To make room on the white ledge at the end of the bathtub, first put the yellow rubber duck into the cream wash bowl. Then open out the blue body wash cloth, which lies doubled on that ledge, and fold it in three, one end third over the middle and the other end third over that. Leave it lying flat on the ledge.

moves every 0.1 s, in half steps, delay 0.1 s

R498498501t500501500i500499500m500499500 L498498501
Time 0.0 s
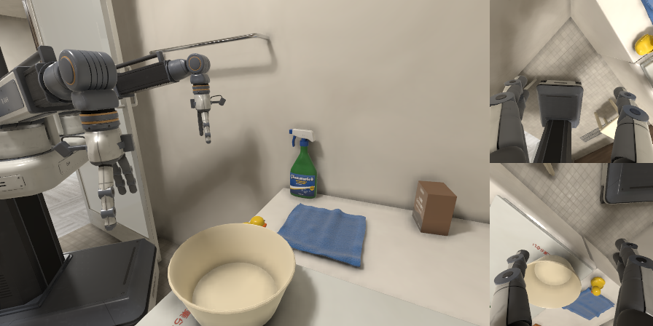C518 R434553357500600500477500597126t500425646i512574647m488574647e413495371 L462543470500600500524500403126t500575645i512426647m488426647e438487475

R519492515500508500500t500509500i500491500m500491500
R551484536500518500500t500512500i500488500m500488500
R575478551500526500500t500511500i500489500m500489500
R583476555500528500500t500508499i500490499m500490499
R583478555500528500500t500507500i500489500m500489500
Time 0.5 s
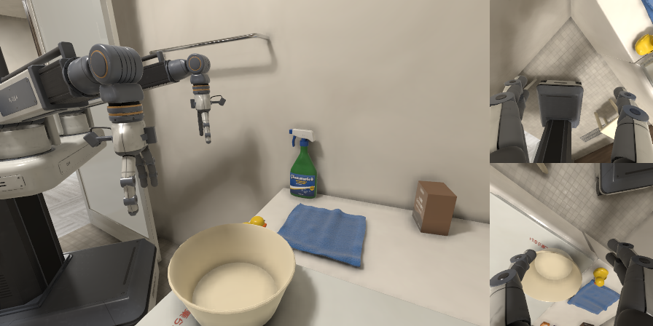C518 R448549366499600500493500600104t500438646i512560647m488560647e426492377 L462543470500600500524500403126t500575645i512426647m488426647e438487475

R581478556500528497500t500506500i500489500m500489500
R581478556500528497500t500506500i500488500m500488500
R581476556502528499500t500507500i500489500m500489500
R581476556502528499500t500508500i500496500m500496500
R581478556500528500500t500508500i500495500m500495500
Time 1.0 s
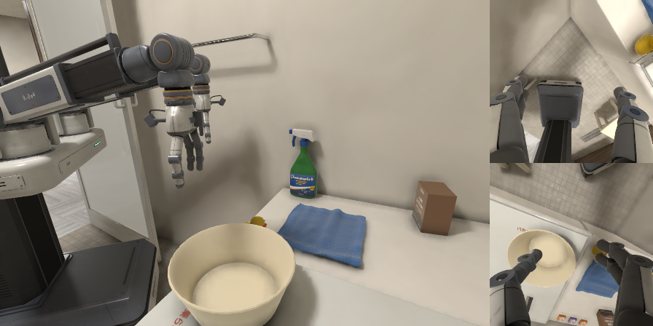C518 R469544380500600500518500598078t500448646i512544647m488544647e446487388 L462543470500600500524500403126t500575645i512426647m488426647e438487475

R581478556500530500500t500509500
R581476556502530499500t500501500
R580476554500528497500t500512499i500487499m500487499
R580478554500528497500t500502500i500499500m500499500
R581478556500528500500t500501500i500501500m500501500
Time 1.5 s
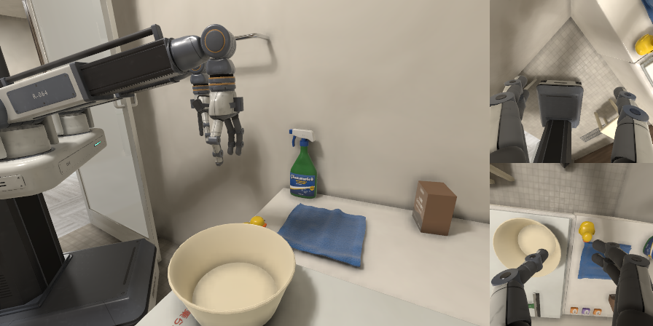C518 R491539394500600500543500590059t500460646i512536646m488536646e467483399 L462543470500600500524500403126t500575645i512426647m488426647e438487475

R581478556500528500500t500498500
R560482542500522497500i500503500m500503500
R526490520500510497500
hold
hold
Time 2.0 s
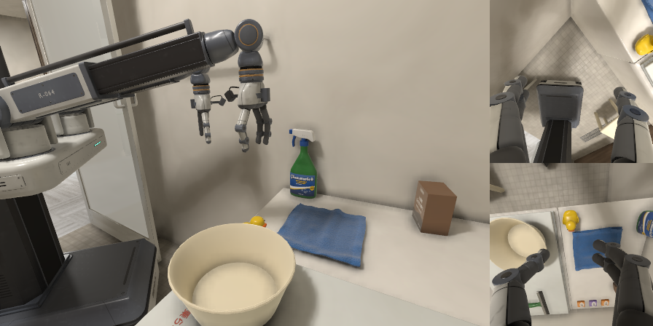C518 R504536402500600500556500583065t500458646i512540647m488540647e479480405 L462543470500600500524500403126t500575645i512426647m488426647e438487475

R497496500
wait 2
R497494500
R497492500
hold
R497496500
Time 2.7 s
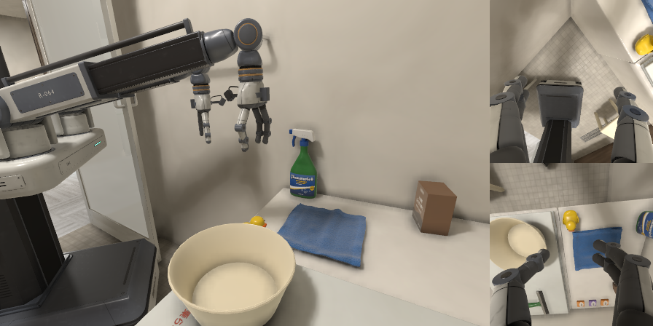C518 R504535402500600500555500583065t500458646i512541647m488541647e479479405 L462543470500600500524500403126t500575645i512426647m488426647e438487475

hold
hold
R498502501 L498502501
R498514501e500516500 L498514501e500516500
R498526501e500530500 L497526500e500530500
R497538500e500542500 L497538500e500542500
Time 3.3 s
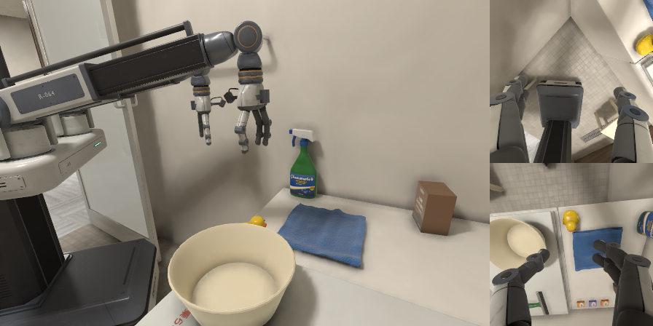C518 R504539402500600500555500583065t500458646i512541647m488541647e479483405 L462546470500600500524500403126t500575645i512426647m488426647e438490475

R497546500e500550500 L497548500e500550500
R498548501e500550500 L498548501e500550500
R498546501e500548500 L498546501e500548500
R497538502e500542500 L498540501e501544502
R497536500e500540500 L498538501e500540500
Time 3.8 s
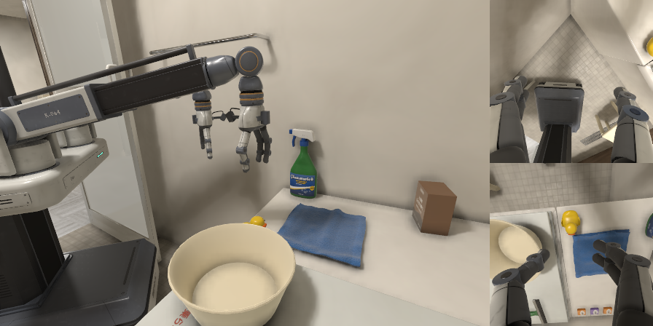C518 R503551402500600500555500583065t500458646i512541647m488541647e478495405 L462559470500600500524500403126t500575645i512426647m488426647e438502475

R498532501e500536500 L498532501e500536500
R498536501e502540499 L499534498e500538500
R498538501e500542500 L497538500e500542500
R497540500e500542500 L497540500e497544500
R497540500e500544500 L498542501e500544500
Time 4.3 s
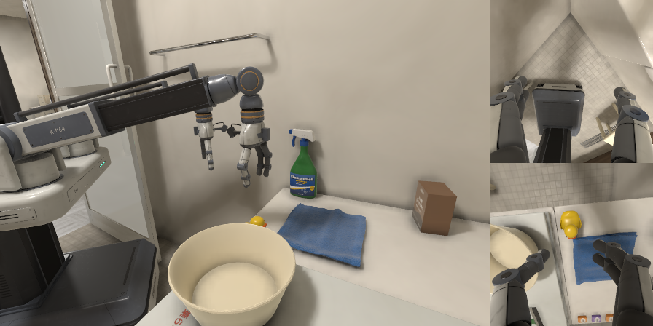C518 R503562402500600500555500583065t500458646i512541647m488541647e478506405 L462569470500600500524500403126t500575645i512426647m488426647e438513475

R497536500e500540500 L500538500e500540500
R498538501e502542499 L498538501e500542500
R498540501e502542499 L498538501e500544500
R498538501e502542499 L498538501e500542500
R498532501e502538499 L497534500e500538500
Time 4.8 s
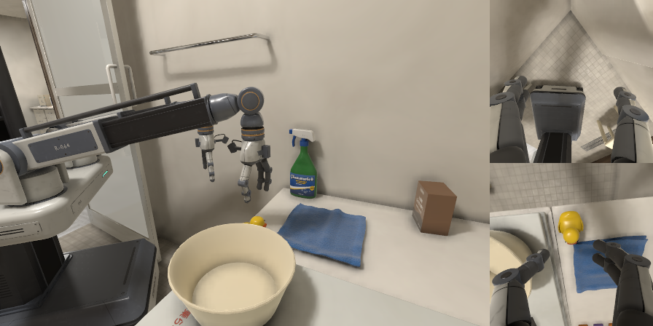C518 R503573402500600500555500583065t500458646i512541647m488541647e478517405 L462580470500600500524500403126t500575645i512426647m488426647e438524475

R498524501e502530499 L497526500e497530500
R498512501 L499512498
L500502500
hold
hold
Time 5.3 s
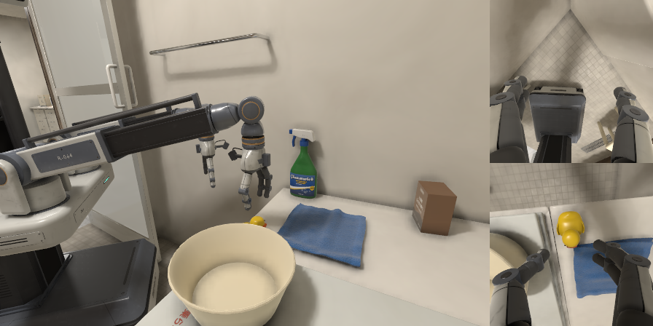C518 R503576402500600500555500583065t500458646i512541647m488541647e478520405 L462584470500600500524500403126t500575645i512426647m488426647e438527475

hold
R499502498
R500522497500496500500
R500544497500494500500
R500554497500494500500
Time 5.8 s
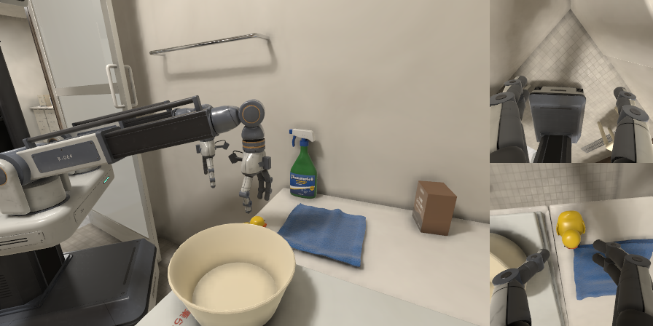C518 R504581402500600500553500585065t500458646i512541647m488541647e479525405 L462584470500600500524500403126t500575645i512426647m488426647e438528475

R500550497500494500500
R500544497
R499536498
R497534500
R498530501
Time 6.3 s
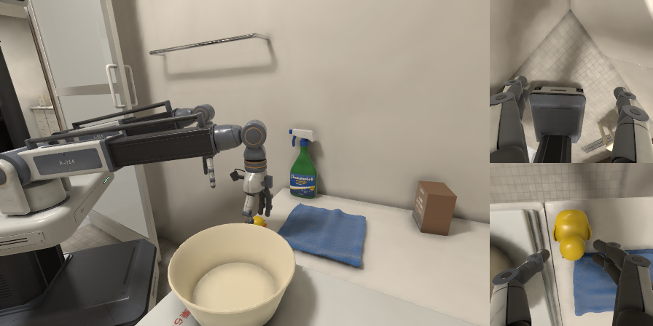C518 R504593401500600500551500586065t500458646i512541647m488541647e479535404 L462584470500600500524500403126t500575645i512426647m488426647e438528475

R498518501
R498504501
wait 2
Rt500505500i500495500m500495500
hold
Rt500505500i500495500m500495500
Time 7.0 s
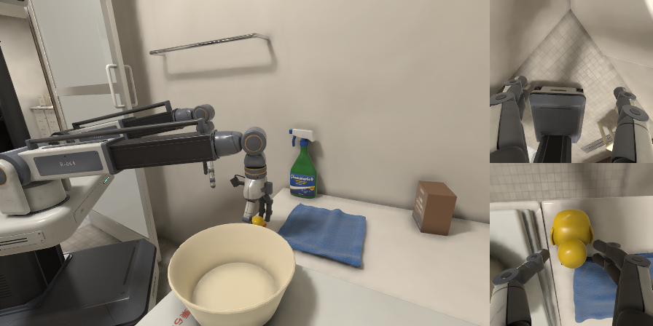C518 R504596401500600500551500586062t500460646i512539647m488539647e479537405 L462584470500600500524500403126t500575645i512426647m488426647e438528475

Rt500505500i500495500m500495500
Rt500505500i500495500m500495500
Rt500505500i500495500m500495500
Rt500505500i500495500m500495500
Rt500505500i500495500m500495500
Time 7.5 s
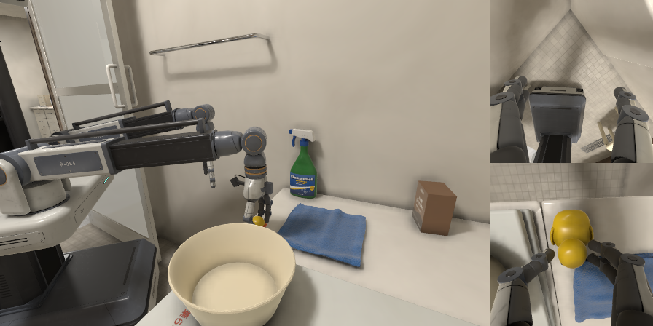C518 R504596401500600500551500586048t500467646i512532647m488532647e479537405 L462584470500600500524500403126t500575645i512426647m488426647e438528475

Rt500505500i500495500m500495500
Rt500505500i500495500m500495500
Rt500505500i500495500m500495500
Rt500500499i500499500m500495500
Rt500501500i500499500m500499500
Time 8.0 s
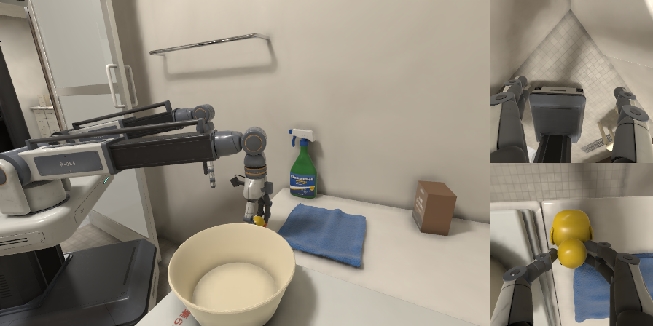C518 R504596401500600500551500586037t500472646i512527647m488526647e479537405 L462584470500600500524500403126t500575645i512426647m488426647e438528475

Rt500506499i500496499m500497499
Rt500511497i500493498m500495498
Rt500512497i500491498m500493498
hold
Rm500493498
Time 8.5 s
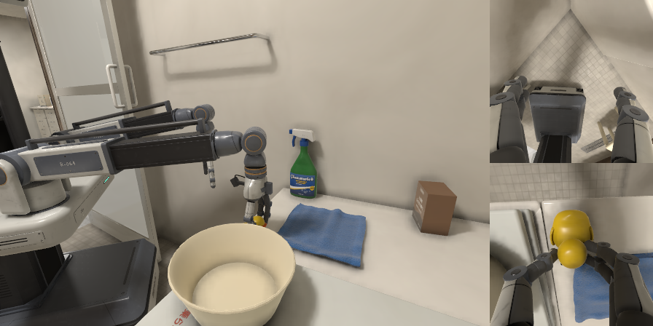C518 R504596401500600500551500586034t500474645i512527647m488524646e479537405 L462584470500600500524500403126t500575645i512426647m488426647e438528475

hold
Ri500491497m500492498
hold
R498482501
R498456501
R499434498t500511497i500491498
R498428497
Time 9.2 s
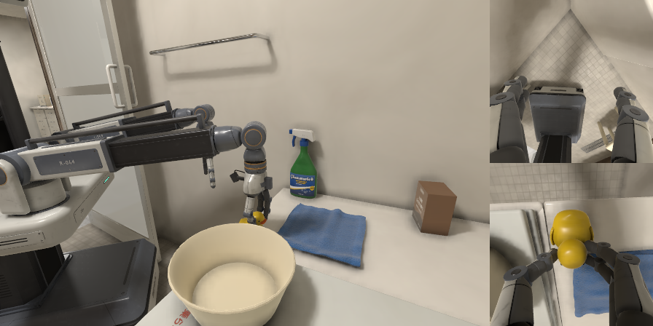C518 R504589401500600500551500586034t500474645i512526646m488524646e479531405 L462584470500600500524500403126t500575645i512426647m488426647e438528475

R495428491500504500500
R494426482500510500500i500490498m500492498
R492424471500520500500
R490424457500530500500
R486426450500534500500
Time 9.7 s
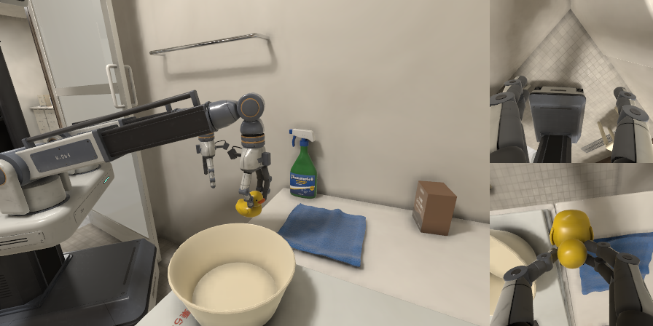C518 R502570395500600500562500578034t500474645i512526647m488524646e478515399 L462584470500600500524500403126t500575645i512426647m488426647e438528475

R483430445500536500500
R480440442499536498500
R481454439500536497500
R483470435500534497500
R484482431499534496500
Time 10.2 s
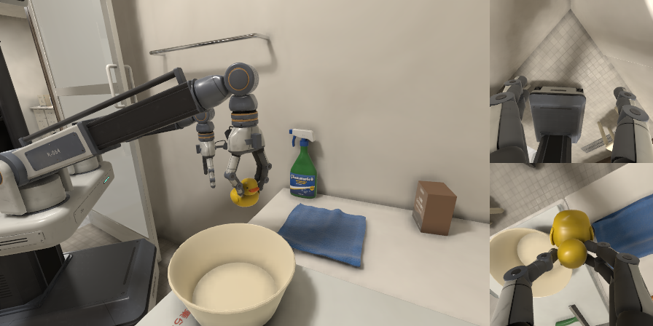C518 R498558380502600500583499555034t500474645i512526647m488524646e474504386 L462584470500600500524500403126t500575645i512426647m488426647e438528475

R485492428498534494500
R482498428498536494500
R481502426498536494500
R481502426499534493500
R479502428499534493500
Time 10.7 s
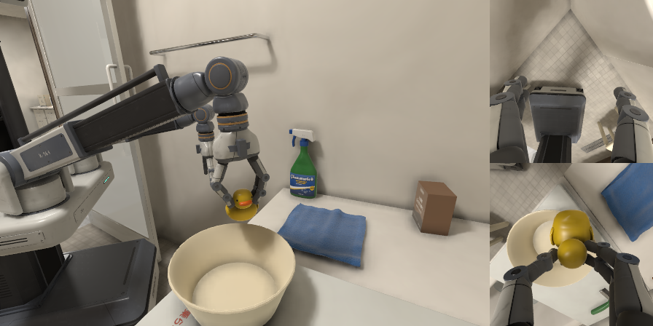C518 R494558361507600498596494527034t500474645i512526647m488524646e467504371 L462584470500600500524500403126t500575645i512426647m488426647e438528475

R479502428498534494500
R479502428498534494500
R481500426499534493500
R484500444499528496500
R491498472
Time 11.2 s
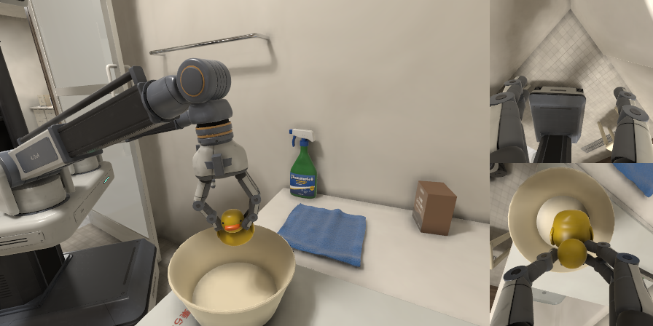C518 R489559342511599495599489498034t500474645i512526647m488524646e461506357 L462584470500600500524500403126t500575645i512426647m488426647e438528475

R495496494499504498500
hold
R498496501500500500500
hold
R498502501
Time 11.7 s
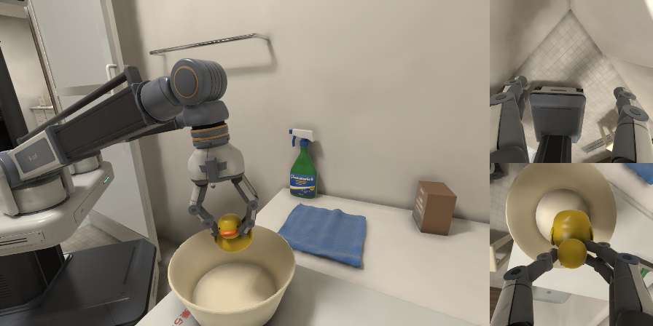C518 R489559341511599494599489496034t500474645i512526647m488524646e461506357 L462584470500600500524500403126t500575645i512426647m488426647e438528475

R496528498502500506500
R495556494507500512500
R495570494508500514500
R495566496506500511500
R496558498
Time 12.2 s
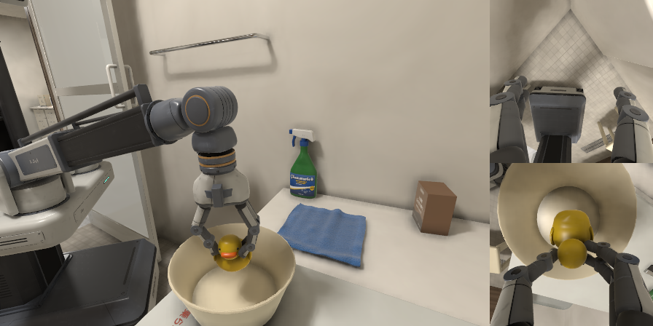C518 R488573340502600499600498495034t500474645i512526647m488524646e465517353 L462584470500600500524500403126t500575645i512426647m488426647e438528475

R497552500
R498548501
R498546501
R498526501
R498508501
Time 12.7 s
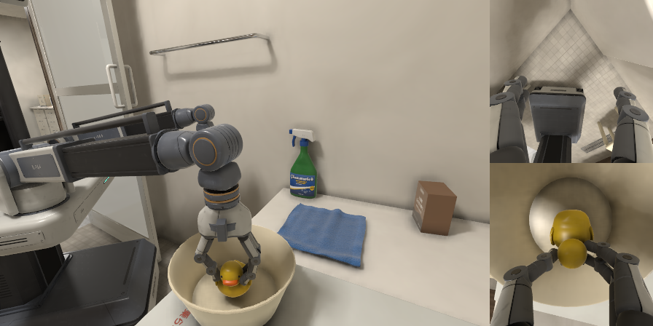C518 R488585340501600499600498495034t500474645i512526647m488524646e465528353 L462584470500600500524500403126t500575645i512426647m488426647e438528475

hold
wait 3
R498498501
R498502501
R498504501
R498502501
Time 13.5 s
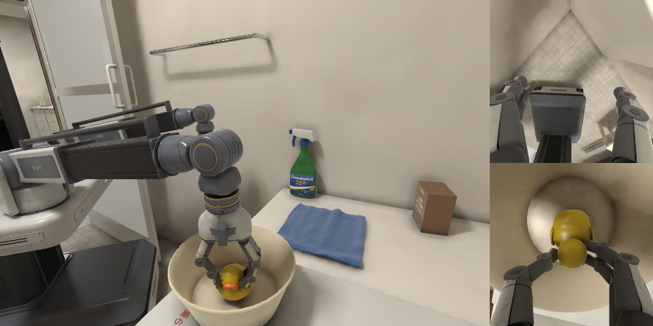C518 R488586340502600499600498495034t500474645i512526647m488524646e465529353 L462584470500600500524500403126t500575645i512426647m488426647e438528475

R498502501
R498504501
R498504501
R498504501
R498496501
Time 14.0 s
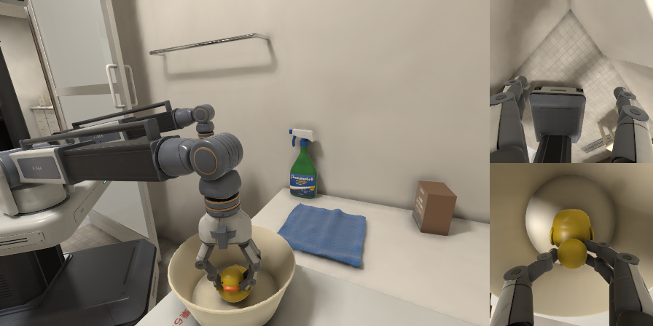C518 R488588340502600499600498495033t500475645i512526647m488524646e465530353 L462584470500600500524500403126t500575645i512426647m488426647e438528475

hold
hold
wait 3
Rt500505499i500495499m500496499
Rt500501500i500499500m500499500
Rt500499500i500502500m500502500
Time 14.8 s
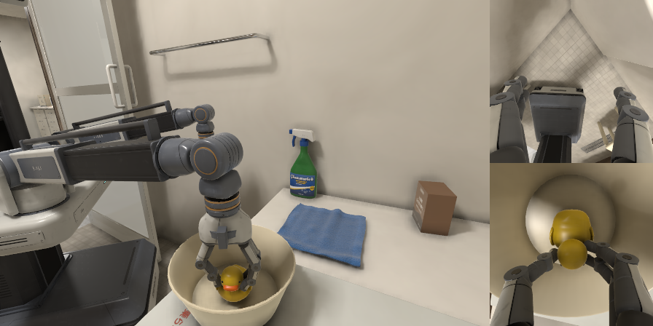C518 R488587340502600499600498495034t500474646i512526647m488524646e465530353 L462584470500600500524500403126t500575645i512426647m488426647e438528475

Rt500498500i500503500m500503500
Rt500496500i500504500m500504500
Rt500492500i500508500m500509500
Rt500488500i500510500m500512500
hold
hold
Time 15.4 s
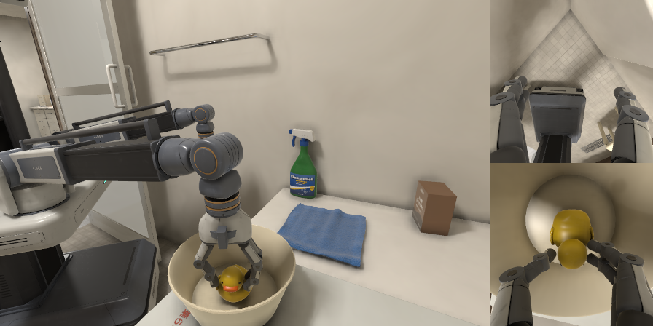C518 R488587340502600499600498495054t500464646i512535647m488534646e465530353 L462584470500600500524500403126t500575645i512426647m488426647e438528475

Rm500503500
hold
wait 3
R497462500
R498430501
R498412501
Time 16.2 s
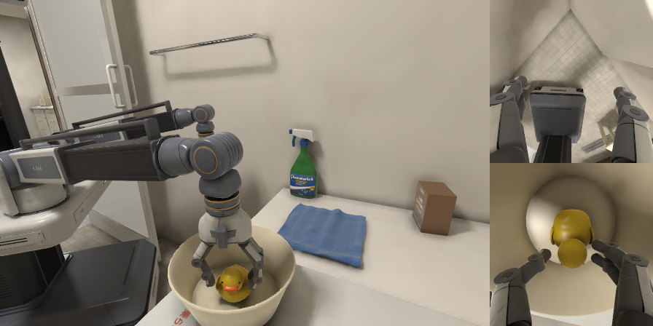C518 R488583340502600499600498495061t500460646i512538647m488538646e465524353 L463584470500600500524500403126t500575645i512426647m488426647e438528475

R500434503
R498464501
hold
hold
hold
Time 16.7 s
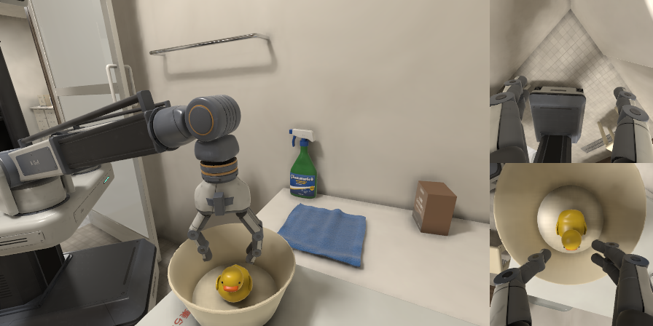C518 R488573340502600499600498495061t500460646i512538647m488539646e465517353 L462584470500600500524500403126t500575645i512426647m488426647e438528475

hold
hold
R498498504
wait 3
R504468515497500492500t500496500i500504500m500504500
R511442530495502486500t500488500i500513500m500513500
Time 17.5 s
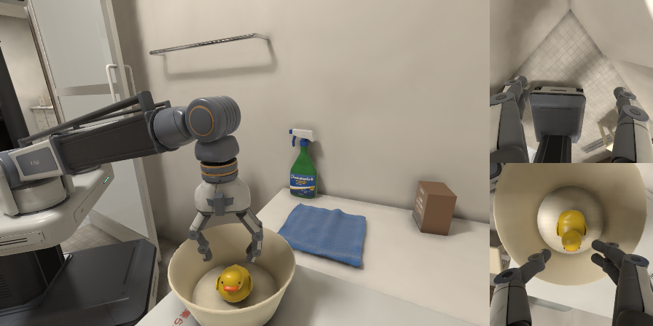C518 R488573341502600499600498495061t500460646i512538647m488539646e464516355 L462584470500600500524500403126t500575645i512426647m488426647e438528475

R516440543496510485500t500487500i500513500m500513500
R522462544500520487500
R528480546504528489500
R530490545507532489500t500499500
R531494547507534489500
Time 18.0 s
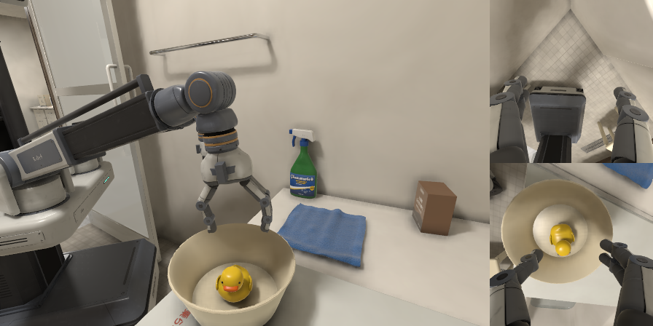C518 R494563351513599497597487480087t500447646i512551647m488551646e464509365 L462584470500600500524500403126t500575645i512426647m488426647e438528475

R532496548507534489500
R532496548508534491500
R531498549508532491500
R531496547508532491500
R530496548507534489500
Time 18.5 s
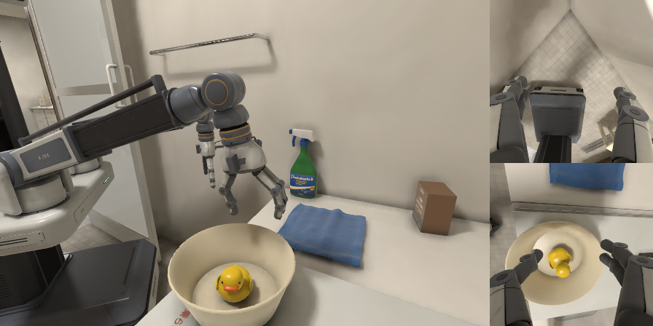C518 R503563364520598498585481451087t500447646i512552647m488552646e468510375 L462584470500600500524500403126t500575645i512426647m488426647e438528475

R531498547507534489500
R530502548507534489500
R530504545508534491500
R531508549508532491500
R538516559509530488500
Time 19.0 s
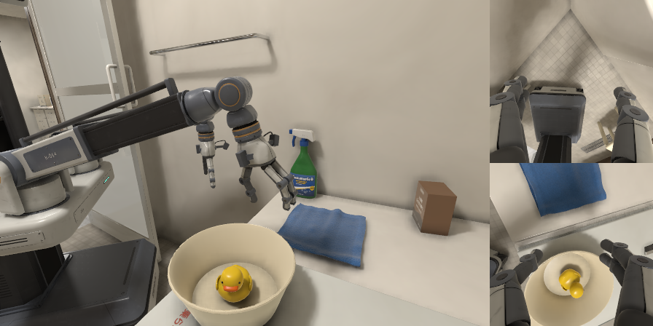C518 R512564375528596497565479427087t500447646i512552647m488552646e472512385 L462584470500600500524500403126t500575645i512426647m488426647e438528475

R544526570511530484500
R548536574514528482500
R548542574512528480500
R546546576512528480500
R546546576514528482500
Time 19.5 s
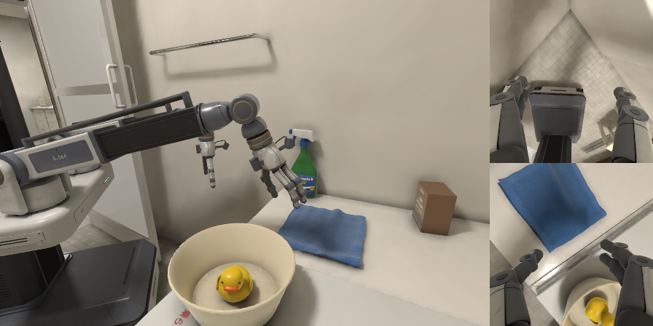C518 R525573393540591497540480411087t500447646i512552647m488552646e476523401 L462584470500600500524500403126t500575645i512426647m488426647e438528475

R546548573514528482500
R546548573514528482500
R545546574512528480500
R546546576512528480500
R546548576514528482500
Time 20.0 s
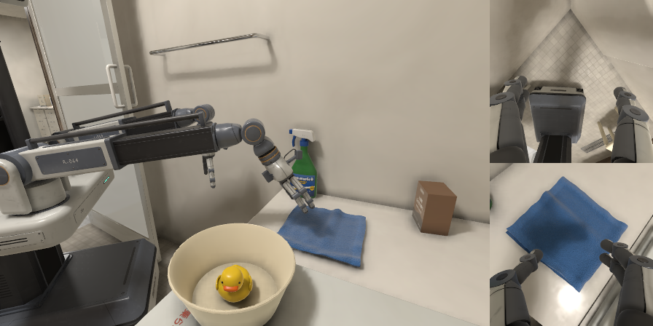C518 R538586412554584495513486402087t500447646i512552647m488552646e480538418 L462584470500600500524500403126t500575645i512426647m488426647e438528475

R544544570512526483500
R527526545507516489500
R508506517504506495500
R498496501
hold
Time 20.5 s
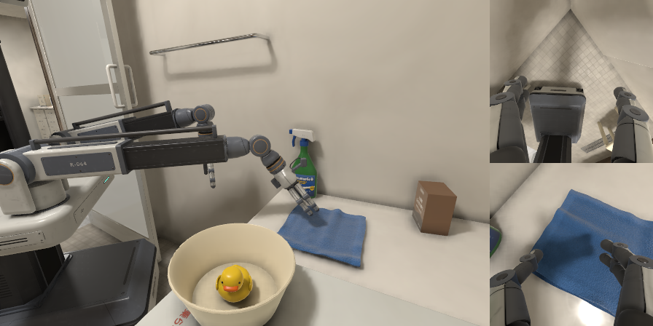C518 R545593424561579493497493400087t500447646i512552647m488552646e483546428 L462584470500600500524500403126t500575645i512426647m488426647e438528475

R498500501
R497510500
R497524500
R499532498
R500530500
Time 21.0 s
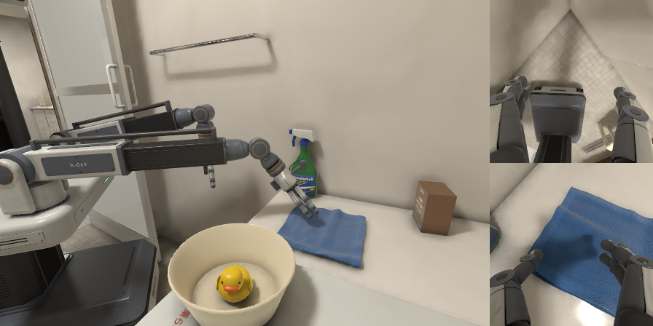C518 R545597424561579493498493400087t500447646i512552647m488552646e483550428 L462584470500600500524500403126t500575645i512426647m488426647e438528475

R500518500
hold
hold
R497496500
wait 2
R498498501
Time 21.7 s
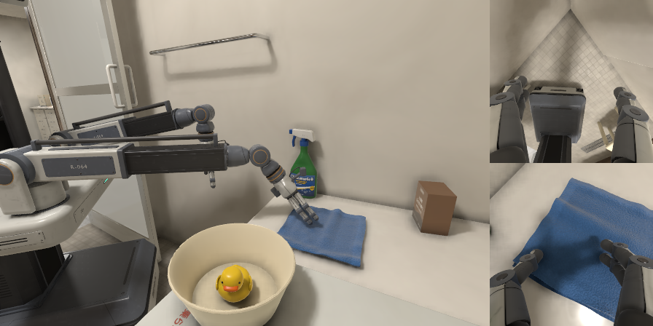C518 R545601424561579493498493400087t500447646i512552647m488552646e483552427 L462584470500600500524500403126t500575645i512426647m488426647e438528475

R498502501
R498504501
R498506501
R498506501
R499506498
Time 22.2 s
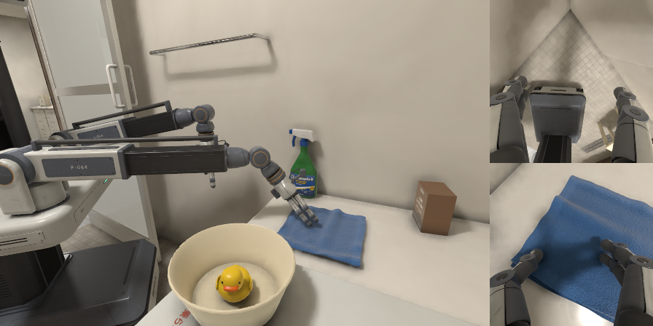C518 R545603424561579493498493400087t500447646i512552647m488552646e483554428 L462584470500600500524500403126t500575645i512426647m488426647e438528475

R499506498
R499506498
R498506501
R498506501
R498496501
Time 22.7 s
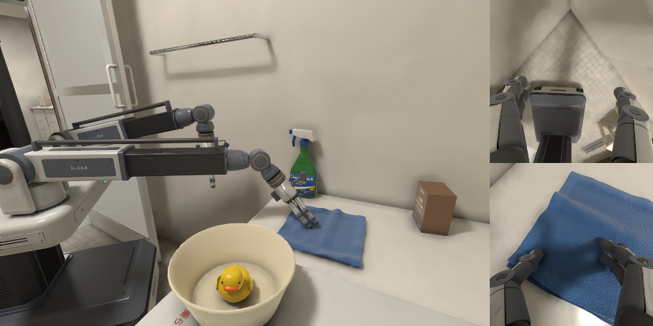C518 R545605424561579493498493400087t500447646i512552647m488552646e483556427 L462584470500600500524500403126t500575645i512426647m488426647e438528475

hold
R499496498
hold
Rt500499500
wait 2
R493498501498494501500
R481500502497482502500m500500501
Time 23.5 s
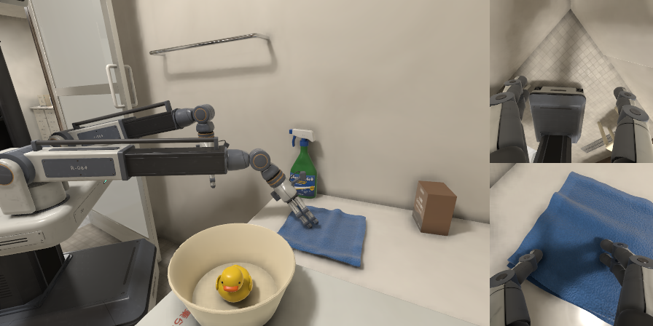C518 R545604423561579493498493400088t500446646i512552647m488552646e482555427 L462584470500600500524500403126t500575645i512426647m488426647e438528475

R468500502498470504500
R463500501501464507500
R463500498499462508500t500500499
R466500499497462512500
R468500497495462514500m500499500
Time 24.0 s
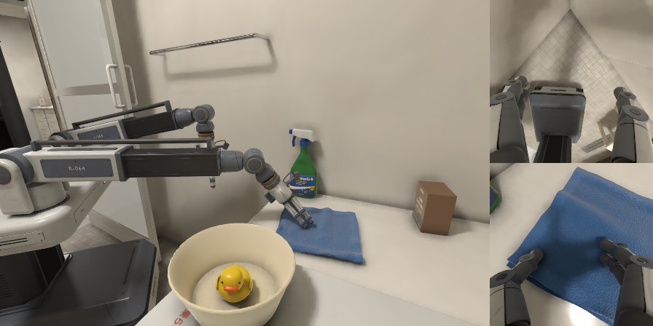C518 R538605424557582508525492404088t500447645i512552647m488553647e478553419 L462584470500600500524500403126t500575645i512426647m488426647e438528475

R469500496495462514500
R471500495495462514500
R472500494493462513500t500499501
R472498494494462512500m500499499
R473498491493462511500
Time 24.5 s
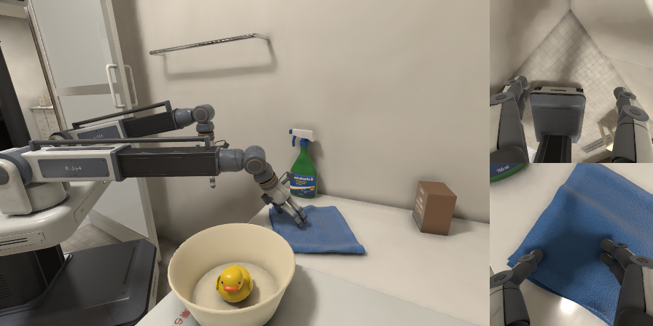C518 R530605424542589521556493417088t500447645i512552647m488552647e479550412 L462584470500600500524500403126t500575645i512426647m488426647e438528475

R473500488493462511500
R472498484493462508500
R471498479495462506500
R472496476495460504500
R472496474497460502500
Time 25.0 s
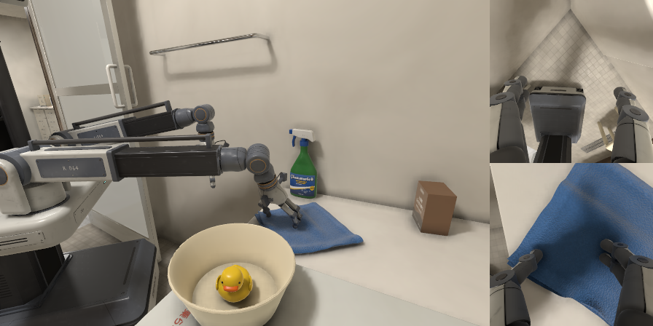C518 R523605420527592528580495441088t500447646i512552647m488552646e481548405 L462584470500600500524500403126t500575645i512426647m488426647e438528475

R474496472498460501500
R472496471498460501500
R470496468497462500500
R467496467496462501500
R464500467492462503500
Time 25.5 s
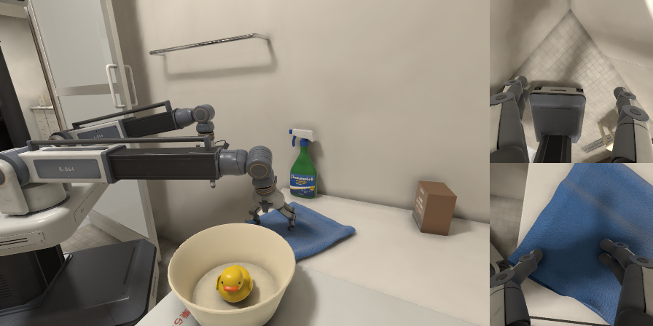C518 R515604413515593534596494472088t500447646i512552647m488552646e481548396 L462584470500600500524500403126t500575645i512426647m488426647e438528475

R467500470485466504500t500501500
R471496479478470504500
R479494489472472504500m500501501
R483496498470474503500
R486498501471474502500t500499500
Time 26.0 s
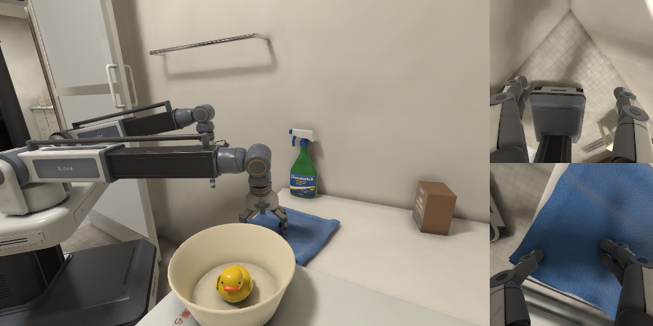C518 R508604407503598520600496501087t500448646i512552647m488553646e481545400 L462584470500600500524500403126t500575645i512426647m488426647e438528475

R487502503473472501500m500499500
R488502501477470500500
R490504503483466498500
R490504503490464497500
R495504504494462499500m500499500
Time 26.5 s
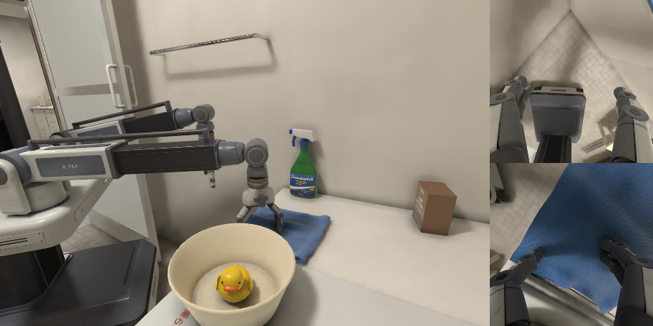C518 R505605406501600501596499528087t500447646i512552647m488552647e479545409 L462584470500600500524500403126t500575645i512426647m488426647e438528475

R502504503497462500500
R511504504499462498500t500499500
R518504504496462495500
R524502504494460495500m500501500
R525500503491462492500
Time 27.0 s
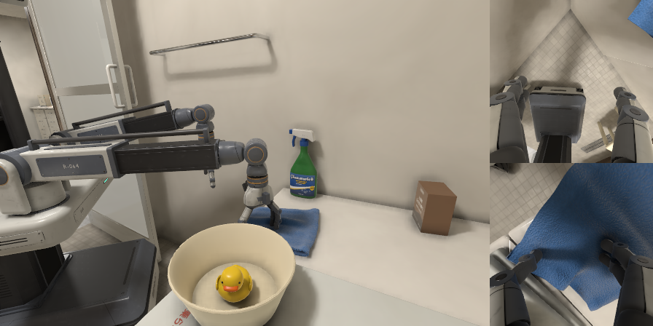C518 R507605407503600498581499558088t500446645i512551647m488550647e481545411 L462584470500600500524500403126t500575645i512426647m488426647e438528475

R526498500491464489500i500501500m500502500
R526498498493464488500t500501500
R526496495492464486500m500502500
R528492494492464486500i500502500
R528490494493464485500t500501500
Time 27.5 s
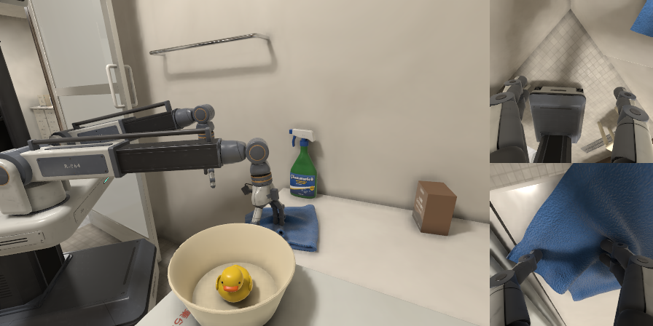C518 R514605406514599493558498581088t500446645i512551647m488552647e480545413 L462584470500600500524500403126t500575645i512426647m488426647e438528475

R525490493495464484500
R522490493495466484500
R525494490495466484500i500499500
R530496489497466482500i500499500
R530498489499464483500
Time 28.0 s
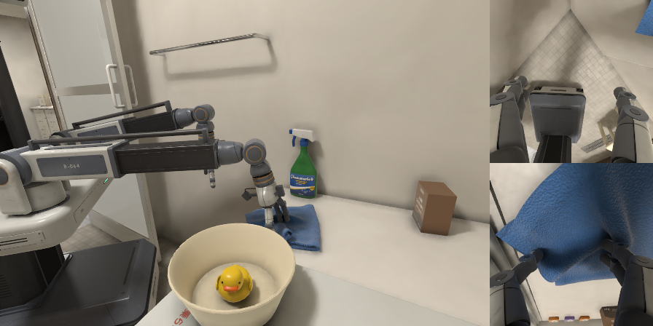C518 R522603404529596495529497596088t500447645i512553647m488552647e479546409 L462584470500600500524500403126t500575645i512426647m488426647e438528475

R527498492499464483500
R522496493501466482500
R522494493501466482500
R527496492502466483500
R529498492502464486500
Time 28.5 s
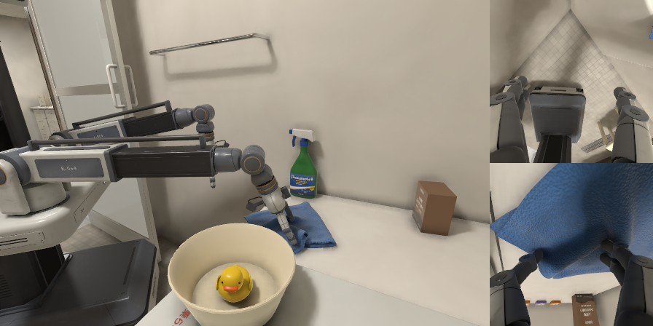C518 R529603402543590506497495600088t500447645i512552647m488552647e478549401 L462584470500600500524500403126t500575645i512426647m488426647e438528475

R522498493501468489500
R510496497
hold
hold
hold
R500474500
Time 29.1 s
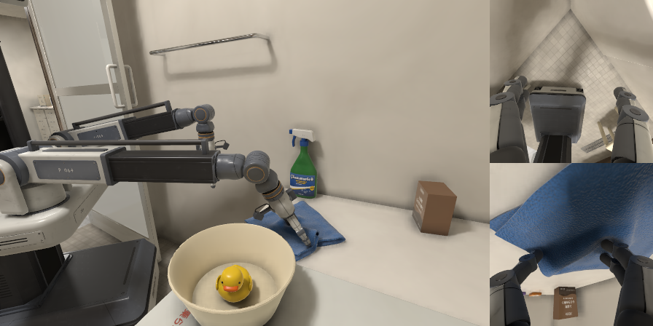C518 R533603401547587515480494598088t500447645i512552647m488552647e480550397 L462584470500600500524500403126t500575645i512426647m488426647e438528475

R498450501503506500500
R496438505513534507500
R494440512524566512500
R494456515531586514500
R494472515531590511500
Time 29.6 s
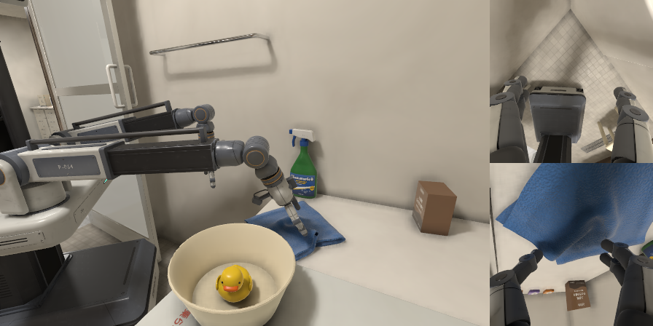C518 R533592402546588510511483598088t500447645i512552647m488552647e479539401 L462584470500600500524500403126t500575645i512426647m488426647e438528475

R495484514532590508500
R495486514531592507500
R494488515532592505500
R494488515530592502500
R494490515530592499500
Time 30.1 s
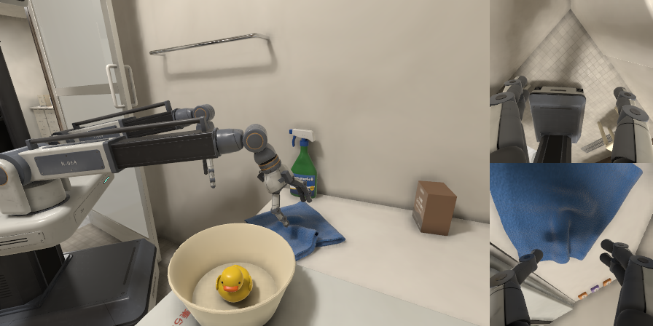C518 R532588406544590498578463551088t500447645i512552647m488552647e480536410 L462584470500600500524500403126t500575645i512426647m488426647e438528475

R495490516529592498500
R495492514529592495500
R494494515529592492500
R494498515527592489500
R494498515526592488500
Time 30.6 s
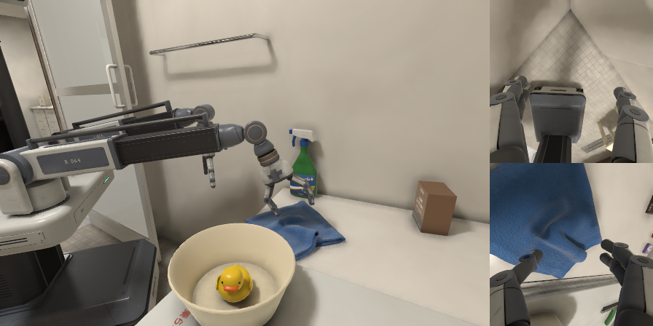C518 R531587409541590486585456469088t500447645i512552647m488552647e480535419 L462584470500600500524500403126t500575645i512426647m488426647e438528475

R494500515526592485500
R494502512528592484500
R494504515527590479500
R494504515526590478500
R494504515524590476500
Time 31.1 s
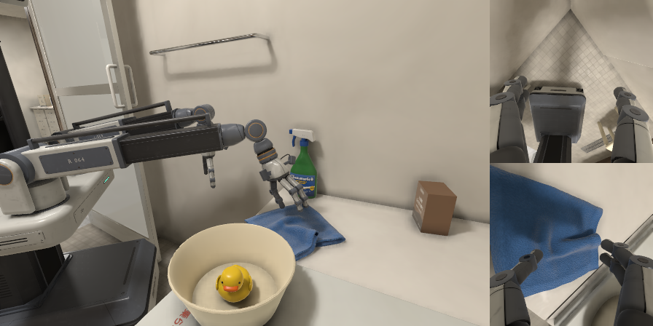C518 R529589412539588474526462411088t500447645i512552647m488552647e480537428 L462584470500600500524500403126t500575645i512426647m488426647e438528475

R497506515525590473500
R495508514524590472500
R494510515522586470500
R494510512518570474500
R496512508512550480500
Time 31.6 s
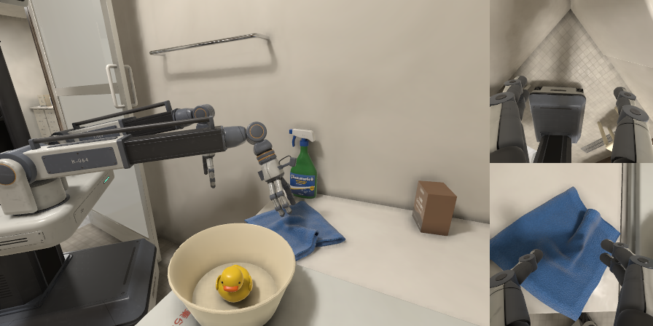C518 R528591416536586463448485416088t500447645i512552647m488552647e481541437 L462584470500600500524500403126t500575645i512426647m488426647e438528475

R498512504507528489500
R497510502504514495500
R498504501502506496500
hold
R497496500500500500500
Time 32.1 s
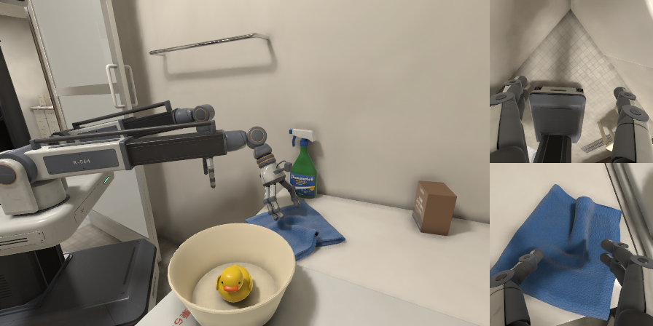C518 R528594417535585460432494427088t500447645i512552647m488552647e481543439 L462584470500600500524500403126t500575645i512426647m488426647e438528475

R497496500
R500496497499500498500
R507498487491502492500
R513502477482506483500
R516504472477508480500
R518504471477508480500
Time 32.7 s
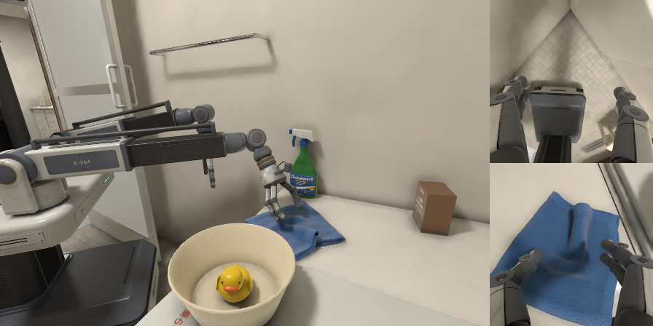C518 R530595413540578452429493430088t500447645i512552647m488552647e481548440 L462584470500600500524500403126t500575645i512426647m488426647e438528475

R516508475479506483500
R512514480482504486500
R506524488488502491500
R501530494
R499520498
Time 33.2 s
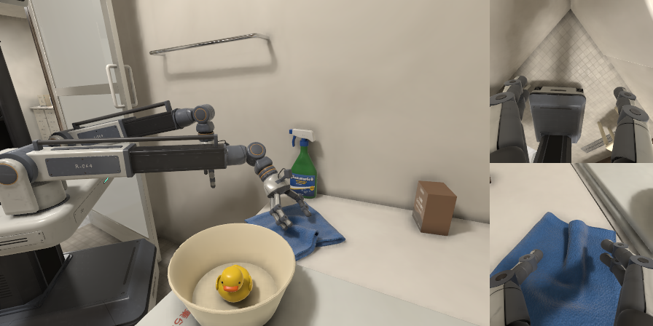C518 R534599408546566440426491434088t500447645i512552647m488552647e481558441 L462584470500600500524500403126t500575645i512426647m488426647e438528475

hold
hold
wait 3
R498500501
R498502501
R498504501
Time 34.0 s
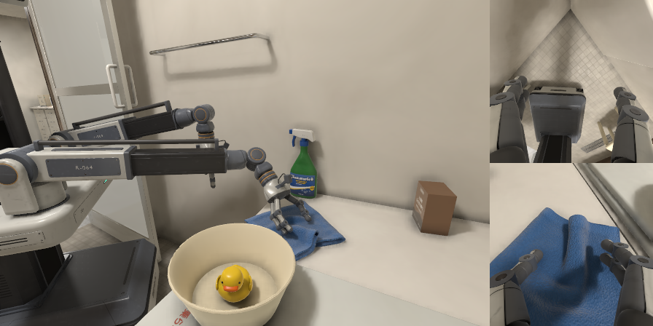C518 R534602408546566440426491434088t500447645i512552647m488552647e481560441 L462584470500600500524500403126t500575645i512426647m488426647e438528475

R500504500
R500506500
R497506500
R497506500
R498504501
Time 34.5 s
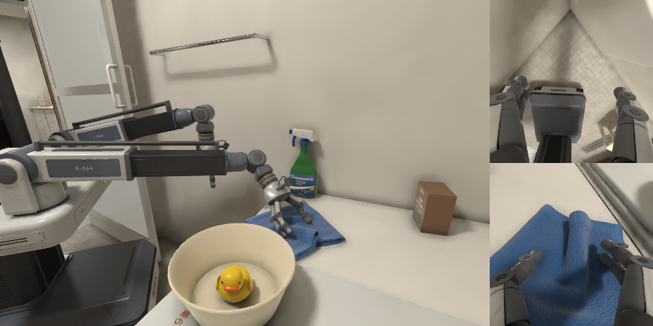C518 R534604408546565440426491434088t500447645i512552647m488552647e481562441 L462584470500600500524500403126t500575645i512426647m488426647e438528475

R498506501
R498506501t500499500
R498496501m500499500
hold
hold
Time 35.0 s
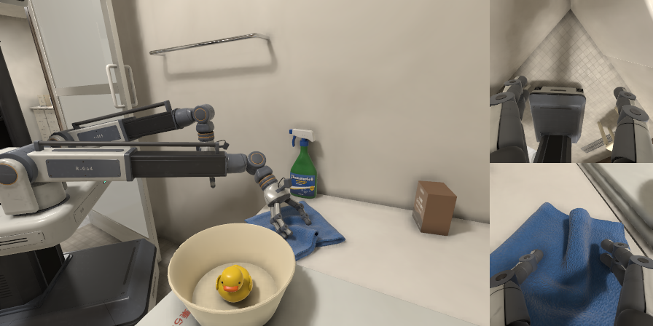C518 R534604408546565440426491434088t500447645i512552647m488553647e481562441 L462584470500600500524500403126t500575645i512426647m488426647e438528475

hold
R499498498
hold
Rm500499500
hold
R497500500t500497501i500502500m500501500
R497500500503494500500t500495501i500503500m500503500
R498500501506486505500t500497500i500502500m500502500
R498500501509480508500t500494500i500504500m500506500
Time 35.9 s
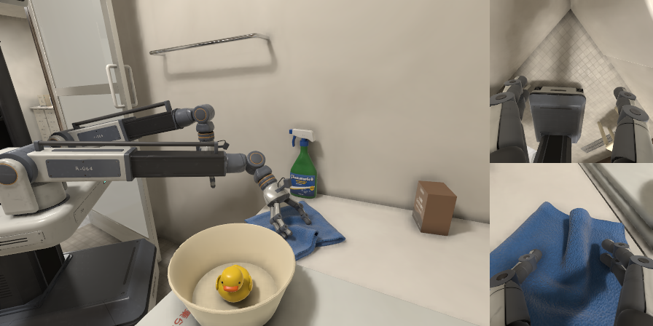C518 R534605408548567443429492430092t500444646i512554647m488554646e479561440 L462584470500600500524500403126t500575645i512426647m488426647e438528475

R500500503509478508500t500496500i500501500m500503501
R500500503509478508500t500492499i500505500m500507500
R500500503507478509500t500495499i500502500m500504500
R500500503507478509500t500491499i500506500m500508500
R500500503509480511500t500495499i500502500m500504500
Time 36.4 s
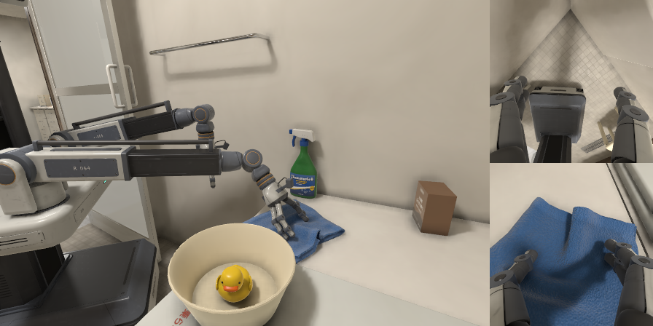C518 R534605409552575458443493418106t500437645i512558647m488562647e477558433 L462584470500600500524500403126t500575645i512426647m488426647e438528475

R500500503509482511500t500490498i500507499m500509499
R500500503507482509500t500495499i500503500m500504500
R500500503506482511500t500490498i500508500m500509499
R501498502506482511500t500496499i500502500m500503499
R502500503506484511500t500493499i500507500m500509499
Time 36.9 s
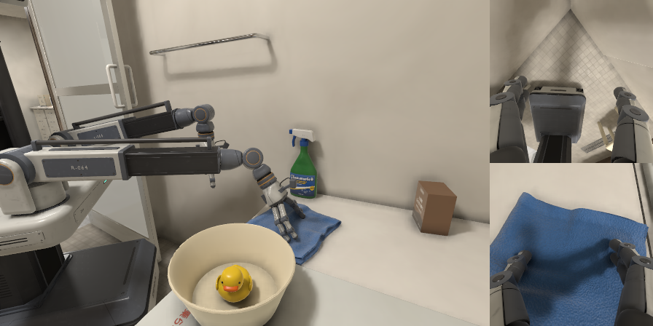C518 R534605410550582471457494410124t500428644i512567647m488571646e478554427 L462584470500600500524500403126t500575645i512426647m488426647e438528475

R501500504506486511500t500496500m500507499
R501500504506486511500t500498501
R501500504506486511500t500501501
R500502503505490509500t500502501m500501499
Rm500499500
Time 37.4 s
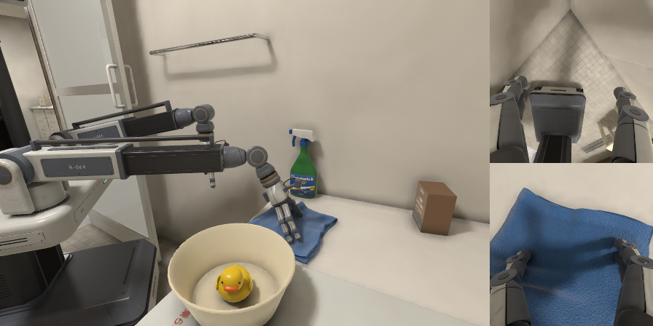C518 R534605411545587481468496405126t500428645i512572647m488577645e481552423 L462584470500600500524500403126t500575645i512426647m488426647e438528475

Rt500501501
Rm500497501
Rt500501501m500496501
Rm500496501
Rm500496501
R498492501
R498480501i500498500m500495501
R497470500t500509500i500490500m500488501
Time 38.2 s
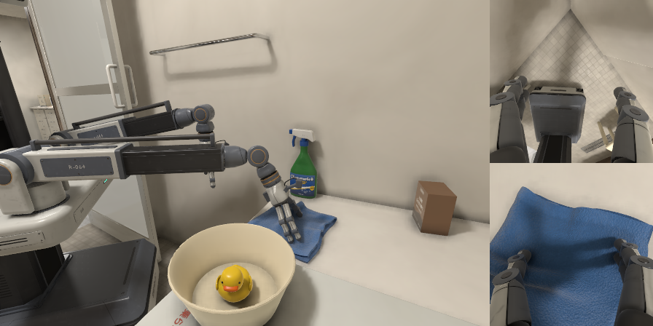C518 R534604411545587481468496405126t500428646i512572647m488573646e481550423 L462584470500600500524500403126t500575645i512426647m488426647e438528475

R495464496t500510500i500488500m500487501
R489468493t500509499i500489500m500488500
R485474491t500507499i500489500m500489500
R484478489t500505499i500489500m500489500
R481480489t500505500i500489500m500488500
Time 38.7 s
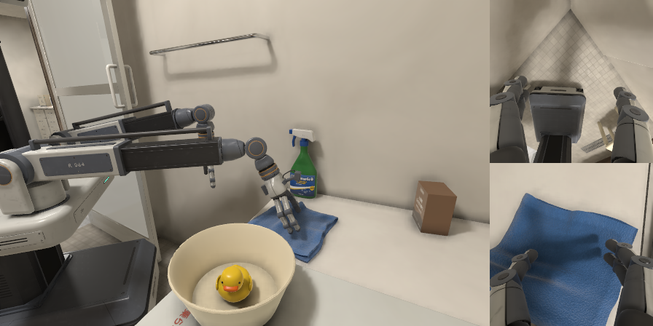C518 R532598410545587481469496405098t500441646i512555647m488555647e479545422 L462584470500600500524500403126t500575645i512426647m488426647e438528475

R480484488t500506500i500489500m500489500
R479486486t500508500i500489500m500489500
R481488485501502504500t500509500i500488500m500488500
R482492486502506509500t500509500i500488500m500488500
R484498489503510513500t500509500i500488500m500488500
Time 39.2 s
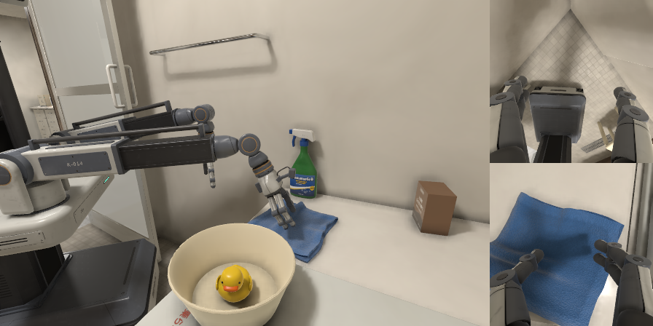C518 R527595406543588481468496405071t500451646i512539647m488539647e476542419 L462584470500600500524500403126t500575645i512426647m488426647e438528475

R484502489503512513500t500509500i500495500m500495500
R484504489502512516500t500509500i500495500m500496500
R484504489502512516500t500512500m500498500
R484504489502512516500t500502499i500497499m500497499
R484504489503512513500t500501500i500499500m500499500
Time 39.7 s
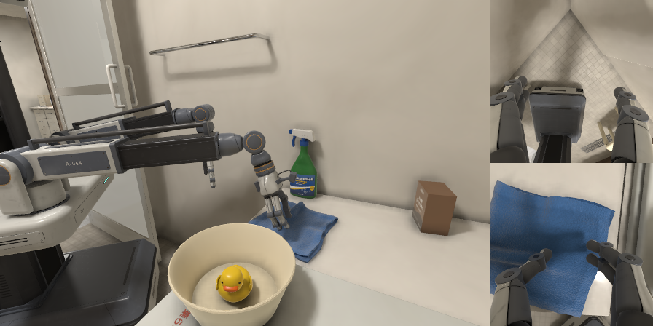C518 R523596404529594480459493409047t500465646i512530647m488530647e480541417 L462584470500600500524500403126t500575645i512426647m488426647e438528475

R489502493503508510500t500501500i500499500m500499500
Rt500507499i500496499m500496499
R497496500t500501500i500501500m500499500
Rt500502500i500499500m500499500
Rt500501500i500502500m500502500
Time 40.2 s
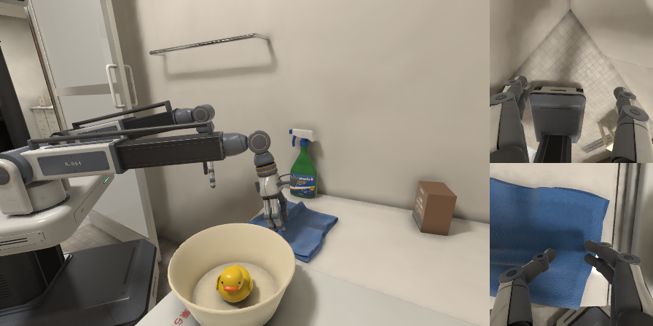C518 R521597402522595480455492411043t500468645i512528646m488528646e482540416 L462584470500600500524500403126t500575645i512426647m488426647e438528475

R497506500i500501500
R499516498t500502500m500501500
R499524498501500502500
R498524497
R496518498501500502500
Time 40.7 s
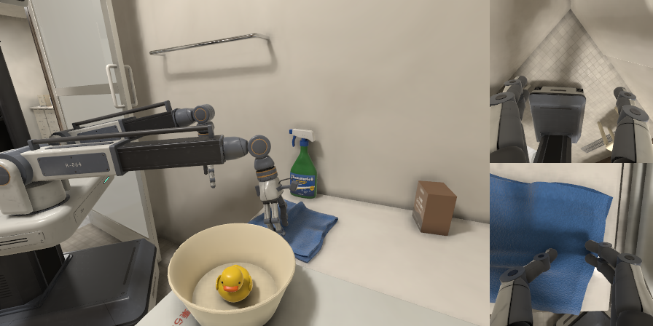C518 R521602402522596481455492411042t500470645i512529646m488529646e482544415 L462584470500600500524500403126t500575645i512426647m488426647e438528475

hold
hold
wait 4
R498498501
R498500501
R498502501
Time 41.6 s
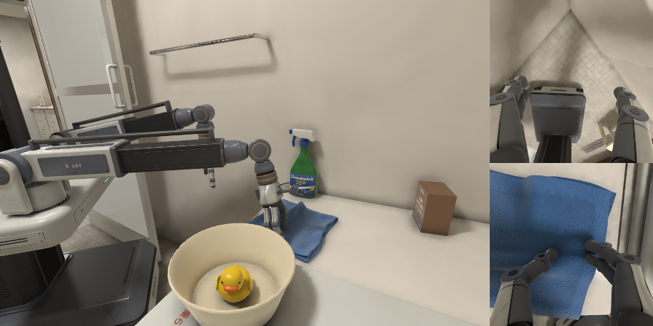C518 R521603402521596481455492411041t500470645i512529646m488529646e482546415 L462584470500600500524500403126t500575645i512426647m488426647e438528475

hold
R500500500
R500500500
R498496501
hold
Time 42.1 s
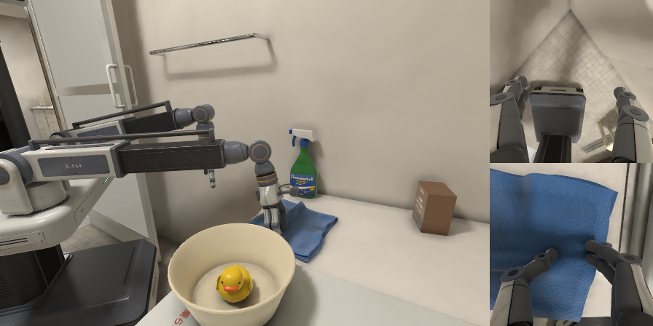C518 R521604402521596481455492411041t500470645i512529646m488529646e482546415 L462584470500600500524500403126t500575645i512426647m488426647e438528475

hold
hold
Rt500499500
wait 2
R499498498
R499498498500502500500t500501500i500499500m500499500
Rt500502500i500498500m500498500
R498498501t500507499i500495499m500495499
Rt500511497i500492498m500492498
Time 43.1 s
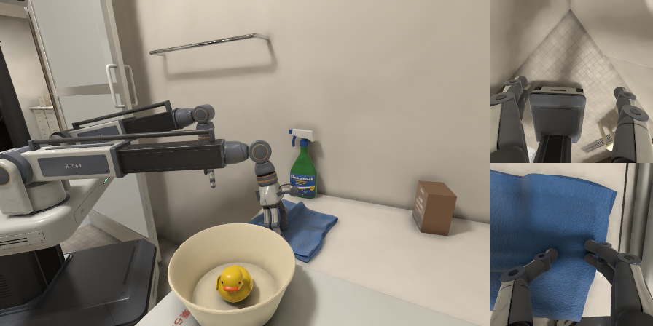C518 R521604402521596481454492411038t500472645i512527646m488527646e483546415 L462584470500600500524500403126t500575645i512426647m488426647e438528475

R498498501498500501500t500511497i500492498m500492498
Rt500509498i500493499m500493499
R498496501497500500500t500506499i500495499m500494499
R497496500496500501500t500505500i500495500m500495500
Rt500504500i500495500m500495500
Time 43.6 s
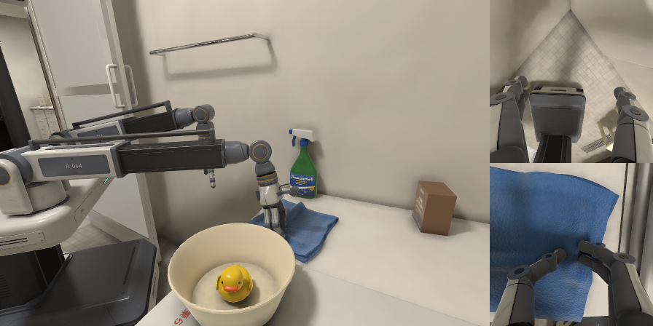C518 R521604402520596479454490412016t500484642i512517644m488518644e483546416 L462584470500600500524500403126t500575645i512426647m488426647e438528475

R500498500497500502500t500504500m500495500
R500498500497500502500t500504499i500496499m500495499
Rt500504499i500496499m500495499
Rt500504499i500496499
R498496501m500496500
R498494501i500497500
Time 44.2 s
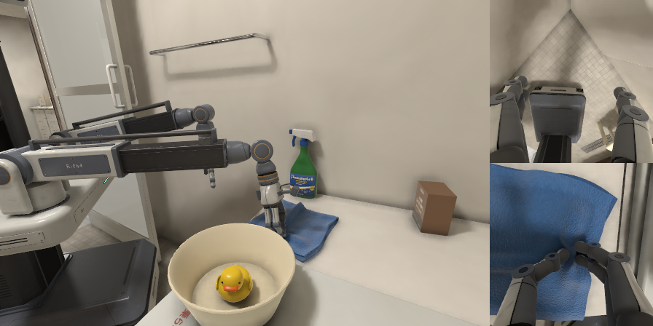C518 R521604402519596477455488412006t500489642i512511644m488512644e484547417 L462584470500600500524500403126t500575645i512426647m488426647e438528475

Rt500502500
R500492500t500501501i500499501m500499500
Rt500499501i500501501m500500501
Ri500501501m500501501
Rt500498501
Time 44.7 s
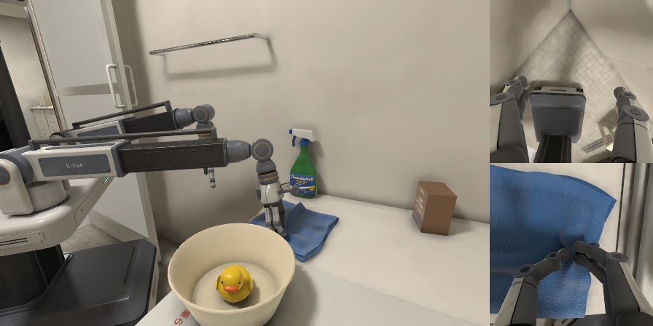C518 R521604402519596477455488412009t500487644i512513646m488513646e484546417 L462584470500600500524500403126t500575645i512426647m488426647e438528475

Ri500501501
Rm500501500
Rt500499501
hold
R497498500497500500500
R497498500496500501500m500500501
R498496501494500502500t500504501i500496501m500497501
R497496502492500503500
Rt500505500i500495500m500495500
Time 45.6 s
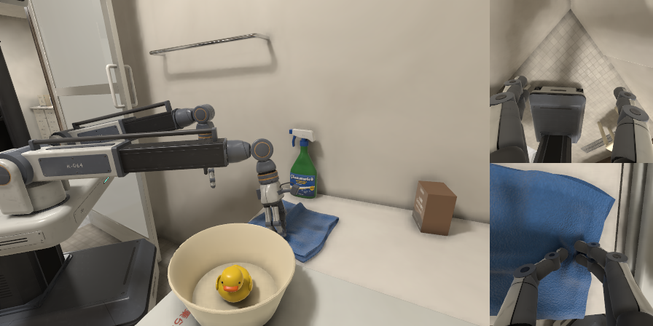C518 R521604402518595474455484412007t500488646i512512647m488513647e485546419 L462584470500600500524500403126t500575645i512426647m488426647e438528475

Rt500506500i500494500m500494500
R497498500498500501500t500506499i500493499m500494499
Rt500505499i500493499m500493499
R497498500497500500500t500502499i500492499m500492499
Ri500496499m500495499
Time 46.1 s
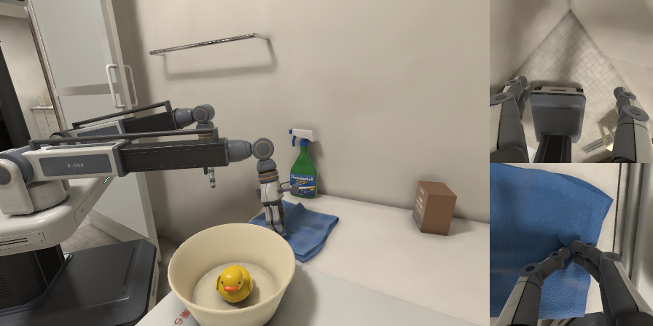C518 R520604402517595472455482413002t500489647i512508648m488509648e485546420 L462584470500600500524500403126t500575645i512426647m488426647e438528475

R498496501t500509496i500494497m500494497
R498494501498500501500t500514495i500491496m500492496
Rt500517493i500488494m500489495
hold
hold
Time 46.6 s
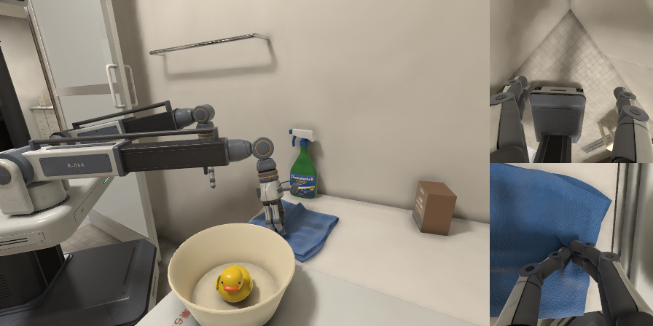C518 R520603402516594471455480413000t500490647i512507648m488507647e485546421 L462584470500600500524500403126t500575645i512426647m488426647e438528475

hold
R500484500499500493500
R501472504499500488500
R501466504499500488500
R502468506501500492500
R504468505499500493500
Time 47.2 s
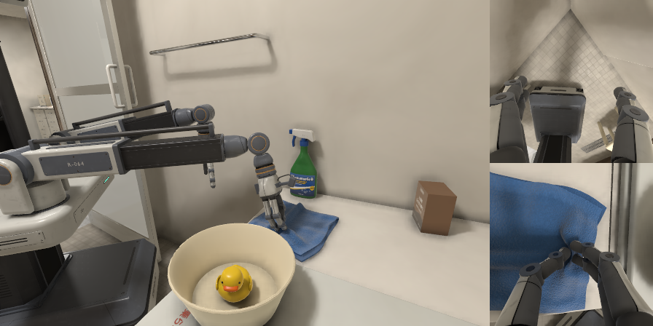C518 R521598403523593470454483413000t500490647i512506648m488507647e482542422 L462584470500600500524500403126t500575645i512426647m488426647e438528475

R502470506499500493500
R501478504
R498490501500500497500
hold
hold
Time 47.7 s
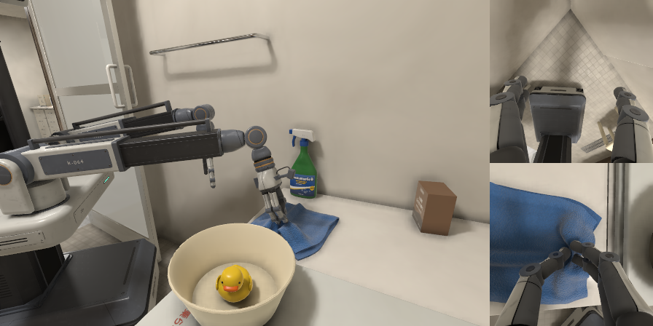C518 R522594403526592470453485413000t500490647i512506648m488507647e480540422 L462584470500600500524500403126t500575645i512426647m488426647e438528475

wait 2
R496508498
R492522493
R490528490
R491524492i500489495m500491495
R494514495t500507495i500497497m500498497
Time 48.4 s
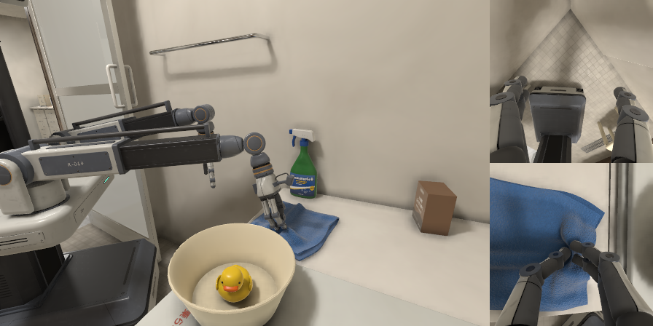C518 R520599402526592470453485413000t500490647i512506648m488507647e479544421 L462584470500600500524500403126t500575645i512426647m488426647e438528475

R496504498t500491498i500512499m500512499
Rt500480499i500522499m500521500
Rt500478500i500524500m500522500
Rt500485500i500516500m500514500
Rt500494500i500507500
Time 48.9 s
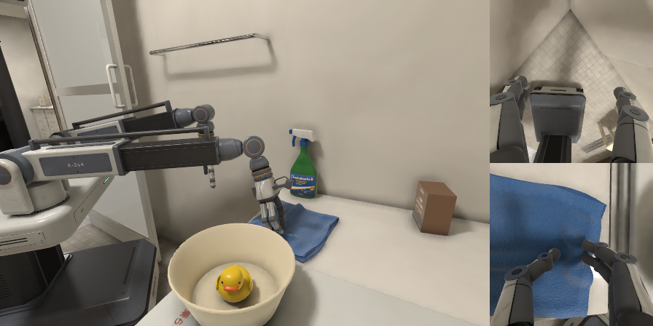C518 R520600402526592470453485413041t500470646i512528647m488529647e478545421 L462584470500600500524500403126t500575645i512426647m488426647e438528475

hold
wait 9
R498490501
R498484501
R498484501
hold
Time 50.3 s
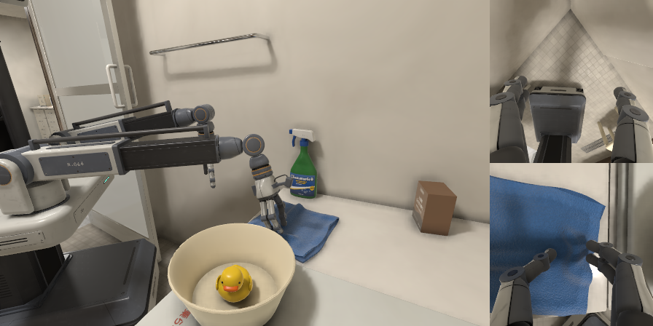C518 R520599402526592470453485413044t500469646i512530647m488530646e478544421 L462584470500600500524500403126t500575645i512426647m488426647e438528475

hold
hold
R513494510498492494500
R529490521499484488500
R537490525499480486500
R537490525499480486500
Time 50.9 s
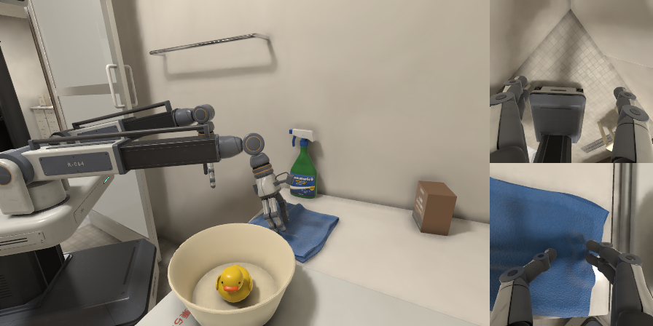C518 R524598404533590471459486410044t500469646i512530647m488530646e479544422 L462584470500600500524500403126t500575645i512426647m488426647e438528475

R537492525499480486500
R533496523499482486500
R519508515
R508518507500496497500
R501520502
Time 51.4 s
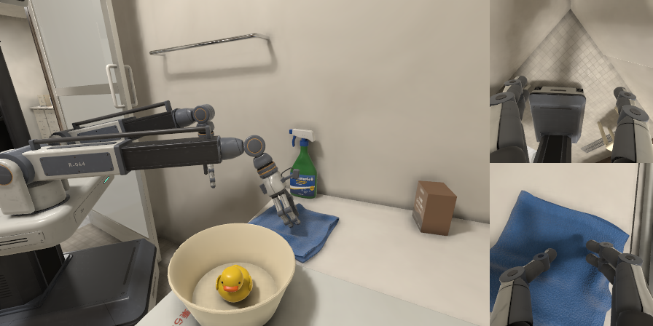C518 R532599409545586476470489405044t500469646i512530647m488530646e479547424 L462584470500600500524500403126t500575645i512426647m488426647e438528475

R500520500
R498512501
hold
hold
hold
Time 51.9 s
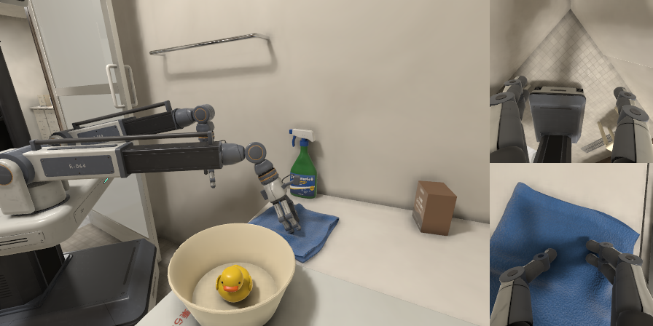C518 R532602409545586476470489405044t500469646i512530647m488530646e480550424 L462584470500600500524500403126t500575645i512426647m488426647e438528475

hold
hold
R499496498
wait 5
R498498501
R498500501
R498500501
R497500500
R497500500
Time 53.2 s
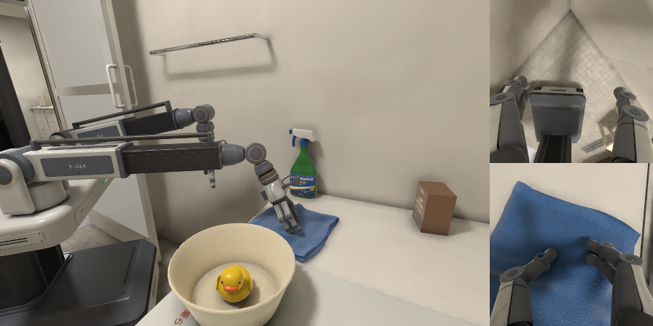C518 R532603409545586476470489405044t500469646i512530647m488530646e479550424 L462584470500600500524500403126t500575645i512426647m488426647e438528475

R500500500
R500500500
hold
R497500500
hold
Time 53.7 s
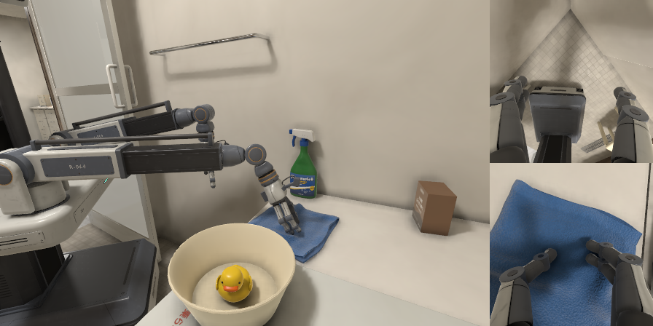C518 R532604409545586476470489405044t500469646i512530647m488530646e480551424 L462584470500600500524500403126t500575645i512426647m488426647e438528475

R498500501
R498496501
hold
hold
Rt500501500
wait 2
R500496500497500500500
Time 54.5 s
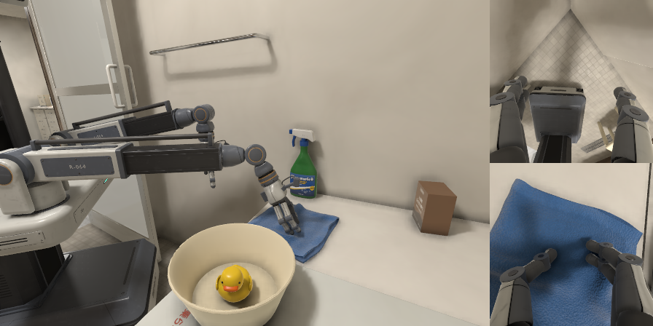C518 R532604409545586476470489405044t500469646i512530647m488530646e479551424 L462584470500600500524500403126t500575645i512426647m488426647e438528475

R498498501t500502500i500498500m500497500
R498498501497500500500t500505499i500497500
R498498501496500501500t500509498i500493499m500494499
Rt500512497i500491498m500492498
R500496500496500501500t500510497i500491498m500492498
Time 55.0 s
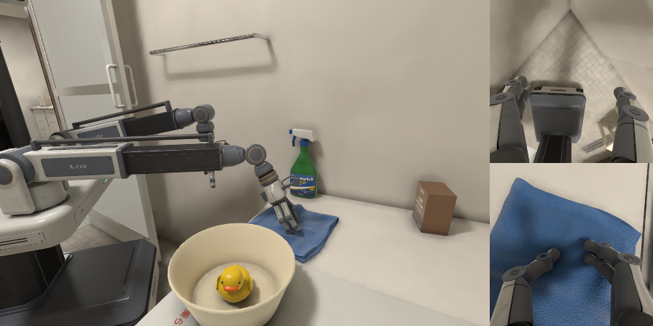C518 R532604410544586473470486405030t500477644i512524646m488525646e480551426 L462584470500600500524500403126t500575645i512426647m488426647e438528475

R499496498496500501500t500508498i500493499m500492499
R498496501496500501500t500506499i500495499m500494499
R498496501496500501500i500496500m500495500
R498496501496500501500t500504500i500496500m500496500
Rt500503500i500496500m500496500
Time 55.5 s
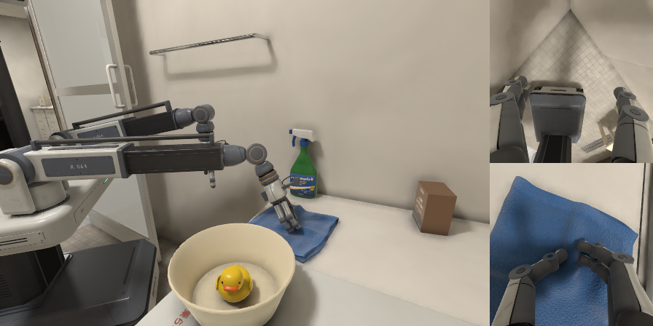C518 R532604410543585470471482406013t500486642i512516645m488517645e480552427 L462584470500600500524500403126t500575645i512426647m488426647e438528475

Rt500501501i500498500m500498500
hold
Rt500498502i500501501m500500501
Rm500501501
Rt500498501i500502501
Ri500501501
hold
Rt500499501m500501501
Ri500499500m500500501
R500496500496500501500t500504499i500497499m500497499
R498496501490500503500t500508497i500493498m500493498
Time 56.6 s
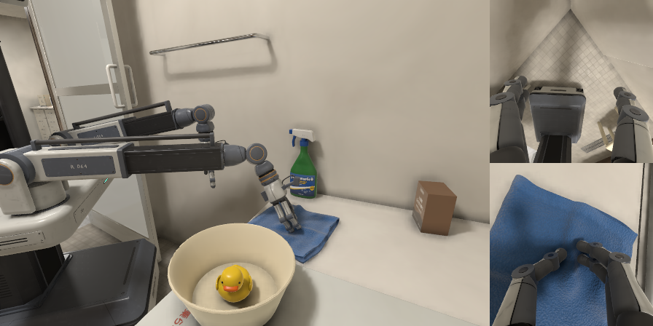C518 R532604409543585469471481406013t500485645i512515646m488516646e481552428 L462584470500600500524500403126t500575645i512426647m488426647e438528475

R500496503487500503500t500509497i500493498m500492498
R498496501487500503500t500507497i500494498
R500496500488500504500t500505499i500496499m500495499
R498496501490500503500t500504499i500496499m500496499
hold
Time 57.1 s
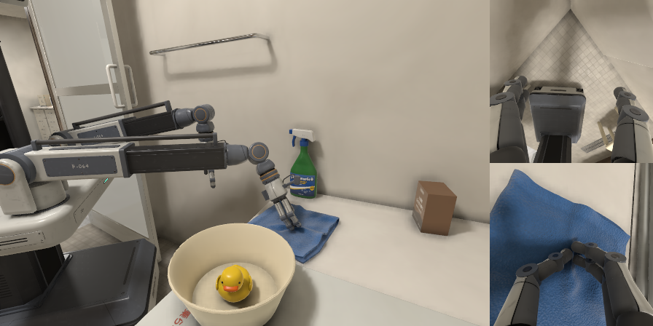C518 R532604410540582460472470409000t500494642i512507644m488509645e482553432 L462584470500600500524500403126t500575645i512426647m488426647e438528475

Rt500504499m500496499
Ri500498500
R500494500m500495499
R500490500i500498500
R498484501t500504498i500498500m500494498
R497474500t500505498i500498500
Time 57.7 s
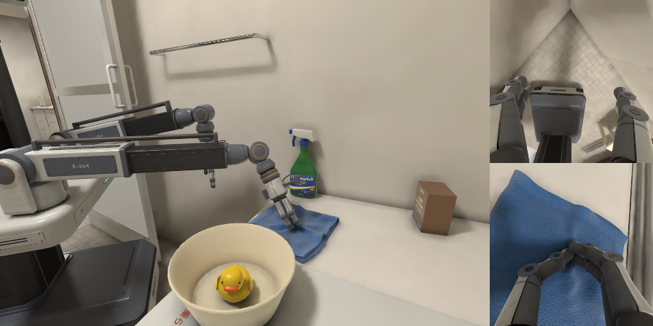C518 R532603410540582460472469409000t500494643i512505644m488509645e482552433 L462584470500600500524500403126t500575645i512426647m488426647e438528475

R497462500
R499454498i500498499m500494498
R498450501
R498450501t500505498
R498454501i500498499
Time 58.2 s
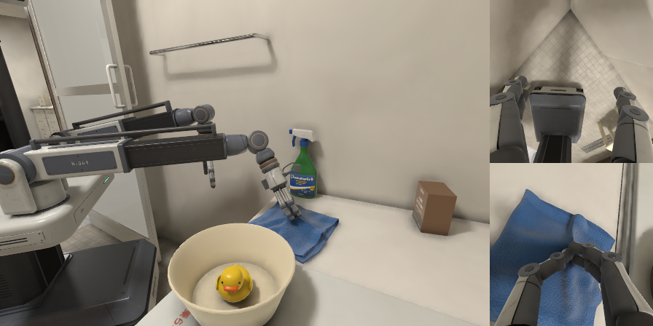C518 R532592410540582460472469409000t500495643i512504644m488509646e482543433 L462584470500600500524500403126t500575645i512426647m488426647e438528475

R500470500
R500486500
hold
hold
hold
hold
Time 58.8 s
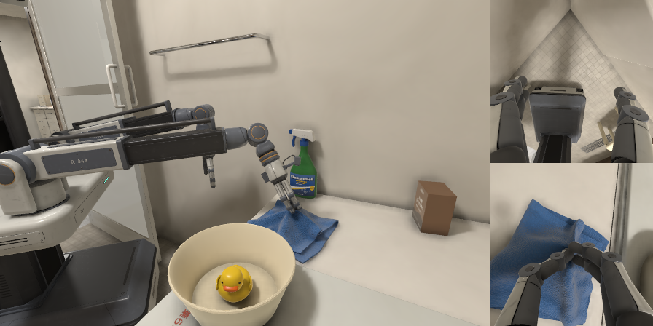C518 R532589410540582460472469409000t500495643i512504644m488509646e482540433 L462584470500600500524500403126t500575645i512426647m488426647e438528475

R503488508500498497500 L500496503500514500500t500496500i500504500m500504500
R507480515502498493500 L501494504500528500500t500488500i500512500m500512500
R509476518505496491500 L501492504500534500500t500488500i500512500m500512500
R511476517505496491500 L501492504500536500500t500490500i500511500m500511500
R511478517505498491500 L501492504500536500500t500493500i500511500m500511500
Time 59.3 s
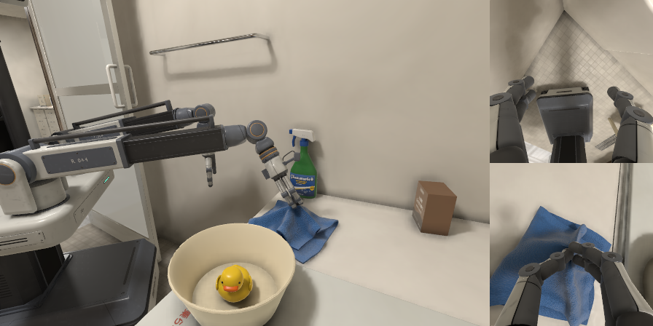C518 R535585413545581463472473408000t500495643i512504644m488509646e481538434 L463583471500600500502500400107t500563646i512439647m488439647e438527476

R512478519504498489500 L501492504500534500500t500494500i500511500m500511500
R512482519504496489500 L501492504500534500500t500494500i500511500m500511500
R514486522504496489500 L501492504500532500500t500494500i500511500m500511500
R523490530506496485500 L502490506499522498500t500493500i500511500m500511500
R532496541508494481500 L503488508t500492500i500511500m500511500
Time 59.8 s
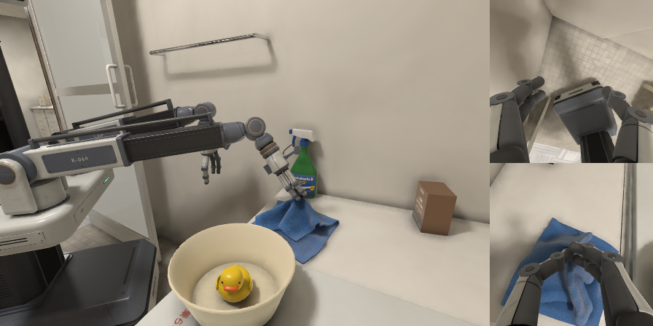C518 R539582419554577467472480406000t500495643i512504644m488509646e481537436 L464582472500600500475500403081t500553646i512455647m488455647e439526477

R537506545510494480500 L505488509t500491500i500512500m500512500
R536514543510494480500 L503490508500502500500t500491500i500512500m500512500
R527516532508494484500 L502492506500512500500t500491500i500511500m500511500
R516514521506496488500 L501492504500526500500t500492500i500505500m500505500
R511512514503496490500 L500494503500534500500t500489500i500505500m500505500
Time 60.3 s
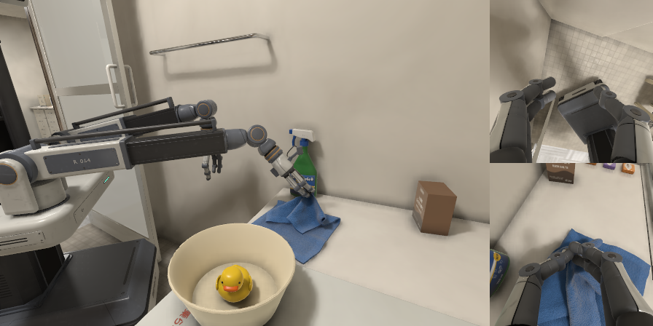C518 R548585428567570475475490404000t500495643i512504644m488509646e482543440 L465580474500600500465500406053t500540646i512470647m488470647e440524478

R510516513503496490500m500494498 L500494503500536500500t500488500
R510518513503498490500 L500494503500534500500t500496499i500505499m500505499
R510518513505498491500 L500494503500534500500t500487496i500512497m500512497
R508518514504496492500 L500496503500534500500t500497500i500500499m500500499
R509518511504496492500t500506498 L500496503500536500500i500497501m500497501
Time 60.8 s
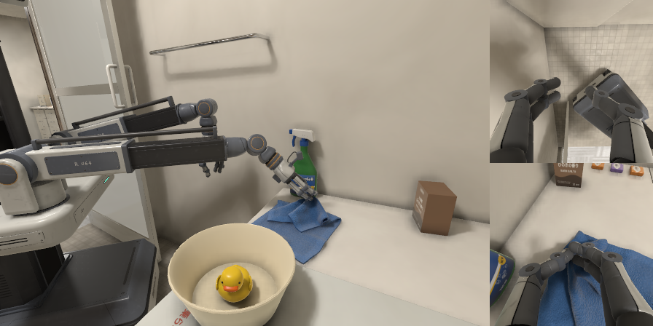C518 R551591431573565479477495403000t500495643i512504644m488508646e481550441 L465579474500600500438500421030t500526644i512479645m488479645e441524479

R510518513503498490500 L500494503500536500500
R510518513504498489500i500497499m500493497 L500494503500534500500t500501500i500497501m500497501
R508520514503498490500 L501494502500534500500
R509518511504498492500t500506497 L501496502500532500500
R506510508504498495500 L498496501500522500500
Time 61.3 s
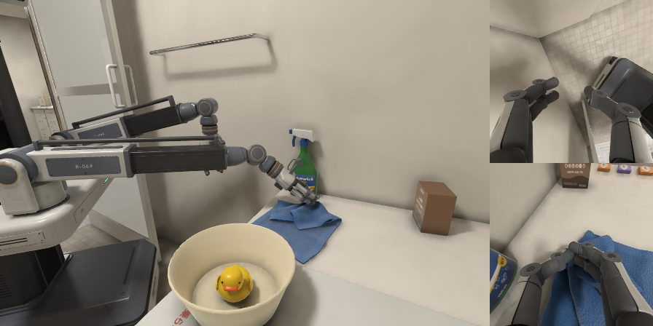C518 R554596434578560482478500402000t500495643i512504644m488509646e481558442 L466579475500600500417500444038t500528645i512473647m488473647e441523479

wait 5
L498496501
hold
hold
L497496500
hold
hold
hold
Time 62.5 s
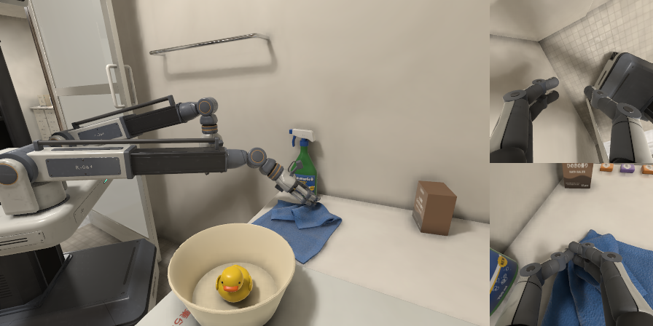C518 R554597435579559483479501402000t500495643i512504644m488509646e481559442 L465578475500600500415500447038t500528645i512473647m488473647e441523479

Ri500497499m500493497
Rt500499500i500503501m500499499
Rt500486501i500514502m500510500
Rt500478502i500521502m500517501
Rt500479502i500520502m500517501
hold
Rt500495500i500506500
hold
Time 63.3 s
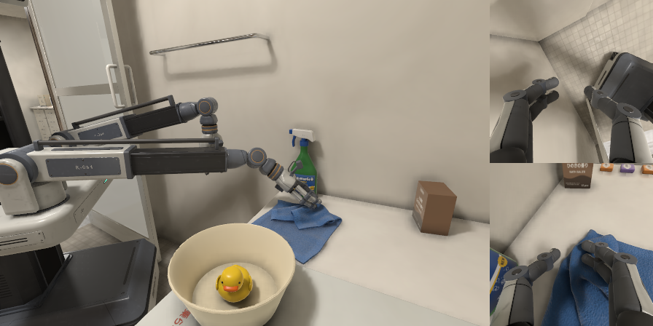C518 R554597435579559483479501402036t500472646i512526647m488525647e481559442 L465578475500600500415500447038t500528645i512473647m488473647e441523479

hold
hold
R498468494500500503500 L498496501496500495500
R496442488501500504500 L500498500493500491500
R492428481501500507500 L501498494491500489500
R491434472501500512500 L507500482490500490500
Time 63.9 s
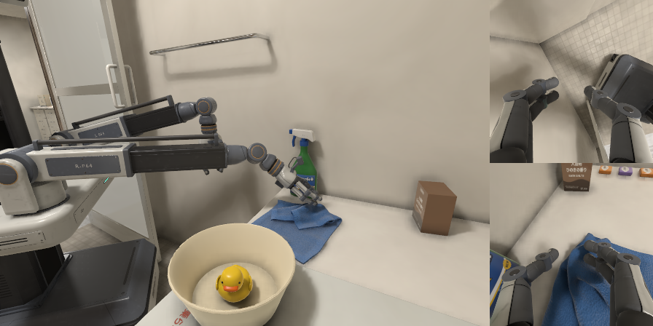C518 R554590433577561484479501402038t500472645i512527647m488527647e481550440 L465578475504600497415501447038t500528645i512473647m488473647e438523481

R482448451501502514500 L520506457487500487500
R473466432501502517500 L532512434486500485500
R468482423499502518500 L540514421486500485500
R467488422499502518500 L540514418486500485500
R467494425498502517500 L539512417486500485500
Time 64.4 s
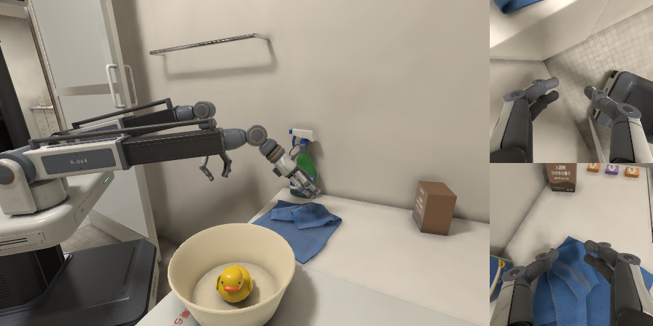C518 R548581418568572483478498403038t500472645i512527647m488527647e481538426 L473581460515598486415505447038t500528645i512473647m488473647e440527473

R468498429498502517500 L539512419486500485500
R466504433498506517500 L540514418486500485500
R465510436501508517500 L540514418485500484500
R465514441499508516500 L539514417485500484500
R466518443499508516500 L539514419485500484500
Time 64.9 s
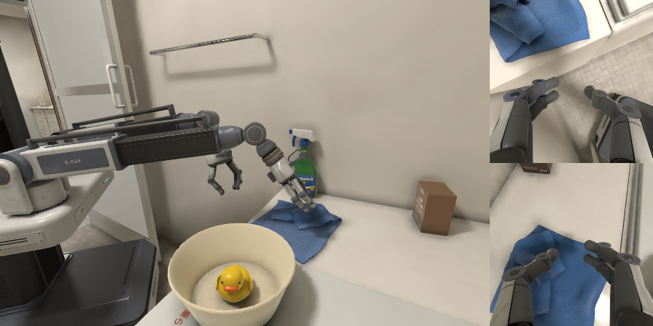C518 R539583400555581480474494403038t500472645i512527647m488527647e479536413 L484585438527593474416509446038t500528645i512473647m488473647e444533460

R465522446499508516500 L539514419485500484500
R465522446498510514500 L540514421483500485500
R466520450500510513500 L535512425483500485500
R471516456499508511500 L532510434486500485500
R479510470499506508500 L520506454491500489500
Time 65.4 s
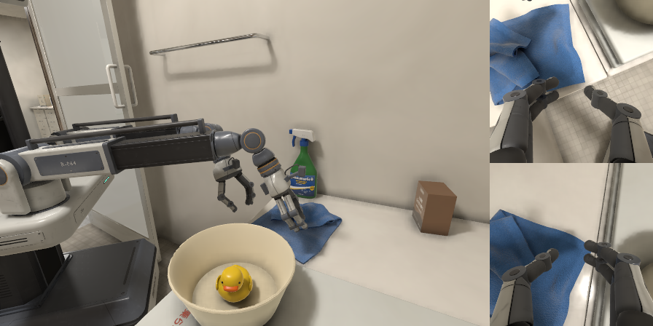C518 R530589386543587476468490406038t500472645i512527647m488527647e478538404 L494589418538584462418512445038t500528645i512473647m488473647e448541449

R488504484 L512502476495500494500
L504498492
R496498498
hold
hold
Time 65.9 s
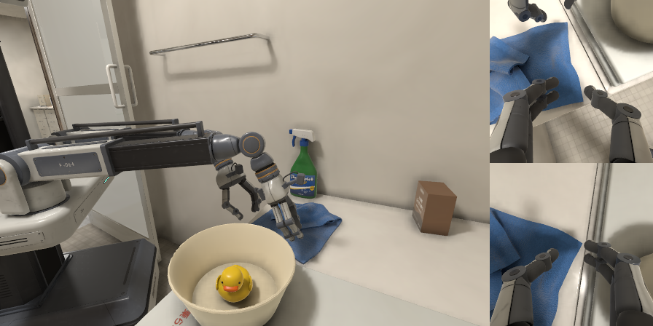C518 R528591383540588475467489406038t500472645i512527647m488527647e478539402 L497590412541582460418514444038t500528645i512473647m488473647e448542446

hold
hold
hold
L498494501
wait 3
R502520503499500498500 L499516508
R506544505 L501536514
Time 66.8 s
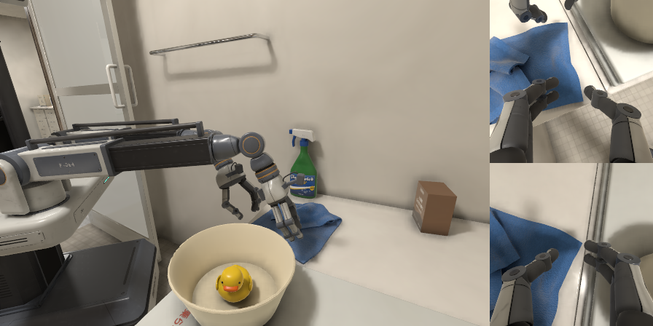C518 R528591383541588475467489406038t500472645i512527647m488527647e478540403 L497590413541582460418514444038t500528645i512473647m488473647e448543447

R506550505498500497500 L504542515
R502538503 L502534509500498500500
R500530503 L498528504
R498526501499498498500 L498526501
R498514501 L498514501
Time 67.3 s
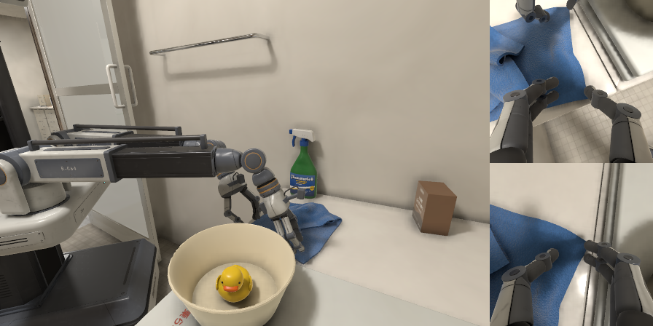C518 R529602384542587474466488407038t500472645i512527647m488527647e478550404 L498600415541582460418514444038t500528645i512473647m488473647e449551448

hold
hold
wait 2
L499500498
L499502498
L498504501
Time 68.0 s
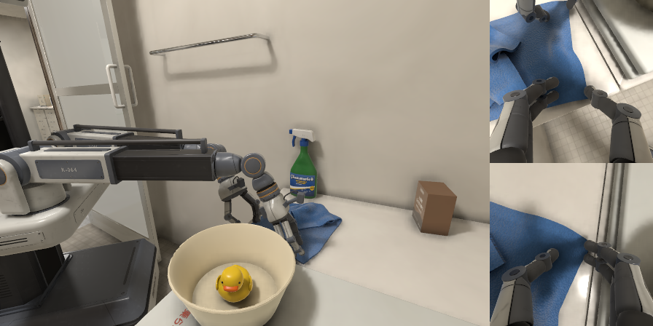C518 R529604384543587474467488406038t500472645i512527647m488527647e478551404 L498602415541582460418514444038t500528645i512473647m488473647e449552448

L498504501
L498504501
L498504501
L498502501
L498502501
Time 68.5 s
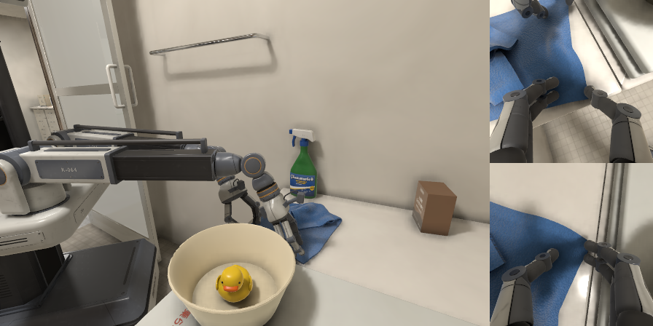C518 R529604384543587474467488406038t500472645i512527647m488527647e478551404 L498604415541582460418513444038t500528645i512473647m488473647e449554448

L498504501
L498504501
L498496501
hold
hold
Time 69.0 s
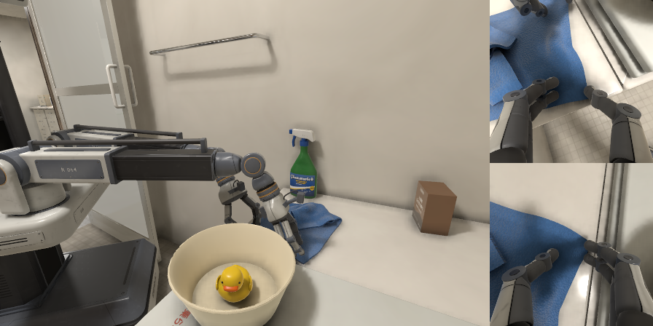C518 R529604384543587474467488406038t500472645i512527647m488527647e478551404 L498604415541582460418514444038t500528645i512473647m488473647e449554448

Lt500500501
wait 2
R500498503 L499496498
R502500506 L500498497501500502500t500501500
R502504503
R501506502t500503500i500497500m500498500 L500502500t500499500i500501500
Rt500505499m500496499 L498502501500500497500t500493498i500505499m500504499
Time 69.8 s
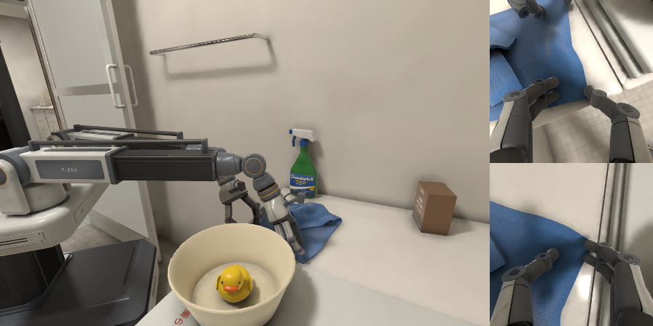C518 R529605385542587474467488406038t500472645i512527647m488527647e478552404 L498605415541582461418513444038t500528646i512473647m488473647e449554448

R498500501497500500500t500510497i500493498m500492498 L498502501502500496500t500488497i500508498m500508498
R498500501496500501500t500513496i500490497m500489497 Lt500486495i500510497m500511497
R498498501494500502500t500511497i500491498m500490498 L499500498502500496500t500489497i500509498m500510498
Rt500508498i500493499m500493499 L497498500504500495500t500493498i500507498m500509498
R498496501496500501500t500505499i500494499m500494499 L497498500504500495500t500495499i500505499
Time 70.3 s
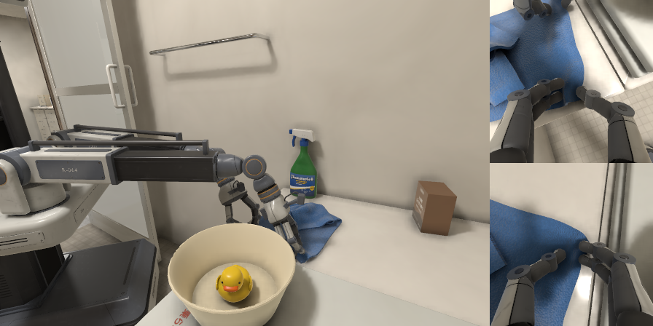C518 R529605385542586471467485407013t500486642i512517644m488516644e479552406 L498605415543582462419517444013t500513641i512484644m488482644e448555447

R498498501494500502500t500505499i500495499m500495499 L497498500504500495500t500496500i500504500m500506500
R500498503492500503500i500496500m500495500 L497498500504500495500t500498500m500504500
R500496500492500503500t500504500i500496500m500496500 L497498500505500494500t500500502
R498496501491500502500t500503500m500496500 L499498498505500491500t500498501i500503500m500504500
R498496501490500503500t500504499i500496499m500496499 L499498498507502489500t500496499i500504499m500505499
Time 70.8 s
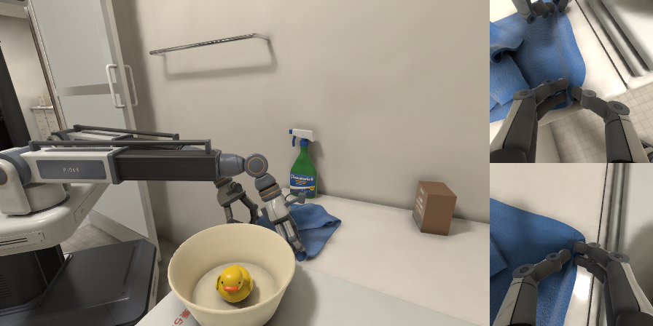C518 R530605385540585467468479408001t500491641i512510644m488510644e480553408 L498605415547581465420523445005t500510642i512488644m488487644e445555445

R500498503490500503500t500504499i500496499m500496499 L497498500507502489500t500495498i500505499m500506499
R500498500490500503500m500495499 L497498500505500494500t500497499i500503500m500504499
R498498501490500503500t500504499 Lt500501501i500499501m500501501
Ri500498500 Lt500502502m500500501
Rt500505499i500498500m500494498 L498498501t500501501i500499501m500501501
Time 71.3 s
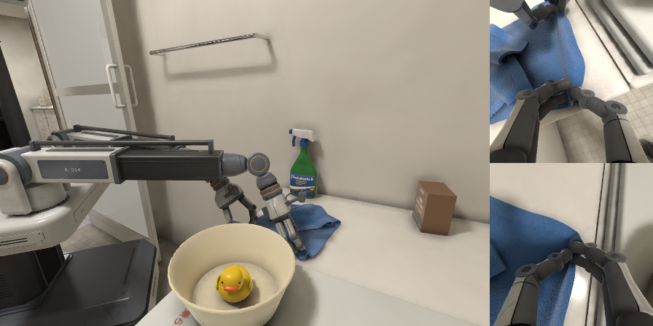C518 R530606385537583459469470410000t500493642i512507643m488509645e481554412 L498605415552579468421530447001t500508642i512491644m488489645e443556444

Lt500499501i500500501m500502500
Ri500497500 Lt500497499i500502500m500503499
Rt500505498m500493498 Lt500496499i500504499m500504499
Ri500497499 Lt500495498i500505498m500506498
R500494500t500506498i500497499m500492498 L500498500500500497500t500494497i500505498m500507498
R500490500i500497499m500492497 L500496500t500493497i500506498m500508497
R498484501i500497499 L498494501502500499500
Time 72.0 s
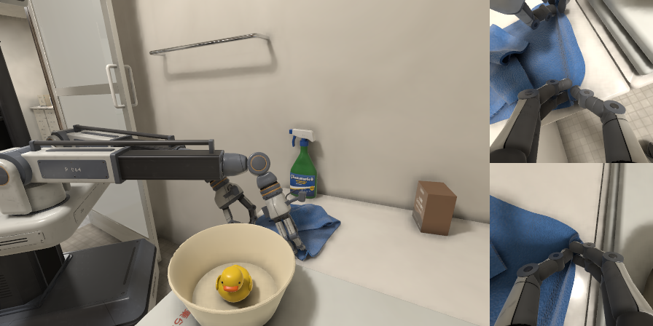C518 R530605385537583459468470410000t500494643i512505644m488509646e481553412 L498605415553579468421531447000t500507643i512493644m488490645e442556444

R497480500t500507497i500497499m500491497 L498490501502500499500t500493497
R498484501 Lt500496499i500501500m500505499
R500490500 Lt500499500i500498501m500503500
Rt500507497 Li500499501
Ri500498499 Lm500504499
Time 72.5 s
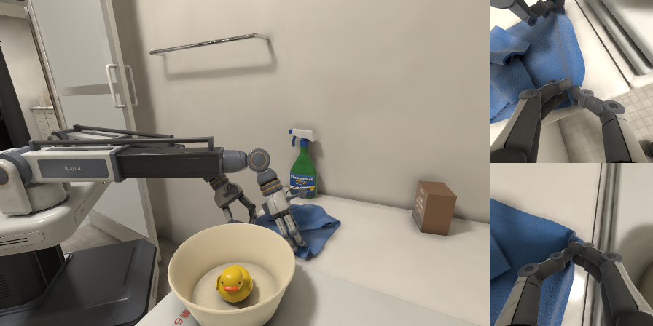C518 R530603385537583459468470410000t500494643i512503643m488509646e481551412 L498604415553579469422532447000t500507644i512493645m488490646e442555444

Lt500498499i500501500
Rm500491496
R498492501 L498492501499500498500
R505470506510498497500 L505470506492502499500
R510446513519494495500 L511446514484504499500
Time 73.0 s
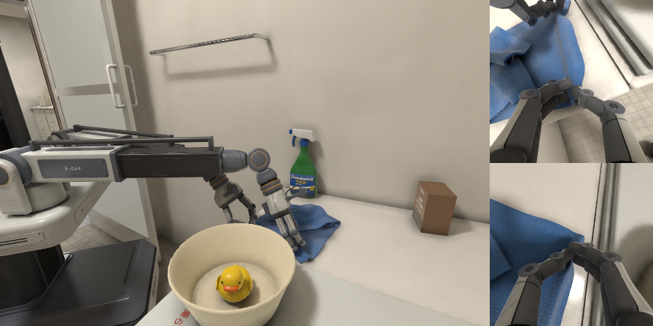C518 R530601385538584461469472409000t500494643i512503643m488509646e481549411 L498602415553578467421531447000t500507644i512494645m488490646e442554445

R513432513519494492500 L515434519486504501500
R512432516514496492500 L515434519t500497499
R513432517509496493500 L513432517497502500500
R512432516507496492500 L513432517
R511432514508498491500 L511430514
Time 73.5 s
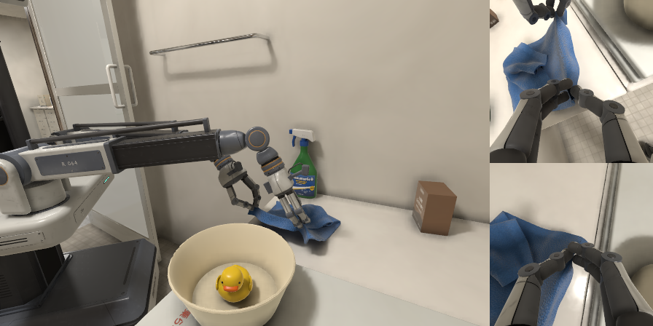C518 R534584389545585473471485405000t500494643i512503643m488509646e481535409 L502586419552576461420527446000t500507644i512494645m488490646e446541452

R510430513508498491500t500508497 L509428511
R509418511504494489500 L506420508496498501500
R509408511503490488500 L504408505493494501500
R506400508503488488500t500508496i500497499m500490496 L500400500493492501500
R505400506503488488500 L495398496494492499500
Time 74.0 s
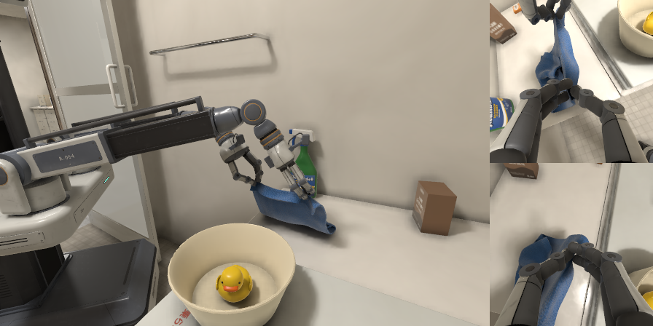C518 R537563392554582480476492403000t500494644i512503643m488509646e479519407 L504565421553575460422525443000t500507644i512494645m488490646e448524454

R502402506500488487500 L494398495493492498500
R501402504499490486500 L492398493492492496500
R501400504498490484500 L492400493489492496500
R502400503499490483500 L492398493488492494500
R502400506498490481500 L494398495488492491500
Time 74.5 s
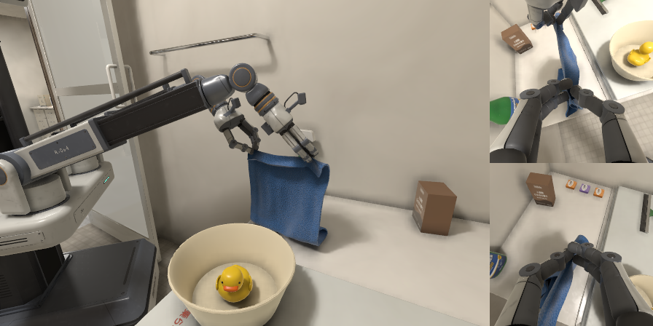C518 R538538394566574486485494401000t500494644i512503643m488509646e474501406 L502539419558570458427522436000t500507644i512494645m488490646e444505453

R502402503498490481500 L492398493488494491500
R498402501495490481500 L490400490487494490500
R496400495495490481500 L487400487484494489500
R491402489498492481500 L487402483485494487500
R487404483501494482500 L484402479488496484500
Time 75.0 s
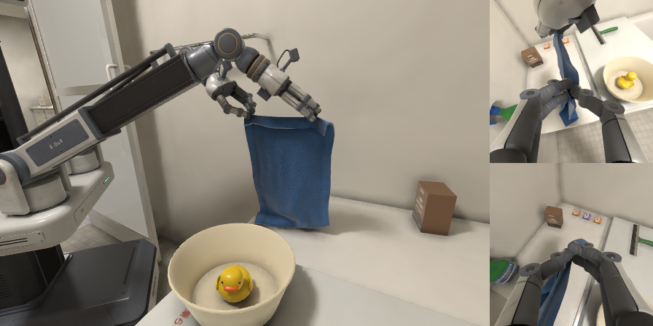C518 R538513393578562490492493401000t500494644i512503643m488508646e468486403 L500513416566559454432520429000t500507644i512494645m488490646e439488453

R483404478502496480500 L480404475489498483500
R481404472502498480500 L478406472489500483500
R477408464504498482500 L476408466489500483500
R475414461502498483500 L473416462489500483500
R472440458502498486500 L471442459492500486500
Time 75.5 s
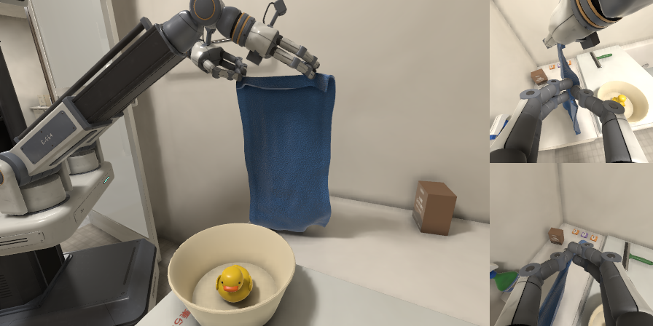C518 R534490385587549493494496400000t500494644i512503643m488508646e459473394 L495490408574544450436523426000t500507644i512494645m488490646e430476448

R472472458503498490500 L470472458493500491500
R471496456502498493500 L472496458495500494500
R472508458 L474508460496500495500
R475514461502500496500 L475514461496500495500
R477514464 L475514464
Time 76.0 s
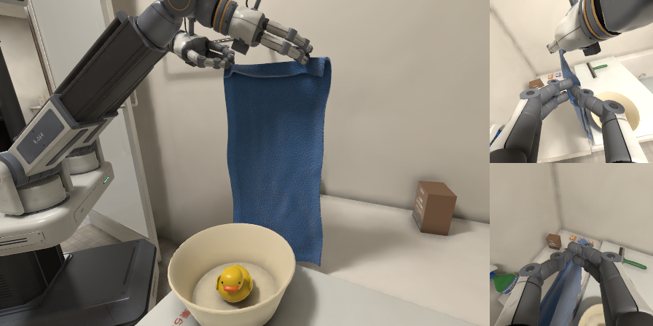C518 R527489374590544495495498400000t500494644i512503643m488508646e452475384 L489489397577538448438523425000t500507644i512494645m488490646e423478440

R483508478 L483510478
hold
hold
L497496502
hold
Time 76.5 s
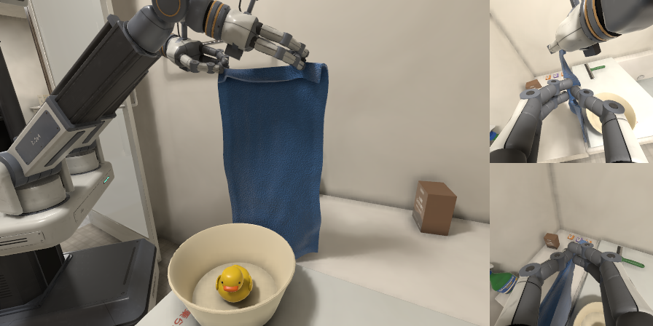C518 R525490371590544495495499400000t500494644i512503643m488508646e450476382 L487490394577537448438523425000t500507644i512494645m488490646e421480437

hold
hold
R498496504
hold
hold
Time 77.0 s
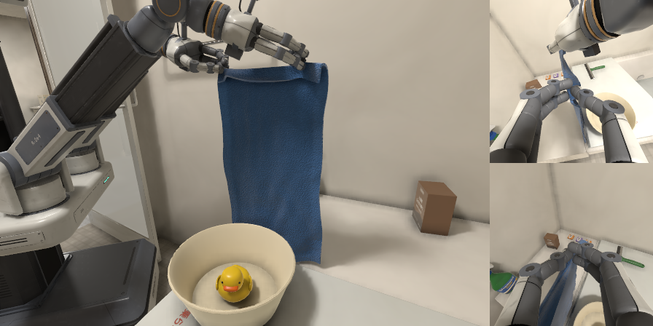C518 R525490371590544495495499400000t500494644i512503643m488508646e450476382 L487490394577537448438523425000t500507644i512494645m488490646e421480437

hold
hold
hold
hold
hold
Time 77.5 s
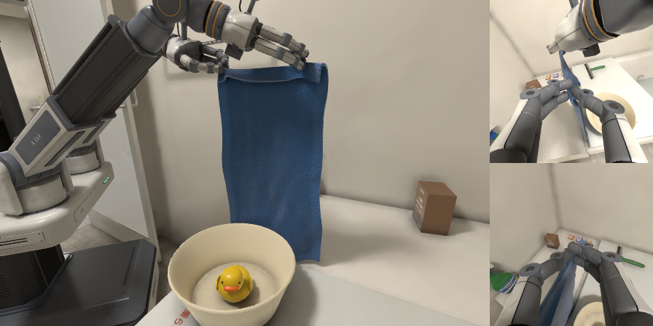C518 R525490371590544495495499400000t500494644i512503643m488508646e450476382 L487490394577537448438523425000t500507644i512494645m488490646e421480437

hold
hold
hold
hold
hold
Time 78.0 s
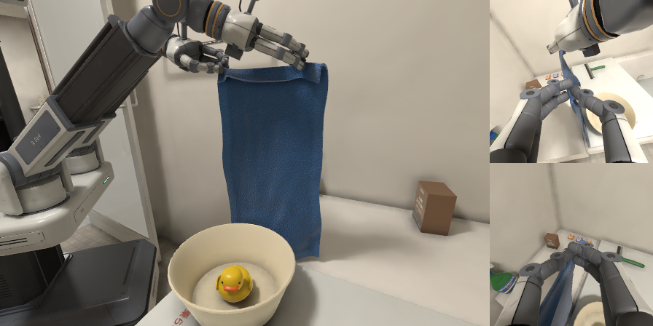C518 R525490371590544495495499400000t500494644i512503643m488508646e450476382 L487490394577537448438523425000t500507644i512494645m488490646e421480437

hold
hold
hold
hold
hold
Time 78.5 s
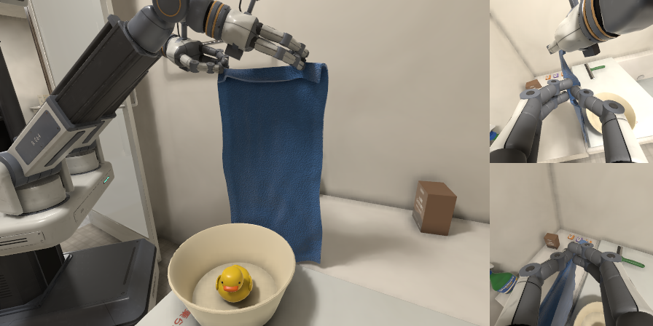C518 R525490371590544495495499400000t500494644i512503643m488508646e450476382 L487490394577537448438523425000t500507644i512494645m488490646e421480437

hold
hold
hold
hold
hold
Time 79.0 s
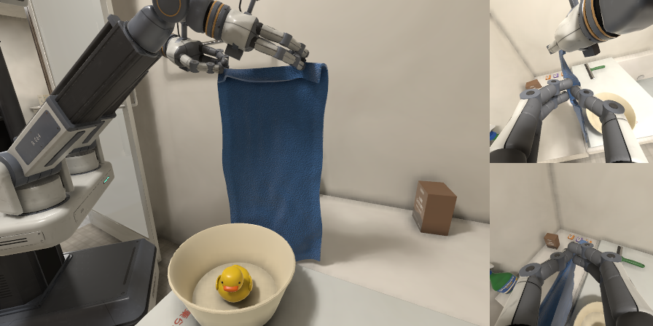C518 R525490371590544495495499400000t500494644i512503643m488508646e450476382 L487490394577537448438523425000t500507644i512494645m488490646e421480437

hold
hold
hold
hold
R510510523501498502500 L512510521505500504500
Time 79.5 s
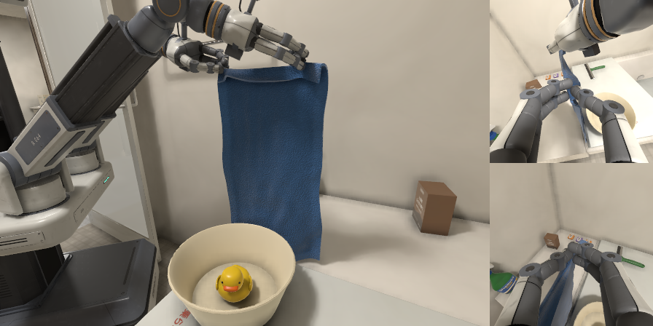C518 R525490371590544495495499400000t500494644i512503643m488508646e450476382 L487490394577537448438523425000t500507644i512494645m488490646e421480437

R523522543502498506500 L523522543509500508500
R530530555502498509500 L530528555510498510500m500504499
R529528554502500509500 L528528552510498510500
R529532554501500507500 L529530554510498510500i500501500
R529536554501500507500 L529534554510498510500
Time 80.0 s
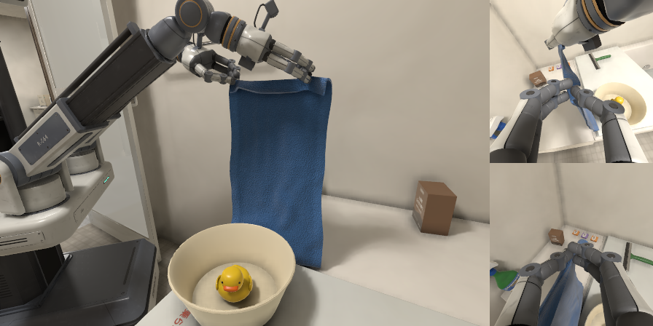C518 R533498383587549497496500400000t500494644i512503643m488508646e458480391 L494498406574547452437525427000t500507644i512494645m488490646e429481445

R529544554502498506500 L529542554510498510500
R527550555502498506500 L530552552511498511500
R529556556502498506500 L530556552511496511500t500497499
R529556554 L530556555509496508500
R528558552502500503500 L529558554511498507500
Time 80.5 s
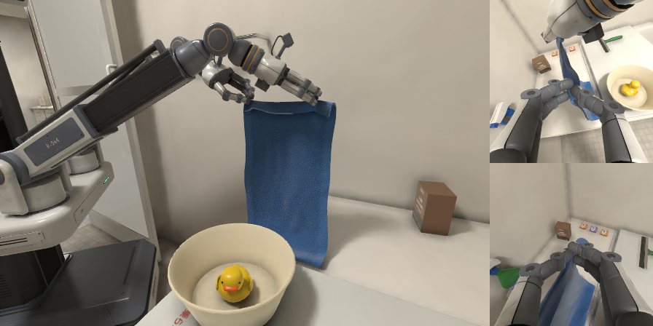C518 R541512397584554498497501400000t500494644i512503643m488508646e466490402 L502512420570558459436526428000t500507644i512495645m488490647e438488453

R528558552 L529558554509498505500
R529558554503498500500 L528556552509498505500
R527558555 L529558554508496504500t500497499m500505498
R528558552 L529558551508498504500
R528558552500500497500 L529558554507498502500
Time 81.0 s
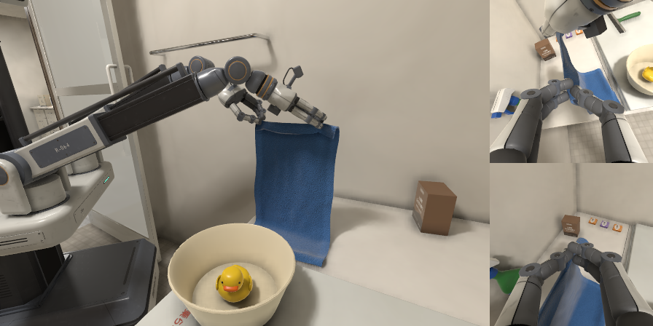C518 R549529411584555500498503400000t500494644i512503643m488508646e474503413 L511528433568564465436529428000t500507644i512495645m488490647e446498461

R528558552502500496500 L528558552507498502500i500501500
R526558553502498493500 L529558554
R528558552502498493500 L529558551504498502500
R528560552502498493500 L528558552506496501500
R525562549502500493500 L524562547t500497499
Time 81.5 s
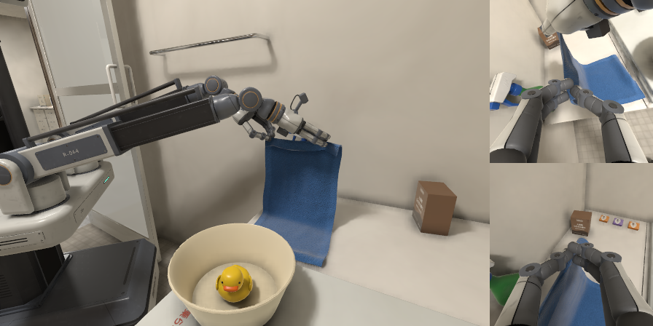C518 R557545424586550501499505400000t500494644i512503643m488508646e479519423 L519544447568567469437531429000t500507644i512495645m488490647e454511470

R522566544502500493500 L523566543504498499500
R517568535501500494500 L519568534504498502500
R511570524501498494500 L514568525504498502500
R508568517 L508566517504500502500
R505568509 L503568510504500502500
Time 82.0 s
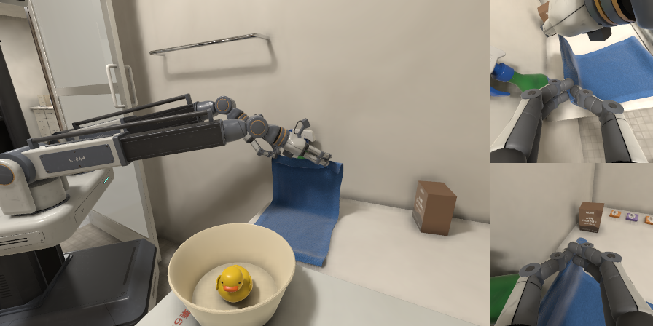C518 R562563432589546503500506400000t500494644i512503643m488508646e482537430 L524563455567569472437533429000t500506644i512495645m488490647e458525476

R501568504 L501568504504500505500
R498570501501500502500 L498570501
R499568498 L499570498502498503500
R498566497500500503500 L496566498502498503500
R495562494500500503500 L496560495504500505500
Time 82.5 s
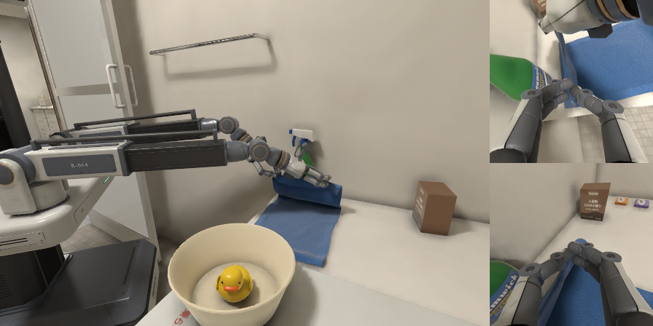C518 R562582432588547503500506400000t500494644i512503643m488508646e483552430 L524581455565571475437532429000t500506644i512495645m488490647e459540475

R494556492 L495558494
R490552487501500502500 L491552489501500504500
R488546484500500503500 L487548483
R484538477 L484536477502500503500
R484528472 L481530472
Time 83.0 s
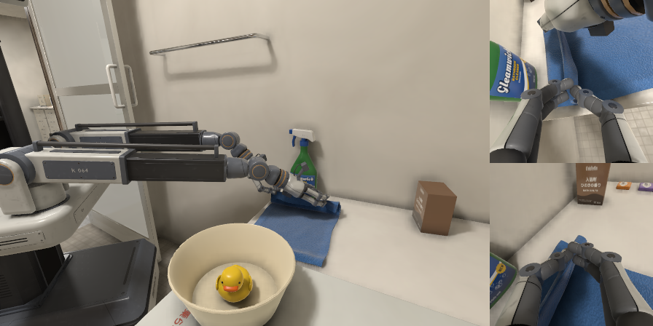C518 R560596429587549503500506400000t500494644i512503643m488508646e481563427 L522595451563574476436531430000t500506644i512495645m488490647e459550471

R480524468501500502500 L480522468501500502500
R481518469 L481518469501500502500
R487510480 L488510481
R495502494498500501500
L497498500
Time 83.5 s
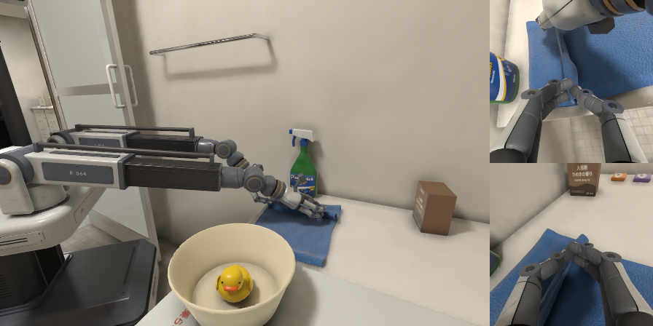C518 R556600423587550503500506400000t500494644i512503643m488508646e478567421 L519600446562575476435532430000t500506644i512495645m488490647e456554466

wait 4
R499496498
hold
hold
hold
R506464511 L505464509
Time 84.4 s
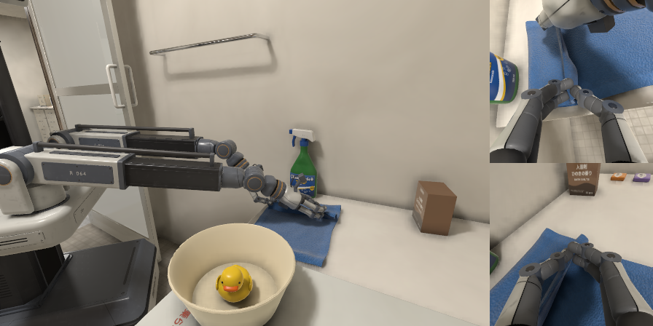C518 R556600423586550503500506400000t500494644i512503643m488508646e478566421 L518600446562575476435531430000t500506644i512495645m488490647e456554466

R510434520502500499500 L510432520500498497500
R512414526 L512414526499498496500
R511416524500500497500 L511416524501500494500
R513412523501498494500 L510414523499500493500
R509410518 L509412518499498493500
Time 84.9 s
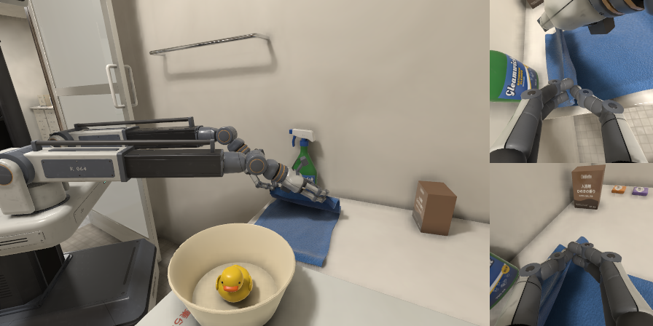C518 R559584428587549503500507400000t500494644i512503643m488508646e481551426 L521583450564573477437533430000t500506644i512495645m488490647e457539470

R507404515501500494500 L507406515499498493500
R504400512501500492500 L504400512500500490500
R505400509501500492500 L502400509499500488500
R503400508503500490500 L502400506499498488500
R502398509501498489500 L503400508499498488500
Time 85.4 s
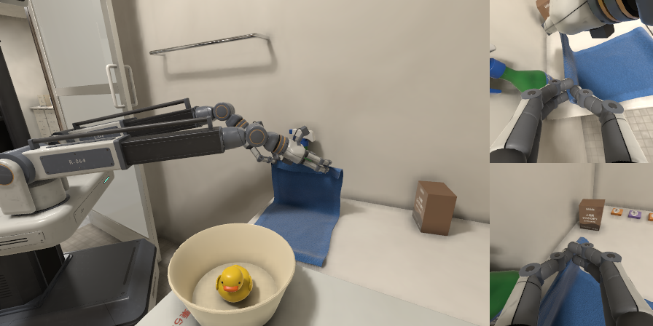C518 R561559431590544504501508400000t500494644i512503643m488508646e481533428 L523559454570567477440538429000t500506644i512495645m488490647e455521473

R502404509501498489500 L501402507499500488500
R502422506501500489500 L499422506497500490500
R501442504501500492500 L501442504498500491500
R500454503499500493500 L501454504499498493500
R500456503501500494500 L500458503499498493500
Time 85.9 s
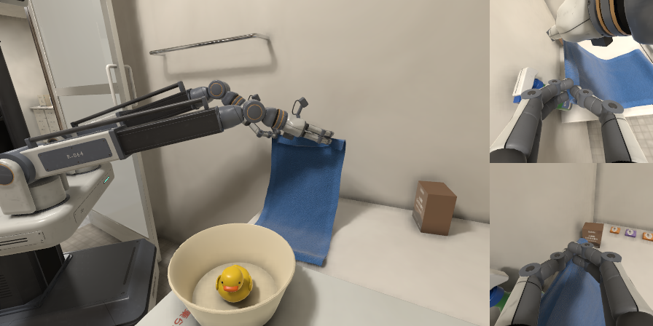C518 R562540432593536505502508400000t500494644i512503643m488508646e480521429 L524539455576561476444542429000t500506644i512495645m488490647e454508474

R498472501 L498472501499500496500
hold
hold
L497498500
hold
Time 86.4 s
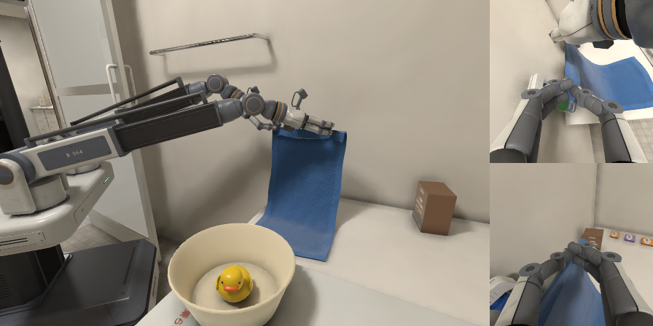C518 R562535432594535505502509400000t500494644i512503643m488508646e480519429 L524535455577559476445543428000t500506644i512495645m488490647e453507474

hold
hold
L497498500
hold
hold
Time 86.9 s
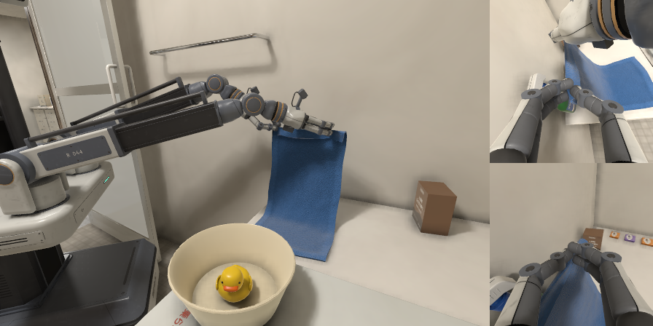C518 R562536432594535505502509400000t500494644i512503643m488508646e480519429 L524535455577559476445543428000t500506644i512495645m488490647e453507474

hold
hold
hold
hold
hold
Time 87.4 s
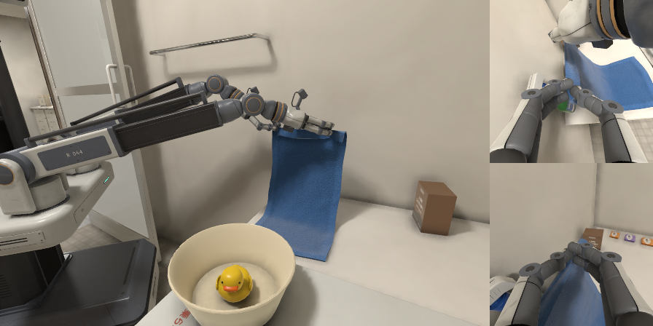C518 R562536432594535505502509400000t500494644i512503643m488508646e480519429 L524535455577559476445543428000t500506644i512495645m488490647e453507474

hold
hold
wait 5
R498526501500500503500 L497528500501500504500
R498558501499500508500 L497560500502500509500
R500578500499500511500 L500578500503500510500
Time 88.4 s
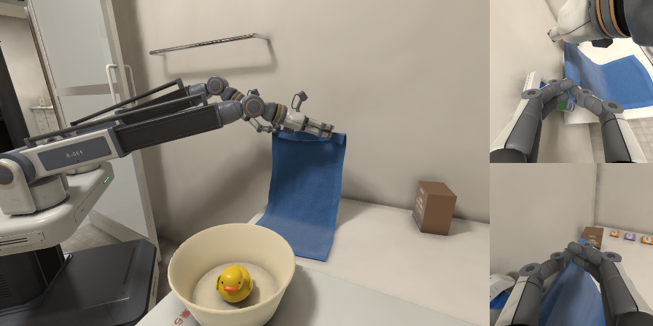C518 R562542432593537505502509400000t500494644i512503643m488508646e480523429 L524541455575562477444542428000t500506644i512495645m488490647e454511474

R499574498500500510500 L498574501503500510500
R497576500500500510500 L497574500503500510500
R497574500499500508500 L499574498503500510500
R496572498499500508500 L498570497503500508500
R498568497499500508500 L498568497503500508500
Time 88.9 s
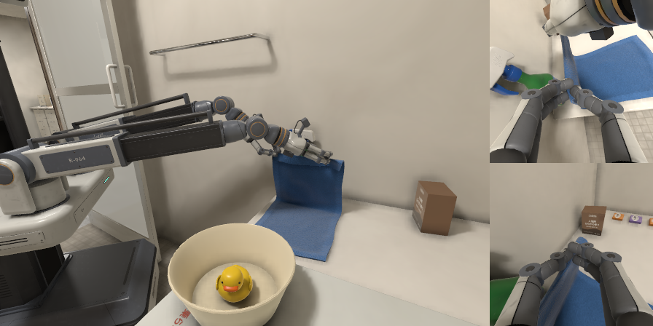C518 R562562432589545505501508400000t500494644i512503643m488508646e482537428 L524562455570568478440539430000t500506644i512495645m488490647e457524472

R496566495499500508500 L495566496503500508500
R496566495499500508500 L496566495503500508500
R495564494499500506500 L495566494502500506500
R494564492499500506500 L494564492502500506500
R491558489499500506500 L491560489501500504500
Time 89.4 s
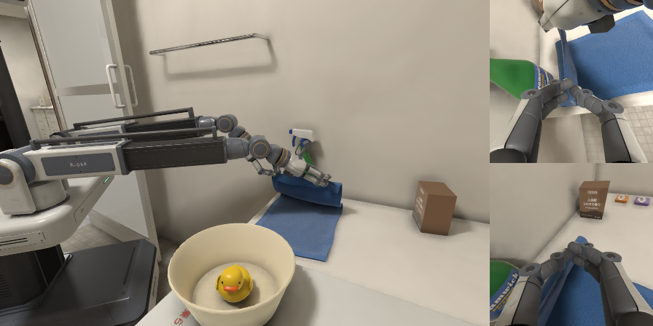C518 R561580431586550505501508400000t500494644i512503643m488508646e483549427 L523580453565573480438537430000t500506644i512495645m488490647e458538470

R489554486499500506500 L489554486501500504500
R489550483501500504500 L488552484501500504500
R488548481501500504500 L488548481501500504500
R487542477498500504500 L487542480501500504500
R484536477498500504500 L484536477
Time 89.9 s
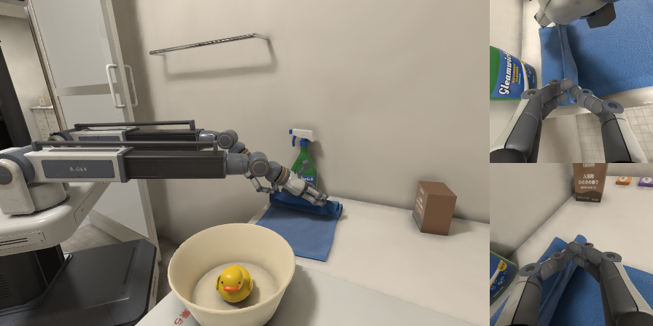C518 R558594426584554504500508400000t500494644i512503643m488508646e482559423 L520594449562576481437535431000t500506644i512495645m488490647e457548466

R484532477500500503500 L483532475501500502500
R486526478500500503500 L484528477501500502500
R491516485 L490516487
hold
hold
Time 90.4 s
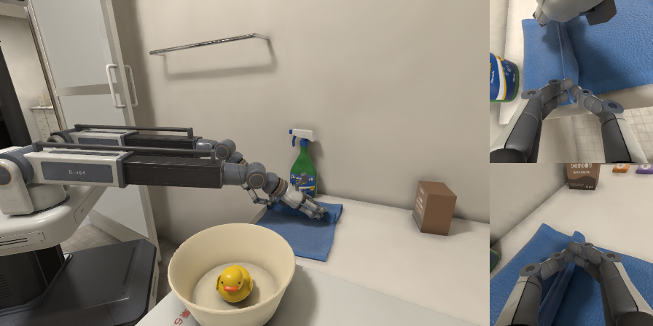C518 R556600422583556504500507400000t500494644i512503643m488508646e480564420 L518600444562576481436534431000t500506644i512495645m488490647e455553462

hold
R504468512501500494500 L506468511499500498500
R511440524503500490500 L512440521499500496500
R516424531503500488500 L515424529499498493500
R518426529503500488500 L516424531499498493500
R516428531503498488500 L516426533499500493500
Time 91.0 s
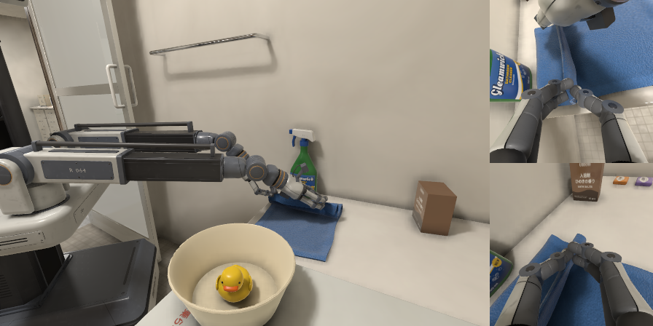C518 R558589426586550505501509400000t500494644i512503643m488508646e480556424 L520589448564574481438536430000t500506644i512495645m488490647e457543466

R516430533501498489500 L516428533499500493500
R517432535501498489500 L519432534498500491500
R520442535503500488500 L520444535
R515478529503500488500 L515478529498500494500
R509520521501500489500 L510518520499498496500
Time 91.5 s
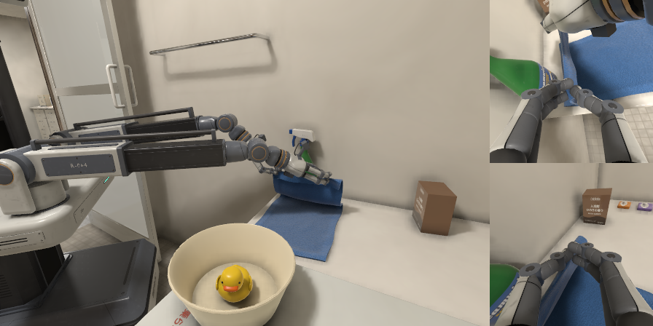C518 R563573435591541507503511401000t500494644i512503643m488508646e483549430 L525573457568570480440539430000t500506644i512495645m488490647e459534474

R505548509501500492500 L504548512499498496500
R500554503 L500554503500500497500
R494552492500498497500 L494552495
R491546485500498497500 L489548486
R487540477500500497500 L486542478
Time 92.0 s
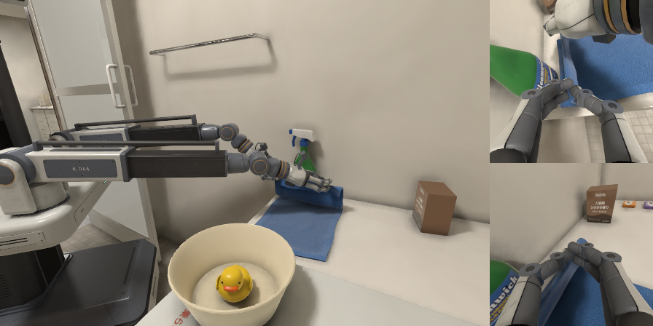C518 R564586435593536508504511401000t500494644i512503643m488508646e482562429 L526585458570569480441540430000t500506644i512495645m488490647e458546474

R483536475 L483534475
R482526474 L482526474
R482522474 L482522474
R484518472 L482518474
R485516474 L484516477
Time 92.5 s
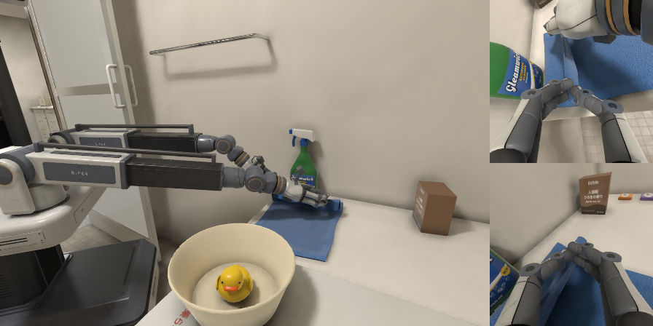C518 R560594429593536508504511401000t500494644i512503643m488508646e477569424 L522594452570569481441540430000t500506644i512495645m488490647e454552468

R491508485 L489508483
hold
hold
hold
hold
hold
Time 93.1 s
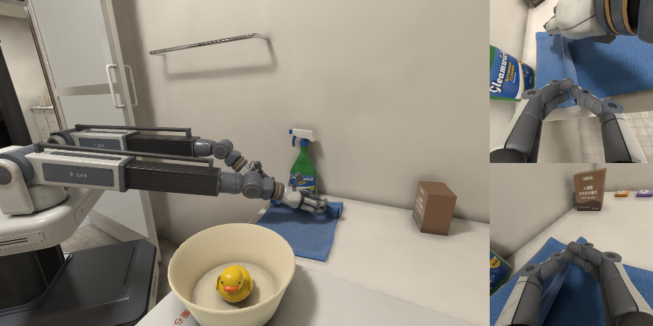C518 R558596426593536508504511401000t500494644i512503643m488508646e476571422 L521596449570569481441540430000t500506644i512495645m488490647e453554467

L500496503
hold
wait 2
R500504503500500503500 L500504503501500502500
R502510506499500508500 L502510506502500506500
R502514506499500511500 L502514506503500508500
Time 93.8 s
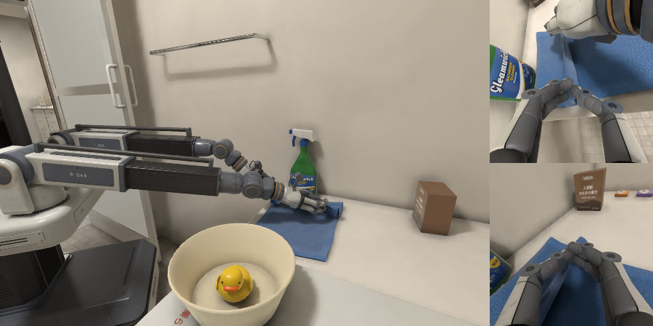C518 R559597427593537508504511401000t500494644i512503643m488508646e477571422 L521597449569569481441540430000t500506644i512495645m488490647e454554467

R501512504499500511500 L500514503503500508500
R498510497500500510500 L498512497502500506500
R495506494500500510500 L494508492501500507500
R493502488499500508500 L491502489
R492498486498500507500 L490498487501500504500
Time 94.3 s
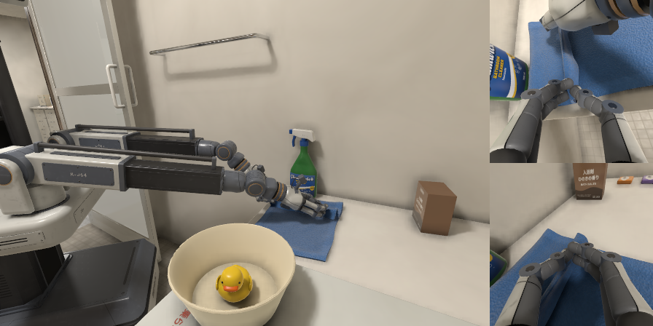C518 R558601426589546507503511401000t500494644i512503643m488508646e479569422 L521601449565574482438537431000t500506644i512495645m488490647e456555465

Rt500501498i500504501m500497498 L493498491t500503500i500495500m500500499
Rt500488501i500515503m500509500 Lt500514502i500485502m500490500
Rt500479502i500522503m500518501 Lt500521502i500479502m500484500
Rt500478502i500520502m500520501 Lt500519501i500482501m500485500
R497496500t500486501m500513501 Lt500511500
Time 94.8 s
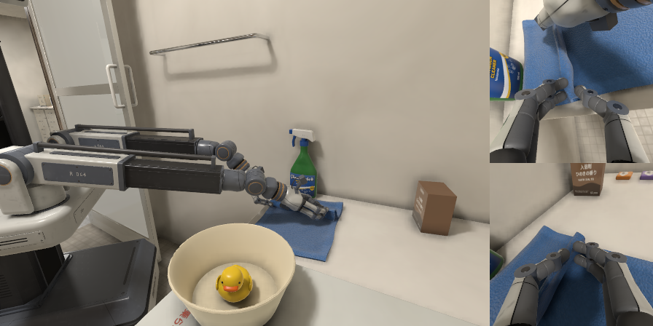C518 R558601425587548507502510401020t500481645i512518646m488518646e479568421 L520601447563575483438537431024t500521646i512480647m488480647e456555464

Rt500495500
Rm500501500
hold
R499496498 L499496498
R498496497 L498496497
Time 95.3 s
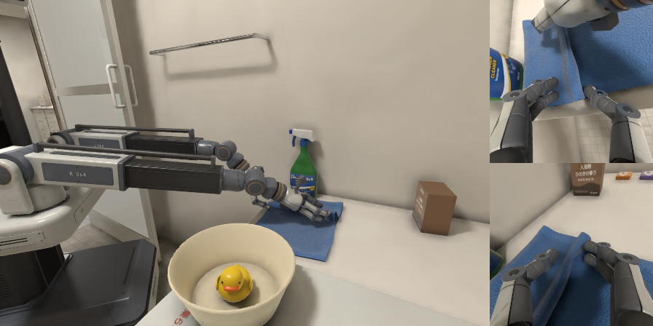C518 R557601425587548507502510401038t500472645i512527646m488527647e479568421 L520601447564575482438537431038t500528646i512473647m488473646e456554464

R496496495 L496496495
R494496495 L495494496
R495494494 L495494494
R495494494 L495496494
L495496494
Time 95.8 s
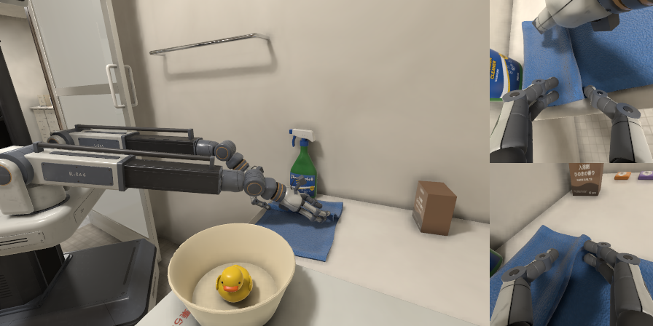C518 R557601423587548507502510401038t500472645i512527646m488527647e478568419 L519600446564575482438537431038t500528646i512473647m488473646e455554463

R496496498
L496496498
hold
hold
hold
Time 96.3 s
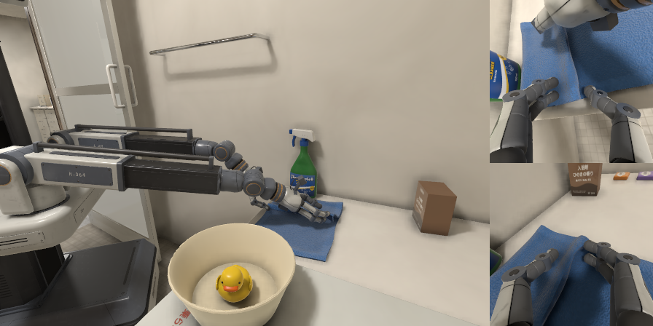C518 R556601422587548507502510401038t500472645i512527646m488527647e477568419 L518600445564575482438537431038t500528646i512473647m488473646e455554462

R498476497498500507500 L498476497497502502500
R493456491494502512500 L494458492492504506500
R484448477491506517500 L486450478488504507500
R476456463488506520500 L476458463486506508500
R470464448487506523500 L468466446485506509500
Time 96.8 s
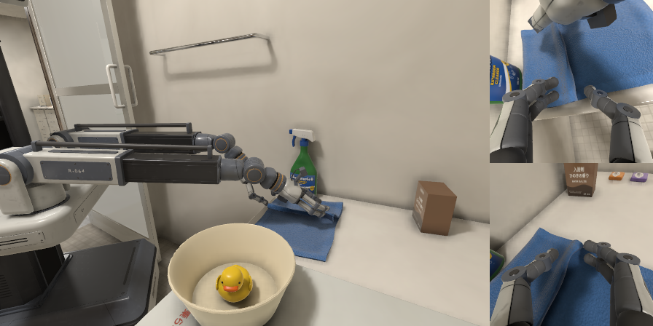C518 R553593418582558502499505400038t500472645i512527646m488527647e478556418 L516592441559577475434528431038t500528646i512473647m488473646e455547462

R465472439487506523500 L465474439485508509500
R464480431489508521500 L463482433486512505500
R466486427489510521500 L465490429488516504500
R467494425489512521500 L465498423491522502500
R467500422489512521500 L469502421493524501500
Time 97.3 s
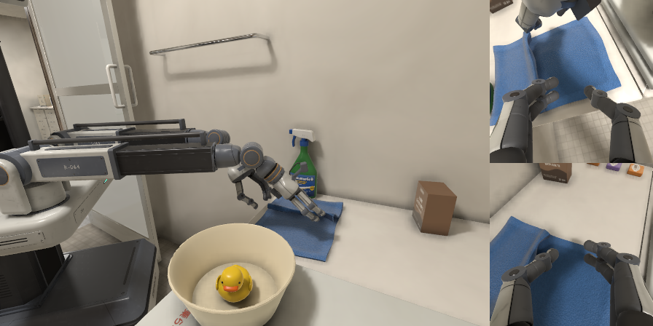C518 R544589400568572489491494401038t500472645i512527646m488527647e477546409 L506589422551576460425517437038t500528646i512473647m488473646e451544455

R469500428490512520500 L470504425493524498500
R473500435491512517500 L474502434492522496500
R481500456494508512500 L483500455495516496500
R489498476495504506500 L489498473497510500500
R494496489 L494498489
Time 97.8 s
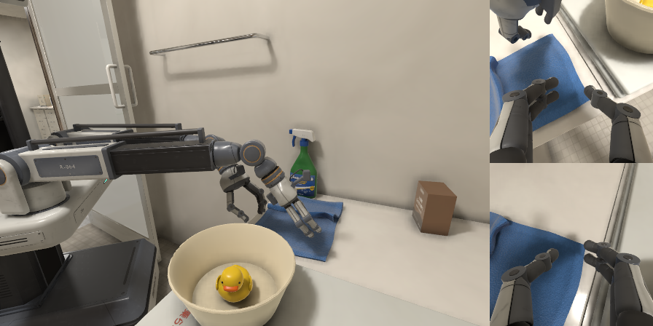C518 R538591386557579480485486402038t500472645i512527646m488527647e478543402 L501590408545573449416516449038t500528646i512473647m488473646e450546448

hold
L498496501
hold
R498500501 L498500501
R498522497501500502500 L499520498499500498500
R494544492 L498540497
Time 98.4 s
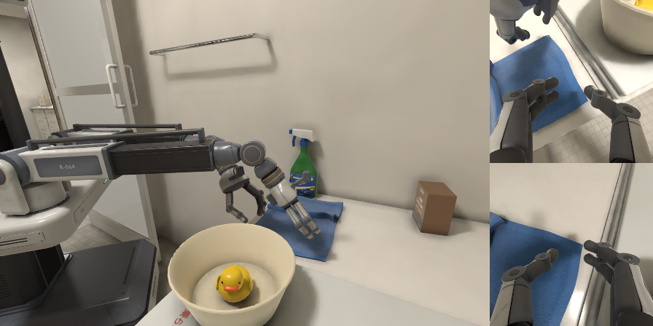C518 R538592385557580479485485402038t500472645i512527646m488527647e478544402 L501592407545573448415516449038t500528646i512473647m488473646e450548448

R494548492 L498544497499500498500
R496538495 L499536498
R497530500 L500530500499500498500
R497526500 L498526501
R498514501 L498514501
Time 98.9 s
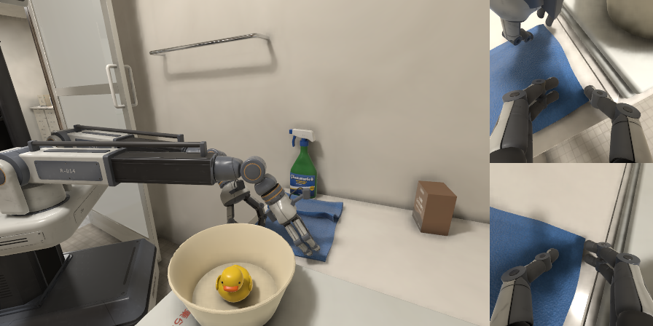C518 R537603384556580479485486402038t500472645i512527646m488527647e477553400 L501602406545572448415516449038t500528646i512473647m488473646e449557447

L498504501
hold
hold
R501496504 L500498503
R502500506 L500500503
R501504504 L500504503
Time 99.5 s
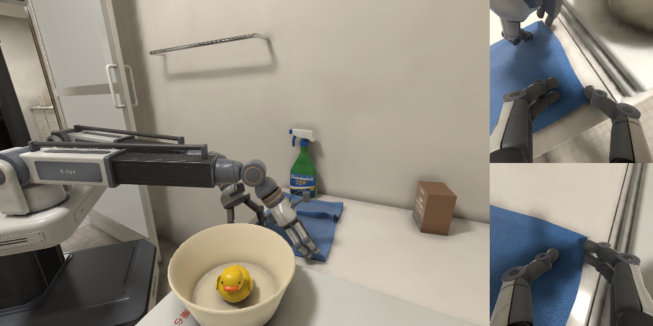C518 R538604384556580479485486402038t500472645i512527646m488527647e478555401 L501604407545572448415516449038t500528646i512473647m488473646e450558448

R500504503t500503500i500498500m500497500 L498506501t500499500
R498502501 L498502501500500497500t500496499i500503499m500503499
R498500501497500500500t500508498i500494498m500493498 Lt500496500i500504500m500503500
R498498501496500501500t500512496i500490497m500490497 L498498501502500496500t500496500i500505500m500504500
R498498501494500502500t500512497i500490498m500490498 L500498500504500495500t500497500i500502500m500502500
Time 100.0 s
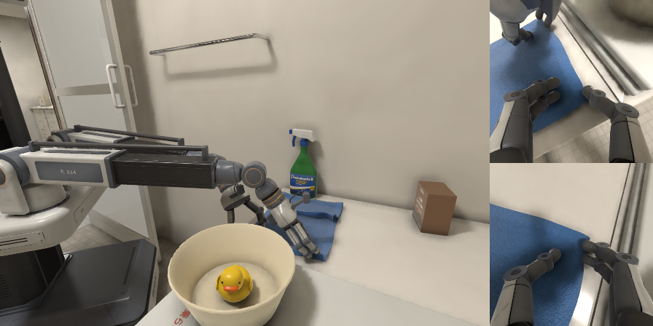C518 R538605385556580479485484402025t500479644i512521645m488521645e478555402 L501605407547572448416518449032t500524645i512476646m488475646e449560448

R499498498493500501500t500509498i500492499 L499498498504500495500t500492498i500506499m500506499
R500498500493500501500t500506499i500494499m500494499 L497496500504500495500t500489497i500508498m500509498
R498496501493500501500t500505499i500495499m500494499 L497496500504500492500t500494498i500505499m500506499
R498496501493500501500t500504499i500495499 L497496500504500492500t500496499i500504499m500505499
R498496501491500502500t500504500i500496500m500495500 L497498500504500492500t500498500i500503500m500504500
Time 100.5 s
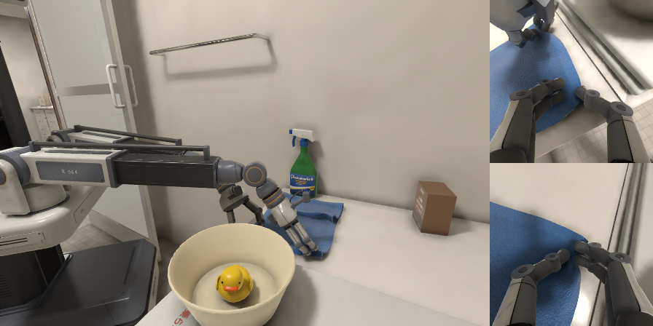C518 R538606384555579474485478404004t500490641i512511643m488511644e478556404 L501605407551571451417525450016t500515643i512483645m488482645e447560446

R498496501493502501500t500503500i500496500m500496500 L497496500504500492500
R498496501494500499500t500503500i500497500 L497496500504500495500t500497500i500503500m500503500
R498496501497500500500t500504499i500496500m500496499 Lt500497499i500503499m500504499
Rm500496499 Lt500496499i500503499m500504499
Rm500495499 Li500503499m500504499
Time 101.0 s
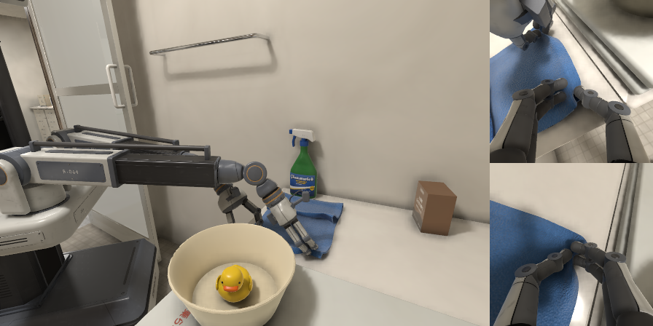C518 R538605384555578470485474405000t500493641i512506643m488509644e479556406 L501605407553570452418529451008t500511642i512487644m488486645e445560446

Rt500504499i500498500m500494499 Lt500497500m500504499
Ri500498499 Li500502500
Rm500494498 Lt500497500i500502500m500503499
R498496501t500505499i500498500 Lt500496499i500504500m500504499
Rt500505498i500498500m500493498 Lt500503503i500498502m500498502
Rt500506498 Lt500502503i500500502m500500502
Ri500497499 L498496501t500501503i500501502m500500502
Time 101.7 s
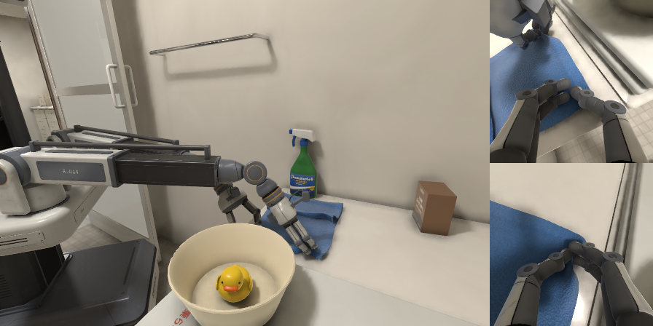C518 R537605385555578470485474405000t500494642i512504644m488509645e479556406 L501605407553570452418529451003t500509644i512489646m488489646e445560446

Rm500492497 Lt500498501m500503501
Rt500506497 Lt500501501i500498501m500498501
L500492500t500513500i500489500m500488500
L499486498t500520500i500482500m500479499
L500486500500500503500
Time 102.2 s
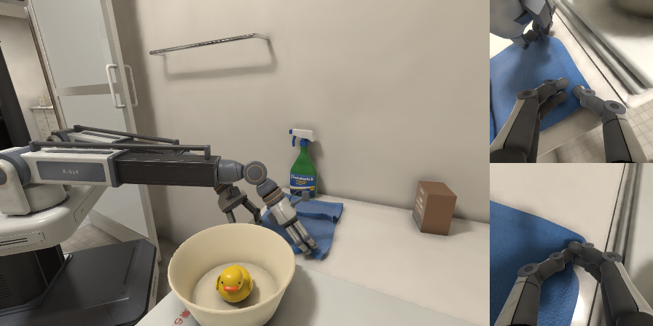C518 R537605385555578470485474405000t500494642i512503643m488509645e479556406 L501604407553570452418529451020t500518646i512482647m488481646e445560446

L500490500496498505500m500491500
L500494500495496509500m500499501
L500496500493496511500
L500498500493496511500
L500498500495496509500m500501500
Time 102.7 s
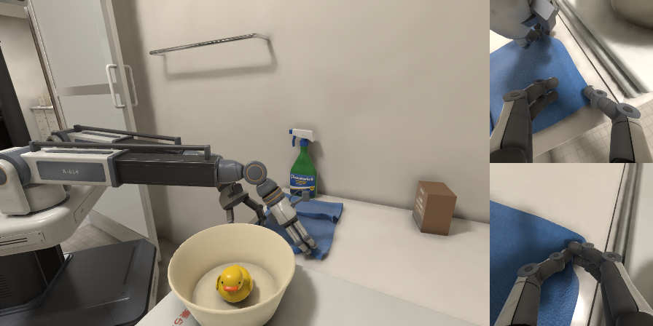C518 R537605385555578470485474405000t500494642i512503643m488509645e479556406 L501603407549572451417520447038t500528645i512473647m488473647e448558446

L500500500496498508500
L500502500
hold
hold
hold
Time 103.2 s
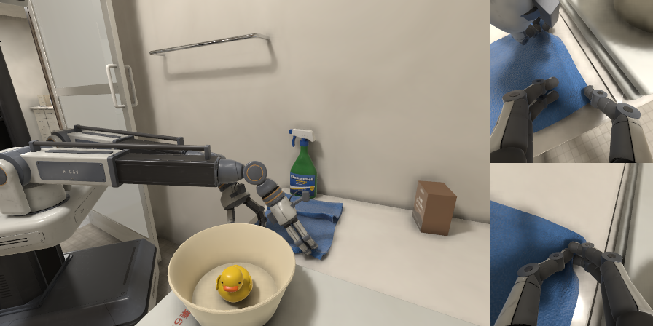C518 R537605385555578470485474405000t500494642i512503643m488509645e479556406 L501604406547573450417516446038t500528645i512473647m488473647e449558446

L498498501
L498500501
L498502501
L500502500
L500502500
L498504501
L498496501
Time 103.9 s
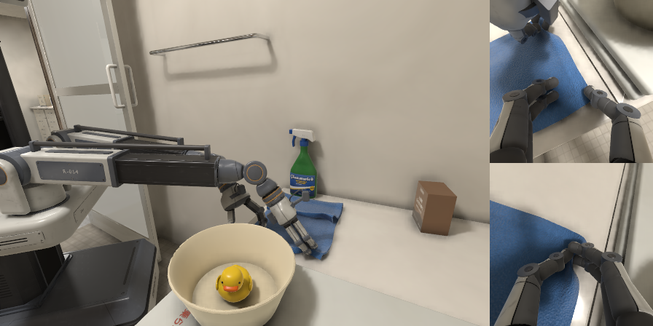C518 R537605385555578470485474405000t500494642i512503643m488509645e479556406 L501604406547573450417516446038t500528645i512473647m488473647e449559446

hold
hold
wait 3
L498500501502500499500
L498504501t500501501
hold
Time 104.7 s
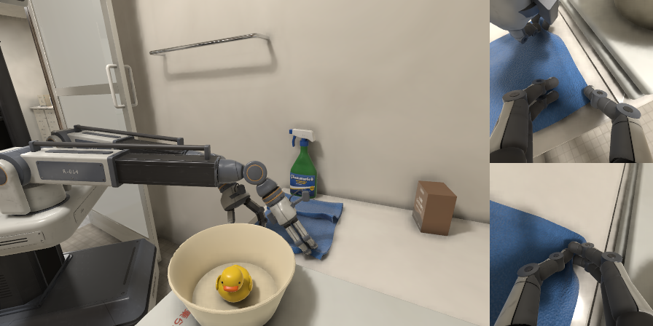C518 R537605385555578470485474405000t500494642i512503643m488509645e479556406 L501604406547573450417517446038t500528645i512473647m488473647e449559446

Lm500501500
L500502500502500499500t500495499i500505499m500505499
L500504500503500498500t500490497i500509498m500509498
L500504500504500495500t500486496i500511497m500511497
L497502500504500495500t500489497i500509498m500510498
L497500500505500494500t500492498i500507499m500509498
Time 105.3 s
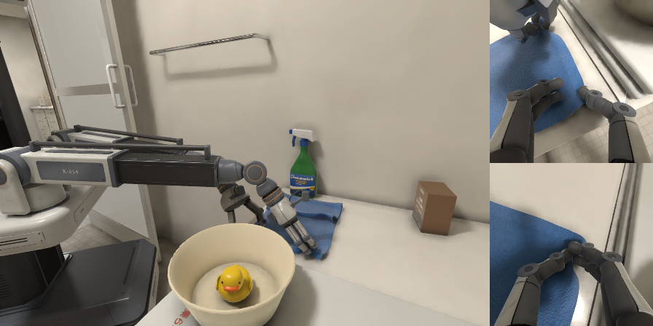C518 R537605385555578470485474405000t500494642i512503643m488509645e479556406 L502605407549572451418520447016t500515642i512483644m488481645e448560446

L496500498505500494500t500495499i500506499m500508498
L498502497504500495500t500496499m500508498
L499500498504500492500t500496500i500504500m500507499
L497500500504500492500i500503500m500507499
L496500498505500491500t500497500i500503500
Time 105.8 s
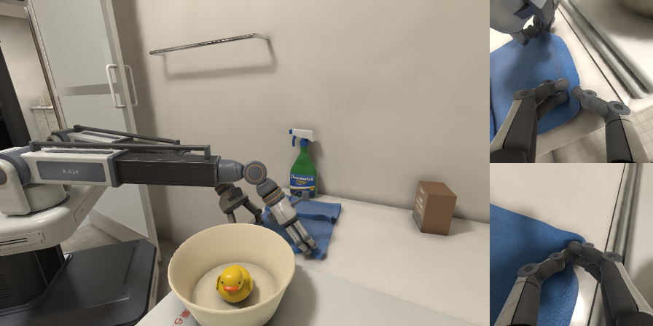C518 R537605385555578470485474405000t500494642i512503643m488509645e479556406 L502605407554571454419527448003t500509641i512489644m488487644e445560444

L496500498507500492500t500497500i500504500m500506499
L497500500505500494500t500497499m500506499
L497498500t500497499i500504499m500507498
Lt500496499
L497496500i500503499m500507498
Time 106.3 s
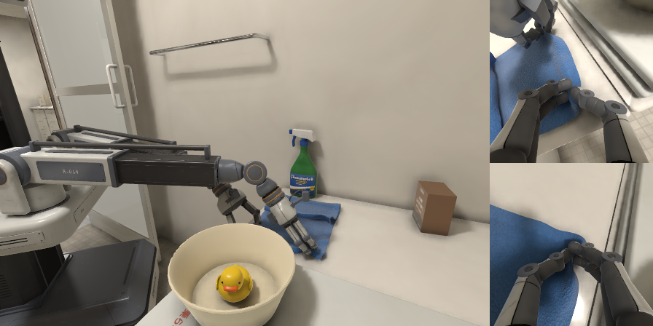C518 R537605385555578470485474405000t500494642i512503643m488509645e479556406 L501605406557570457421533448000t500506641i512494643m488490645e443561443

Li500502500
Lt500496499
Li500502500m500508498
hold
R498496501 Lt500495498i500503499
R498492501 L500494500m500509497
R500488500 L499490498t500494498
R500482500 L499482498
R500474500 L498474501i500503499m500509497
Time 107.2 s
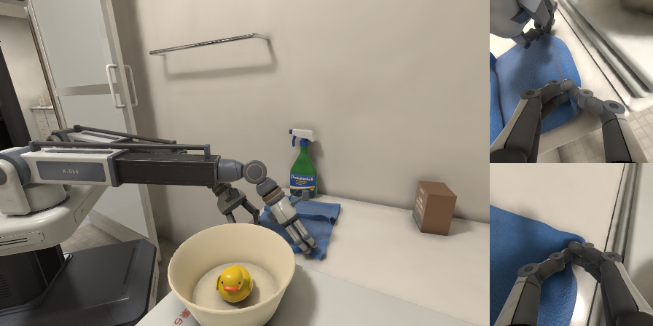C518 R538604385555578470485474405000t500494642i512503643m488508645e479555406 L501604406557570457421533449000t500506643i512496643m488490646e443559443

R498470501 L498470501t500494497
R498472501 L498474501
L498484501t500493497i500503499m500510496
L498492501
hold
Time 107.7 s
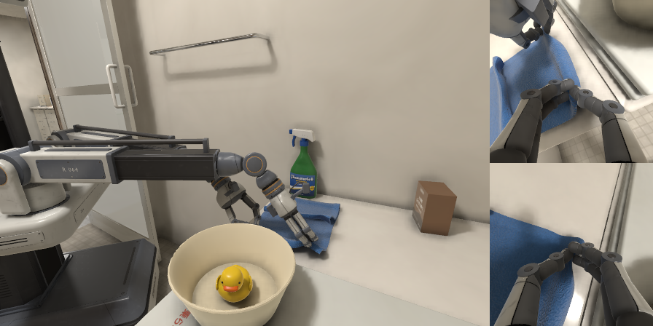C518 R538599385555578470485474405000t500494642i512503643m488508645e479551406 L501599407557570457421533449000t500506643i512496644m488491646e443556443

hold
R492480493508498504500 L492482496494502499500i500504499
R487464487516496511500 L485468491493504501500
R486454485516496511500 L481458489494504502500
R486458488512498509500 L483460488498502504500
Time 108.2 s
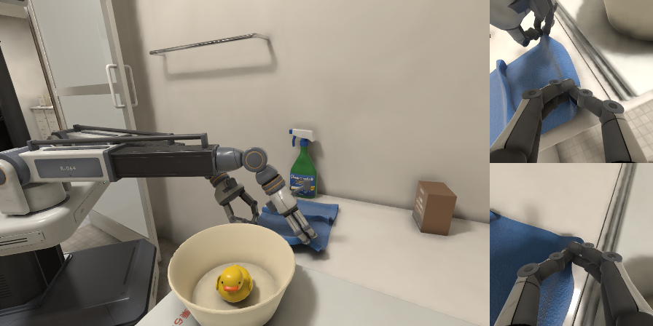C518 R536594383551583478488481403000t500494642i512503643m488508645e479544401 L499594405555569453419530449000t500505643i512497644m488491646e442552444

R486462488508500507500 L484464489
R489466489506500505500 L487466490500502503500
R490468490505498504500 L488468491500502503500
R490470490504498505500 L491470492500500503500
R492478493502500503500 L494480495
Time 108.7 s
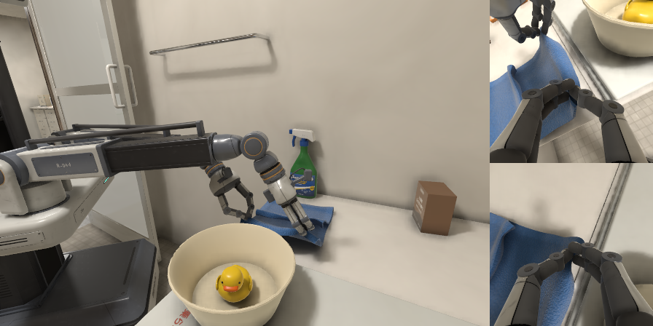C518 R533587380547586483490486401000t500494642i512503643m488508645e479536395 L496587402553570453418528450000t500506643i512497644m488491646e440545442

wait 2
L498496501
hold
R498496501
hold
R501494507 L501494504
R511484524502498496500 L510486523503500500500
R522476544503498490500 L520476542504500502500
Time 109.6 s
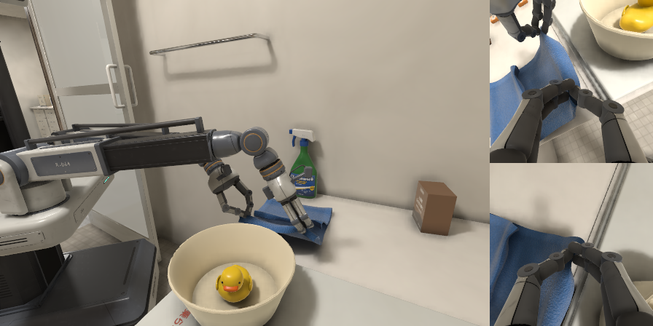C518 R533585381547587484489487401000t500494642i512503643m488508645e480534396 L496585402553571453418528449000t500506643i512497644m488491646e441543443

R526474556504498489500 L526474553505500504500
R525478559506498488500 L527476555505498504500
R528484562505498486500 L528482559506498501500
R529490566505498486500 L529490564506498501500
R529498566505498486500 L530498565506498501500
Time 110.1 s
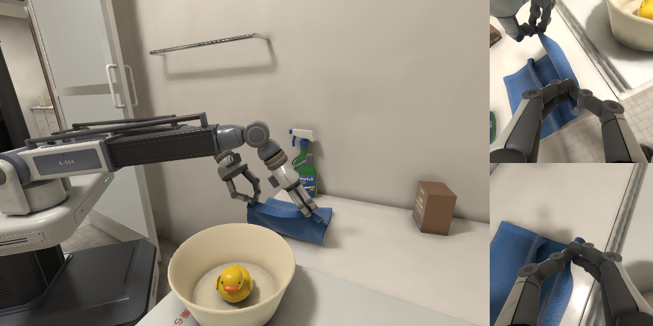C518 R541581395556582488490492401000t500494642i512503643m488508645e482534407 L503581417552574457418528450000t500506643i512497644m488491646e449538453

R527504565505498486500 L528504562504498499500
R526512563503498485500 L525512559504500499500
R525518559503498485500 L524516557504500499500
R523522556505498486500 L523520553504498499500
R522524551505498486500 L522522551
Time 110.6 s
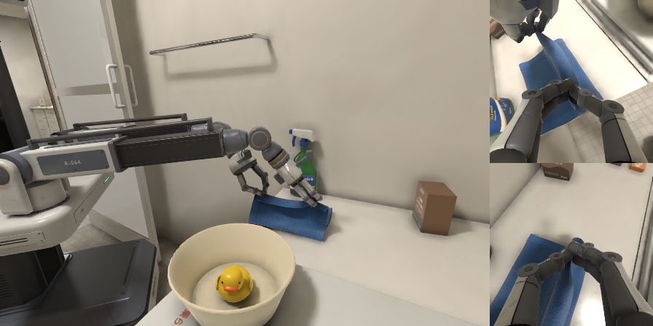C518 R548584411566575491491496400000t500494642i512503643m488508645e483541419 L511584432552575460418530451000t500505643i512497644m488491646e455541464

R520526548505498486500 L521526547502498499500
R518526542503498485500 L519526541503498498500
R513528533503498488500 L515528532m500511496
R509526528501498489500 L511526527
R508528524503498490500 L508526524500500497500
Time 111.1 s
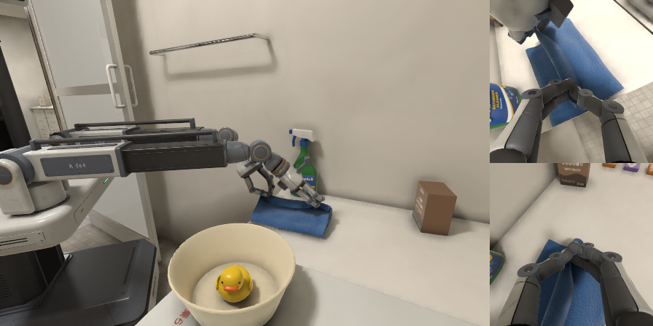C518 R554592422574567495492500400000t500494642i512503643m488508645e483551426 L516592443554576463420532450000t500506643i512497644m488491646e459547471

R509528521503498490500 L508528519t500492497
R509530521503498490500 L509530521
R508526519501498492500 L508526519502498499500t500492496
R503514513501500494500 L504514512t500492496i500504498
hold
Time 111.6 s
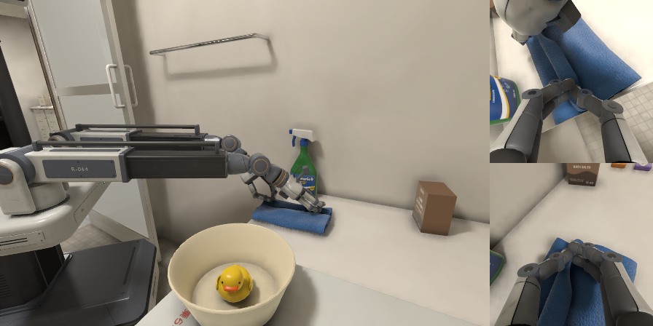C518 R556600427579561497494502400000t500494642i512503643m488508645e483560429 L519599448555575463420534450000t500505643i512497644m488491647e460553474

hold
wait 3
Rt500506498
Rt500498500i500505501m500500499 Lt500501499i500496501m500503498
Rt500486502i500517503m500512501 Lt500515501i500483502m500490499
Rt500478503i500522503m500519501 Lt500523502i500476502m500482500
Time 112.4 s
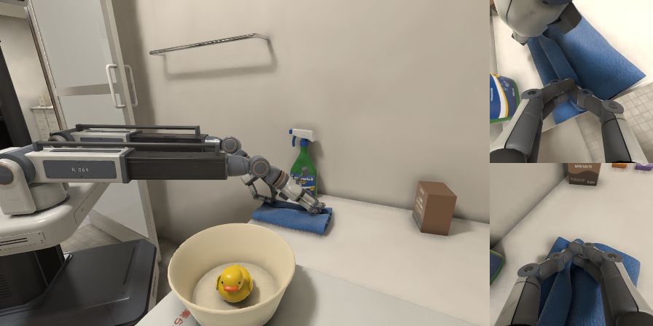C518 R556600427579561497494502400001t500491643i512508645m488510645e482560429 L519599448555575463420534450000t500508643i512493645m488490646e460553474

Rt500480502i500520502m500519501 Lt500523502m500481500
Rt500488501m500512501 Lt500513501m500488501
hold
Li500498500
hold
hold
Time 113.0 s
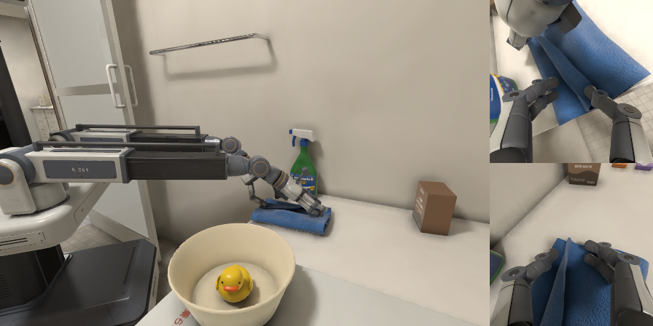C518 R556600427579561497494502400040t500471645i512528647m488528647e482560429 L519599448555575463420534450040t500529645i512472646m488472647e460553474

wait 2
R502496506506496498500 L496486498497502500500
R506496511514494495500 L494476495494504502500
R508496514518492491500 L494470492491504502500
R506494518518490491500 L494470492491502502500
R507492522519490488500 L495474494491502502500
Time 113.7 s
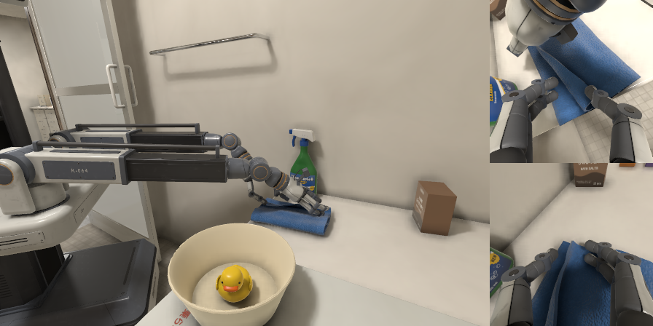C518 R558599431582557507500513401040t500471645i512528647m488528647e483562426 L518595446553574459419530450040t500529645i512472646m488472647e460550476

R507490525519490488500 L498478497491502502500
R506492528519490488500 L498484497491504502500
R505490526519492488500 L496484498493504501500
R503492518 L497490500494502499500
R501494507505498496500
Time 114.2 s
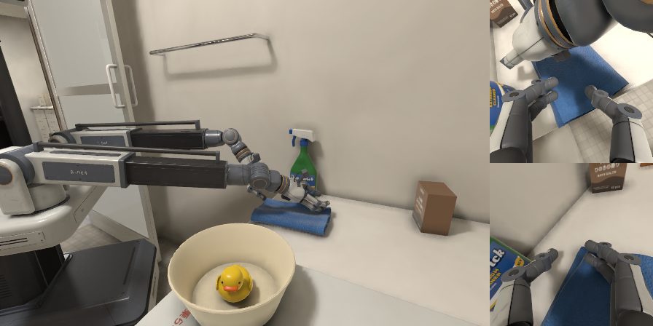C518 R560598437586546521508528404040t500471645i512528647m488528647e482566424 L517591445551571452417526450040t500529645i512472646m488472647e461548478

hold
hold
hold
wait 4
R495470496499500506500 L491478505504500505500
R493444491497500512500t500496500i500504500m500504500 L482458509506500508500t500504500i500495500m500495500
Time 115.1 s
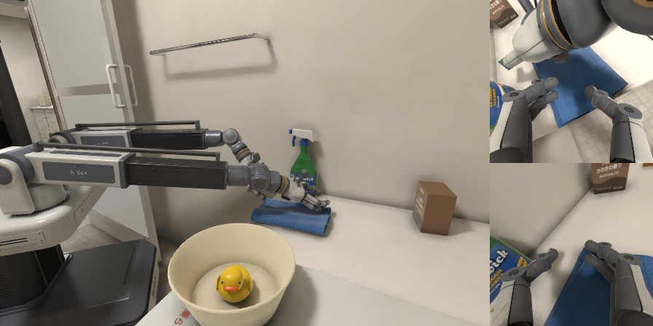C518 R560596437586547522509528404040t500471645i512528647m488528647e482565424 L517590446551572453417526450040t500529645i512472646m488472647e461547478

R488428484494500515500t500487500i500512500m500513500 L476448511509500508500t500512500i500487500m500487500
R480432478495500516500t500486500i500514500m500515500 L473452511509500508500t500514500i500485500m500485500
R462438464495500519500t500489500 L463456508510500510500i500489500
R444442450493500521500 L455462507511500511500
R435448442493500521500 L451468505511500511500
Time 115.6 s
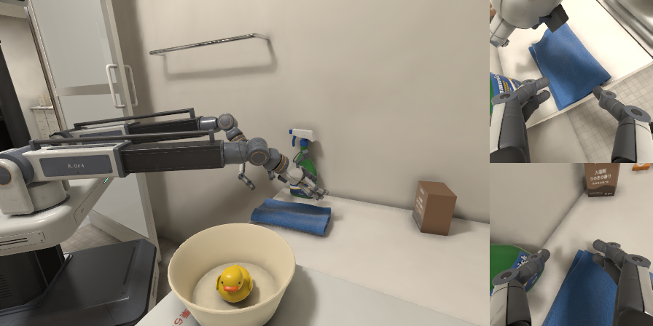C518 R552580429577561519504524403068t500457645i512542647m488542647e479544419 L508579448544580459415523452068t500543645i512458647m488458647e456534477

R431452440495500519500 L450472504510500513500
R429454438496500518500 L450472504509500511500
R429454438495500516500 L450472504507500509500
R429454438495500516500 L450472504509500508500
R431454440497500515500 L450472504508500507500
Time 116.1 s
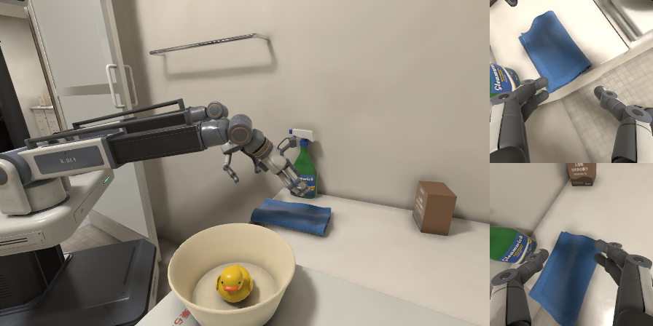C518 R534569413567573516501521402069t500456645i512542647m488543647e468529407 L495573449537587466413519454069t500544645i512458646m488457647e448525475

R429454438497500512500 L449472506506500508500
R429456438497500512500 L449472506505500506500
R429456441496500511500 L448474505505500506500
R431456440497500510500 L448474505505500506500
R429456438499500508500 L450472504504500505500
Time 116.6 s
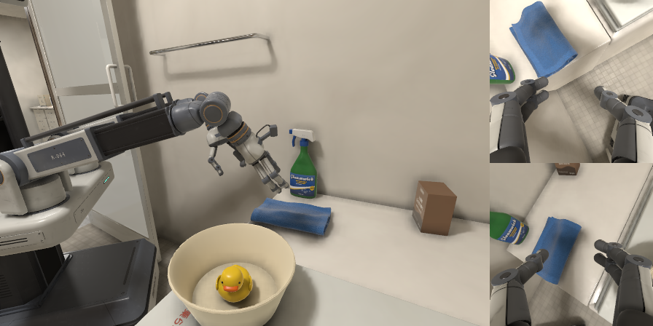C518 R515559398559580514498518402069t500456645i512542647m488543647e455517395 L482567451532590471413516454070t500544645i512458646m488457647e439518474

R435458442499500508500 L452474504504500505500
R456470463 L470482503
hold
L498498501
hold
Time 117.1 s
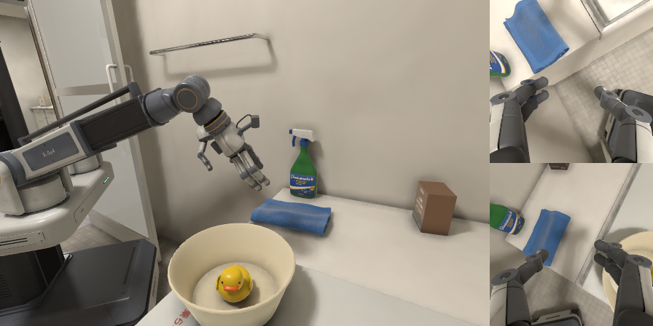C518 R506553390556582514498518402069t500456645i512542647m488543647e449511388 L476564452530591472412515455070t500544645i512458646m488457647e434515474

R502502506497500500500t500502500i500498500m500497500
R522522526492502496500t500504500i500497500
R544544547488504491500t500502500i500498500
R557556560486506488500t500505500i500496500m500497500
R559556560486506488500t500499500i500499500m500499500
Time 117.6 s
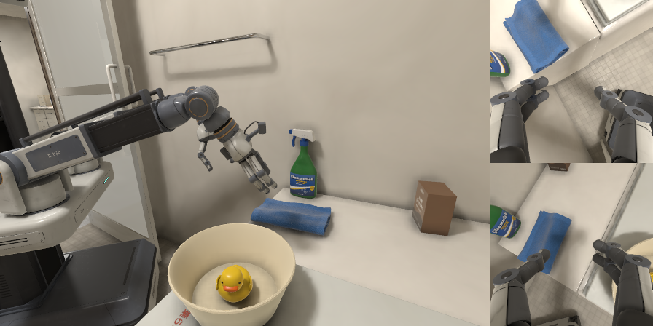C518 R514561397560580506496511401064t500459645i512540647m488540647e453519398 L476564452530591472412515455070t500544645i512458646m488457647e434515474

R559556560484506489500t500499500i500501500
R558558561484506489500i500501500m500501500
R558558561486506488500i500501500
R559556560486506488500
R559556560486506488500
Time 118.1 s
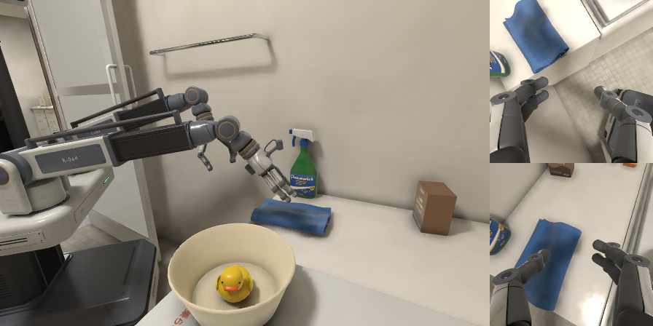C518 R530577412567574493491498400064t500459645i512540647m488540647e464535418 L476564452530591472412515455070t500544645i512458646m488457647e434515474

R557556560484504489500
R548558552487504490500
R539556543489504493500
R525550532494502495500
R513544520
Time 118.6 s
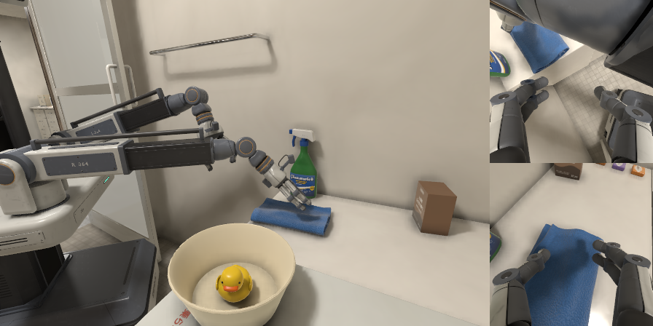C518 R543592424571568483487488402064t500459645i512540647m488540647e474550433 L476564452530591472412515455070t500544645i512458646m488457647e434515474

R505542514
R506538511
R502522506
R500506503
hold
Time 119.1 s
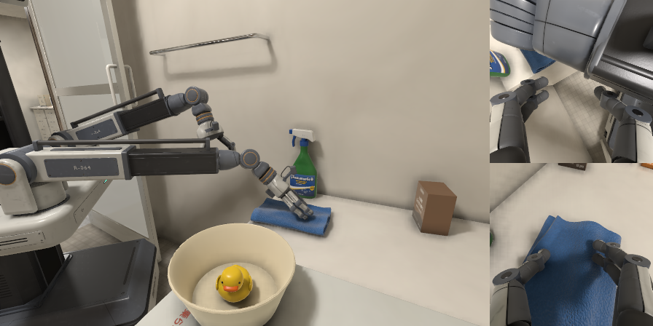C518 R544600426571568483487488402064t500459645i512540647m488540647e475557435 L476564452530591472412515455070t500544645i512458646m488457647e434515474

hold
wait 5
R499498498 L489492521
L482486542
R497500500 L479484554
R498502501 L479484554
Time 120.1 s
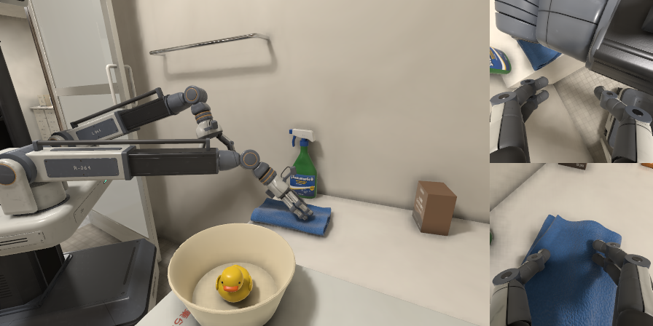C518 R544601426571568483487488402064t500459645i512540647m488540647e475558435 L474562457530591472412515455070t500544645i512458646m488457647e431514480

R498502501 L479486554
R500502500 L481486550
L487490533
hold
R497496500
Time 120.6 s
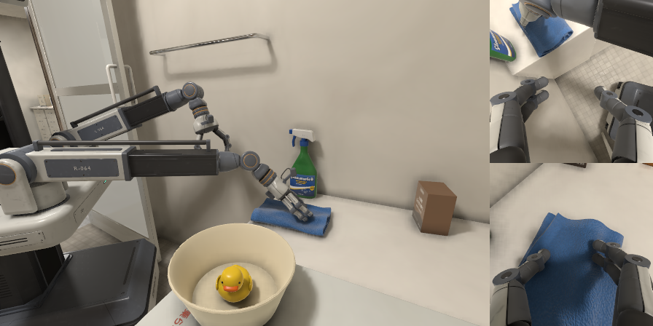C518 R544602426571568483487488402064t500459645i512540647m488540647e475559435 L470560468530591472412515455070t500544645i512458646m488457647e428512488

L497496500
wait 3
R500500500
R500502500
R498502501
R498502501
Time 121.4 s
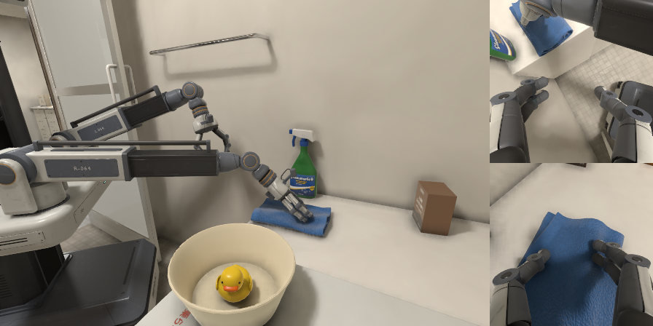C518 R544603426571568483487488402064t500459645i512540647m488540647e475559435 L470560468530591472412515455070t500544645i512458646m488457647e428512488

R498502501
R499504498
R497504500
R497504500
R500496500
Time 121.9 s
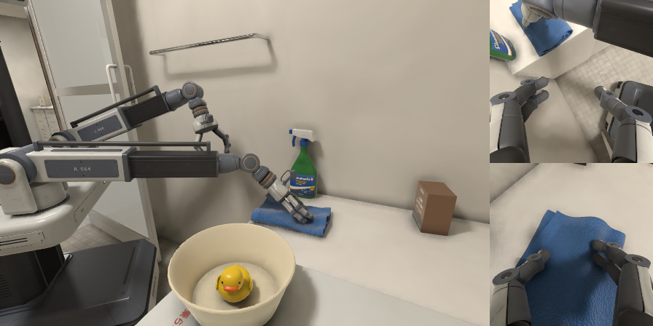C518 R544604426572568483487488402064t500459645i512540647m488540647e475560435 L470560468530591472412515455070t500544645i512458646m488457647e428512488

hold
hold
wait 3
R498498501
R498500501502502499500
R503500498
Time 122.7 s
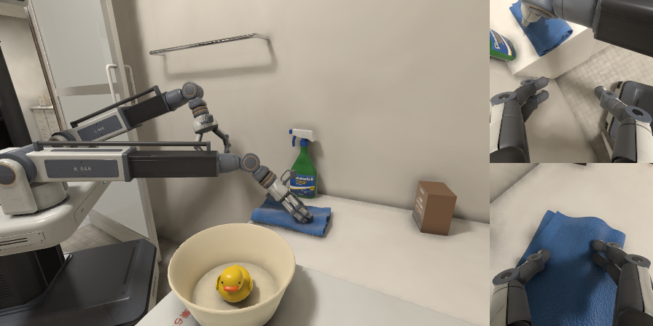C518 R544604426572568483487489402064t500459645i512540647m488541647e475560435 L470560468530591472412515455070t500544645i512458646m488457647e428512488

R506498495500500500500
R511498491
R514498492
R517498489
R517498489
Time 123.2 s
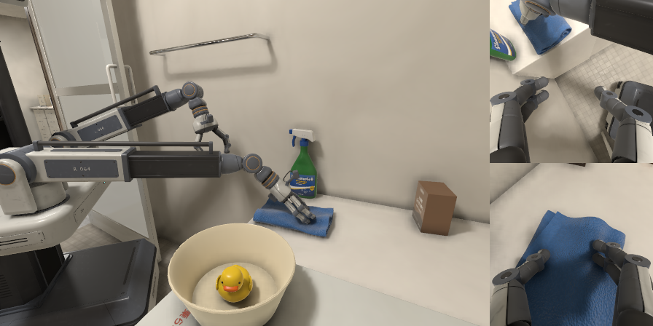C518 R547604425571568483487489401065t500458645i512540647m488540647e478560434 L470560468530591472412515455070t500544645i512458646m488457647e428512488

R514498489
R513498490m500499499
R509498493
hold
R502498499m500501500
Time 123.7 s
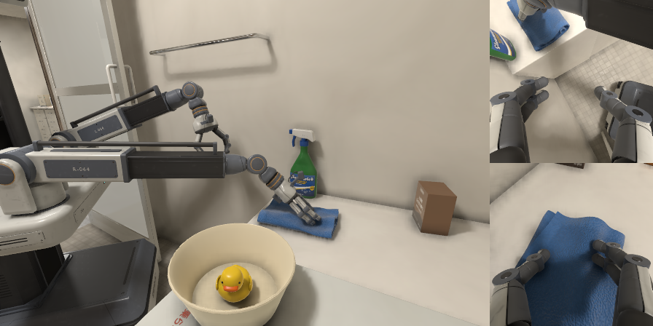C518 R550604423571568483487489402064t500458645i512540647m488540646e481560432 L470560468530591472412515455070t500544645i512458646m488457647e428512488

Rm500501501
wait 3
R500474500
R500450500
R496434498
R487436493501500502500
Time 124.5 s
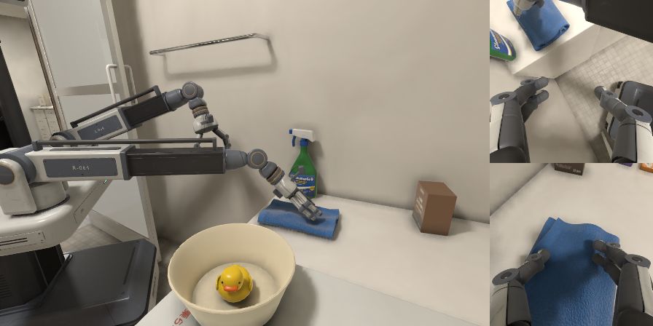C518 R550596423571568483487489402065t500458645i512540647m488540647e481554432 L470560468530591472412515455070t500544645i512458646m488457647e428512488

R467430480504500512500
R447428468506500524500
R431430460506500531500
R426434456507500532500
R423436456509500534500
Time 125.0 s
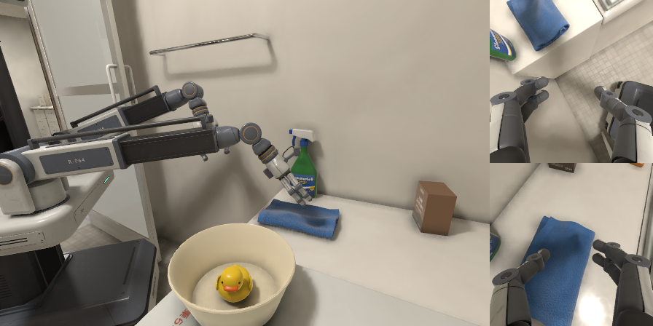C518 R536580415557581487489491401065t500458645i512540647m488540647e476533423 L470560468530591472412515455070t500544645i512458646m488457647e428512488

R422436455509500534500
R422436455509500534500
R423436453507500535500
R423438453507500535500
R423438456509500534500
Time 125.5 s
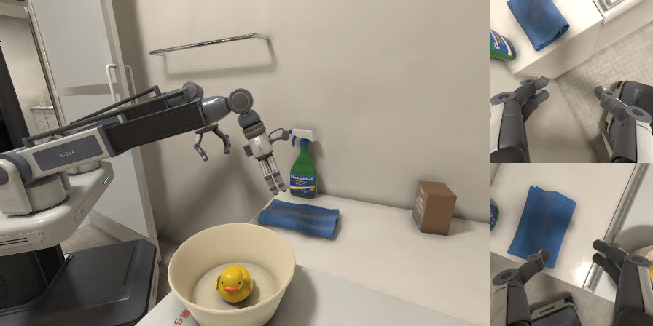C518 R515564404531595493491496400065t500458645i512540647m488540647e472513410 L470560468530591472412515455070t500544645i512458646m488457647e428512488

R422438455509500534500
R428442457507500532500
R454460473504500522500
R481484489
R496496498
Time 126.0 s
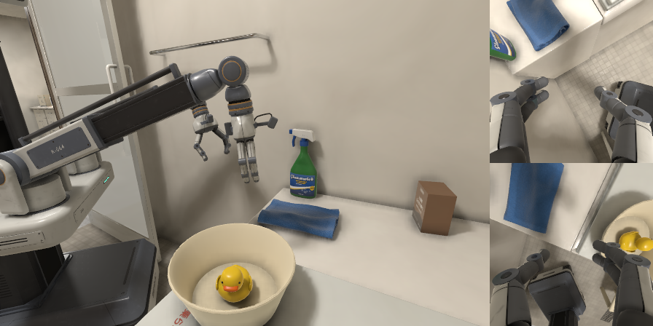C518 R501553396511599499492500400065t500458645i512540647m488540647e470501401 L470560468530591472412515455070t500544645i512458646m488457647e428512488

hold
hold
hold
hold
hold
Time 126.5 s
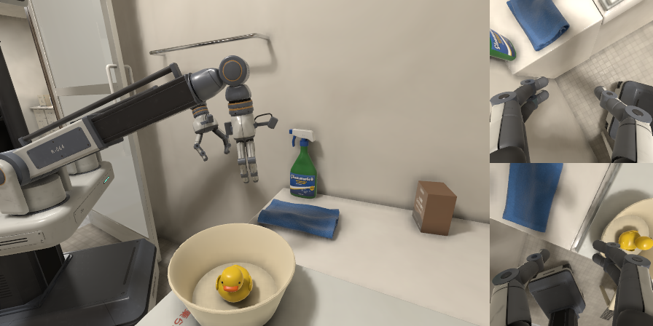C518 R501554396510599499491500400065t500458645i512540647m488540647e471501401 L470560468530591472412515455070t500544645i512458646m488457647e428512488

hold
hold
hold
hold
hold
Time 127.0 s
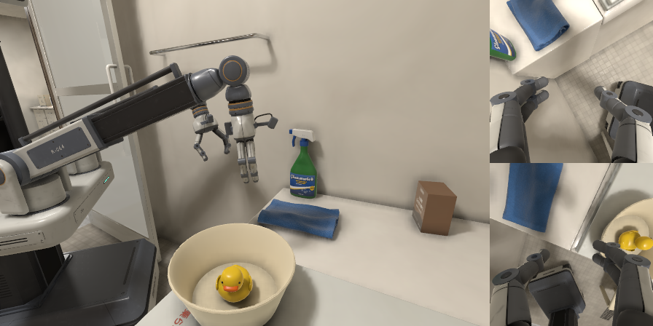C518 R501554396510599499491500400065t500458645i512540647m488540647e471501401 L470560468530591472412515455070t500544645i512458646m488457647e428512488

done
